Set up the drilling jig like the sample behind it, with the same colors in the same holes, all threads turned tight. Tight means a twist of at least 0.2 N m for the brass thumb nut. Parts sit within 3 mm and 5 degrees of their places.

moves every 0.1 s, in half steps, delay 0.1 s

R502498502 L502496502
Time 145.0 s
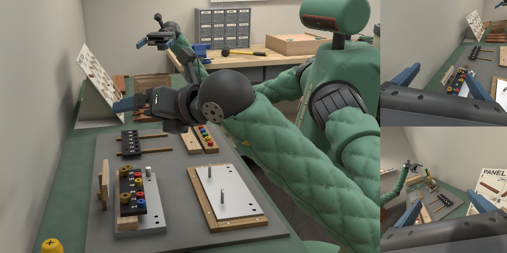C522 R460565622471514405404502529110e541658712 L475566426429534561570543557110e607630375

R502494502 L502492502
R502482502e497486496 L502482502e498480498
R504468501e497472496 L505468503e498466500
R505456503e497462496 L505454503e496456499
R505448503e493454495 L504446501e491450497
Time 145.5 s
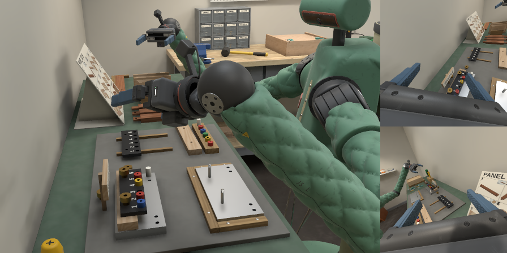C522 R460559622471514405404502529110e540652712 L475560426429534561570543557110e607625375

R502448502e493454495 L502448502e493448497
R502452502e495456495 L502452502e496452499
R502454502e497458496 L502452502e498452498
R502454502e497458496 L502452502e498452498
R502458502e497462496 L503456504e498454498
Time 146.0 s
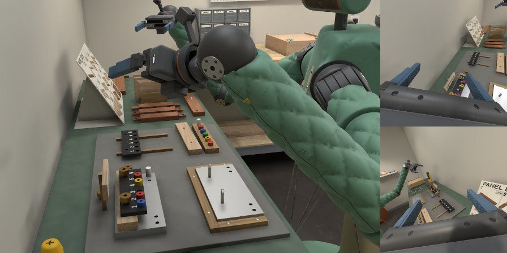C522 R460546622471514405404502529110e540640712 L475547426429534561570543557110e606612374

R502458502e497462494 L503456504e498456498
R503458504e497462494 L504458501e498456498
R503458504e497462496 L504458501e498456498
R504458501e497462496 L502458502e498456498
R504464501e501466496 L502462502e500458500
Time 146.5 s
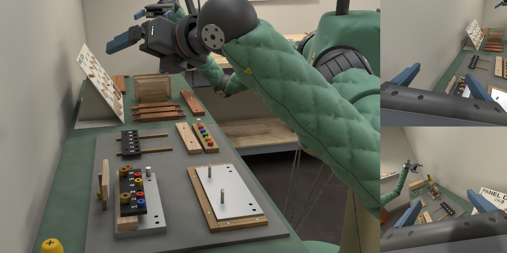C522 R460535622471514405404502529110e540628712 L475536426429534561570543557110e607601374

R502480502e503480493 L502476502e502470500
hold
hold
L503496504
hold
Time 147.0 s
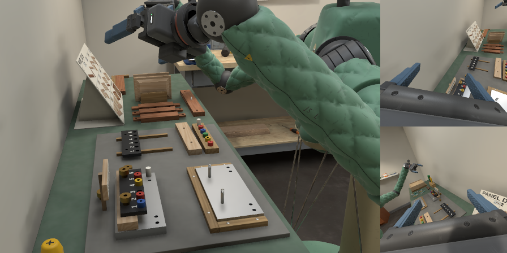C522 R459533622471514405404502529110e541626712 L475534426429534561570543557110e607598375

hold
B499501500
R505496503 B496506500
B491513500
B485521499
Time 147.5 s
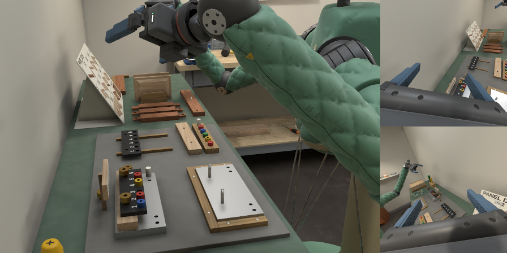C522 R461533620471514405404502529110e542626709 L476533424429534561570543557110e609598372

B480529499
B476535500
R502496498 B471540500
B467546499
B465550499
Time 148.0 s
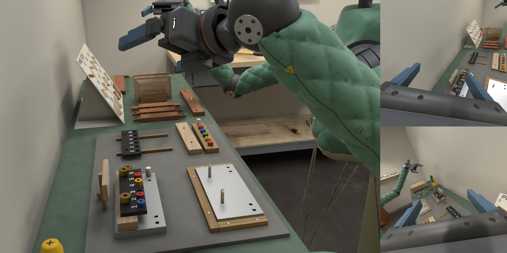C522 R472533598471514405404502530110e554626687 L487533402429534562570543557110e619598350

B463553500
B463553500
B462554499
B463553499
B465550500
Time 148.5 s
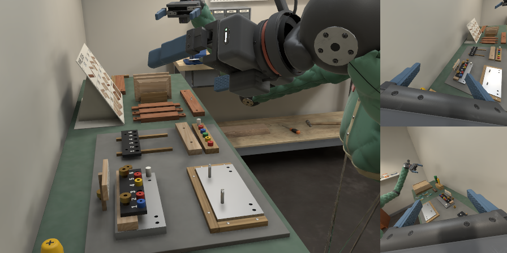C522 R489532566471514405405502530110e570626655 L503534370429534562570543557110e634598318

B467546500
B470542499
B475536499
B479530500
B484523500
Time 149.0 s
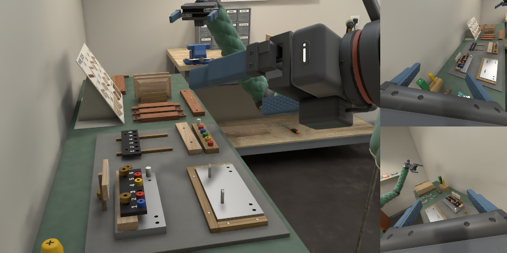C522 R500533543470514405405502530110e582626632 L514533347429534562570543557110e645597295

B490515500
B495507500
hold
hold
hold
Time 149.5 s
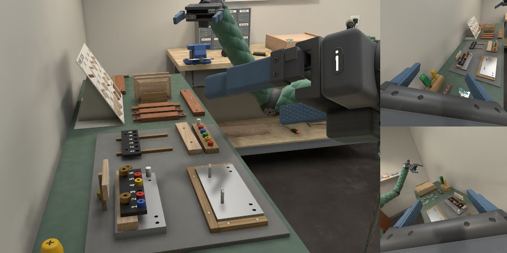C522 R502533539471514405405502530110e584626628 L516533343429534562570543557110e648597290

hold
R502508498504510497496 L506498497
R496522503505522493490
R493530509507530491500
R492534512508532488494
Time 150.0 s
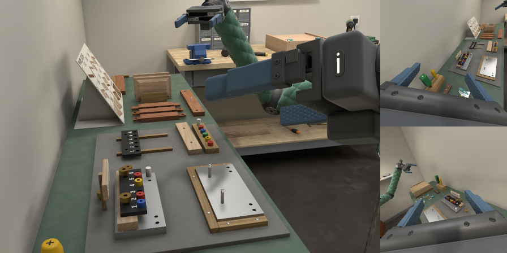C522 R501537539459519411410505543100e589625633 L516534343429534562570543557110e648598290

R490538510508534488500
R491538508508534488494
R493536507508534488500e515492518
R493534507509534490494
R491536510509534490500
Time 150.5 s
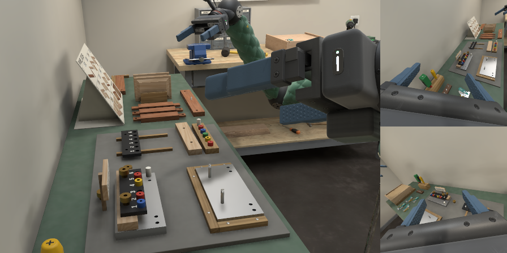C522 R498548541435531431429509570082e596622640 L516534343429534562570543557110e648598290

R494534511508534488493
R496538511510536488500
R496538511510536488494
R496536511508534488500
R495536509508534488494
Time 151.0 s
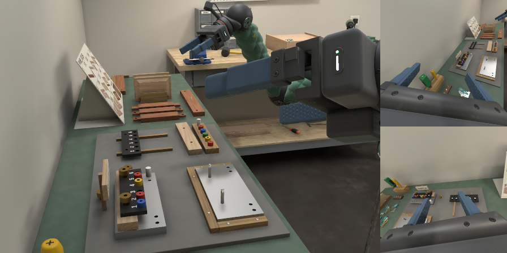C522 R495559544420543458457509590069e595619641 L516533343429534562570543557110e648598290

R496536511508534488500
R496536511508534488494
R498536511508534488500
R500536510510534488495
R500534512508534488500
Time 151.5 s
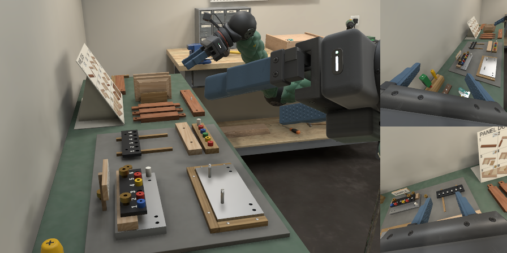C522 R494570546417554489489504599052e589618637 L516534343429534562570543557110e648598290

R500534510506534489500
R501536508500534488500e474478488
R501536508496534489500e481454505
R502534510492534489500e484446513
R502536510490534488500e481450507
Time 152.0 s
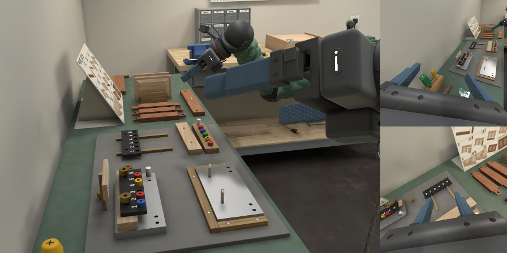C522 R493580548424563514522505597052e584610637 L516533343429534562570543557110e648598290

R501536508492534487500e476450500
R501536506492534487500e476446500
R503534506490534490500e477450498 L502496502
R503534508490534490500e477450494
R505534507492534487500e477454494
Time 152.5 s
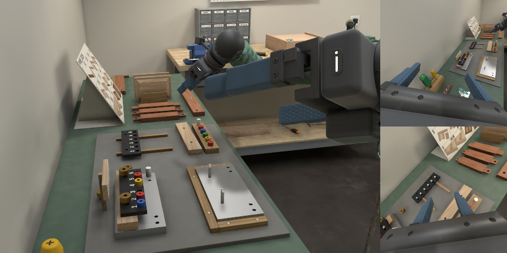C522 R493591549439573531553509584052e579596638 L516534343429534562570543557110e648598290

R505534507492534487500e476454490
R503534504490534490500e478458492
R503534504490534490500e478458490
R505536503492534487500e478458490
R505534503492534487500e477460486
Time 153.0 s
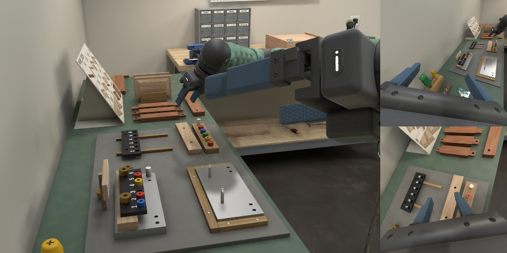C522 R493601551459581542578507562052e574583637 L516533343429534562570543557110e648598290

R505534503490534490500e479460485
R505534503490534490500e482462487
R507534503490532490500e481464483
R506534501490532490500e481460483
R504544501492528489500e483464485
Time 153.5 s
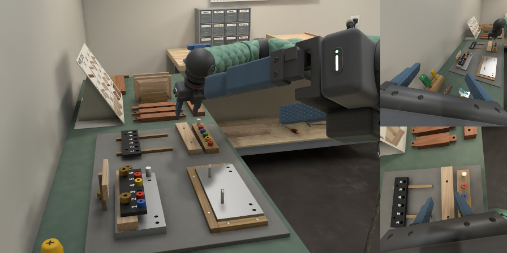C522 R494612551482588544594503533052e570571634 L516533343429534562570543557110e648598290

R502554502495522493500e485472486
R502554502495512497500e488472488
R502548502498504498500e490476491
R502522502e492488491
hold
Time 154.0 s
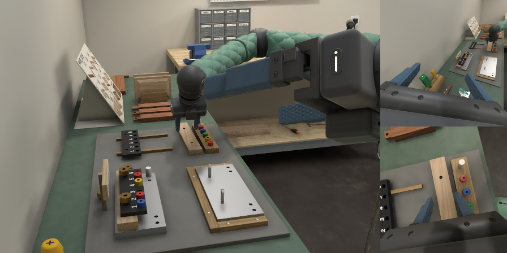C522 R494625551490590543597500522052e569564633 L516533343429534562570543557110e648598290

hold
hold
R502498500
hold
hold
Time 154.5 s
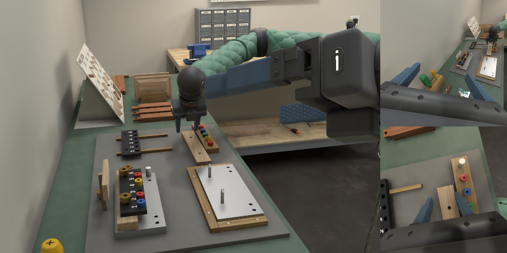C522 R494625551490590543597500523052e568564633 L516533343429534562570543557110e648598290

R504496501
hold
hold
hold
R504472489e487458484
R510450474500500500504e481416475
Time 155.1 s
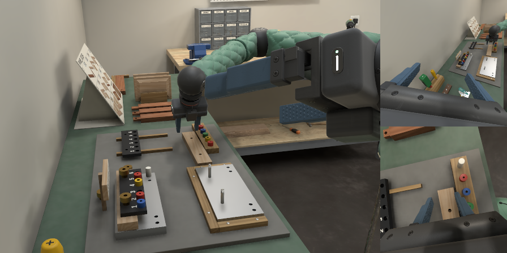C522 R494624551491590543597499523052e568561632 L516533343429534562570543557110e648598290

R519456444e468410453
R529484418500502500505e455446437
R530498406
R529500406498500500503e451486429
R531506407e453488429
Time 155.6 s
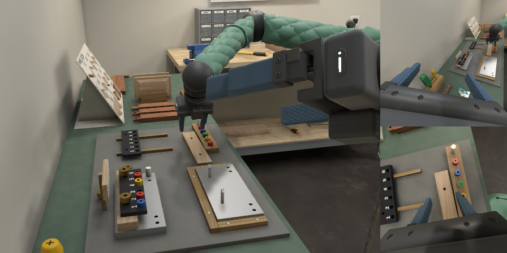C522 R500618531490590543598500522061e558546618 L516534343429534562570543557110e648598290

R531512418500500500500
R520524450
R509532480
R504524497
hold
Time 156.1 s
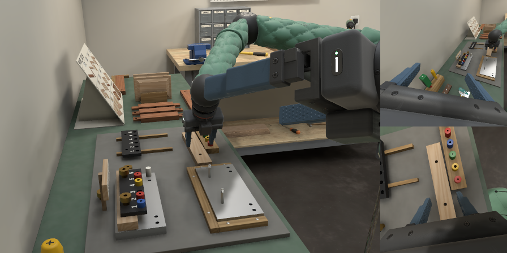C522 R505624516491590544598500522061e552549609 L516533343429534562570543557110e648598290

hold
hold
hold
hold
hold
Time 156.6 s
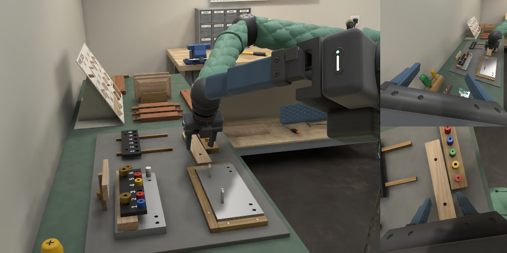C522 R504624516490590543598500522061e552549609 L516533343429534562570543557110e648598290

hold
hold
hold
R503496504
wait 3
R502516502
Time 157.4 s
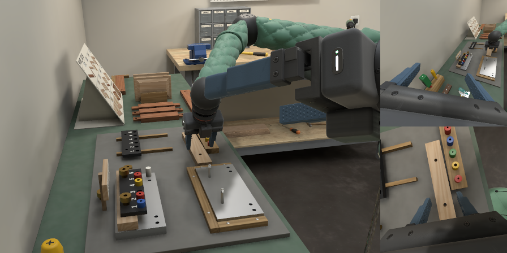C522 R505624516490590543598500522061e552549609 L516533343429534562570543557110e648598290

R500532502
R500534502
R502526502
R502512502
R502502502
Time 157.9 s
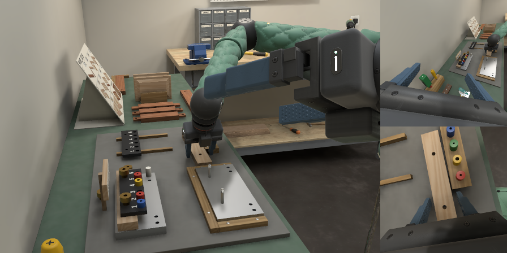C522 R504632516490590543598500522061e551553609 L516533343429534562570543557110e648598290

hold
R502498502498500500460
R502498502498500500460
R502498502500500500460
R502498502500500500460
R502496502500500500490
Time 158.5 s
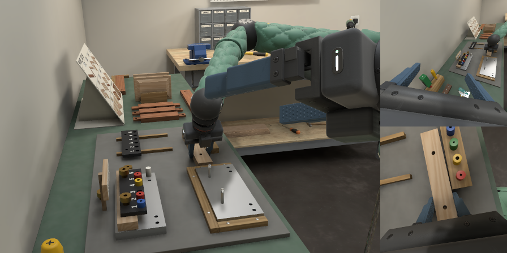C522 R504632516490590543598500522043e551553609 L516533343429534562570543557110e648598290

R502496502500500502490
R502496502500500502490
R502498502500500500500
hold
hold
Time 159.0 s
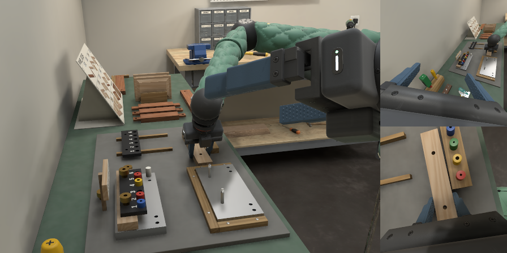C522 R504632516490590543598500522043e551553609 L516533343429534562570543557110e648598290

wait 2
R502476502
R502456502e499476494
R502442502e498470490
R502440502e498472490
R502452502e498470488
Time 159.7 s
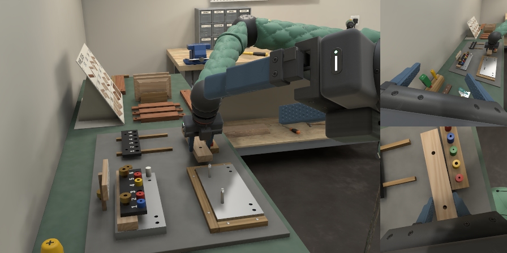C522 R504623516490590543597500522043e552547610 L516533343429534562570543557110e648598290

R502466502e497466484
R502482502e495480485
hold
R502496502
hold
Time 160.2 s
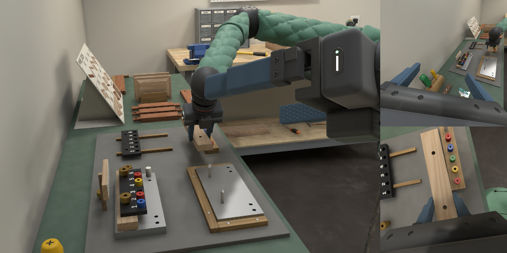C522 R504618516490590543598500522043e553542609 L516533343429534562570543557110e648598290

R502492502
R503466495e498472486
R505444491502496500500e500438476
R502452489502482500500e503442479
R500476490500470500500e502470489
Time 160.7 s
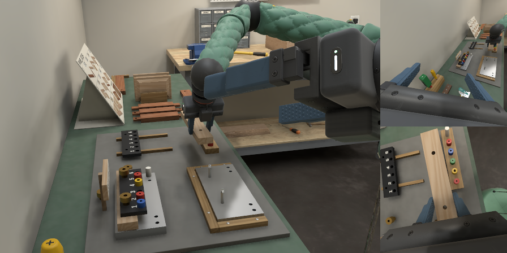C522 R505610514488590543596500528043e554532607 L516533343429534562570543557110e648598290

R500490490500464500500
R500494490500464500500
R500496488500464502500
R502494486500464502500
R503494483500464500500
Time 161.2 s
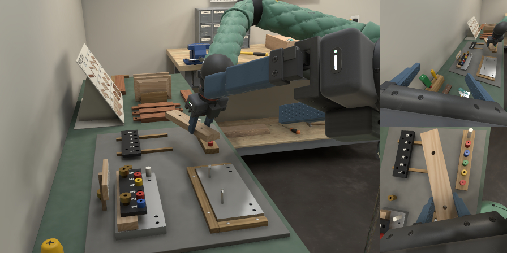C522 R504609511474590536581500559043e556530609 L516533343429534562570543557110e648598290

R503496481500464500500
R503496483500464500500
R503496483500462500500e497522507
R501498484498464500500
R503500483498464500500
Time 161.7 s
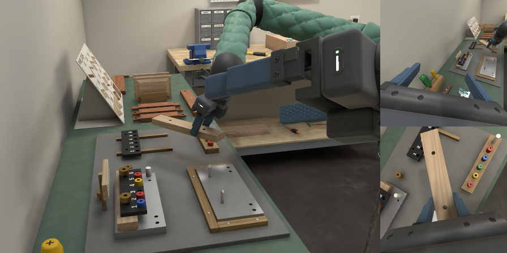C522 R504609505464590524555500583043e557533612 L516533343429534562570543557110e648598290

R503496481500464502500
R503494481500464502500
R505496481500464500500
R505496483500464500500
R503496483500464502500e503502508
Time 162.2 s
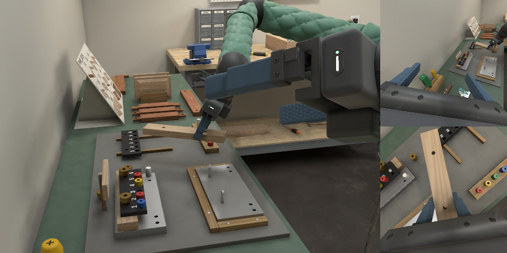C522 R504608500458590511523500597043e558534614 L516533343429534562570543557110e648598290

R503496483498462500500e503506504
R505496481498464500500e501510506
R505496481500464500500e499512504
R507498481500462502500e501508506
R507498483500464502500
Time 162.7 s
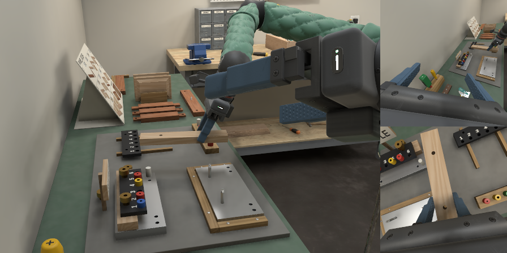C522 R505608494456590495488500599043e560535617 L516533343429534562570543557110e648598290

R507496483500464500500
R505496483498464500500
R505496483498464500500
R507496483500464500500e498508502
R507496481500464500500e496508499
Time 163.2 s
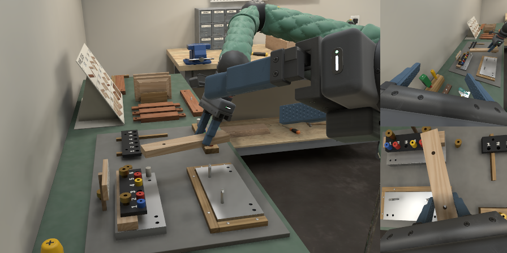C522 R506609489461590480454500589043e561538620 L516533343429534562570543557110e648598290

R507496481498464502500e496512499
R507496483498464502500e496514499
R509496484500464500500e493516495
R507496485500464500500e493516495
R507496483498464500500e493514495
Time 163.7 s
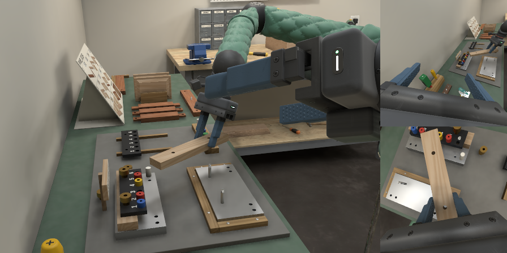C522 R508608484470590468426500568043e561540621 L516533343429534562570543557110e648598290

R509496482498464500500
R509494482498462500500
R507496485500464500500
R509498484500464500500
R509498484498464500500
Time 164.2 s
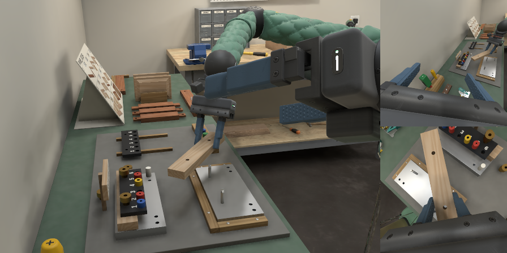C522 R509609479484590460408500538043e559544619 L516533343429534562570543557110e648598290

R509496484498464500500
R510496486498464500500
R508498486498464502500e485520482
R508498488500464502500
R510500490500464500500
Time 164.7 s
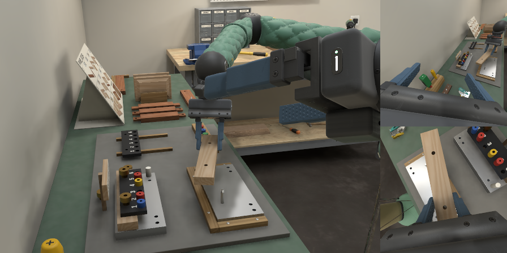C522 R511609474498590456400500504043e557549617 L516533343429534562570543557110e648598290

R509504490498464498500
R509508490498466500500
R505522491500480500500
R505534493500494500500
R506522497
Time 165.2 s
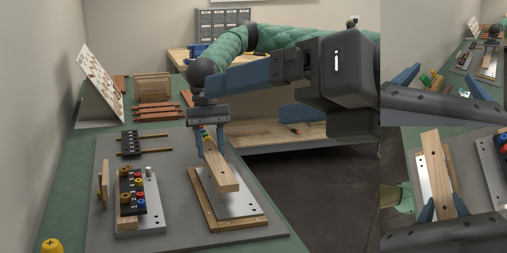C522 R512614471509590457402501481043e553556613 L516534343429534562570543557110e648598290

R504506499
hold
R502496502
hold
R502498502
R500502502
hold
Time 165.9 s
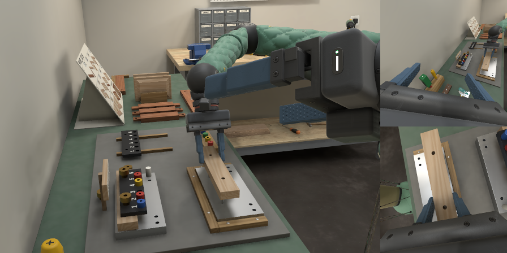C522 R512616471509590457402500481043e553557613 L516533343429534562570543557110e648598290

hold
hold
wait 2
R502498500
R502502500500498500500
R502504502
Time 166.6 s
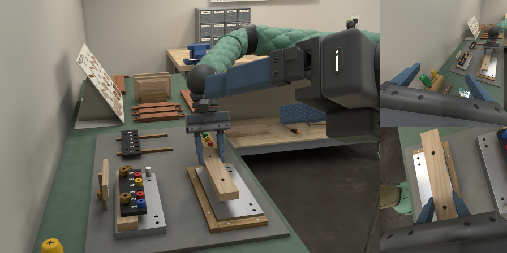C522 R512617471509590457402500480043e553558612 L516533343429534562570543557110e648598290

R502506502
R502506502496500503500
R505506503492500503500
R505504503491500506500
R505506503e500508500
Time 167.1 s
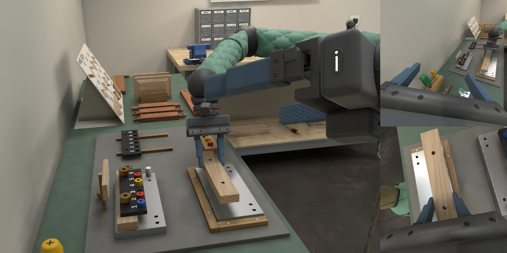C522 R512619471506588453402497481043e554561615 L516533343429534562570543557110e648598290

R505508503
R504506501502498498500
R504506501505498495500
hold
hold
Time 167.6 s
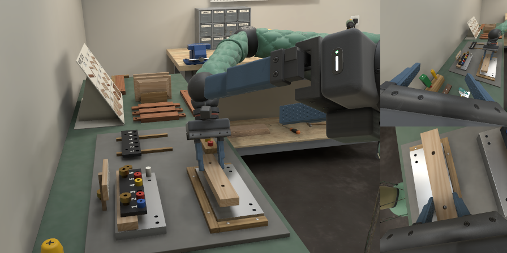C522 R512622471508589455402499481043e554560613 L516533343429534562570543557110e648598290

hold
R502512502502500500500
R504526501504500497500
R504526501504500497500
R504518501502500500515
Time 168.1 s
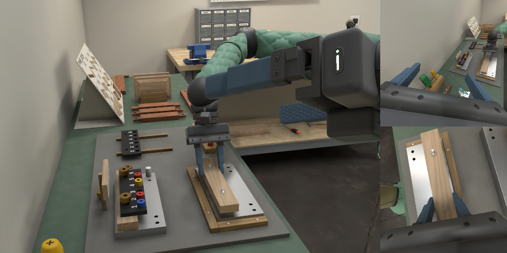C522 R512626471508590457402500481043e553562612 L516533343429534562570543557110e648598290

R504506501500500500500
hold
hold
hold
R500498502
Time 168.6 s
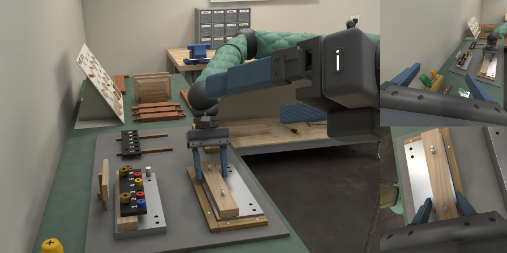C522 R512627471508590457402500481058e553562612 L516533343429534562570543557110e648598290

hold
hold
hold
R502464502
R501434504
R490418514
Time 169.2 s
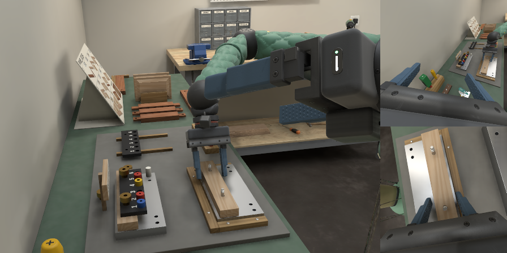C522 R512623471508590457402500481058e553559613 L516533343429534562570543557110e648598290

R478422528500500500504e505470505
R455450548e511482516
R438488565498500500507
R430502575
R430504575500500498503
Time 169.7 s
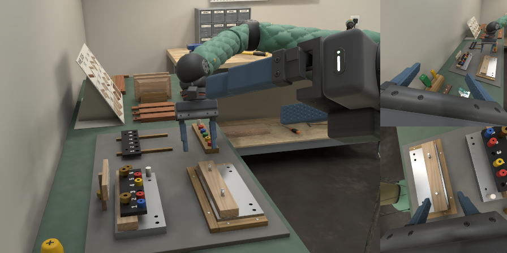C522 R501611483508590456402500481065e557557619 L516533343429534562570543557110e648598290

R432504575500500500500
R433504572498500500503e503514506
R433504572
R430504577500500500503
R430506577
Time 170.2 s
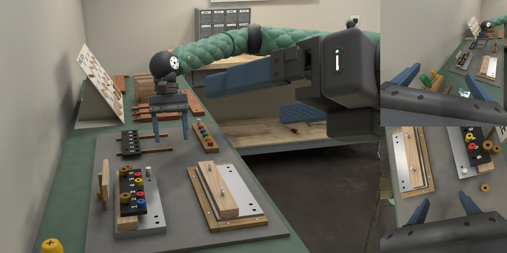C522 R481612503509589456402501480074e560560623 L516533343429534562570543557110e648598290

R431506573500500502504
R429504573498500502500
R431502573498500500503
R432504575e482510479
R432508575e479506473
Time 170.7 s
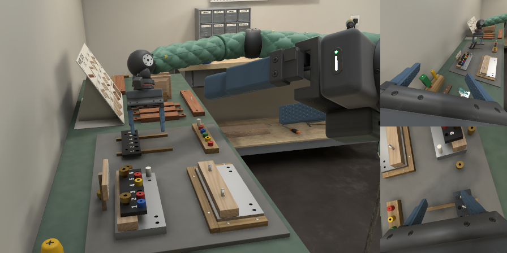C522 R461614523510589455402500480081e559564622 L516533343429534562570543557110e648598290

R437520570
R445534560
R468542538
R487538516500500502503
R499522504
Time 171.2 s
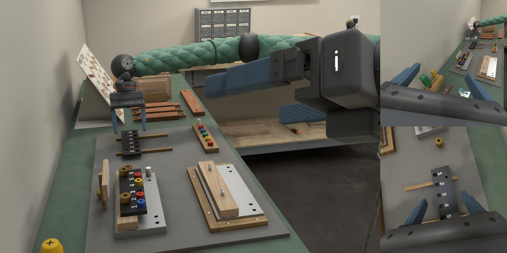C522 R447623538510589455402501480081e557568618 L516533343429534562570543557110e648598290

R504506501500500500500
R504496501
hold
hold
hold
R502510500
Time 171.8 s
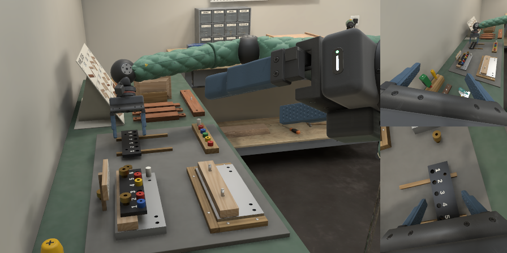C522 R447625538510589455402500480084e557569618 L516533343429534562570543557110e648598290

R504522499
R504524501
R502516502
R502508502
hold
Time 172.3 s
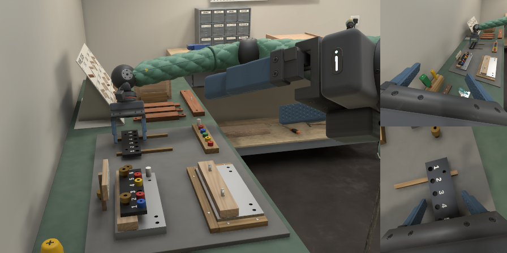C522 R447630538510589455402501480084e557572618 L516533343429534562570543557110e648598290

R502496502500500502460
R502496502500500500460
R502498502500500500460
R502498502498500500460
R502498502500500500490
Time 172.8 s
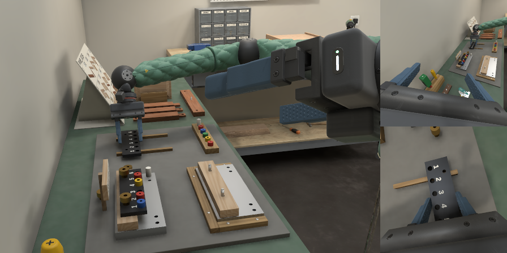C522 R447630538510589455402500480057e557572618 L516533343429534562570543557110e648598290

R502498502500500500490
R502498502498500500490
hold
hold
hold
hold
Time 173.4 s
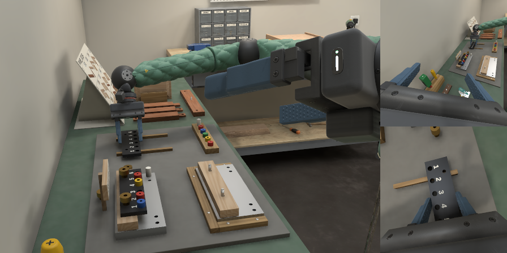C522 R447630538510589455402501480057e557572618 L516533343429534562570543557110e648598290

hold
R506464497
R512432490
R535426468500500502500e500464502 Le498494498
R557440444
R571460427
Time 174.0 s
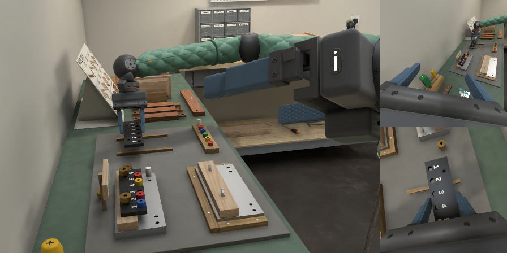C522 R454618531509589455402500480057e559565621 L516533343429534562570543557110e648598290

R574476422
R574484422
R574484422e495494493
R576482422e492490489
R579480417e492488487
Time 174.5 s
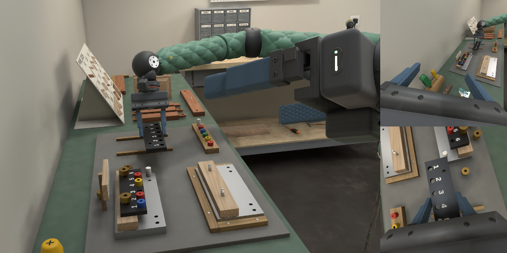C522 R474613509509589455402500480057e560561623 L516533343429534562570543557110e648598290

R576482420e484492480
R578484420e484490476
R574482422
R576488422
R574478422
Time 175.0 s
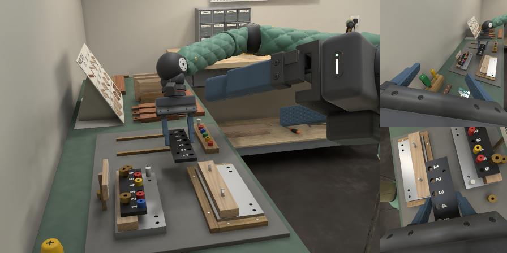C522 R494610486509589455402500480057e557557618 L516533343429534562570543557110e647598290

R576482422
R578482422
R576484422e472484452
R565504432e472494452
R554526446e474512458
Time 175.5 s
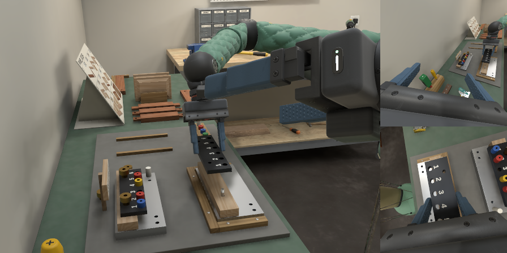C522 R514608465509589455402500480057e551553609 L516533343429534562570543557110e648598290

R533544470e483522472
R511542492500502500500e492524487
R503524504e495520493
hold
R502494502
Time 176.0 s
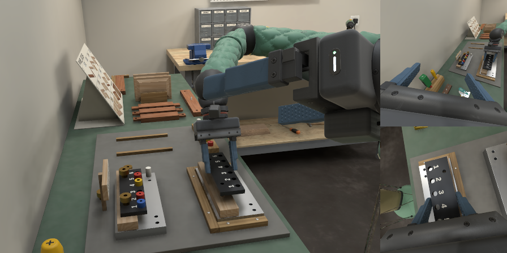C522 R518616461509589455402500481057e550556606 L516533343429534562570543557110e648597290

hold
hold
hold
hold
R500494502
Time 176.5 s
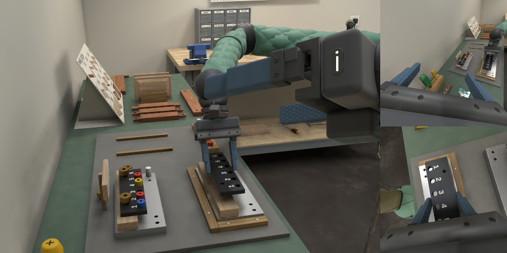C522 R518617461509589455402500481057e549556606 L516533343429534562570543557110e648598290

R500494502
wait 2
R502498502
R505502503498498500500
R505504503
R504504501
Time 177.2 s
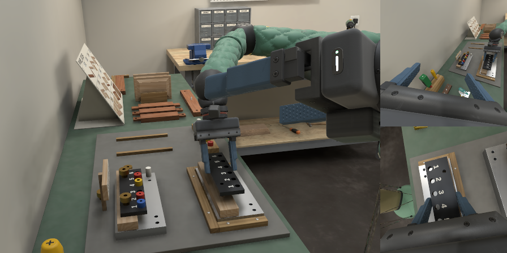C522 R518618461509589455402500480057e550557606 L516533343429534562570543557110e648598290

R502504502498500500500
R503504504493500505500
R503504506491500506500
R505504503
R503506504500500500500
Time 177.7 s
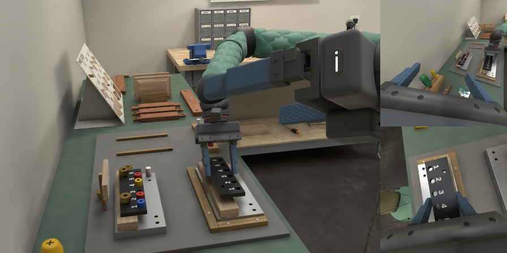C522 R518620461507587450402496480057e551561609 L516533343429534562570543557110e648598290

R502506502504500497500
R502504502506500497500
R502500502
hold
hold
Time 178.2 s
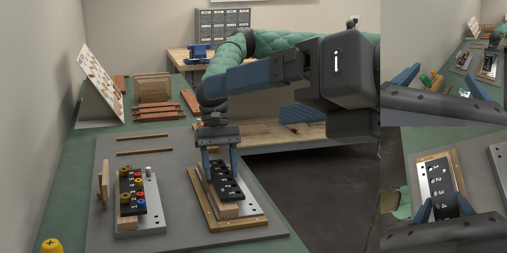C522 R518622461508588453402498480057e550560607 L516533343429534562570543557110e648598290

hold
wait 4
R504498501502500498500
R504504499504500497515
hold
R502498502
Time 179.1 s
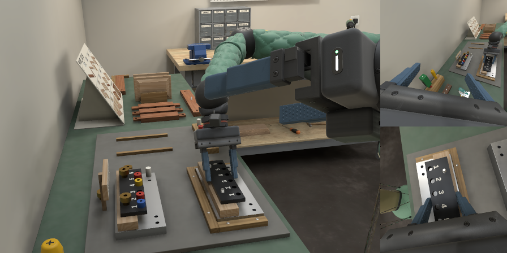C522 R518623461509589454402500480071e549560606 L516533343429534562570543557110e648598290

hold
hold
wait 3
R502464502
R494432503500500500496
R467428510500498500500e496472490
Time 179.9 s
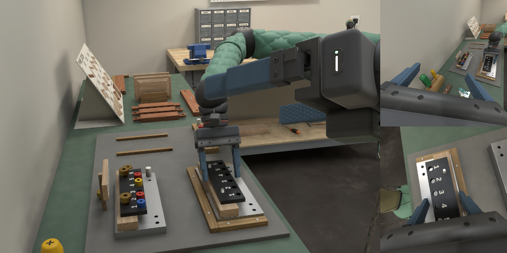C522 R518618461509588454402500480072e550557606 L516533343429534562570543557110e648598290

R436444515498494498491e491490481
R412470519498490498500e485514474
R398492521498490498494e482524469
R397502524498492500500
R395500524496492501495
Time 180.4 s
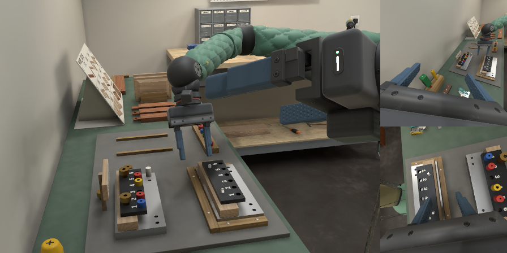C522 R496609465514588454404501473057e547558602 L516534343429534562570543557110e648598290

R399500523496490501500
R399500523496490501495
R396500522498490500500
R396500522498492500494e472512430
R398502521498492500500
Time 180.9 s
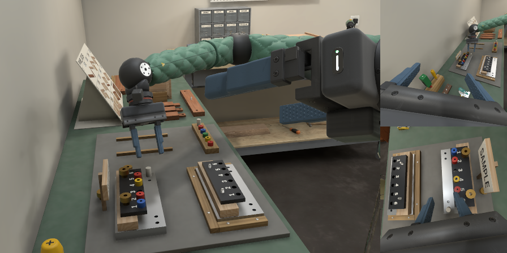C522 R467610471519586453407501464041e542564590 L516533343429534562570543557110e648598290

R397502524496490501494
R398508520496490501500
R408518508498492502500
R438542482500494502500
R473564458
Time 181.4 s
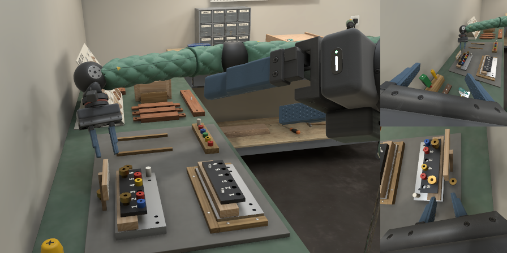C522 R439614475524584452410501456035e535568565 L516534343429534562570543557110e648598290

R495562456500500502500
R505542469
R506520487
R505504495
hold
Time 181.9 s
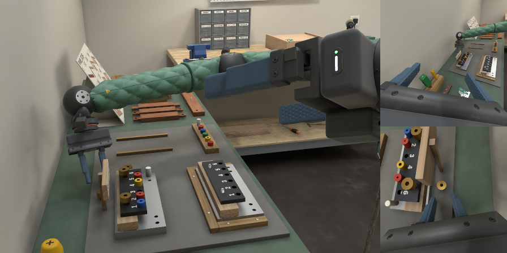C522 R438626467524585452410500455035e534574558 L516533343429534562570543557110e648598290

hold
hold
hold
R509504492
R515512481
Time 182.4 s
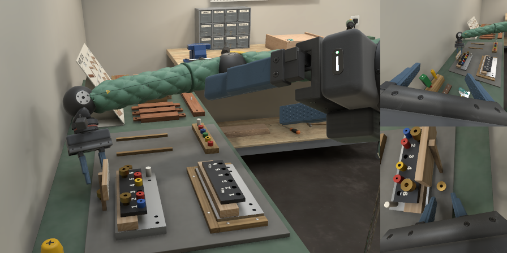C522 R438626466524585452410500456035e534574558 L516533343429534562570543557110e648598290

R518516475
R516514475
R514512477
R515510481
R509504492
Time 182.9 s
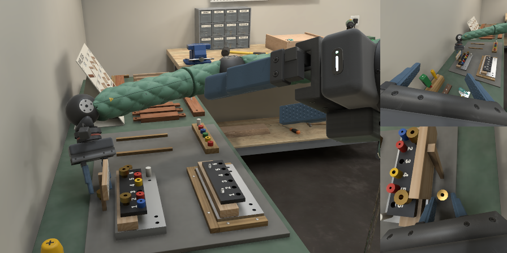C522 R441631459524585452410500455035e534577556 L516533343429534562570543557110e648598290

hold
R504496501
R504496501500500500465
hold
hold
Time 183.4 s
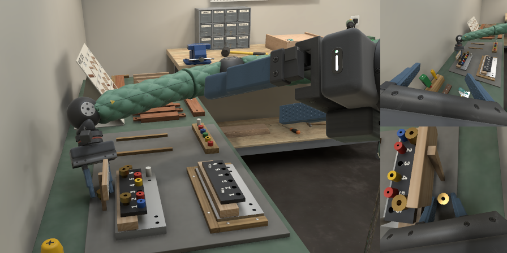C522 R442631458524585452410500456029e534577556 L516533343429534562570543557110e648598290

hold
hold
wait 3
R492480522
R483462543
R487442555
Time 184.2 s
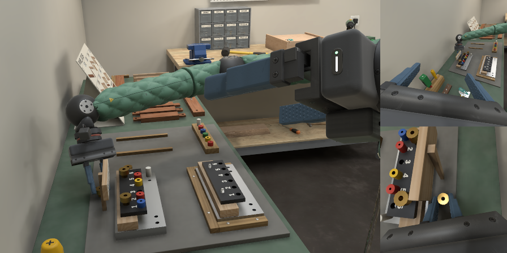C522 R439628463524585453410500456024e534575558 L516534343429534562570543557110e648598290

R497428555
R511414551e502456526
R529414542
R558432518500508500500
R585464487500516500500
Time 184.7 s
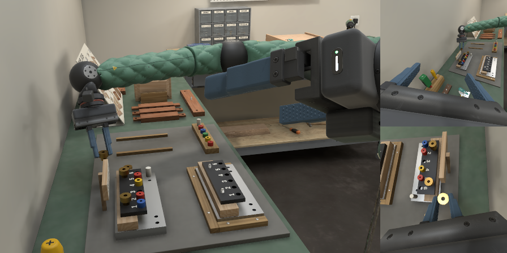C522 R445608473522585452409500458024e537564574 L516533343429534562570543557110e648598290

R599484471500520500500
R601494462498520498500
R602500458498520498500
R600502458500518498500
R602500458500518500500e510484525
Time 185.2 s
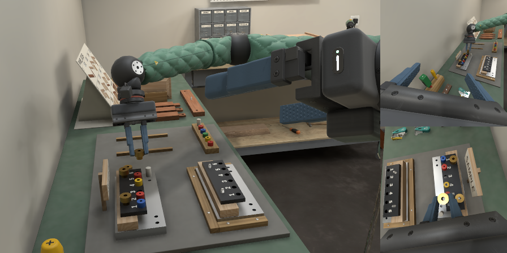C522 R472607464513585449403500475024e543562592 L516533343429534562570543557110e648598290

R602498458500520500500
R601498460500520498500
R601500460498518498500
R599500461498518500500
R601500460500518500500
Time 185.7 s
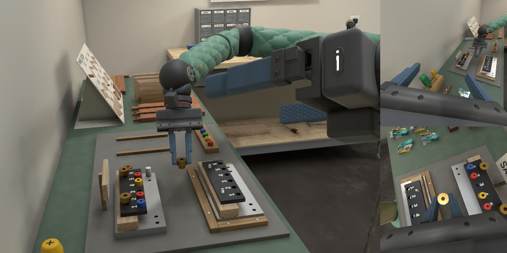C522 R499608452503585447400500494024e546555598 L516533343429534562570543557110e648598290

R599504461500518500500e495468483
R591514464500518500500e492472477
R561528477500512500500e493492481
R527536493
R508524501500500498500
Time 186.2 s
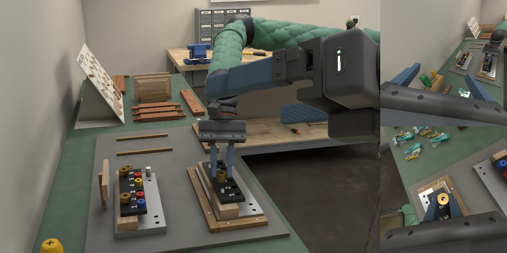C522 R518614444496585447400500506024e545549596 L516534343429534562570543557110e647598290

R502504502
hold
hold
hold
hold
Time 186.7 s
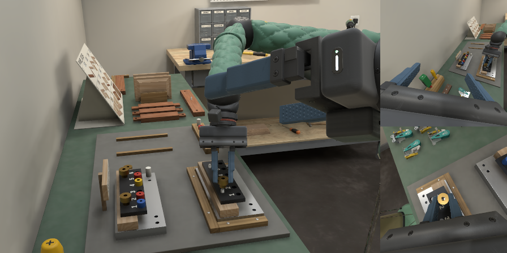C522 R518615444497585447400500506024e545550596 L516533343429534562570543557110e647598290

R500500502
R500502502
R502504502
R502504502
R502504502
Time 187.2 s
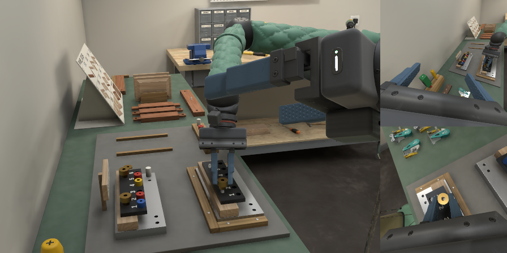C522 R517617444497585447400500506024e545551596 L516533343429534562570543557110e647598290

R502506502
hold
R502496502
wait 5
R502496502500500500512
hold
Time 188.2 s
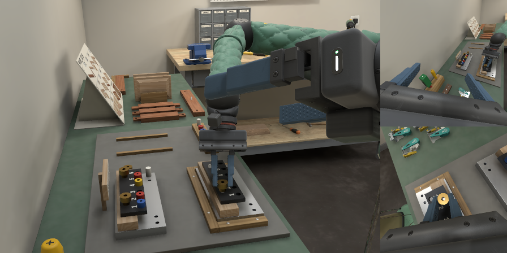C522 R517618444497585447400500506023e545551596 L516533343429534562570543557110e647598290

hold
hold
R502498502
R502498502510500500500
R502498502524500500500
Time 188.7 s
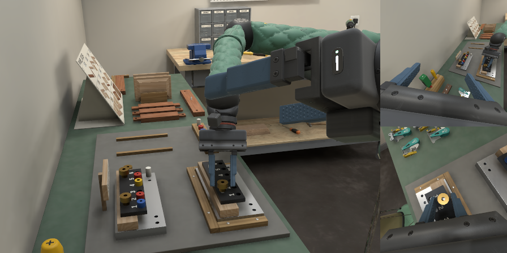C522 R517618444497586449400500506035e544550594 L516533343429534562570543557110e647598290

R504498499534500498500
R504498501536500498500
R504498501536500498500
R503496504536500498500
R503496504538500498500
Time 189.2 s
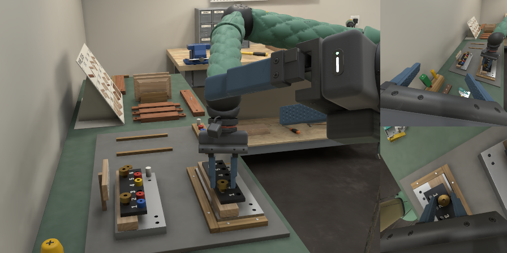C522 R518618444499598480400500506035e541536576 L516533343429534562570543557110e647598290

R503496504536500500500
R503496504527474502500e492476432
R502496502513434502500
R503496504502408502500
R503498504500402500500
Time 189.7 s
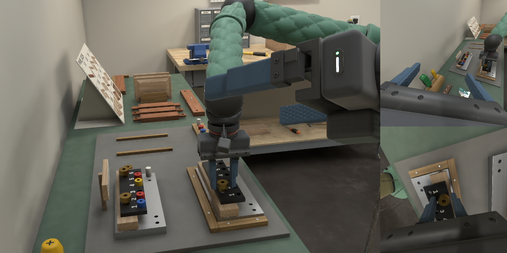C522 R518618444500600500407500464035e539532566 L516533343429534562570543557110e647598290

R502496502500404500500
R502498500500402500500e493526493
R502496500500402500500
R504496501500400500500
R503498504500400500500
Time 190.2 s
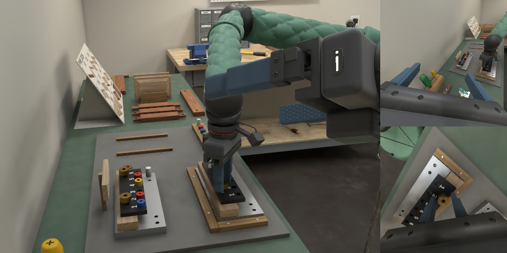C522 R518618444500600500473500404035e538538567 L516533343429534562570543557110e647598290

R501498504498404500500e493528495
R502498502500404500500
R504498501500402500500
R502498500500402500500e494524491
R500496502500402500500
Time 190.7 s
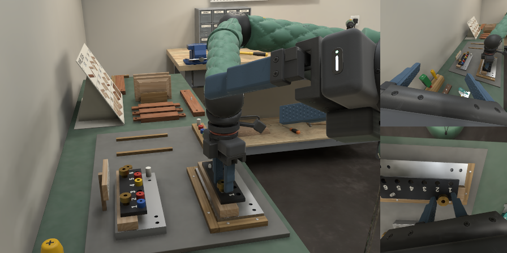C522 R518618444500600500561500421035e537544568 L516533343429534562570543557110e648598290

R502496502500428500500
R502498502500468500500
hold
R502496502500500500464
hold
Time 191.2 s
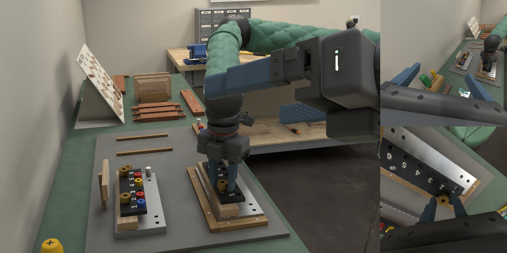C522 R517618444500600501584500445035e537545568 L516533343429534562570543557110e648598290

hold
hold
R504498501
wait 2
R504498501500546500500e498498490
R504498501500590500500
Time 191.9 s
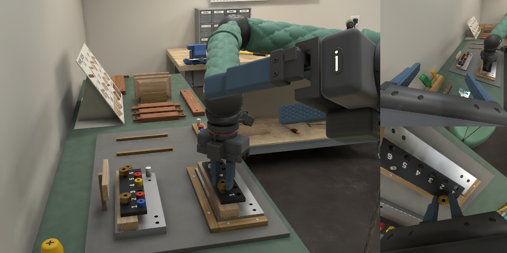C522 R517618444500600500575500434025e537544568 L516533343429534562570543557110e648598290

R504498501500606500500e500488488
R504498501500608500500
R504498501500608500500
R504498501500610500500e502480486
R504498501500608500500
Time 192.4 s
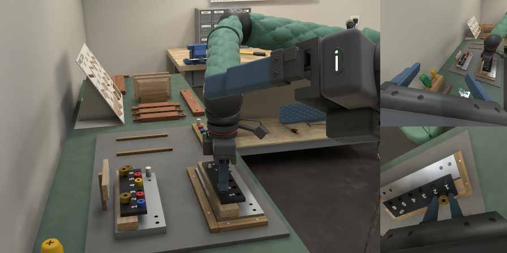C522 R517618444500600500484500401025e538539567 L516533343429534562570543557110e647598290

R504498501500610500500
R504498501500610500500
R504498501502608500500
R504498499502610500500e501478480
R504498499500608500500
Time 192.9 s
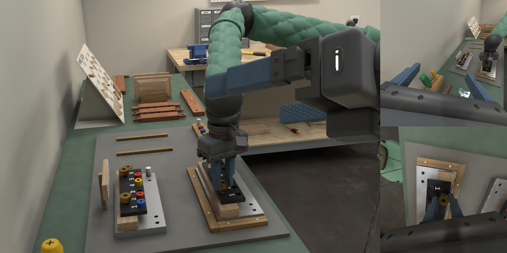C522 R517618445500600500407500463025e539532566 L516533343429534562570543557110e647598290

R504498499500608500500e503476479
R504498499500608500500
R504498499500610500500
R502498500500608500500e504474477
R502498500500608500500
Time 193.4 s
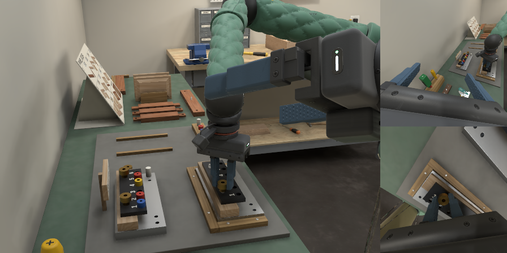C522 R518618444500600500420500560025e541524563 L516533343429534562570543557110e647598290

R502498500500610500500
R502498500500608500500e506472475
R502498500500606500500
R502498500500608500500e509466468
R502498502500610500500
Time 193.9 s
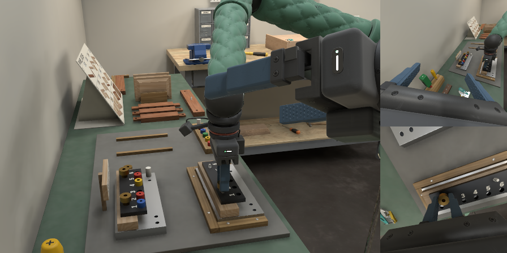C522 R518618444500600500511500599025e544513558 L516533343429534562570543557110e647598290

R502498502500608500500
R502498502500608500500
R502498502500610500500e517458457
R502498502500602500510
R502498502500564500509
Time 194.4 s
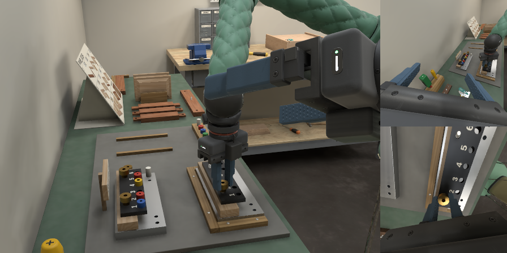C522 R518618444500600500590500544025e550500551 L516533343429534562570543557110e647598290

R502498502500514500500
R502498502500456500500
R503496504500412500500
R503498504500394500500
R502498502500390502500
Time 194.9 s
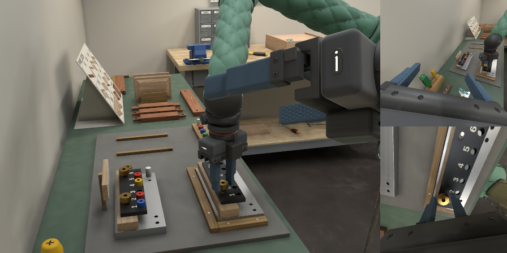C522 R518618444501600500561500579034e547507555 L516533343429534562570543557110e647598290

R502496500500392502500
R504496499500390500500
R502498502500390500500e482550511
R501498504498392500500
R502496502498392500500
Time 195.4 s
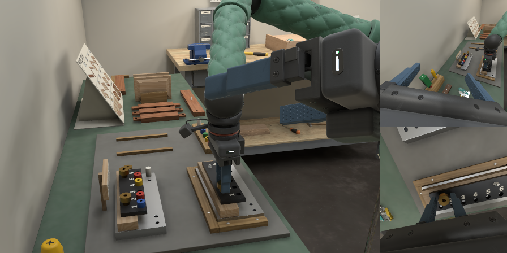C522 R517618444500600500463500593034e542519561 L516533343429534562570543557110e647598290

R502498502500388500500e484546503
R502498502500390500500
R502498502500390500500
R502498502500392500500e488542500
R502496502498390500500
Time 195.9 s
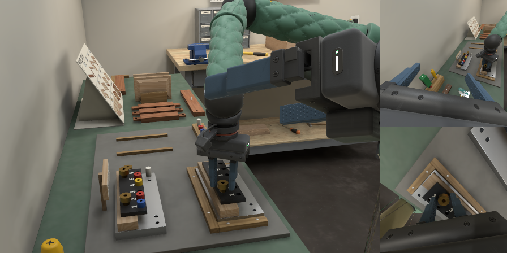C522 R517618444500600500401500515034e540529565 L516533343429534562570543557110e647598290

R502496502498390500500e491532497
R504498501500388500500
R504498501500388500500
R502498502500392500500
R500496502500388500500e493528495
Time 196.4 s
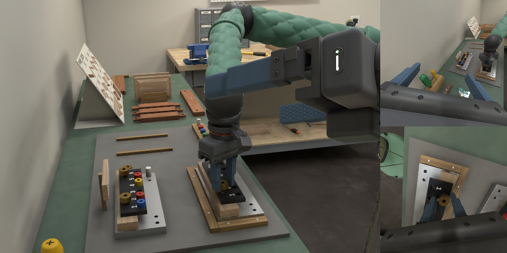C522 R518618444500600500438500421034e538537567 L516533343429534562570543557110e647598290

R502498502500392500500
R502498502498390500500
R502496502498390500500
R503496504500390500500e494522491
R502498502500390500500
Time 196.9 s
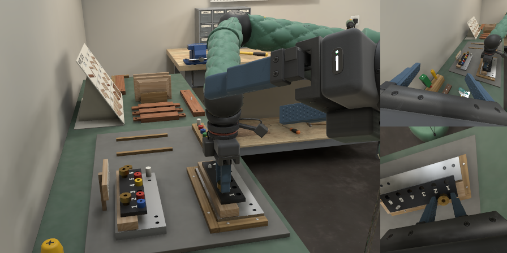C522 R518618444501600500537500407034e537543568 L516533343429534562570543557110e647598290

R502496500500390502500
R502498502500400502466
R502498502500438500500
hold
R502496502500496500500
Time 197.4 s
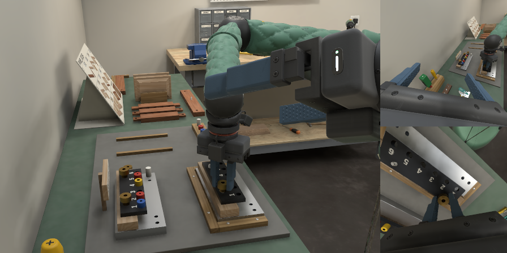C522 R517618444500600500588500453025e537547568 L516533343429534562570543557110e647598290

hold
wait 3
R502496502500546500500e498494488
R502496502500594500500
R504496501500608500500
R504496501500610500500e500486486
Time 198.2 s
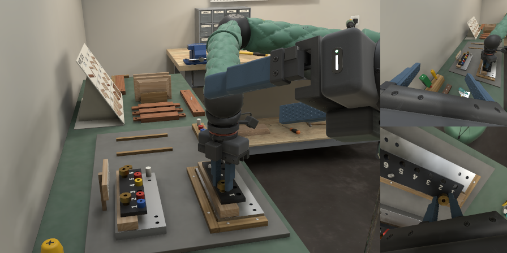C522 R517618444500600500560500420024e537544568 L516533343429534562570543557110e648598290

R504496501500612500500
R504496501500612500500
R504496501500608500500e501482484
R504496501500610500500
R504496501500612500500
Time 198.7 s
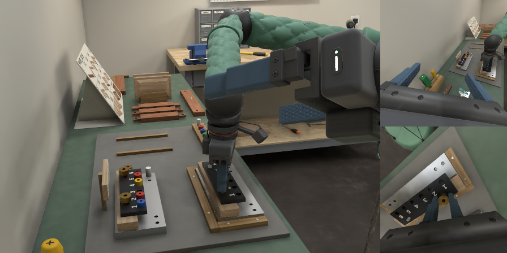C522 R517618444500600500460500408024e538537567 L516534343429534562570543557110e647598290

R504496501500608500500
R504496499500612500500e501478480
R504496499500612500500
R504496499500610500500
R504496499500608498500e503478479
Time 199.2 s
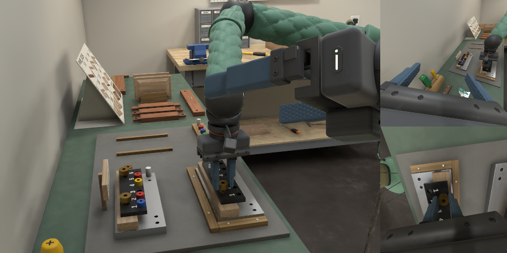C522 R518618444500600500401500489024e539531565 L516533343429534562570543557110e647598290

R504496499500610498500
R502496500500608500500
R502496500500608500500
R502496500500608500500e506472475
R502496500500610500500
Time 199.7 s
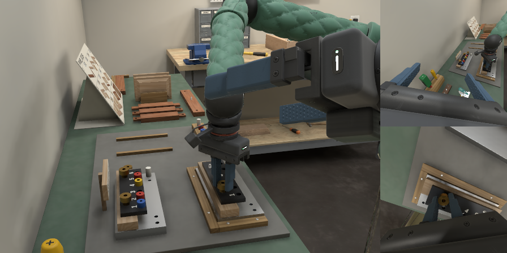C522 R518618444500600500440500580024e542521562 L516533343429534562570543557110e647598290

R502496500500612500500
R502496500500610500500e507468468
R502496500500612500500
R502496500500610500500
R502496502500610500500e514462463
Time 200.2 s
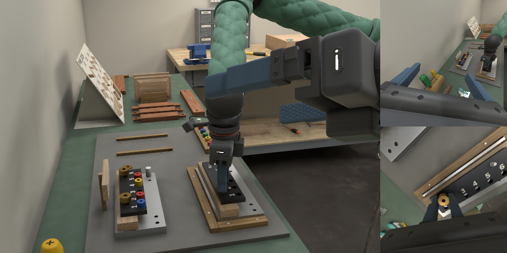C522 R518618444500600500540500592024e545510556 L516533343429534562570543557110e647598290

R502496502500610500500
R502496502500602500510
R502496502500562500500
R502496502502514500500
R502496502500456500500
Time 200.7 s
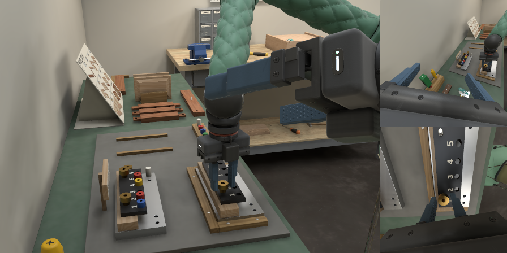C522 R518618444500600500593500536034e549501551 L516533343429534562570543557110e647598290

R502498502500412500500
R501498504500394500500
R503498504500390500500
R502498502498392500500e480550512
R504498499498390500500
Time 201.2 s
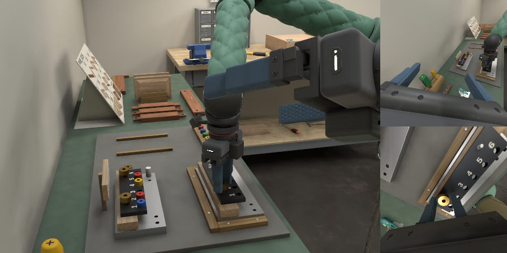C522 R518618444500600500534500594034e544513558 L516533343429534562570543557110e647598290

R502496502500390502500
R503498504500392502500
R502496502498390500500
R502498502500388500500e485548505
R502498502500388500500
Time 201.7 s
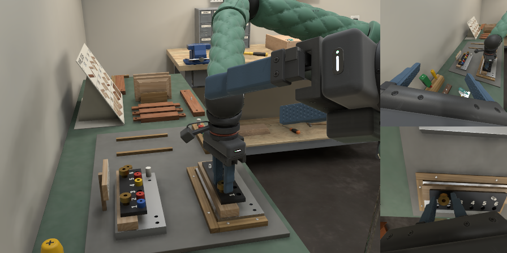C522 R518618444500600500437500577034e541524563 L516533343429534562570543557110e647598290

R502496500500390500500e488540500
R502498502500394500500
R502496502498388500500e490538500
R503498504500388500500
R502496502500388500500
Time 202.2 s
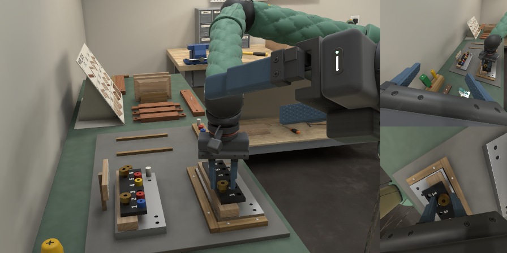C522 R517618444500600500401500483034e539533566 L516533343429534562570543557110e647598290

R504498501500390500500e491534495
R502498502500392500500
R502498502500392500500
R502498502500390500500e493530495
R502496502498388500500
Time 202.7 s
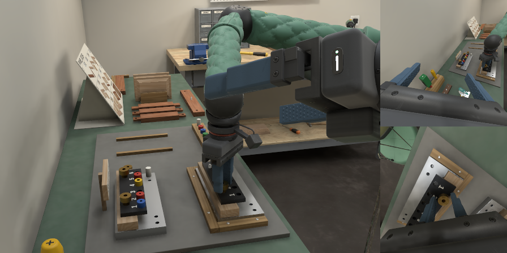C522 R518618444500600500465500406034e538540567 L516533343429534562570543557110e648598290

R502496502500388500500e495524493
R502498502500392500500
R502496502500390500500
R502498502500390500500e495524493
R502498502500396500465
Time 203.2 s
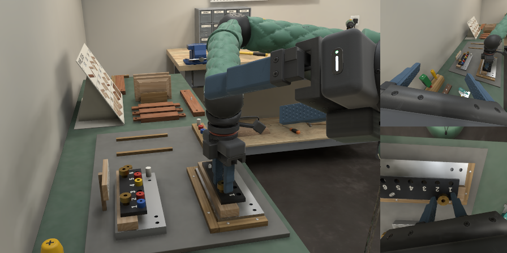C522 R518618444500600500564500423034e537545568 L516533343429534562570543557110e647598290

R502498502500438500500
R502498502500476500500
R502496502
hold
hold
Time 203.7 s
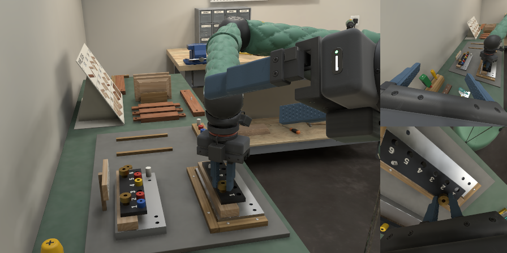C522 R518618444500600500588500453024e537547568 L516533343429534562570543557110e647598290

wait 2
R502496502500546500500e498496488
R502496502500592500500
R502496502500610500500
R502496502500610500500e500486488
R502496502500608500500
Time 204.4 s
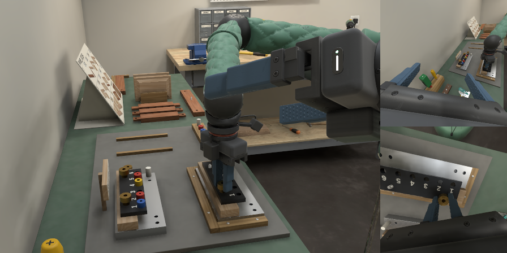C522 R518619444501600500541500409023e537543568 L516533343429534562570543557110e648598290

R502496502500610500500
R502496502500612500500
R502496502500612500500e501480484
R502496502500608500500
R502496502502608500500
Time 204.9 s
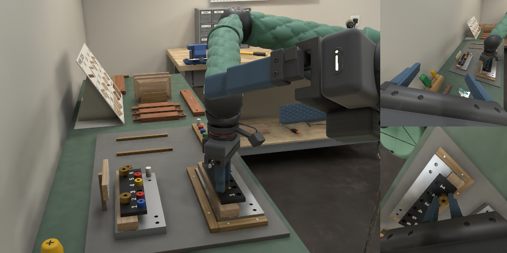C522 R518619444500600499442500419023e538537567 L516533343429534562570543557110e647598290

R502496502502610500500
R502496502500610500500e501480480
R502496502500608500500
R502496502502612500500e502474477
R502496502502612500500
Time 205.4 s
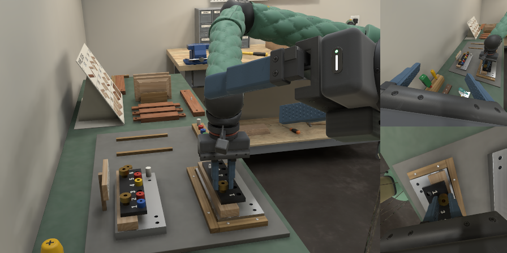C522 R518619444500600499400500509023e540530565 L516533343429534562570543557110e647598290

R502496500500610500500
R502496500500610500500e504474477
R502496502500608500500
R502496502500610500500e506470475
R502496502500612500500
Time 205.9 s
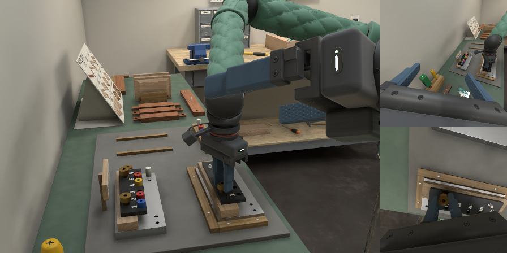C522 R518619444499600500458500591023e542520561 L516533343429534562570543557110e647598290

R502496502500608500500
R502496502500608500500e509468468
R502496502500608500500
R502496502500610500500
R502496502500610500500e514462463
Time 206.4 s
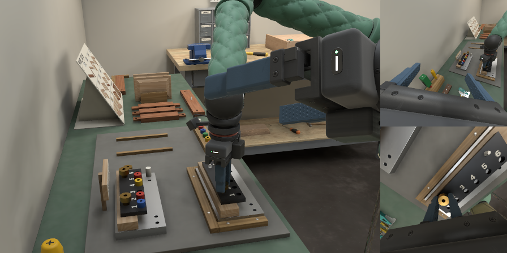C522 R518619444500600500558500582023e546509556 L516533343429534562570543557110e647598290

R502496502500602500511
R502496502500562500500
R502496502500514500500
R502496502500458500500
R503496504500412500500
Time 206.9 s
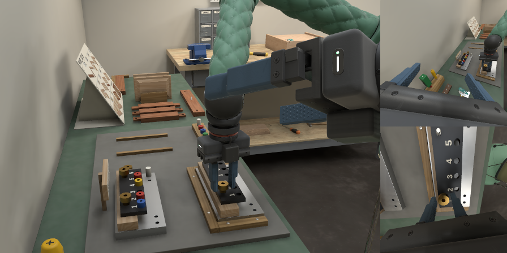C522 R518619444500600500591500540034e548504553 L516533343429534562570543557110e647598290

R503498504500392500500
R500498502500388500500
R502498500498390500500e480552512
R504498501498392500500
R504496501500390502500
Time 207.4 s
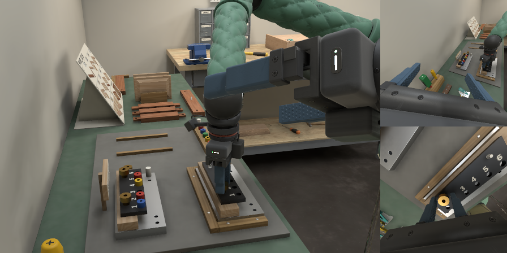C522 R518619444500600500514500599034e543517560 L516533343429534562570543557110e647598290

R502496502500390502500
R502498502500388500500
R500498502500390500500e486542502
R500498502500392500500
R504496501500392500500
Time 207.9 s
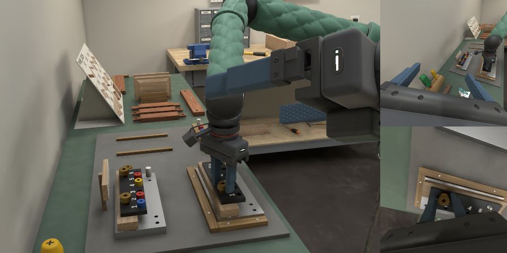C522 R517618444500600500422500562034e540527564 L516533343429534562570543557110e647598290

R504498501498388500500
R502498502498390500500e492534499
R502498502500392500500
R502496502500390500500
R502498502500390500500
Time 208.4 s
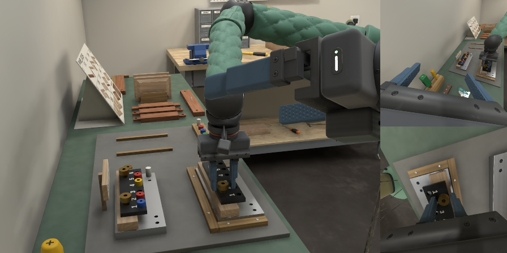C522 R518619444500600500407500463034e538535566 L516533343429534562570543557110e647598290

R502496502500392500500e493528493
R502496502500390500500
R502498502500390500500
R502498502500390500500e493530493
R502496502500390500500
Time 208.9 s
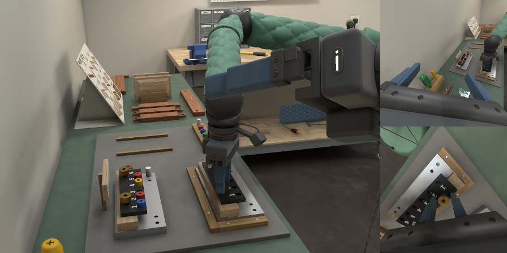C522 R518619444500600500486500401034e537542568 L516533343429534562570543557110e647598290

R502498502498392500500e495524493
R502498502500390500500
R502496502500390500500
R502496502500398500466
R503498504500434500500e497512492
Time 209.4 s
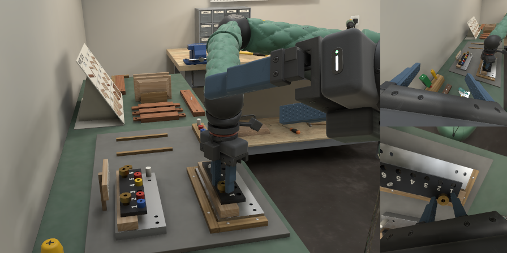C522 R518619444501600500577500437034e537547568 L516533343429534562570543557110e647598290

R502498502500476500500
R502496502
hold
hold
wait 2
R502496502500546500500
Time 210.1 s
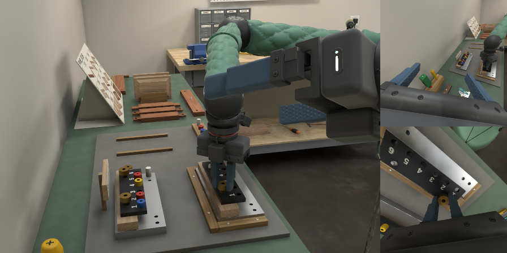C522 R518619444501600500588500453024e537547568 L516533343429534562570543557110e647598290

R502496502500592502500
R502496502500610502500e500486488
R502496502500610500500
R502496502500610500500
R502496502500608500500e500486486
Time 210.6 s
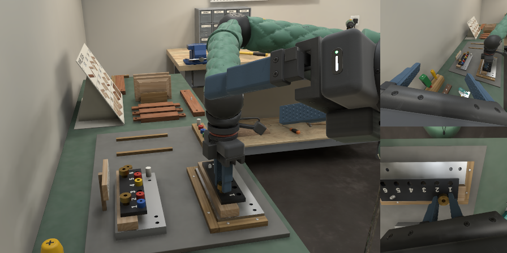C522 R518619444500600500522500402024e537543568 L516533343429534562570543557110e647598290

R502496502500612500500
R502496502500610500500
R502496502500608500500e501480484
R502496502500610500500
R502496502502610500500
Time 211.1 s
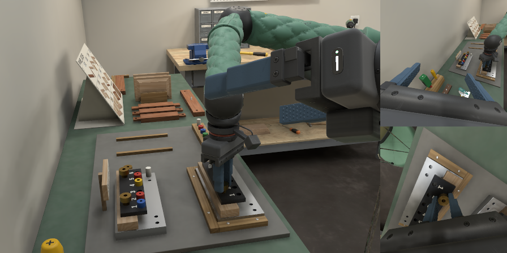C522 R518619444500600499426500432024e538536567 L516533343429534562570543557110e647598290

R502496502502610500500
R502496502500610500500
R502496502500608500500e501480482
R502496502500608500500
R502496502500610500500e504472475
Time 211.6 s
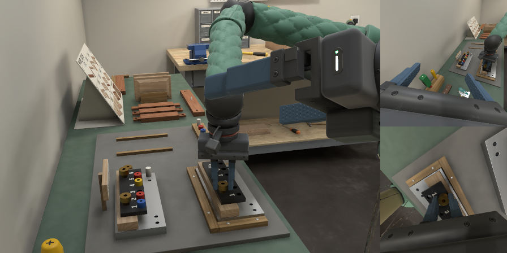C522 R518619444500600500405500530024e540529565 L516533343429534562570543557110e647598290

R502496502500608500500
R502496502500612500500
R502496502500612500500
R502496502500608500500e505470473
R502496502500608500500
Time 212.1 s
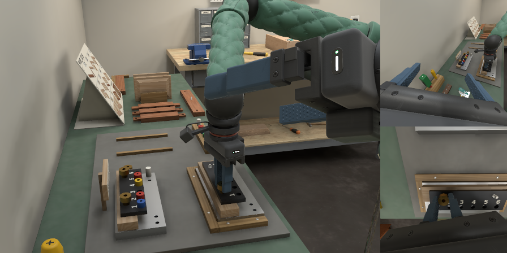C522 R518619444500600500478500598024e542519561 L516533343429534562570543557110e647598290

R502496502502610500500
R502496502502612500500
R502496502500612500500e512462463
R502496502500612500500
R502496502502602500510
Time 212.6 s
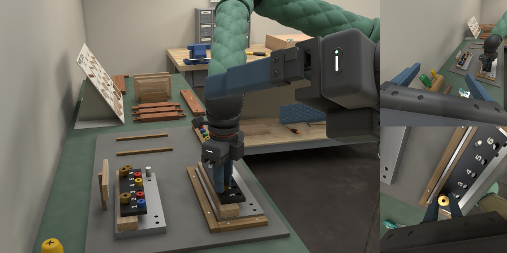C522 R518619444500600500574500568024e546508555 L516533343429534562570543557110e647598290

R502496502502564500500
R502496502500516500500
R502498502500456500500
R503498504500412500500
R501496504498394500500
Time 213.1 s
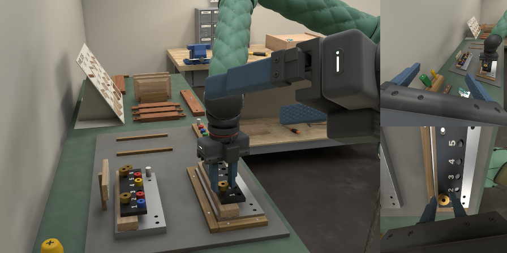C522 R518619444500600501582499557034e546509555 L516533343429534562570543557110e647598290

R502496502498392500500
R504498501500392500500e481548507
R502498502500390502500
R502498502500388502500
R502498502500390500500
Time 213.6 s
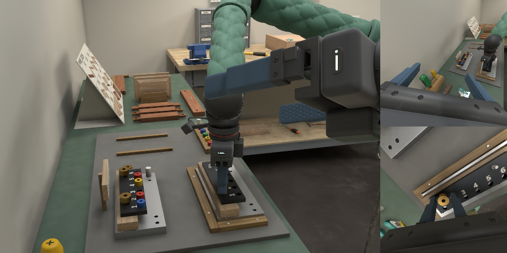C522 R518619444500600500494500600034e542520561 L516533343429534562570543557110e647598290

R502496502500390500500
R502498502498392500500e488540502
R502498502498392500500
R502498502500390500500
R502496500500392500500
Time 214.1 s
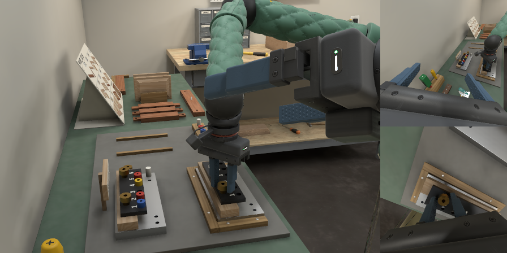C522 R518619444500600500410500544034e539530565 L516533343429534562570543557110e647598290

R502498502500390500500e491534495
R502496502500388500500
R504496501500392500500
R502498502500390500500
R502498502498390500500e493528495
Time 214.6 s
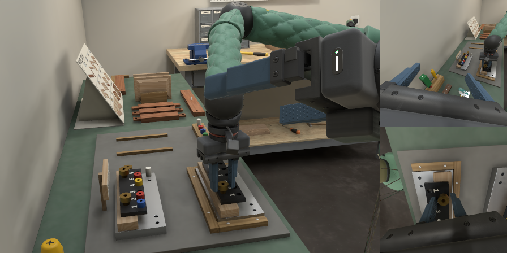C522 R518619444500600500417500444034e538538567 L516533343429534562570543557110e647598290

R502498502498392500500
R502496502500390500500
R502498502500392500500
R502498502500392500500e495524493
R503496504500390500500
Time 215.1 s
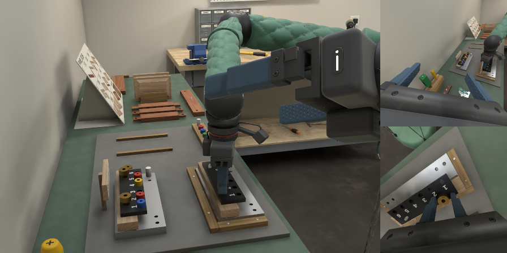C522 R518619444500600500506500400034e537544568 L516533343429534562570543557110e647598290

R502496502500396500466
R502498502500438500500
R502498502500476500500
hold
hold
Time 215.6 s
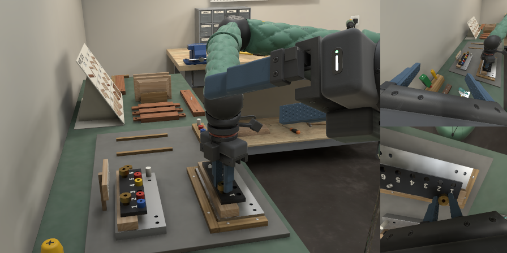C522 R518619444501600500562500422023e537546568 L516533343429534562570543557110e647598290

hold
hold
R502496502500546500500e498494488
R502496502500594500500
R502496502500610502500
R502496502500612500500e500488486
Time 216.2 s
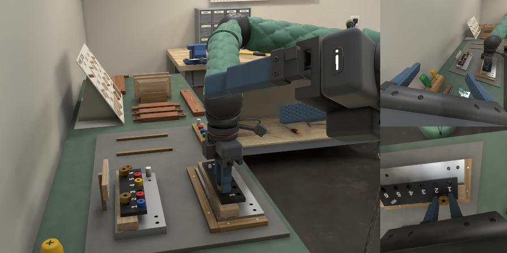C522 R518619444501600500512500401023e537544568 L516533343429534562570543557110e648598290

R502496502500612500500
R502496502500610500500
R502496502502608500500e501480484
R502496502502610500500
R502496502502610500500
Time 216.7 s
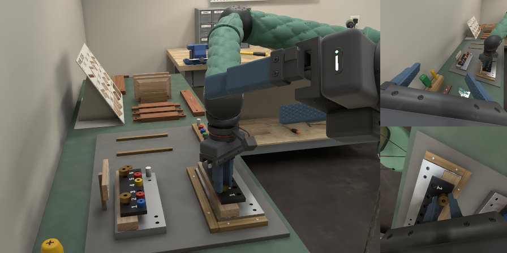C522 R518619444500600499420500441023e538537567 L516533343429534562570543557110e647598290

R502496502502610500500
R502496502502610500500e501478480
R502496502502610500500
R502496502502608500500
R502496502500606500500e502478477
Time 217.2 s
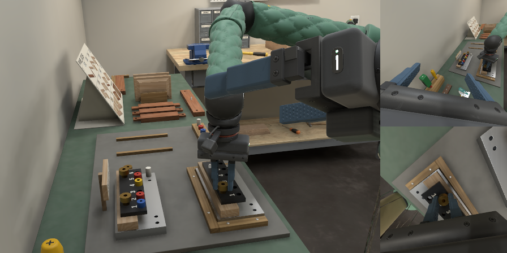C522 R518619444500600500408500539023e539530565 L516533343429534562570543557110e647598290

R502496502500586500500
R502496502500564500500
R502496502500552500500
R502496502500548500500
R502496502500550498500e501490482
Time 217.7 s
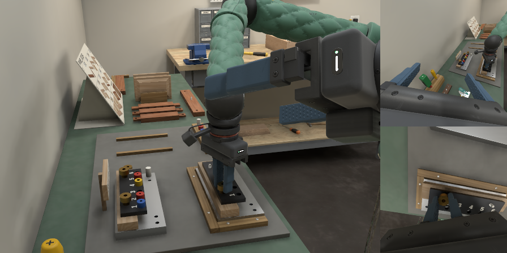C522 R518619444499600500449500586023e541525563 L516533343429534562570543557110e647598290

R502496502500550498500
R502496502500550500500
R502496502500550500500
R502496502500550500500
R502496502500548500500
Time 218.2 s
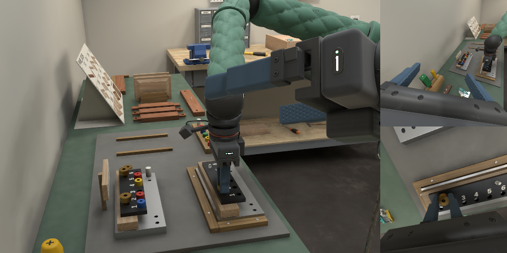C522 R518619444500600500494500600023e542520561 L516533343429534562570543557110e647598290

R502496502500550500500
R502496502500550500500
R502496502500550500500
R502496502500548500500
R502496502500538500500
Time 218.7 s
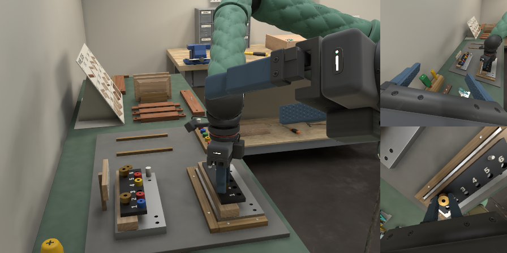C522 R518619444500600500539500592023e543516559 L516533343429534562570543557110e647598290

R502496502500482500500
hold
hold
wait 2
R502498502500498500511
hold
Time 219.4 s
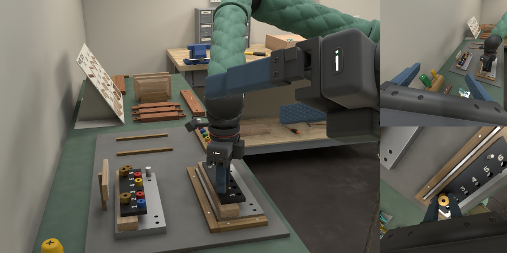C522 R518619444500600500533500594023e543517559 L516533343429534562570543557110e647598290

hold
hold
hold
hold
R502496502498476500500
R502496502498434500500
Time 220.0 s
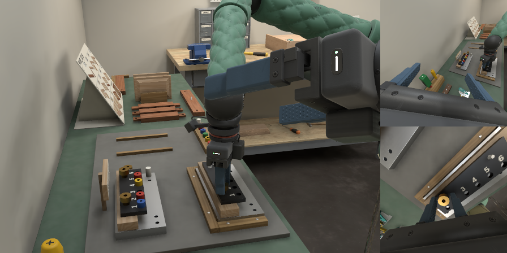C522 R518619444500600500526500597034e543518560 L516533343429534562570543557110e647598290

R502496502500408500500
R502498502500400502500e487536498
R502498502500398500500
R504498501500398500500
R502496502498398500500
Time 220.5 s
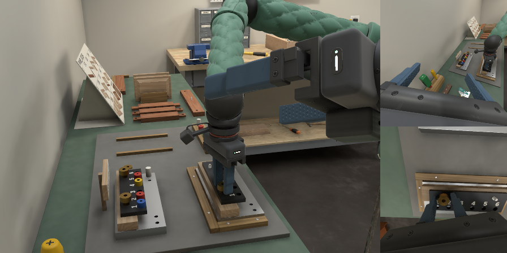C522 R518619444500600500438500578034e540526563 L516533343429534562570543557110e647598290

R503498504498398500500
R502498502500398500500e491530495
R502498502500398500500
R502496500500398500500
R502498502500398500500
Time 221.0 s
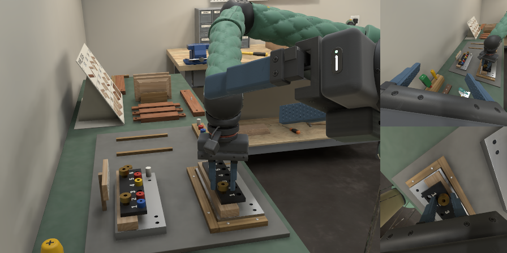C522 R518619444501600500400501492034e539534566 L516533343429534562570543557110e647598290

R503480504500422500500
R502448502498462500500
R490434512498486500500e506474501
R465440530500486500500
R441460547500480500500
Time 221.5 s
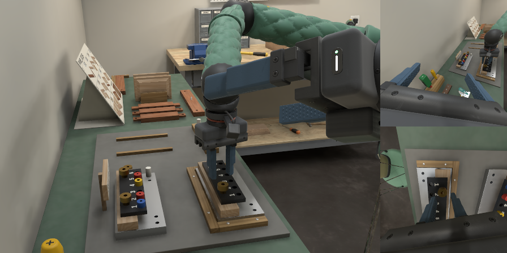C522 R514608447501600500411500454034e540531570 L516533343429534562570543557110e647598290

R425486558500476500500
R417502563500474500503
R417504563500472500500
R421502560500472502500
R421502560500472502500e497522509
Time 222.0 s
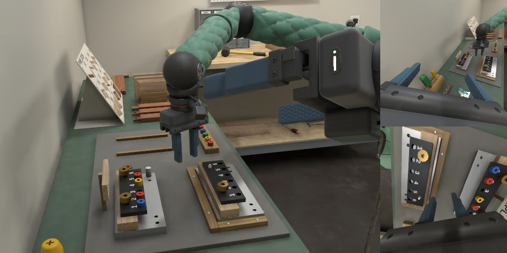C522 R492607463501600500426501433037e541537579 L516533343429534562570543557110e647598290

R419502562500472502500e497520505
R417502563500470502500
R417502563500470500500
R417502563500472500500
R418506565500472502503
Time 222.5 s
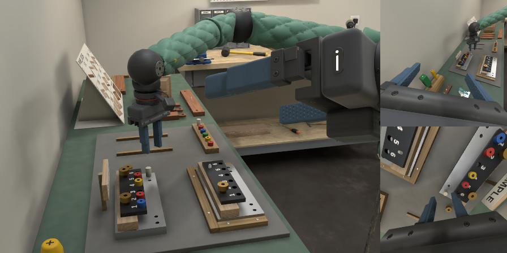C522 R468609480501600500447501415037e541543584 L516533343429534562570543557110e647598290

R423510560500470502500
R435528550500474502500
R455558536500484502500
R477570520e488542480
R495558507
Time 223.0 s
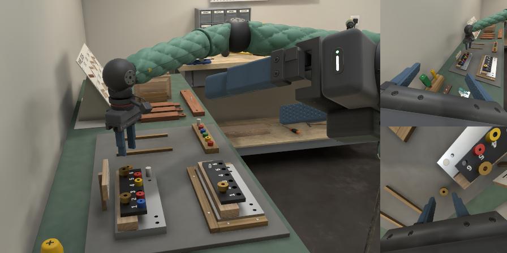C522 R453620492501600500464501407040e540551583 L516534343429534562570543557110e647598290

R502534502
R504514501
hold
hold
hold
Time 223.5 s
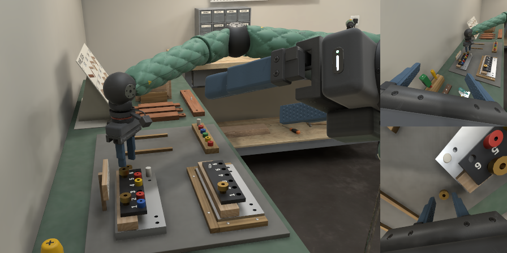C522 R453625492500600500464501407040e540553583 L516533343429534562570543557110e647598290

R502512500
R504524499
R504526499
R504516501
R504508501
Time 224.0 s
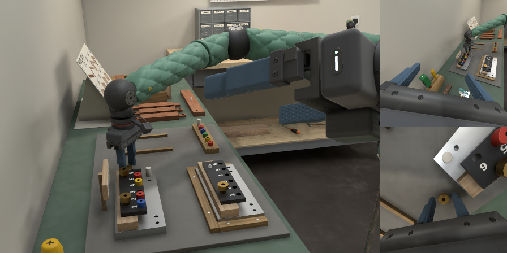C522 R453631492500600500464501407040e540556583 L516533343429534562570543557110e647598290

hold
hold
R502496502500500500460
hold
hold
hold
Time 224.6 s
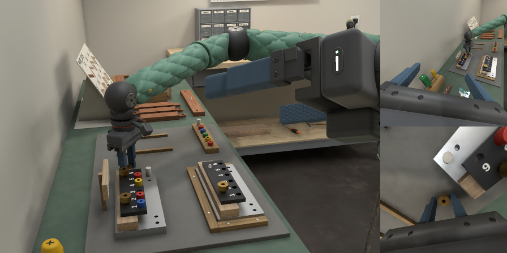C522 R453631492500600501464501407025e540557583 L516533343429534562570543557110e647598290

hold
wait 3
R502464502
R504430501
R518410497498496500500
R535414494500490500500
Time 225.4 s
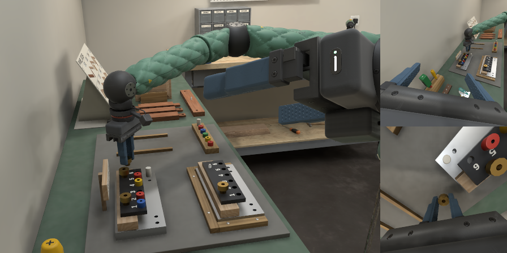C522 R454620491500600500465500406025e541551584 L516533343429534562570543557110e647598290

R561438488500480500500
R588468479500470500500e509482519
R601484475500464500500e509484519
R605486474500464498500
R605490474500466498500
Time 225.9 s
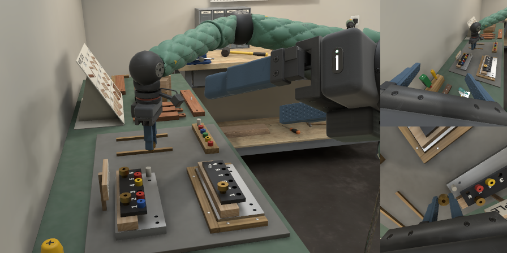C522 R477610485500600500492500400025e545543592 L516533343429534562570543557110e647598290

R603490474500464498500
R605488474500464498500
R603490474500466498500e503494504
R599498475500466500500
R588510479500470500500
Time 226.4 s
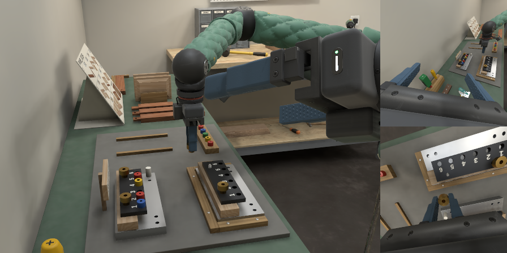C522 R505609478499600500525501403025e547541596 L516533343429534562570543557110e647598290

R553528489500482498500
R520538497
R504524499
R502506502
hold
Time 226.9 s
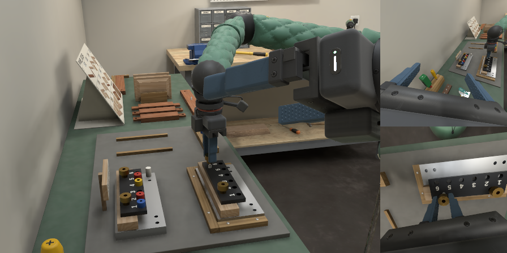C522 R511615476500600500532500405025e546545596 L516534343429534562570543557110e647598290

hold
hold
R502500502
R502504502
R502506502
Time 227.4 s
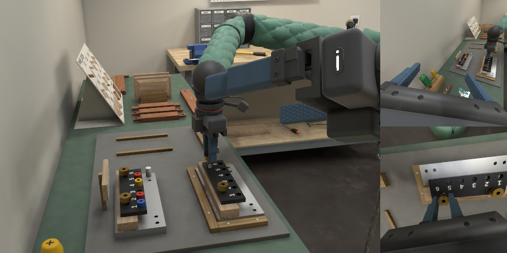C522 R511616476500600500532500405025e546545596 L516533343429534562570543557110e647598290

R502506502
R502506502
R502504502
hold
R502500502
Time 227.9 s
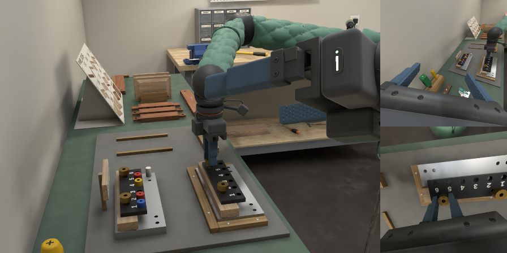C522 R511618476500600500532500405025e546546596 L516533343429534562570543557110e647598290

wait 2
R502500502500544500500e496494490
R502500500500590500500
R502500500500604500500
R502500500500606502500
R502500500500608500500e495490485
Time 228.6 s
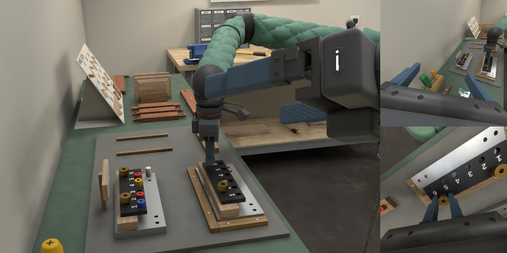C522 R511618476500600500471500404025e546544596 L516533343429534562570543557110e647598290

R502500500500606500500
R502500500500604500500
R502500500500608500500e498484488
R500500500500606500500
R500500500500604500500
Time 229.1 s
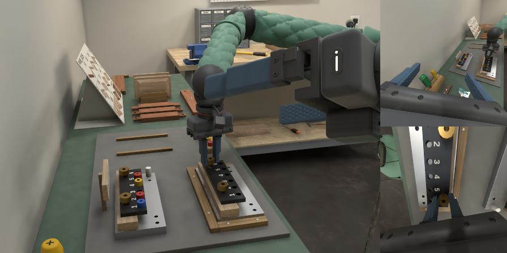C522 R511618476500600500404500473025e547538595 L516533343429534562570543557110e647598290

R500500500500608500500
R500500500500606500500e497482482
R500500502500606500500
R500500502500604500500
R500500502502604500500
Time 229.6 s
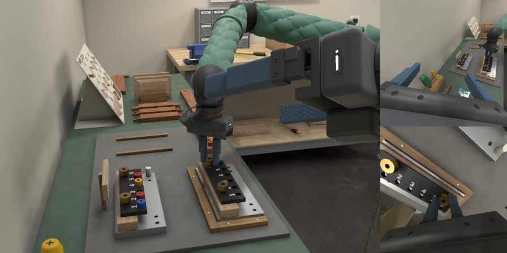C522 R511618476500600499426500567025e547533594 L516533343429534562570543557110e647598290

R500500502500604500500e497482480
R500500502500608500500
R500500502500608500500e499476480
R500500502500608500500
R500500502500606500500
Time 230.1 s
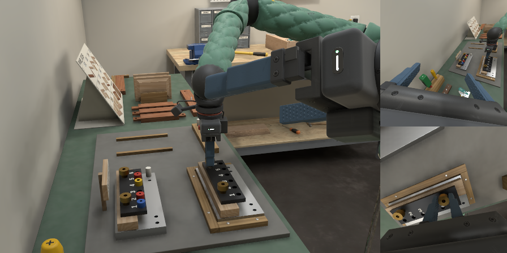C522 R511618476500600500516500599025e549526591 L516533343429534562570543557110e647598290

R500500502500606500500
R502500502500606500500e500472476
R502500502500606500500
R502500502502598500510
R502500502500560500509
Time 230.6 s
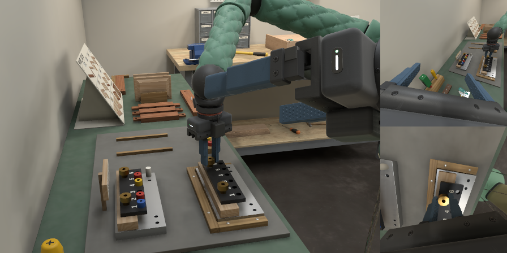C522 R511618476500600500592500540025e550518588 L516533343429534562570543557110e647598290

R502500502500516500500
R502500502500458500500
R502496502500412500500
R502496502500394500500e488536502
R504496499500390500500
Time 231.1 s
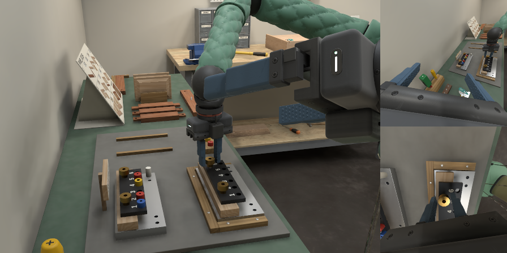C522 R511618476500600500578500563034e549522590 L516533343429534562570543557110e647598290

R504496499500390500500
R502498502498388500500e488538500
R500498502498392500500
R502498502498390500500
R502498502500390500500
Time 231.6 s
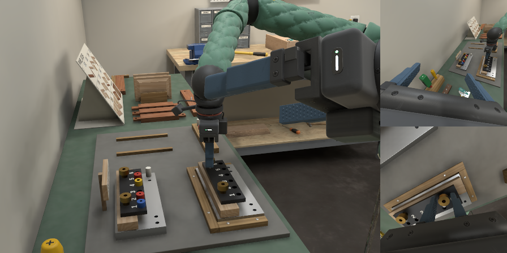C522 R511618476500600500486500599034e548530593 L516533343429534562570543557110e647598290

R502496502500390502500e491526495
R502498502498392500500
R504496501500390500500
R502498502500392500500e491526493
R502498502498392500500
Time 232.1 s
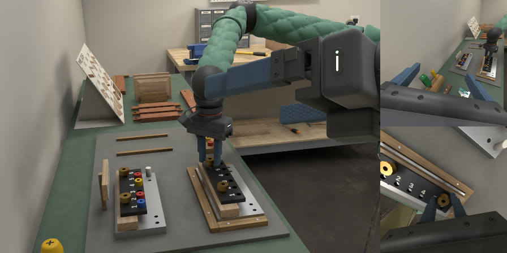C522 R511618476500600500407500536034e547537594 L516533343429534562570543557110e647598290

R502498502498390500500
R502498502500390500500e493522493
R502496502500392500500
R502496502500390500500
R502498502500390500500e493522495
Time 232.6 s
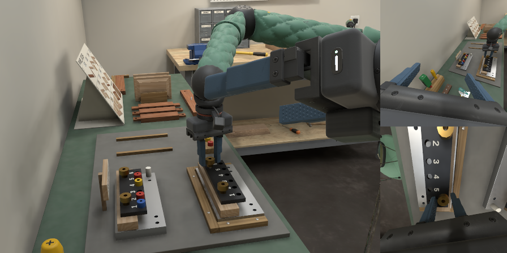C522 R511618476501600500422501438034e546542595 L516533343429534562570543557110e647598290

R502498502498390500500
R502496502498388500500e495516495
R503498504500390500500
R502498502500390502500
R502498502500392500500
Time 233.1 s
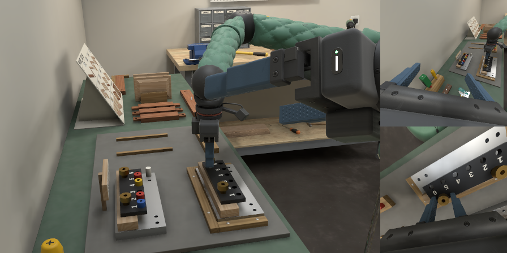C522 R511618476500600500514500401034e546546596 L516533343429534562570543557110e647598290

R502498502500390500500e495514493
R502496502500396500466
R502496502500434500500
R502498502500478500500
hold
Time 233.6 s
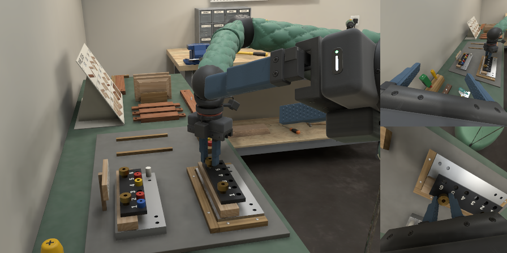C522 R511618476500600500582500442024e546548596 L516533343429534562570543557110e647598290

hold
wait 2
R502498502500546500500
R502498502500594500500
R502498502500608500500e496490489
R502498502500610500500
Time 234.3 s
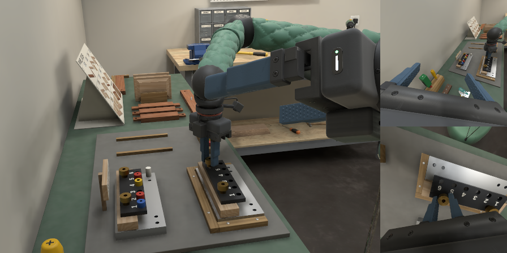C522 R511618476500600500549500413024e546547596 L516533343429534562570543557110e647598290

R502498502500610500500
R502498502500612500500e496492487
R502498502500612500500
R502498502500608500500
R502498502500610500500e498484488
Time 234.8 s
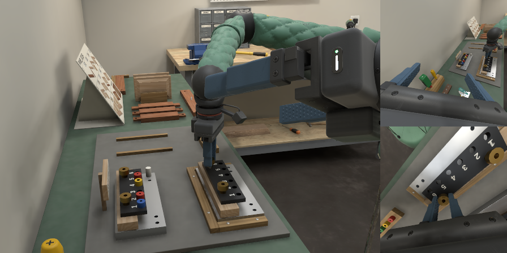C522 R511618476500600500449500414024e546543596 L516533343429534562570543557110e648598290

R502498502500610500500
R502498502502610500500
R502498502502608500500
R502498500500612500500e498482486
R502498500500610500500
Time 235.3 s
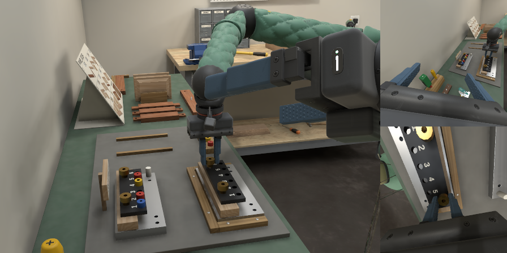C522 R511618476500600500400500501024e547538595 L516533343429534562570543557110e647598290

R502498500500610500500
R502498500500610500500
R502498500500608500500e497482482
R502498500500610500500
R502498500500610500500
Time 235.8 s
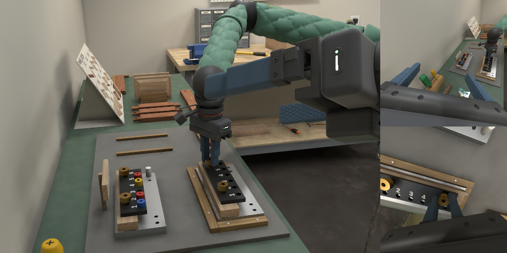C522 R511618476500600500451500587024e548532593 L516533343429534562570543557110e647598290

R502498500500610500500e499478482
R502498502500608500500
R502498502500610500500
R502498502500610500500e498478476
R502498502500610500500
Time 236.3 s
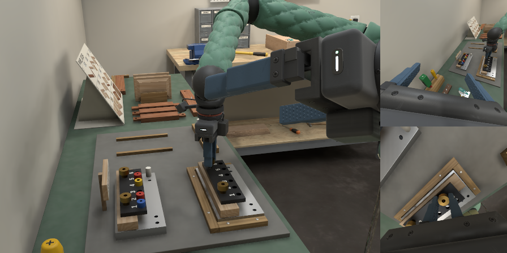C522 R511618476500600500551500586024e549524590 L516533343429534562570543557110e647598290

R502498502500610500500
R502498502500602500510e500474474
R502498502500564500500
R502498502500516500500
R500496502500458500500
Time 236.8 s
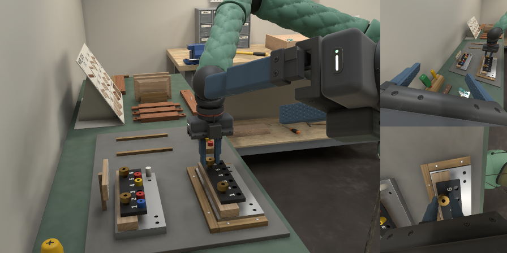C522 R511619476500600500597500523034e550518588 L516533343429534562570543557110e647598290

R500496502500412500500
R503498504500392500500
R502498502500388500500e489536504
R504496499500388500500
R502496500498392500500
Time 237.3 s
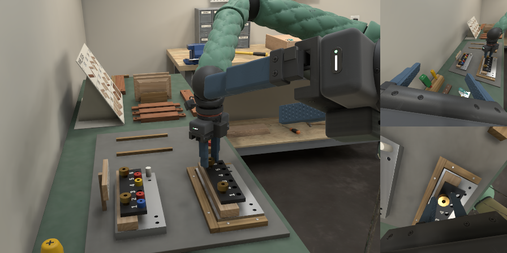C522 R511619476500600500546500589034e548526591 L516533343429534562570543557110e647598290

R502498502498392500500e490536502
R503500504500392500500
R502496502500392500500
R502498502498390500500e491530497
R502498502498388500500
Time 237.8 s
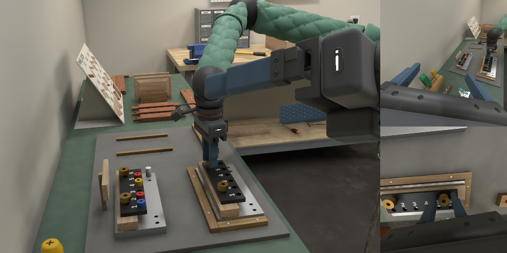C522 R511619476501600500446500584034e547534594 L516533343429534562570543557110e647598290

R502496502500390500500
R502498502500390500500e491526495
R502498502498392502500
R502498502498390500500
R504498501500390500500e493524493
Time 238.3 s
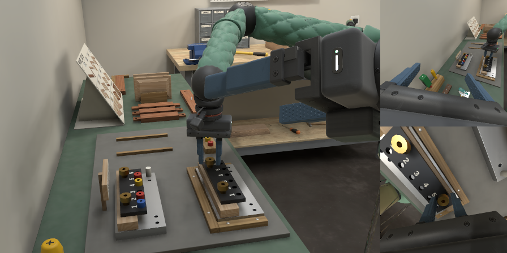C522 R511619476500600500400500496034e546540595 L516533343429534562570543557110e648598290

R502496502500388500500
R502496502500390500500
R502498502500390500500e493522493
R502498502500392500500
R502496502500392500500e495514495
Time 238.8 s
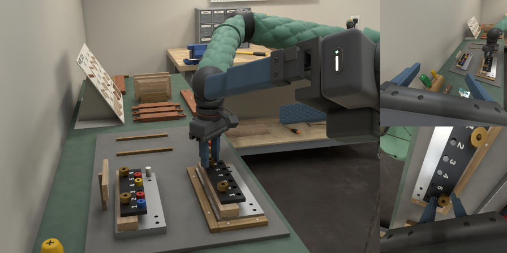C522 R511619476500600500454501411034e546544596 L516533343429534562570543557110e647598290

R503498504498390500500
R502498502498388500500
R502498502500390500500e492520489
R502496502500392500500
R502496502500400500465
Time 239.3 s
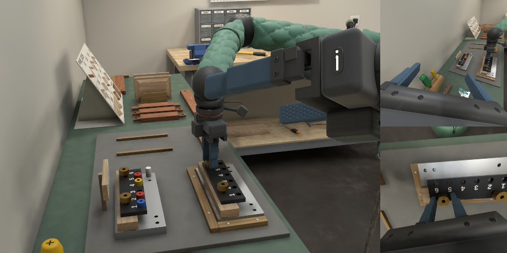C522 R511619476500600500554500416034e546548597 L516533343429534562570543557110e648598290

R502498502500436500500e494510489
R502498502500476500500
hold
R502498502
hold
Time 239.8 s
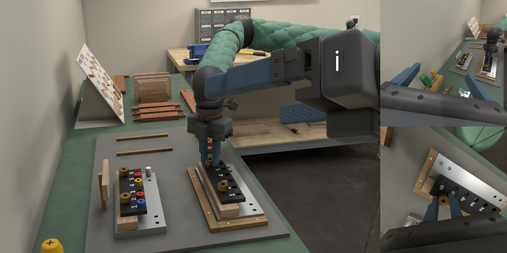C522 R511619476500600500582500442024e546549597 L516533343429534562570543557110e648598290

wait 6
R503498504
hold
hold
R503498504500546500500
R503500504500592500500
R502500502500610502500e496492487
R502498502500610500500
R500498502500608500500e496490487
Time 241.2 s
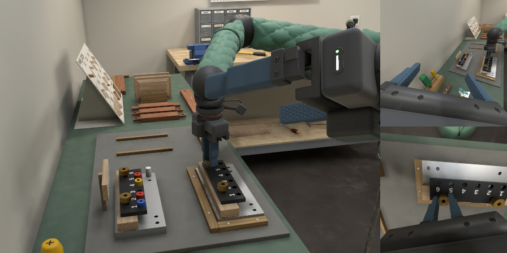C522 R511619476500600500529500404023e546547597 L516533343429534562570543557110e647598290

R500498502502608500500
R500498502500610500500
R500498502500610500500e498484488
R501498504502612500500
R503498504502610500500
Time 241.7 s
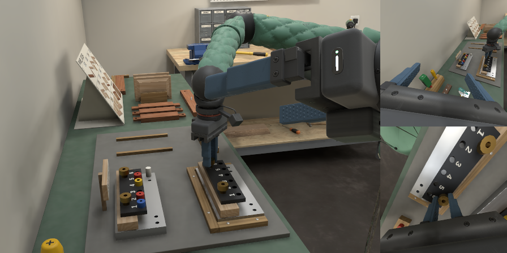C522 R511619476501600500432500426023e546542596 L516533343429534562570543557110e647598290

R503498504502610500500
R503498504502610500500
R503498504502610500500e497480484
R503498504502612500500
R503498504502610500500
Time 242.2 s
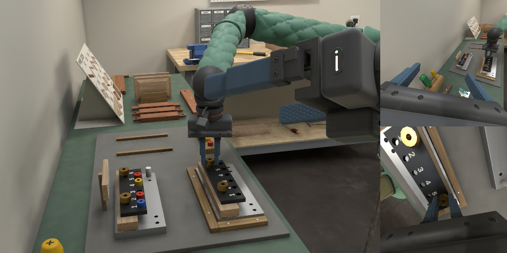C522 R511619476500600499403500522023e547537595 L516533343429534562570543557110e647598290

R503498504502608498500
R503500504502610498500e497480482
R502498502500608500500
R502498502500610500500
R502498502500610498500
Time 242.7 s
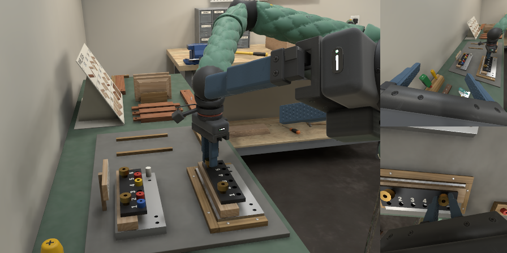C522 R511619476500600500469500595023e548531593 L516533343429534562570543557110e647598290

R502498502500610498500e499476480
R502498502500612500500
R502498502500610500500
R502498502500610500500
R502498502500610500500
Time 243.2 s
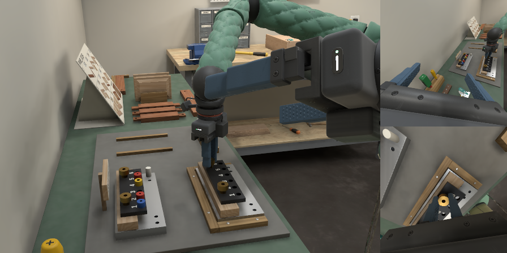C522 R511619476500600500567500574023e549524590 L516533343429534562570543557110e647598290

R502498502500604500511e500474476
R502498502500566500500
R502498502500516500500
R502498502500458500500
R503498504500412500500
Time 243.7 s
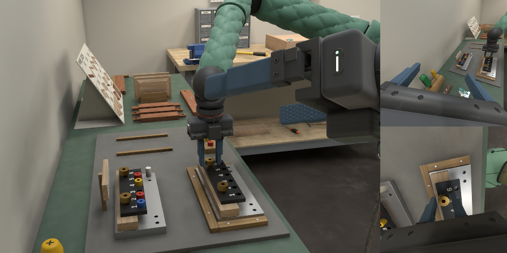C522 R511619476500600500596500529034e550521589 L516534343429534562570543557110e647598290

R503498504500392500500
R502496502500392500500e488534500
R502496500500390500500
R502496500500390500500
R502498502498388500500e492532501
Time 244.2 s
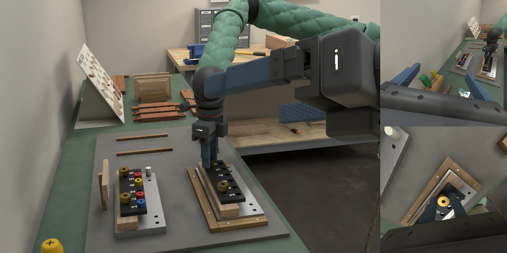C522 R511619476500600500527500596034e548529592 L516533343429534562570543557110e648598290

R503498504498390500500
R502498502500390500500
R502498502500390500500
R502496502498390500500e491528495
R502498502498390500500
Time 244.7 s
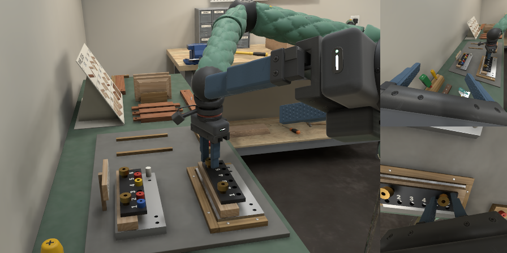C522 R511619476501600500430500571034e547536594 L516533343429534562570543557110e647598290

R502498502500390502500
R502498502500390502500e493522495
R502498502500390500500
R502496502500392500500
R502496502500390500500e493522495
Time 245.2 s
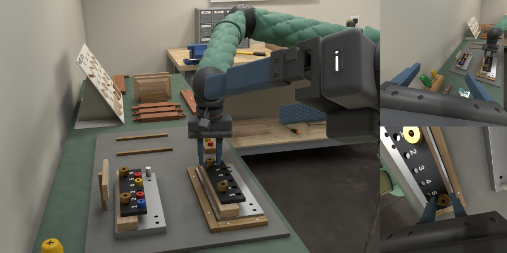C522 R511619476500600500403500474034e546541595 L516533343429534562570543557110e647598290

R502498502500392500500
R502498502500390500500
R502498502500388500500e495518495
R502496502500390500500
R502496502500392500500
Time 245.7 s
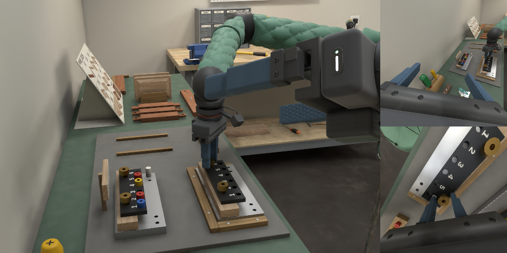C522 R511619476500600500473500404034e546545596 L516534343429534562570543557110e647598290

R502498502500388500500e492522491
R502498502500390500500
R502496502500392500500e495514493
R502498502500398500466
R502498502500436500500
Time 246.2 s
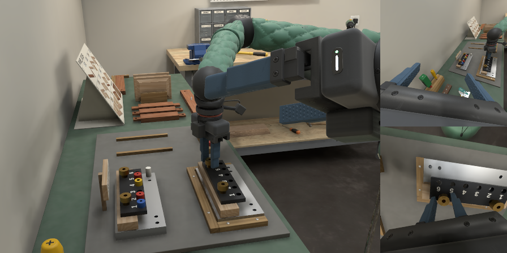C522 R511619476500600500570500428034e546549597 L516533343429534562570543557110e647598290

hold
hold
R502496502500500500500
hold
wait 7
R502496502500546500500
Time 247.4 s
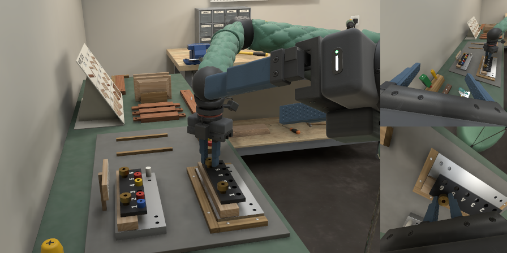C522 R511619476500600500582500443023e546549597 L516533343429534562570543557110e647598290

R502496502500594500500e496490489
R502496502500608500500
R502496502500610500500
R502496502500610500500e496492487
R502496502500610500500
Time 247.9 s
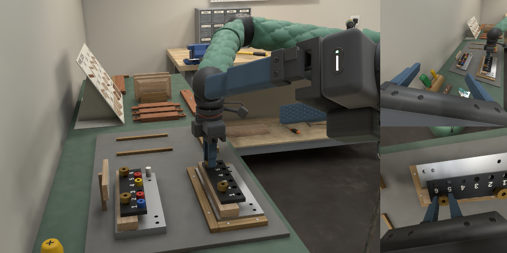C522 R511619476500600500510500400023e546546596 L516533343429534562570543557110e647598290

R502496502500610500500
R502496502500610500500e498486490
R502496502500612500500
R502496502500610500500
R502496502500610500500e496488487
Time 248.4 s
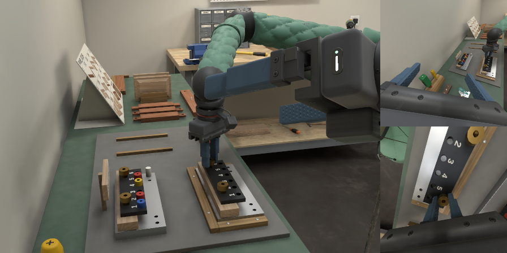C522 R511619476500600500419500442023e546542596 L516533343429534562570543557110e647598290

R502496502500610500500
R502496502500608500500
R502496502500608500500e498484486
R502496502500610500500
R502496502500612500500
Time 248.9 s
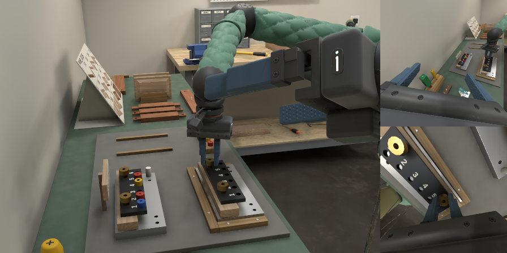C522 R511619476500600500409500541023e547537594 L516533343429534562570543557110e647598290

R502496502500610500500e497484482
R502496502500610500500
R502496502500610500500e499478484
R502496502500608500500
R502496502500608500500
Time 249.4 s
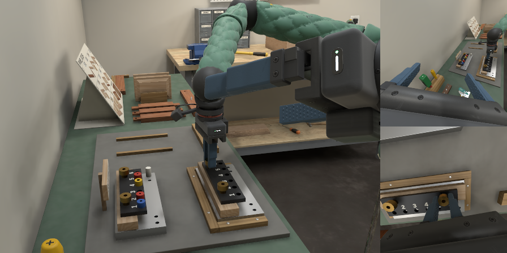C522 R511619476500600500491500600023e548530592 L516533343429534562570543557110e647598290

R502496502500610500500e499478484
R502496502500608500500
R502496502500610500500
R502496502500610500500e501474482
R502496502500604500511
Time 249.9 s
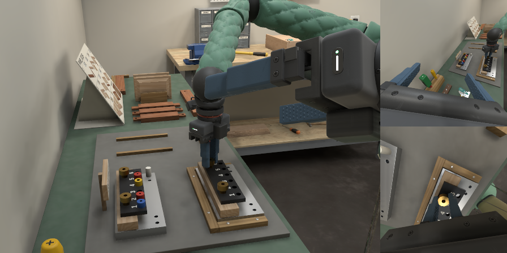C522 R511619476500600500581500559023e549522589 L516533343429534562570543557110e647598290

R502496502500566500500
R502494502500516500500
R502496502500458500500
R502498502500412500500
R503498504498394500500e488538502
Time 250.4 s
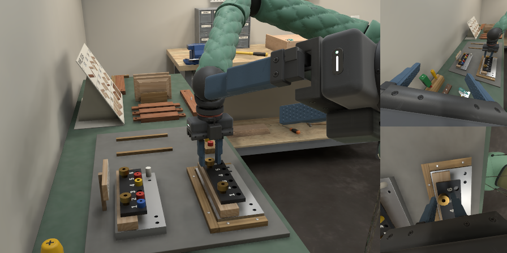C522 R511619476500600500589500545034e549523590 L516533343429534562570543557110e647598290

R502496502498390500500
R502496502500388500500
R502498502500390500500
R502498502500390500500e489532498
R502498502500392500500
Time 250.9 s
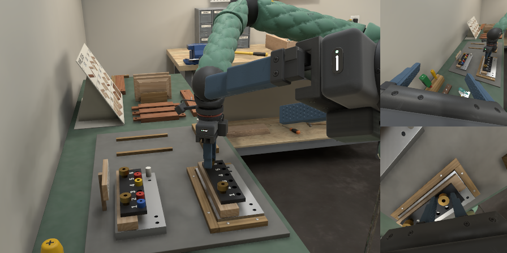C522 R511619476500600500506500600034e548531593 L516533343429534562570543557110e647598290

R502498502498388500500e491528497
R502498502498390500500
R502496502500392500500
R502498502500388500500
R502496502498392500500e493524495
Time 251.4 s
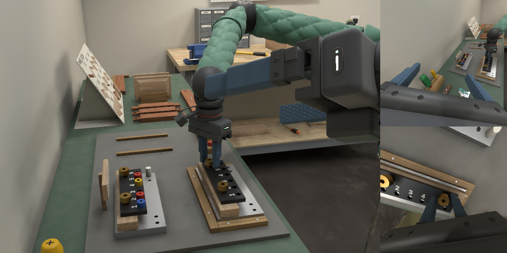C522 R511619476501600500416500555034e547538594 L516533343429534562570543557110e647598290

R502498502498392500500
R502498502500390500500
R502498502500388500500e493522493
R502496502498390500500
R502498502498392500500
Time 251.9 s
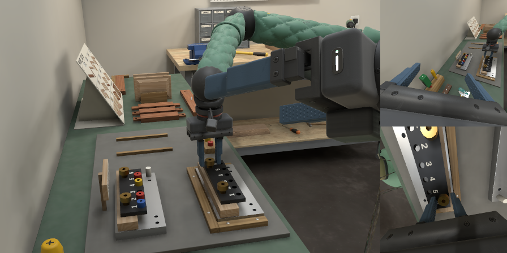C522 R511619476501600500411501455034e546542596 L516533343429534562570543557110e647598290

R502498502500390500500e492520491
R502496502500390502500
R502496502500392500500
R503498504500390500500e495518495
R502498502498390500500
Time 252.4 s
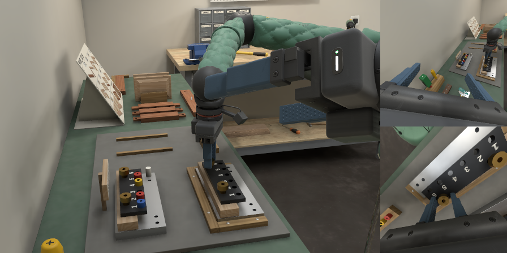C522 R511619476500600500494501400034e546547596 L516533343429534562570543557110e647598290

R502496502500390500500
R502496502500392500500e494512491
R502498502500398500466
R502498502500436500500
R502498502500476500500
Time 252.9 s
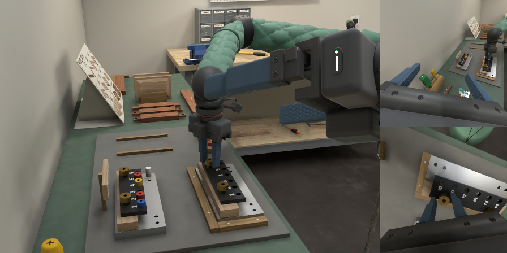C522 R511619476500600500579500439034e546549597 L516533343429534562570543557110e647598290

hold
hold
hold
hold
R502498502500542500500
R502498502500586500500
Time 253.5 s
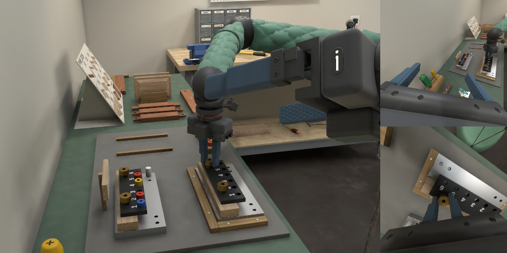C522 R511619476500600500574500432024e546549597 L516533343429534562570543557110e647598290

R502498502500600500500e496490489
R502498502500602500500
R502498502500600500500
R502498502500600500500
R502498502500600500500e495490485
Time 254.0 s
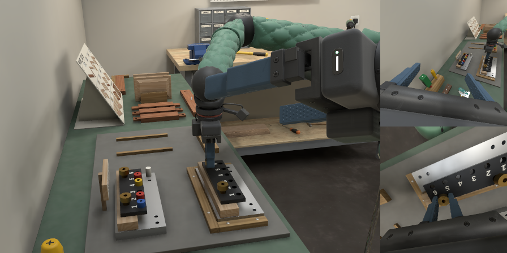C522 R511619476500600500488500401024e546547596 L516533343429534562570543557110e647598290

R502498502502604500500
R502498502502602500500
R502498502500602500500e496492487
R502498502500600500500
R502498502500602500500
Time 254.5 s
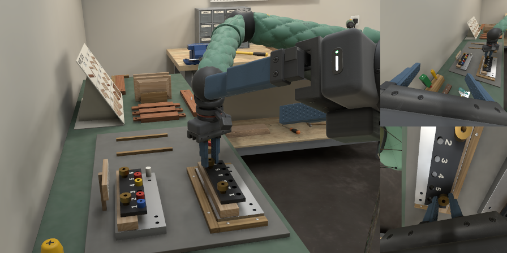C522 R511619476500600500411500455024e546542596 L516533343429534562570543557110e648598290

R502498502500600500500e498484486
R502498502500600500500
R502498502502602500500
R502498502502600500500
R502498502500602500500e498484488
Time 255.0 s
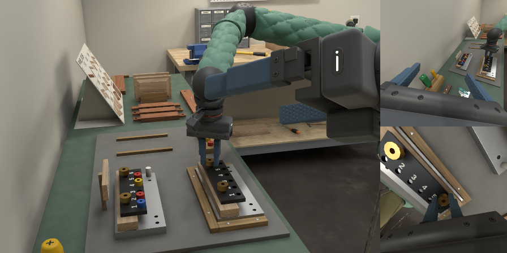C522 R511619476500600500412500547024e547538594 L516533343429534562570543557110e647598290

R502498502500598500500
R502498502500580500500
R502498502500562500500
R502498502500554500500
R502498502500552500500
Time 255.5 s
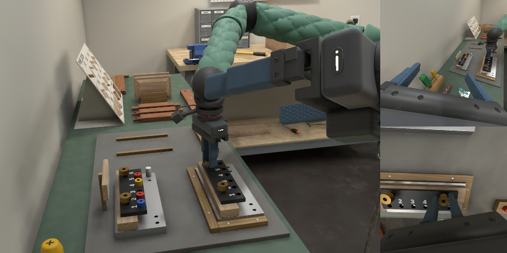C522 R511619476500600500464500593024e547534594 L516533343429534562570543557110e647598290

R502498502500550500500
R502498502500552500500e498488488
R502498502500552500500
R502498502500550500500
R502498502500550500500
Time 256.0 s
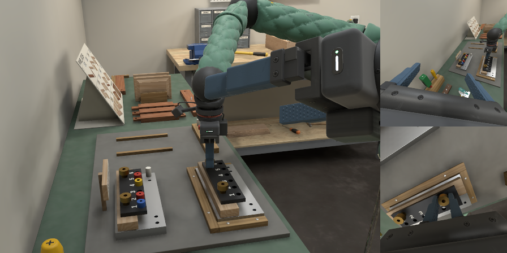C522 R511619476500600500513500599024e548530592 L516533343429534562570543557110e647598290

R502498502500550500500
R502498502500552500500
R502498502500552500500
R502498502500552500500
R502498502500494500500
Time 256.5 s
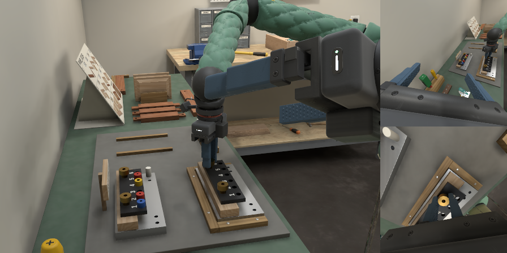C522 R511619476500600500557500583025e548527592 L516533343429534562570543557110e647598290

hold
hold
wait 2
R502496502500502500500
R502496502500504500500
R502496502500508500500
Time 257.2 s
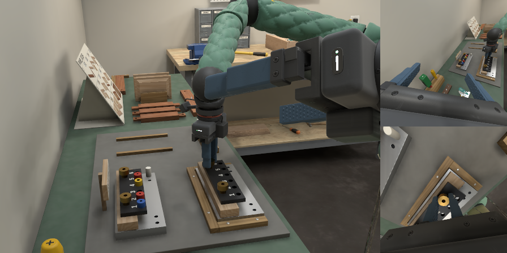C522 R511619476500600500547500588024e548529592 L516533343429534562570543557110e647598290

R502496502500510500500
R502496502500498500500
hold
hold
hold
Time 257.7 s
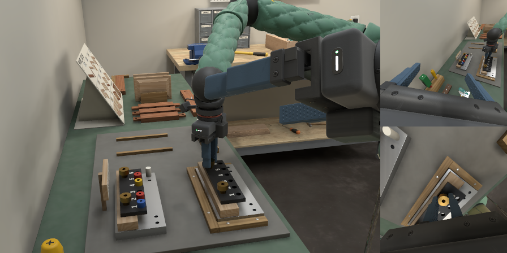C522 R511619476500600500548500588024e548529592 L516533343429534562570543557110e647598290

hold
R502496502500500500510
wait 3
R502490502
R502460502
R502436510500498502500
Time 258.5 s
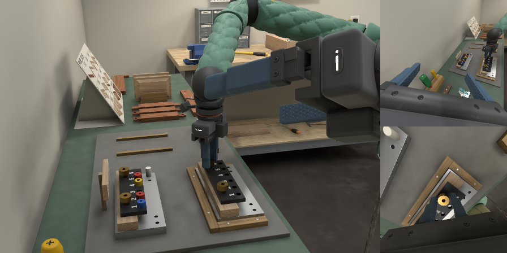C522 R511618476501600500548500588034e549527592 L516533343429534562570543557110e647598290

R501440540501490508500
R500458571500482512497
R498482598500478514500
R498502608503474516500e544504578
R497508610503472518500e550504581
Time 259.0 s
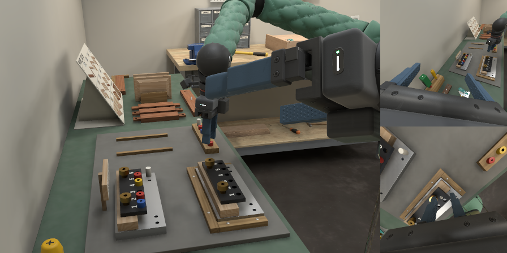C522 R511607493491600500535503594031e560523611 L516533343429534562570543557110e647598290

R496508608503472518500e555512584
R497508610503474518500e560520587
R497508610503474518500e565522586
R497508610503474520500e569526582
R496508608503474518497e572530579
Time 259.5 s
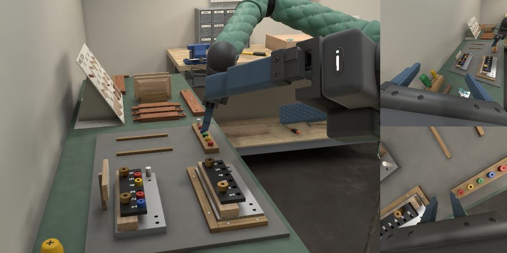C522 R509610523474597498508504600031e580527637 L516533343429534562570543557110e647598290

R496506606503474518500e578532578
R496510608503474518500e584536577
R499520600503474518500e581538567
R500534583503478516500
R500542549501488508500
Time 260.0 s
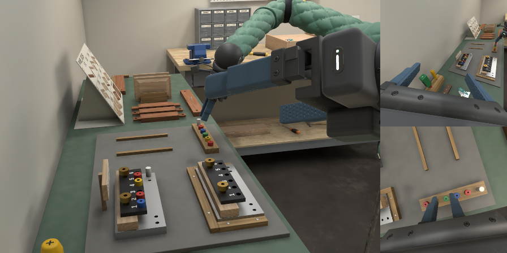C522 R508615551459591492483501599028e603537657 L516533343429534562570543557110e648598290

R499542520
R499524504
hold
R504496501
hold
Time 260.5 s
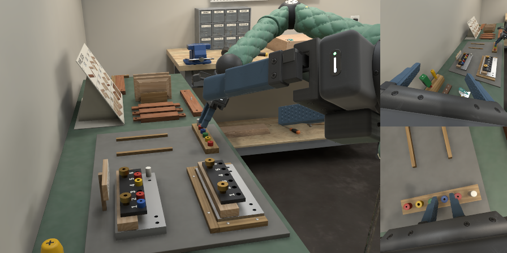C522 R507622555458590491480500598028e604541658 L516534343429534562570543557110e647598290

hold
hold
hold
R500500502
hold
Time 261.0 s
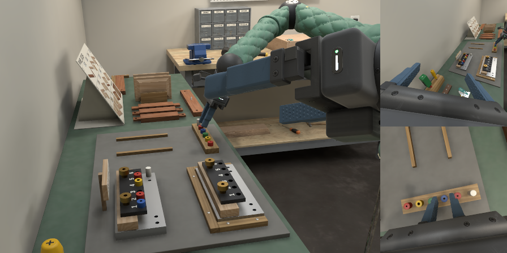C522 R507622555458590491480500598028e604541658 L516533343429534562570543557110e647598290

hold
R502500502
R502510500
R502522500498500502500e489508496
R502526502
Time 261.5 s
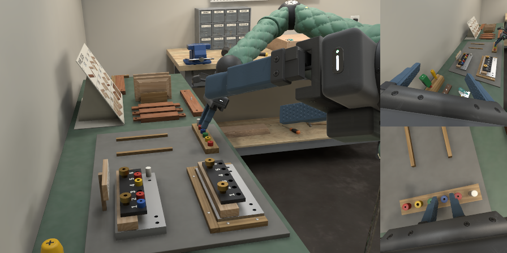C522 R507625555457590491480500598028e603542658 L516533343429534562570543557110e647598290

R502520502
R504510501
hold
hold
R502498502500500500471
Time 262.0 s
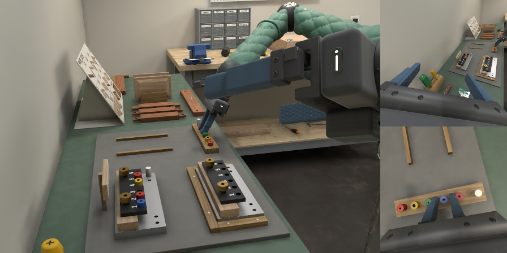C522 R508628555457590491480500598028e603543658 L516533343429534562570543557110e647598290

hold
hold
hold
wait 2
R502464502
R502430502e506472497
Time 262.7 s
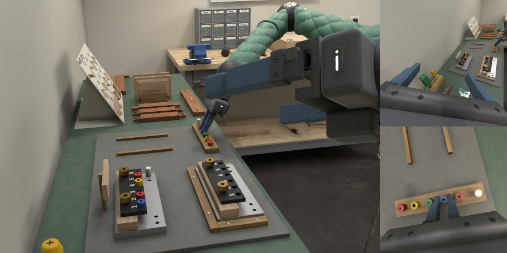C522 R508628555457590491480500598016e604542658 L516533343429534562570543557110e647598290

R503408495e505458493
R505404483e498456488
R510428452e471460473
R515458420e442468455
R516482402e423474442
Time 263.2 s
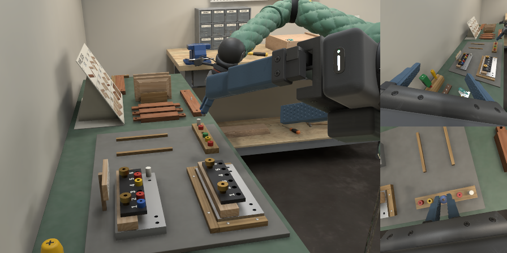C522 R509607547457590491480500598016e600531653 L517533343429534562570543557110e648598290

R519494397e420476437
R521496397e419478431
R521496397e421480428
R521496397e419484420
R521498399e423484418
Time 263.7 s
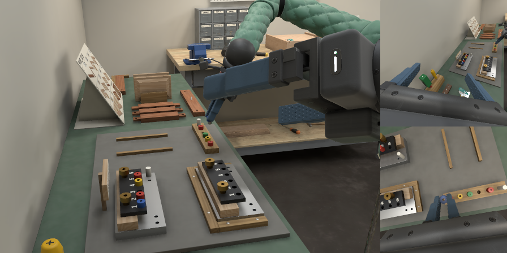C522 R513605519457590491480500598016e580525636 L516534343429534562570543557110e647598290

R521496399e424486414
R521498397e428486411
R519496397e431488404
R519496399e435492406
R519496399e438494401
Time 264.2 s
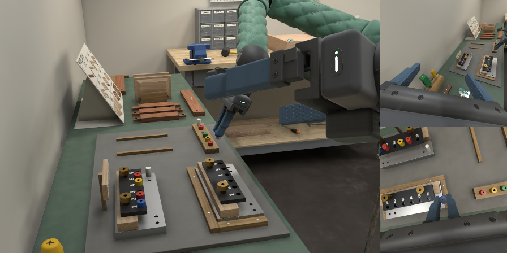C522 R518605490457590491480500598016e562520612 L516534343429534562570543557110e647598290

R519496399e444494398
R521496399e448496395
R519496399e452500397
R520496401e457502394
R520500401e461504393
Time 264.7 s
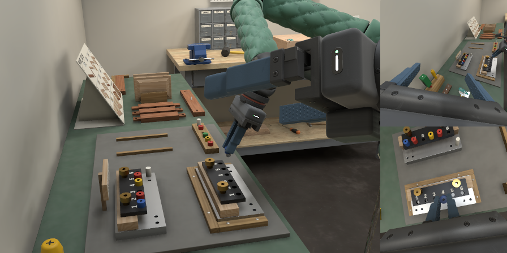C522 R523605461457590491480500598016e549517584 L516534343429534562570543557110e647598290

R519518409500498500500e464516397
R517536422e466530408
R509542456e476534441
R506540487e483530472
R503524504
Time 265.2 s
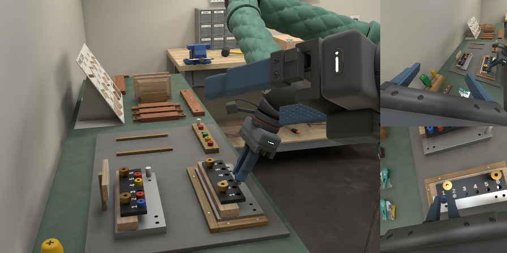C522 R526613442458590491479500598016e542522566 L516534343429534562570543557110e647598290

hold
hold
hold
R502498500
hold
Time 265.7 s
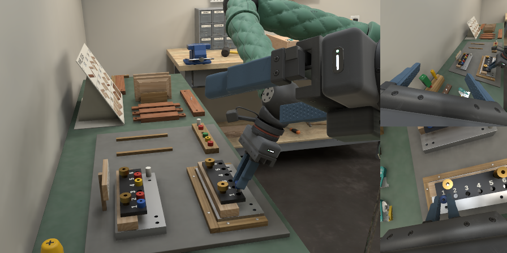C522 R526616442457590491479500598016e542523566 L516533343429534562570543557110e647598290

R502498502
R502500502
R502502502
hold
hold
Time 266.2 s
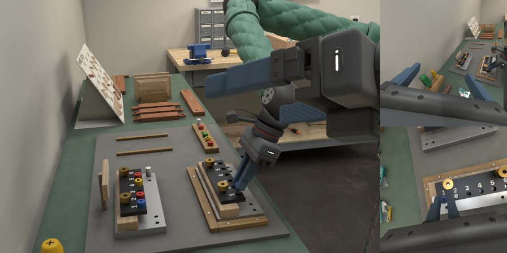C522 R526616442458590491479500598016e542524565 L516533343429534562570543557110e647598290

hold
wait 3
R502500502
R501504504
R500506502
R502506502
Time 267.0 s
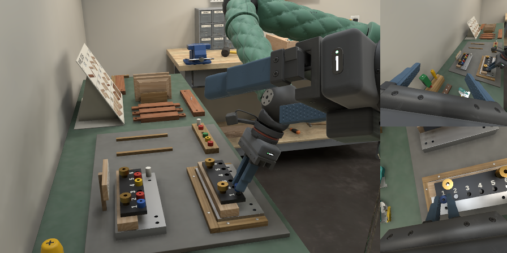C522 R526618442457590491479500598016e541524565 L516533343429534562570543557110e647598290

R504508501
R502508502
hold
hold
R502498502500500500500
hold
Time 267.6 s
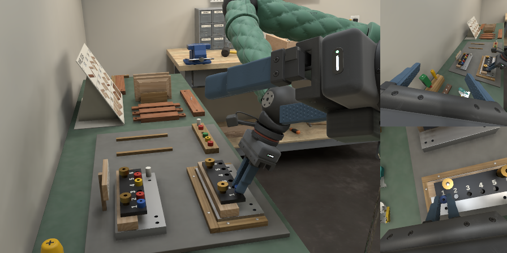C522 R526618442457590491479500598016e541525565 L516533343429534562570543557110e647598290

hold
hold
R502496502
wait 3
R502496502500500500510
R502496502500500500506
hold
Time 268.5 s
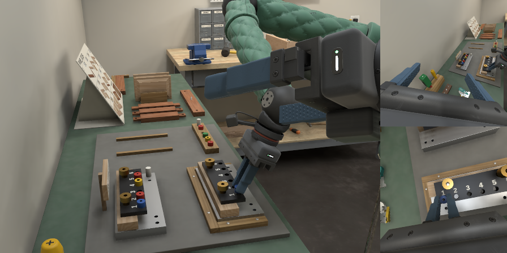C522 R526618442457590491479500598026e541525565 L516533343429534562570543557110e647598290

hold
R502494502
R502482502
R500472502
R496478501
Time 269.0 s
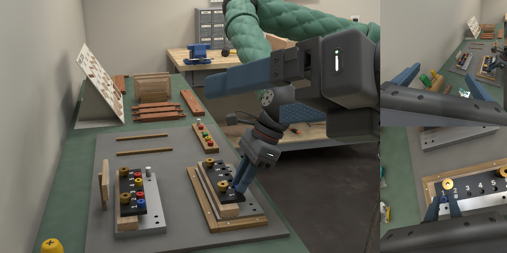C522 R526616442457590491479500598022e542523566 L516533343429534562570543557110e647598290

R492492499
R494498499
hold
hold
R504496501500500500478
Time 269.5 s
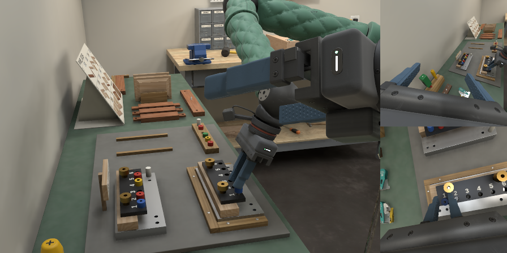C522 R524614441457590491479500598022e542523566 L516533343429534562570543557110e647598290

hold
hold
hold
R503500504
R503504504
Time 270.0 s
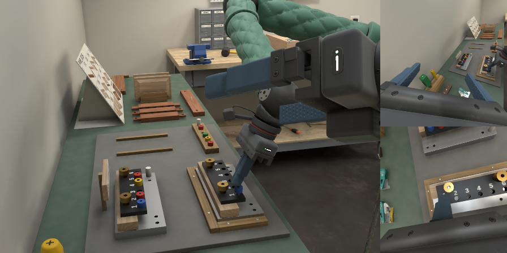C522 R524615442458590491479500598000e542523566 L516533343429534562570543557110e647598290

R502508502
R502512500
R502516502
R502522502
R502524502
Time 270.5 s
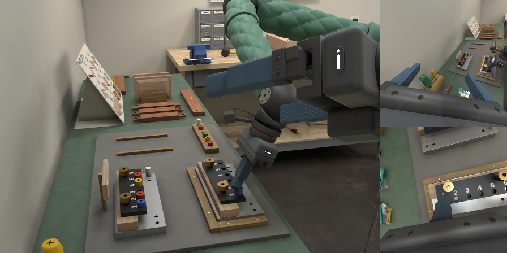C522 R524616442457590491479500598000e541525566 L516533343429534562570543557110e647598290

R500528500
R500530500e492520487
R502526500e493514485
R502526500500500498500e492520489
hold
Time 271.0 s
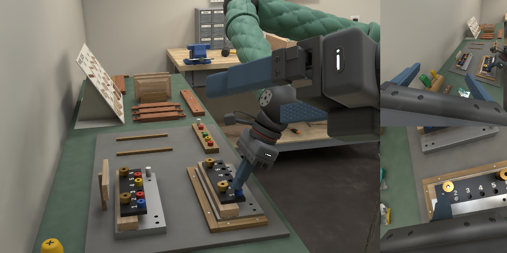C522 R524617442456589491479500598000e541525565 L516533343429534562570543557110e647598290

hold
R502494500
R501464506500500498510
R497440531500500500506e516472534
R496434562500500500508e525466561
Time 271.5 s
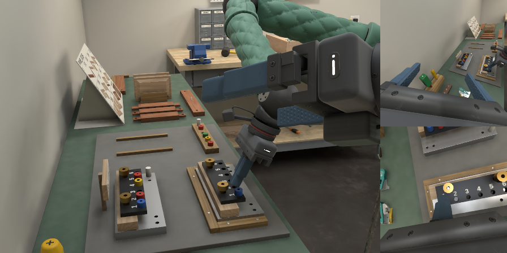C522 R523611444457590491479500598010e543521569 L515534342429534562570543557110e647598290

R494462586e524488581
R491490603500500500505e526506591
R486506610e529514597
R486508608500502498503e534512594
R488506606e538512593
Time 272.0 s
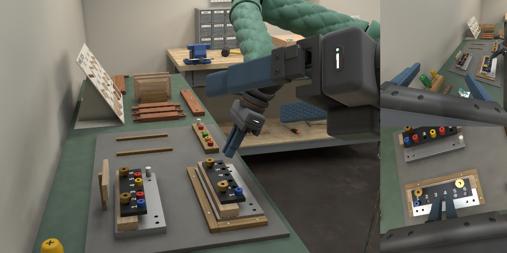C522 R520608471458590491480500598013e553520596 L516533343429534562570543557110e647598290

R488504606500500500504e542516590
R488504608e546518592
R490504605500500500504e549520583
R488504608e555518582
R486504608500502500504e559520581
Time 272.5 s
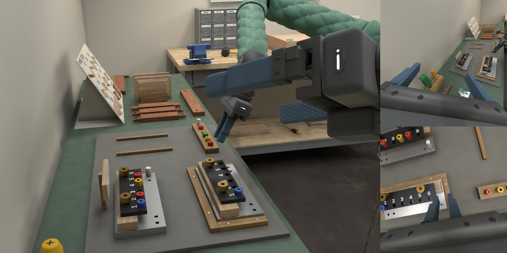C522 R517610500458590491480501598021e568524623 L516533343429534562570543557110e647598290

R488504608e560524577
R490508605502500500503e561522575
R490524597e551532560
R491542581e536538547
R494550550e514534524
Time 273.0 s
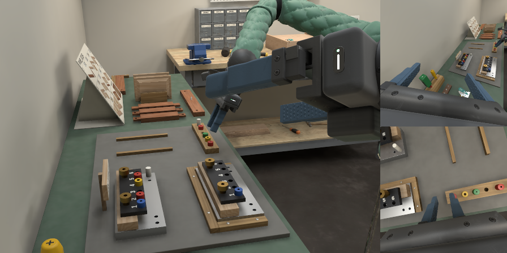C522 R513616526458590491480500598028e585531643 L516533343429534562570543557110e648598290

R499544516e492526501
R500524502
hold
hold
hold
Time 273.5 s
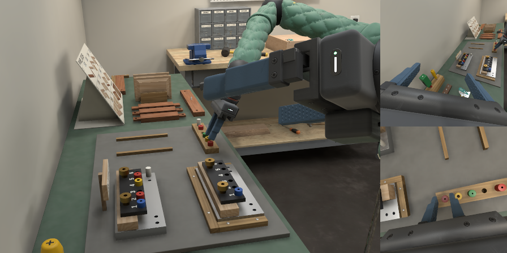C522 R513622528458590491480500598028e585535644 L516533343429534562570543557110e647598290

hold
hold
R502514502
R502526502
R502528502
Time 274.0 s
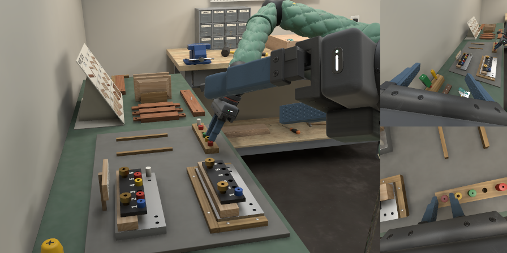C522 R513625528458590491480500598028e584537644 L516533343429534562570543557110e647598290

R502520502
hold
R502500502
R502498502500500500472
hold
hold
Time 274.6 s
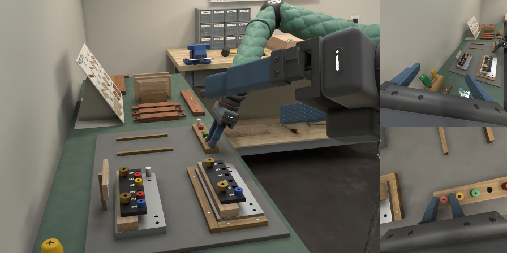C522 R513628528458590492480500598028e583539643 L516533343429534562570543557110e647598290

hold
hold
hold
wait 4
R502464502e501478496
R502430502e510460496
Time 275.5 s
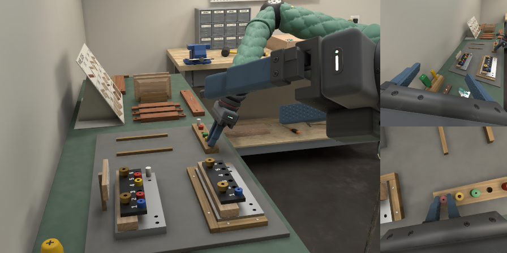C522 R513628529458590492480500598017e584537643 L516533343429534562570543557110e647598290

R505408495e511452496
R507406483e502454486
R508426450e473458462
R513462421e445468438
R516484402e428476423
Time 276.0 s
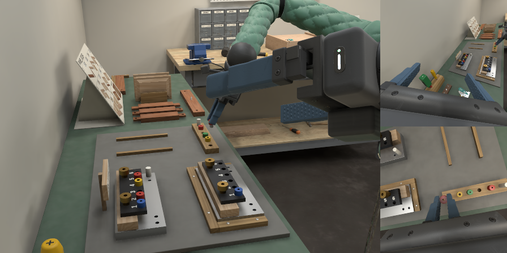C522 R514606521458590491480500598017e581524637 L517533343429534562570543557110e648598290

R517494398e425482415
R517496398e428486411
R519496397e429490407
R519496397e432490402
R517496398e436492401
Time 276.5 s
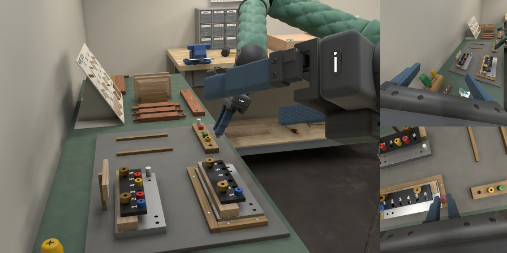C522 R518605492458590492480500598017e563519613 L516533343429534562570543557110e647598290

R519496395e440496397
R517496398e447494393
R517496400e452498395
R518500402e456504396
R517518408e457516402
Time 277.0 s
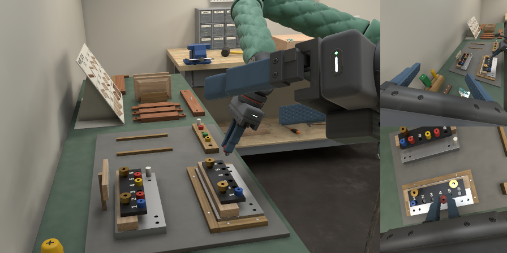C522 R522605463458590492480500598017e550517585 L516533343429534562570543557110e647598290

R514540427e461530415
R509546460e472532442
R504540489
R502524502
hold
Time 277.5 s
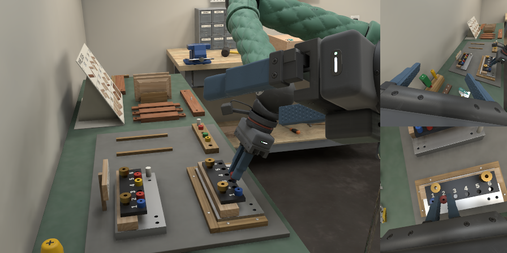C522 R524616450458590492480500598017e544523573 L516533343429534562570543557110e647598290

hold
hold
hold
R502500502
R502504502
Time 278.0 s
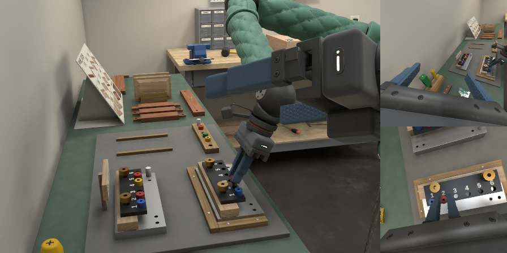C522 R524616450458590492480500598017e543523573 L516533343429534562570543557110e647598290

R502506502
R502506502
R502506502
R502508502
hold
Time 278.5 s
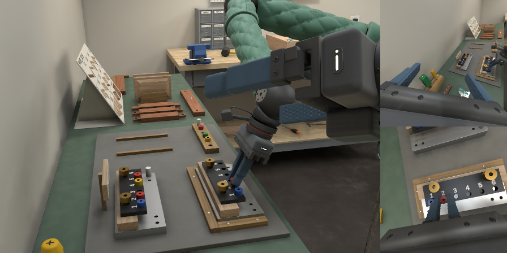C522 R524618450458590491480500598017e543524573 L516533343429534562570543557110e647598290

hold
R502502502
hold
R502496502
hold
hold
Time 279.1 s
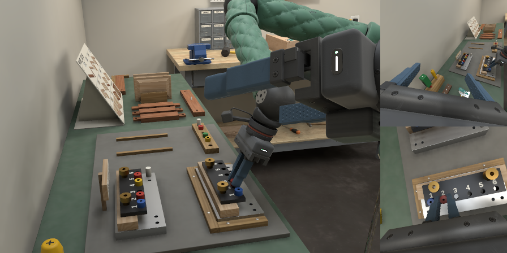C522 R524619450458590492480500598017e543525573 L516534343429534562570543557110e647598290

hold
R502496502500500502510
R502496502500500502506
hold
hold
hold
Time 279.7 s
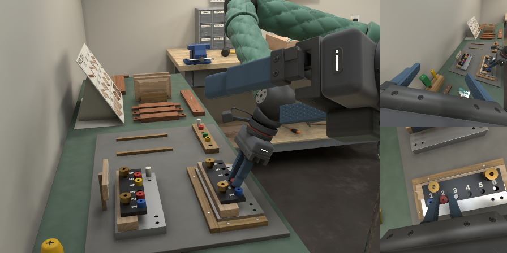C522 R524619450458590492480499598023e543524573 L516533343429534562570543557110e647598290

R502486502
R502472502
R496476501
R492488499
R494496501
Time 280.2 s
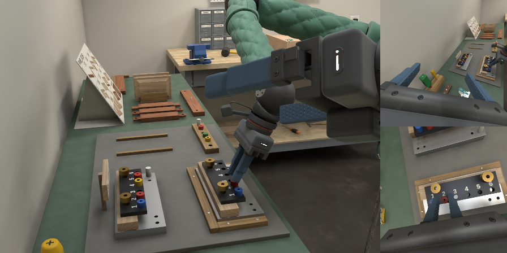C522 R523615449458590492480500598023e544523573 L516533343429534562570543557110e647598290

hold
hold
R502498502498500500477
hold
hold
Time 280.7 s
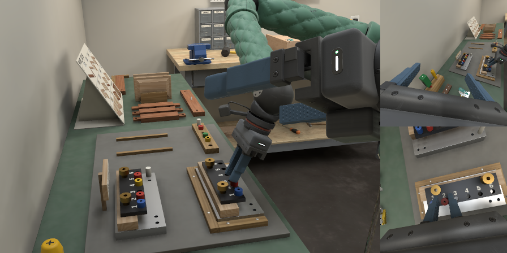C522 R522615450458590491480500598023e544523574 L516533343429534562570543557110e647598290

hold
hold
hold
R502496502
hold
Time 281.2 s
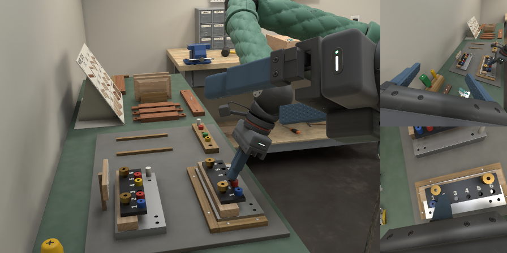C522 R522615450458590491480500598000e544523574 L516533343429534562570543557110e647598290

R502498502
R502504502
R502510502
R502512502
R502514502
R502518502
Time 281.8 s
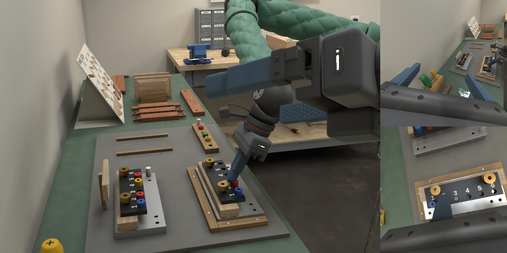C522 R522617449457590491480500598000e543524573 L516533343429534562570543557110e647598290

R502520502e493512485
R502522502
R502524502
hold
hold
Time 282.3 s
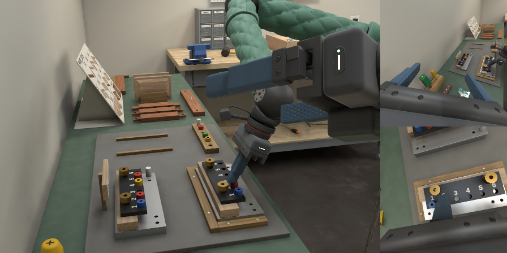C522 R523617449456589491480500598000e543524573 L516533343429534562570543557110e647598290

R502490502
R501458506501500496510
R499434529500500498506e519468529
R499434555500500500508e526468554
R496464582e527488575
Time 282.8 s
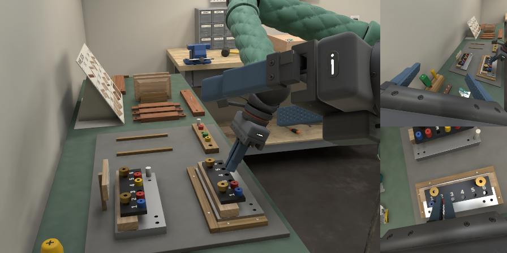C522 R522607455458590491480500598008e547518581 L516534343429534562570543557110e647598290

R489494601e529506588
R486508608500500500506e532518594
R486510608500500500507e538518593
R488508606e541518588
R488506608500500500504e548518589
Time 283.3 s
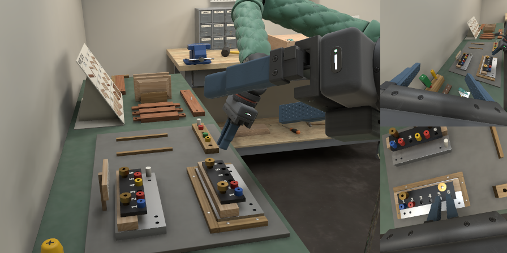C522 R518608484458590491480500598013e559521608 L516533343429534562570543557110e647598290

R488506606e549520587
R490508607500500500504e553522582
R488508610e559522581
R486510610502500500504e560524577
R488508606e558524569
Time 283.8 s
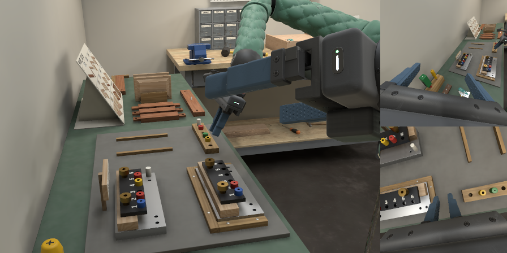C522 R514611513458590491480500598025e577526633 L516533343429534562570543557110e647598290

R489510603500502500503e562524568
R489520599e557530559
R491534587e545534547
R495542556
R498544525
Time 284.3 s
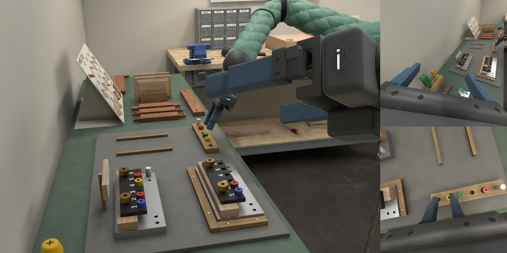C522 R511618537458590491480501598028e592534649 L516533343429534562570543557110e648598290

R499526506
hold
hold
hold
hold
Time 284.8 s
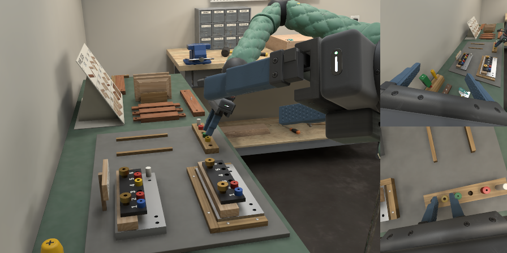C522 R511622537458590491480500598028e591536649 L516533343429534562570543557110e648598290

R502498502
R502506502
R502520502
R502526502
R502524502e486508492
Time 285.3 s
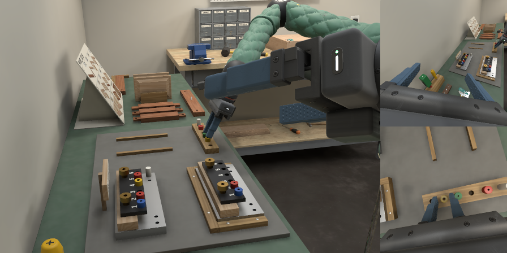C522 R511626537458590491480500598028e590538649 L516533343429534562570543557110e648598290

R502514502
hold
hold
R502498502500500500472
hold
hold
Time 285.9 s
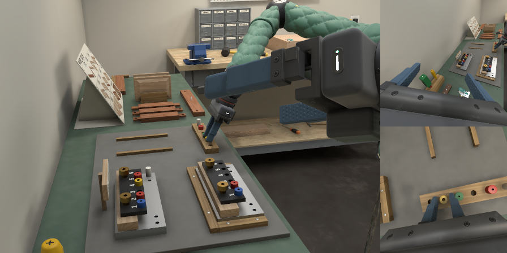C522 R511628537458590491480500598020e590538648 L516533343429534562570543557110e648598290

hold
hold
hold
R502466502
R504434497
R508422474e491460481
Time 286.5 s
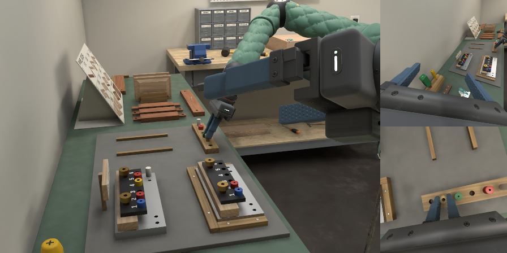C522 R511621537458590491480500598016e591536649 L516533343429534562570543557110e647598290

R509428446e469454463
R511452421e446462444
R514476404e429474431
R517486398e424478424
R517488398e425482419
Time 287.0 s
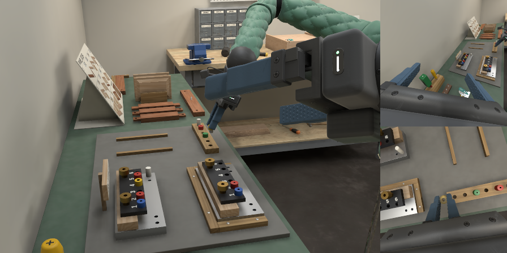C522 R514610515458590492481500598016e578525634 L516534343429534562570543557110e647598290

R518488402e431484416
R519488399e432484412
R517486398e433488406
R515488400500498500500e437492405
R515488398e442490400
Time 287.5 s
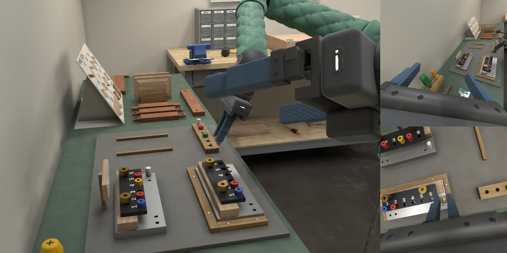C522 R518607487458590492480500598016e560520610 L516533343429534562570543557110e647598290

R516492402e449492401
R515508412e451504405
R514528431e456520420
R508540462e467530451
R504540489e478532475
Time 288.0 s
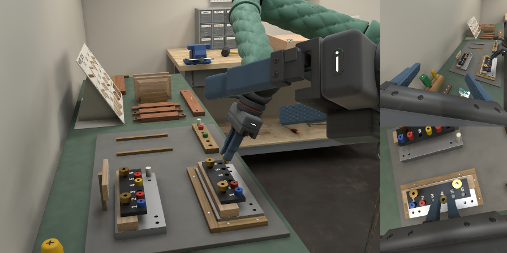C522 R521613465458591492480500598016e549522590 L516534343429534562570543557110e647598290

R503522504e488520490
R505506503
hold
hold
hold
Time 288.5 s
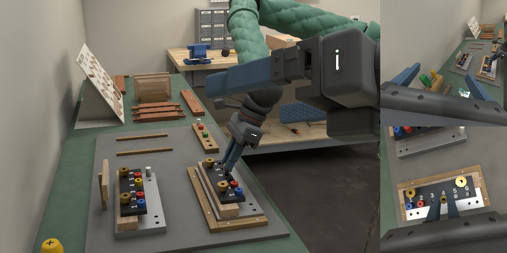C522 R521616465458590491480500598016e548524589 L516533343429534562570543557110e648598290

R500500502
R501504504
R503506504
R502506502
R502506500
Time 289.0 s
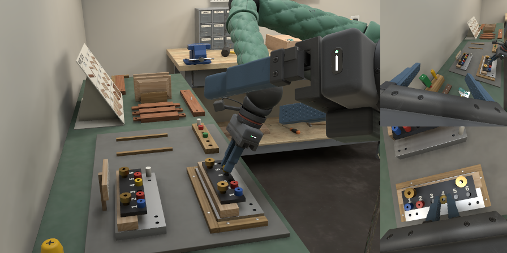C522 R521618466458590491480500598016e548525589 L516533343429534562570543557110e647598290

R502508500
hold
R500508502
hold
hold
R502498502
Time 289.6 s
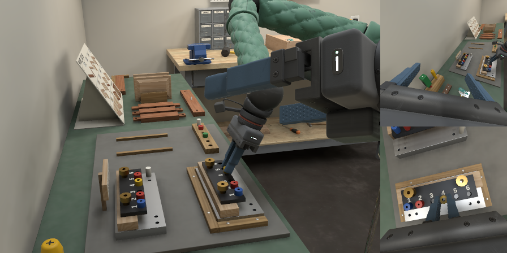C522 R521618465458590491480500598016e548525589 L516533343429534562570543557110e647598290

hold
hold
hold
R502496502
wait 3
R502496502500500500510
R502496502500500500506
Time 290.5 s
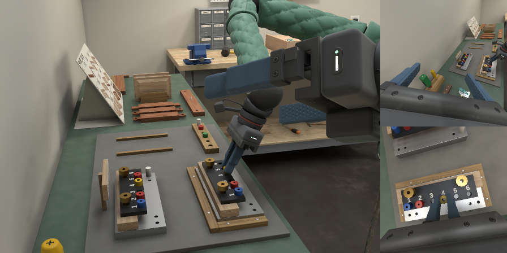C522 R521618465458590491480500598016e548525589 L516533343429534562570543557110e647598290

hold
hold
R502494502
R502482502
R500474502
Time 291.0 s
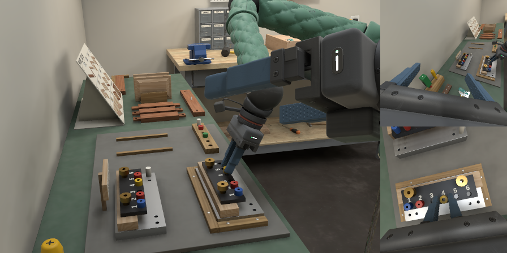C522 R521617465458591491480500598022e548524589 L516533343429534562570543557110e647598290

R494480501
R492492499
R496498499
hold
hold
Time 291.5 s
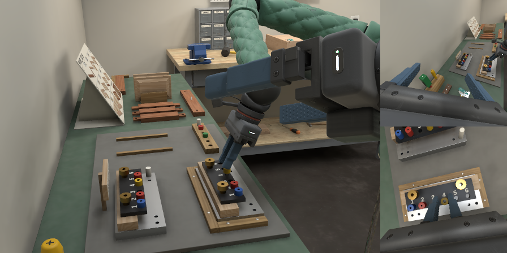C522 R519615465458591492480500598022e548524589 L516533343429534562570543557110e647598290

R502496502498500502478
hold
R502498502500500500500
R502498502
hold
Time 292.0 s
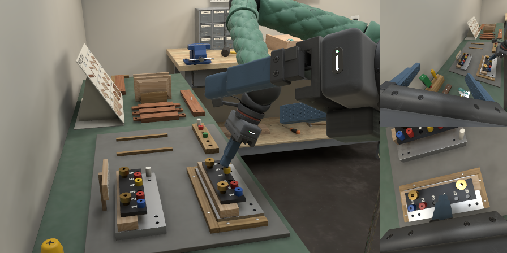C522 R519615465458590491480500598000e548524589 L516533343429534562570543557110e647598290

R502502502
R502508502
R502512502
R502516502
R502522502
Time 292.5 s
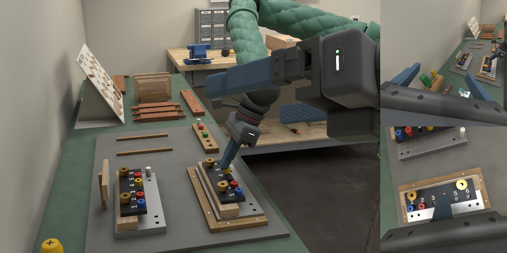C522 R519616465458590491480500598000e548525589 L516533343429534562570543557110e647598290

R502526502e490516488
R502530502e489516486
R502532502
R502530502
hold
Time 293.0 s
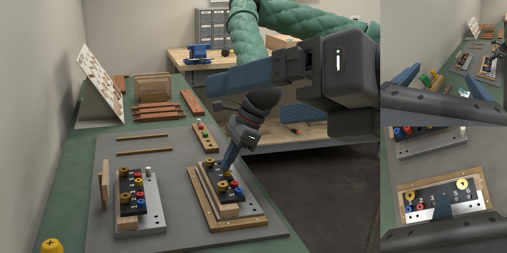C522 R519617465457590491480500598000e548525589 L516533343429534562570543557110e647598290

hold
R502494502
R501462506499500496510
R497434531500500498506e524470532
R496430562500500500508e538464556
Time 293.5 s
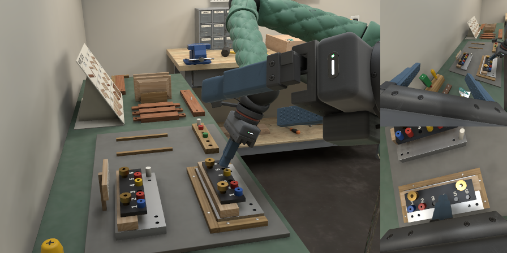C522 R518611467458590491480500598002e551522592 L515534343429534562570543557110e647598290

R495458590e542488578
R491490603500500500508e541512586
R484504608e545518586
R484506608e549520583
R486502606e553518584
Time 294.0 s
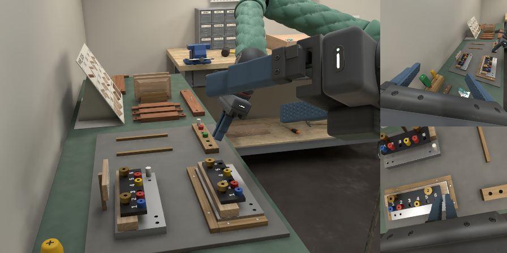C522 R515607495458590491480500598010e565522618 L516533343429534562570543557110e647598290

R490502605500500500506e556520578
R490502607e562518577
R488502608500502500503e563520574
R486502608e562524568
R486504608500500500503e563526562
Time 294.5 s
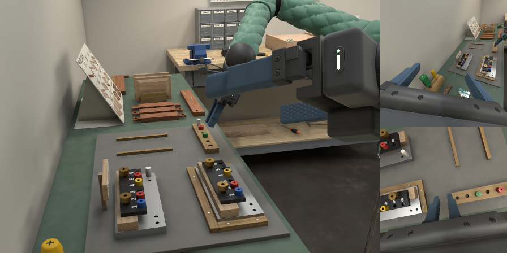C522 R511608524458590491480501598019e585527641 L516533343429534562570543557110e648598290

R486504608e565526558
R486502610500500502504e566526554
R486502610e565528550
R488508606e563528546
R490528593e549532536
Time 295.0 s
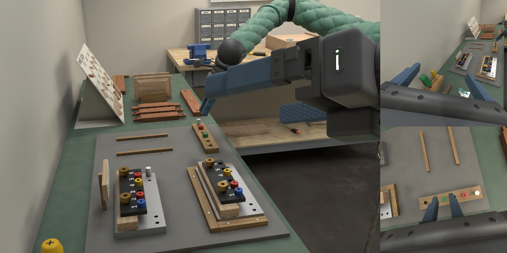C522 R507610554458590491480501598026e606534657 L516533343429534562570543557110e648598290

R492550574
R495556543
R499546516502502500503
R502526500
R502506500500500500500
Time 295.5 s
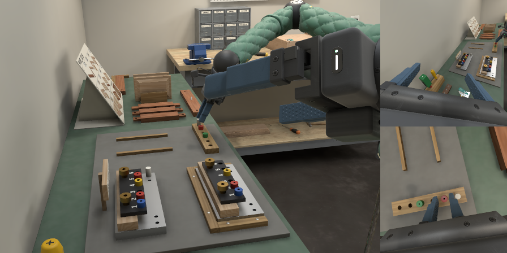C522 R505622564458590492480500598027e609541661 L516533343429534562570543557110e648598290

R504498501
hold
hold
hold
hold
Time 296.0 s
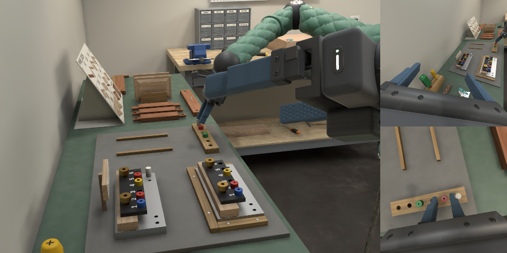C522 R506622564458590491480500598029e610542661 L516533343429534562570543557110e648598290

hold
hold
R502512502
R502526502e487506496
R502526502e485504493
R500518502
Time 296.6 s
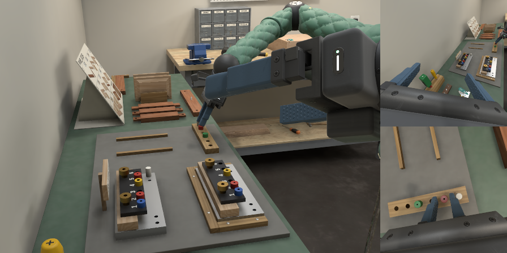C522 R506626564458590491480500598029e608542661 L516533343429534562570543557110e648598290

R502508502
R502502502
R502498502
R502498502500500500471
hold
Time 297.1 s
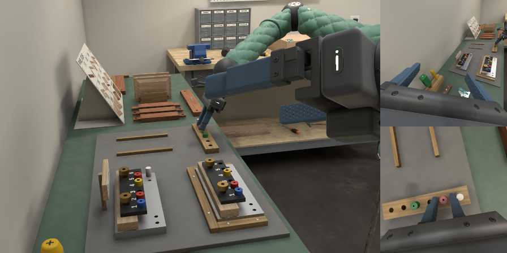C522 R506628564458590491480500598029e608543661 L516533343429534562570543557110e648598290

hold
hold
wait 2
R502466502
R502434498
R506416485e496464490
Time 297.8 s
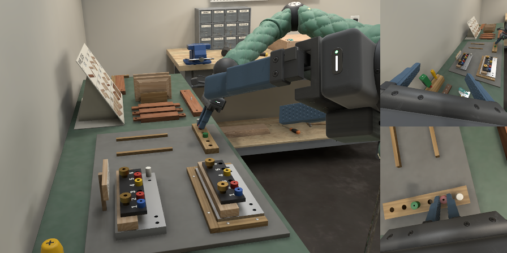C522 R506623564458590491480500598016e609541661 L516533343429534562570543557110e648598290

R508418466e485458484
R512444437e461466472
R513474412e436476458
R516490402e426476450
R517492400e423476444
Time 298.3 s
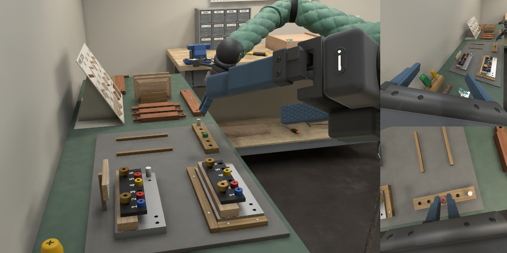C522 R508609548458590492480500598016e599532653 L516533343429534562570543557110e648598290

R519492399e423478440
R521492399e422480434
R520494401e426480434
R517492400e424482426
R517492400e426484421
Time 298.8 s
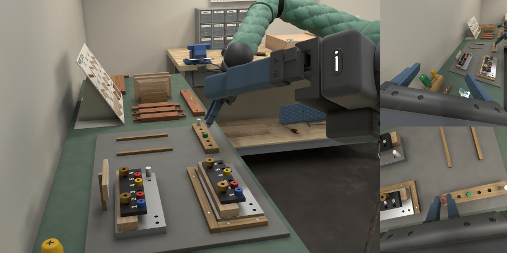C522 R512608520458590492480500598016e579525636 L516533343429534562570543557110e648598290

R518494402e427488417
R517492400e430486413
R518492402e434486410
R519492399e437488407
R520496401e441490405
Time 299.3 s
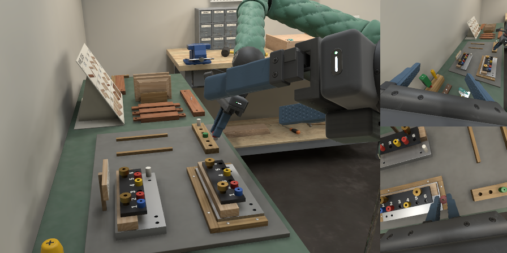C522 R516607492458590492480500598016e562520613 L516533343429534562570543557110e647598290

R517516412
R512532427
R509542460
R504538489498498502500
R504522501e488518490
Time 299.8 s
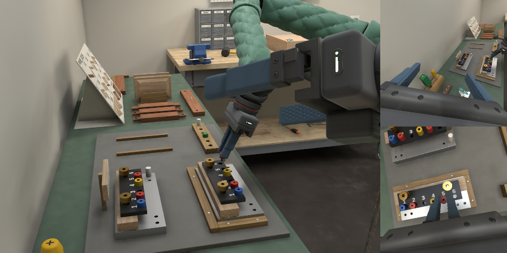C522 R519614473458590492480500598016e552525598 L516534343429534562570543557110e647598290

Re494502489
hold
R502498500
hold
hold
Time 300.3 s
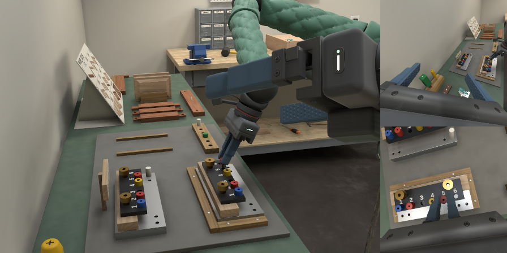C522 R519616473458590491479500598016e552524597 L516533343429534562570543557110e647598290

R501498504
R503502504
R503506504
R502506502
R502506502
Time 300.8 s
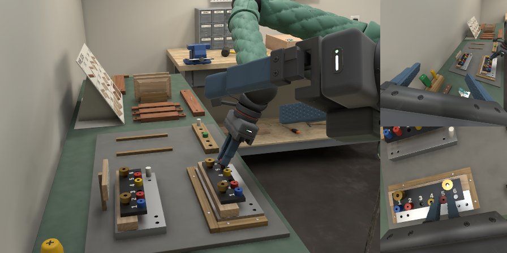C522 R519617474458590491479500598016e551525597 L516533343429534562570543557110e647598290

R502510502
R500510502
hold
hold
hold
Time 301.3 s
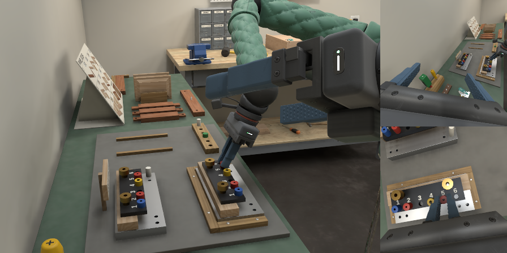C522 R519619473458590491479500598016e551526597 L516533343429534562570543557110e647598290

hold
R502498502
hold
hold
hold
R502496502
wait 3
R502496502500500500510
R502496502500500500506
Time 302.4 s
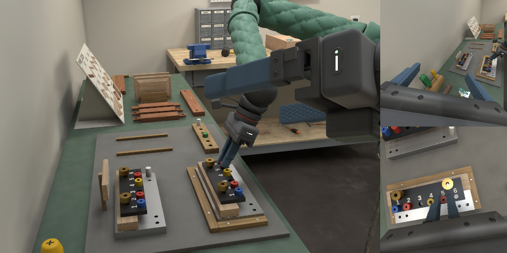C522 R519619473458590491479500598016e551526597 L516533343429534562570543557110e647598290

hold
hold
R502494502
R502482502
R498474502
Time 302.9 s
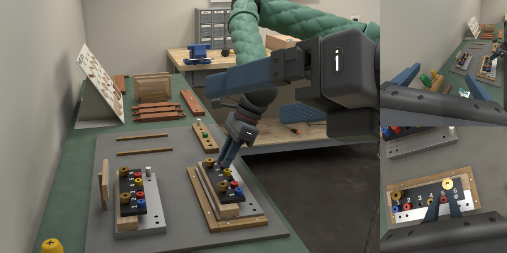C522 R519618473458590491479500598022e551526597 L516533343429534562570543557110e647598290

R494480501
R492492499
hold
hold
R502496502500502500478
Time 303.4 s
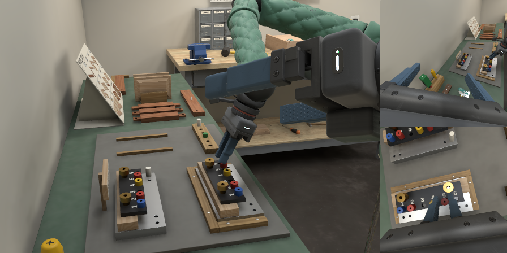C522 R518615473458590491479500598022e552525597 L516533343429534562570543557110e647598290

R502496502
hold
hold
hold
R502502502
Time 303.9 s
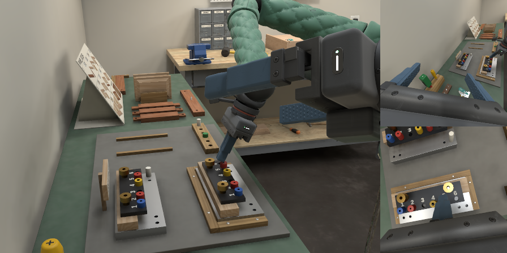C522 R518615473458590491480500598000e552525597 L516533343429534562570543557110e647598290

R502506502
R502510502
R502512502
R502516502
R503520504
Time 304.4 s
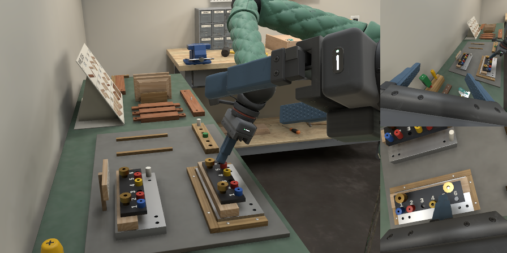C522 R518616473458590491480500598000e551526597 L516533343429534562570543557110e647598290

R503522504e492512489
R502524502
R502524502
hold
hold
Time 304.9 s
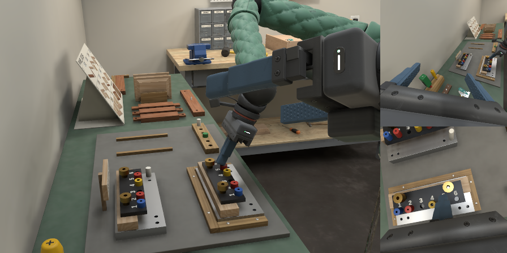C522 R518617473457590491480500598000e551526597 L516533343429534562570543557110e647598290

R502492502
R501462508500500498510
R498436533500500500506e525468530
R497436563500500500508e540468554
R492462587e543494574
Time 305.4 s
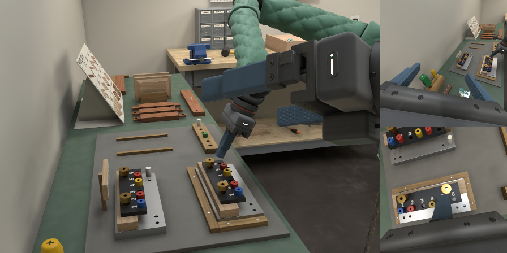C522 R517609478457590492480500598010e557520605 L516534343429534562570543557110e647598290

R489490601e547512583
R486502606500500498503e551516583
R486504606500500498505e554516580
R486502606
R488502606502500500503
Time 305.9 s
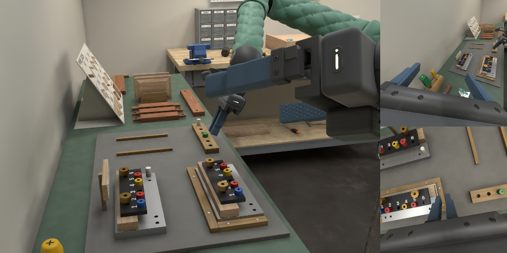C522 R513607505458590491480501598011e573524629 L516533343429534562570543557110e647598290

R488502608e561522571
R488502608500500500503e564520566
R488502608e566522564
R488502608500500502503e564524556
R488502606e564524552
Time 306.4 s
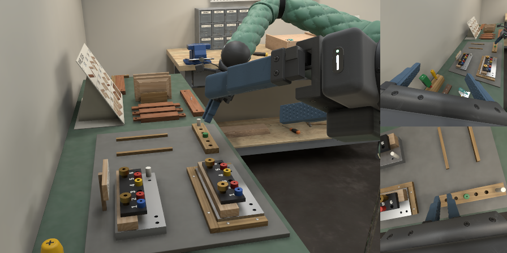C522 R509608534458590491480501598020e593530649 L516533343429534562570543557110e648598290

R486502606500502500503e563528550
R486502606e560526542
R486506608500500500503e559524539
R488516597
R490530585
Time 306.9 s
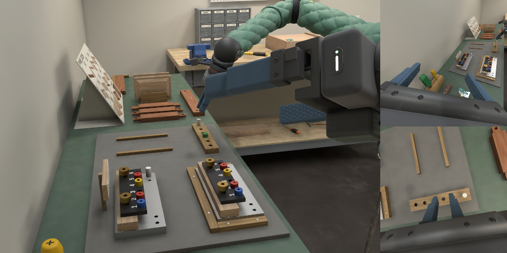C522 R505610563458590491480501598026e612537662 L516533343429534562570543557110e648598290

R495542554
R498540525
R501524506
hold
hold
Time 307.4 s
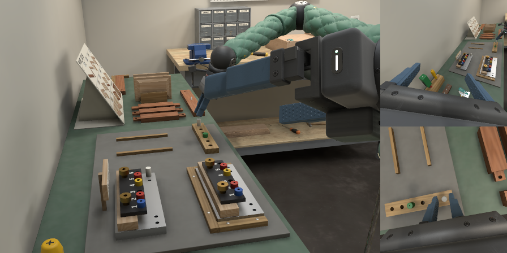C522 R504619573458590491480500598026e615542664 L516534343429534562570543557110e648598290

hold
R502514502e487500494
R502532502e485504494
R502534502
R502526502
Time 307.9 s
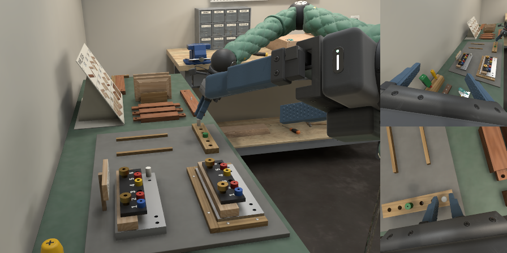C522 R504623573458590491480500598026e614543664 L516533343429534562570543557110e648598290

R502514502
hold
hold
R504496499500500500474
hold
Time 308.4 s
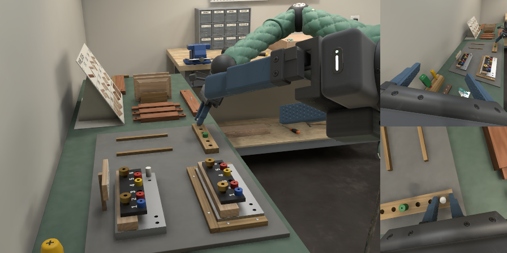C522 R504626573458590491480500598026e614544664 L516533343429534562570543557110e648598290

R502498502
hold
hold
hold
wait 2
R502464502
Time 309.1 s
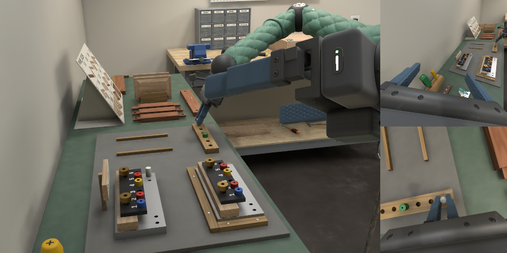C522 R504626573458590491480500598013e614544664 L516533343429534562570543557110e648598290

R502430500
R506410485e496462490
R512416465e482456481
R517446434
R523480407
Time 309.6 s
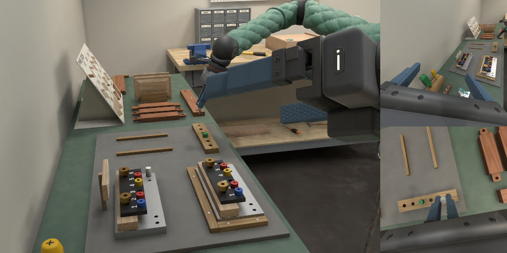C522 R506607564458590491480500598013e613536661 L517533343429534562570543557110e648598290

R527498396e427476456
R529500396e424474450
R531500395500500500500e422476444
R531500395e421480442
R529500398e420482437
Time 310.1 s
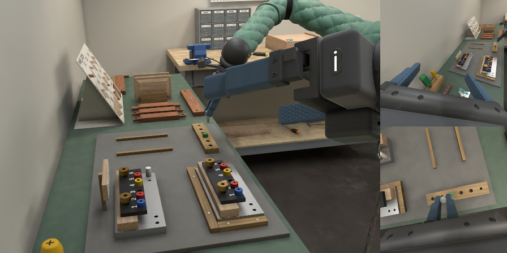C522 R513608535458590492480500598013e594529648 L516534343429534562570543557110e647598290

R527500398e419482431
R527502396e418484425
R527502398e421486420
R529500398e422486414
R529502398e424490410
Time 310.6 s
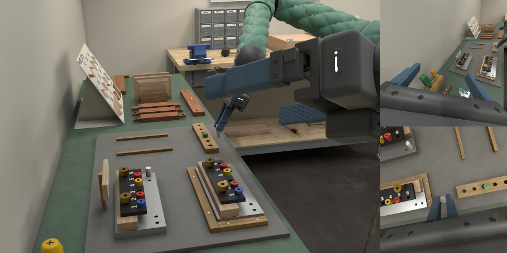C522 R520609506458591492480500598013e573523628 L516533343429534562570543557110e647598290

R525522410e429506415
R522546425e434524422
R513552457e453532449
R506546487e472534476
R504526501e486522490
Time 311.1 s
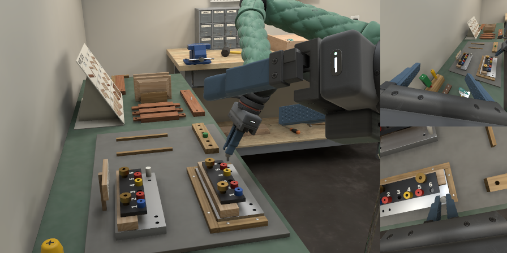C522 R524620490458591492480500598013e559528613 L516534343429534562570543557110e647598290

hold
hold
hold
R500498502
R500502502
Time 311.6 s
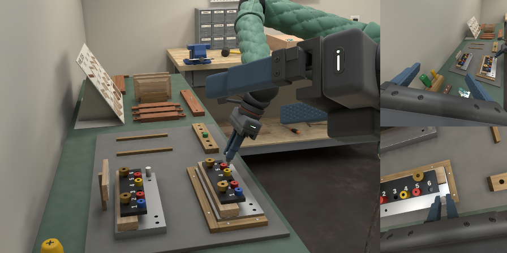C522 R524621490458591492480500598013e559528613 L516533343429534562570543557110e647598290

R500504502
R502506502
R502508502
R502508502
R502510502
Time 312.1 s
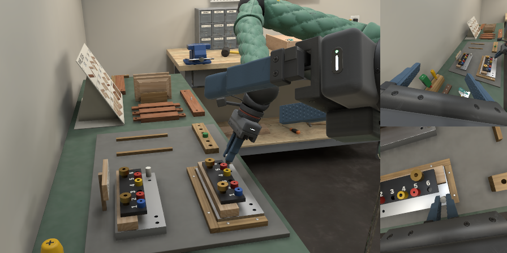C522 R524623490458591492480500598013e558530612 L516533343429534562570543557110e647598290

R502510502
R502508502
R502506502
R502506502
R502504502
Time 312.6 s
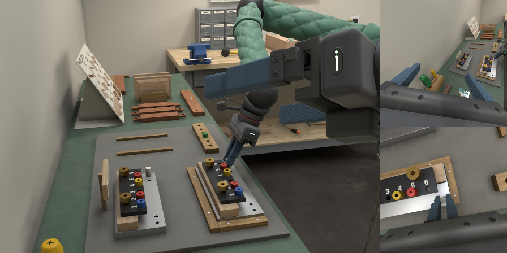C522 R524626490458590492480500598013e558532612 L516533343429534562570543557110e647598290

hold
hold
R502498502500500500500
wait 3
R502498502500500500511
hold
hold
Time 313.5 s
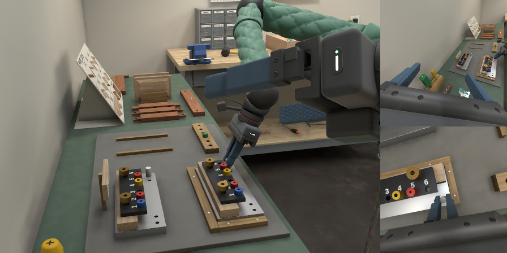C522 R524626490458590492480500598013e558532612 L516533343429534562570543557110e647598290

hold
R502496502
R502476502
R502450502500500500512
R503428495e510460496
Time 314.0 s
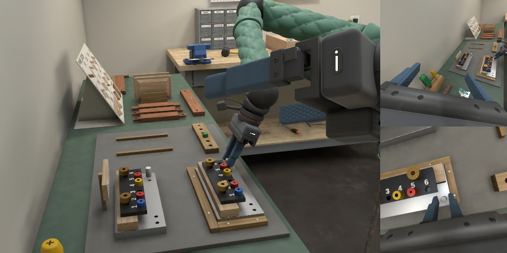C522 R524623490458590492480500598034e559530613 L516533343429534562570543557110e647598290

R504414487500500500531e510448488
R506408475e506446477
R508410464500500500540e501450467
R507414458e496454462
R507420460500500500522e496458462
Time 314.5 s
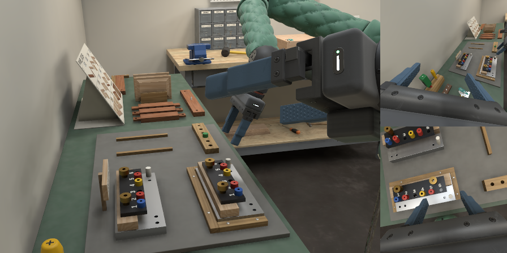C522 R525600483458590492480500598097e561515608 L516533343429534562570543557110e647598290

R507434468e497468468
R505454481e496482478
R505474491e495490485
hold
hold
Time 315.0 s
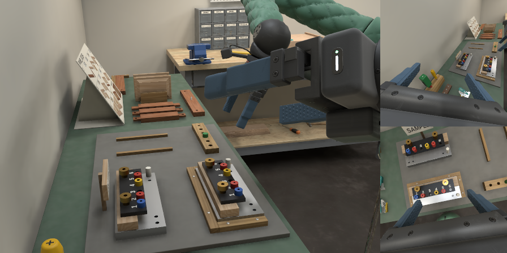C522 R526587476458590492480500598110e562508603 L516533343429534562570543557110e647598290

hold
hold
hold
hold
hold
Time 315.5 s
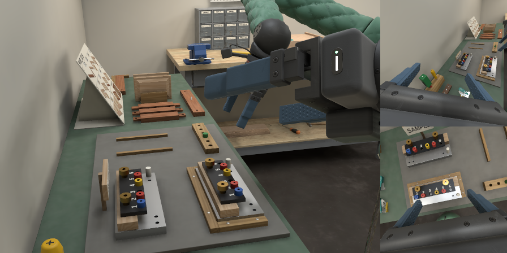C522 R526587476458590492480500598110e562509603 L516533343429534562570543557110e647598290

hold
hold
hold
hold
hold
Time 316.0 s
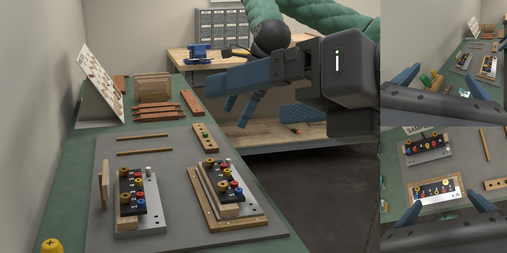C522 R526587476458590492480500598110e562509603 L516533343429534562570543557110e647598290

done
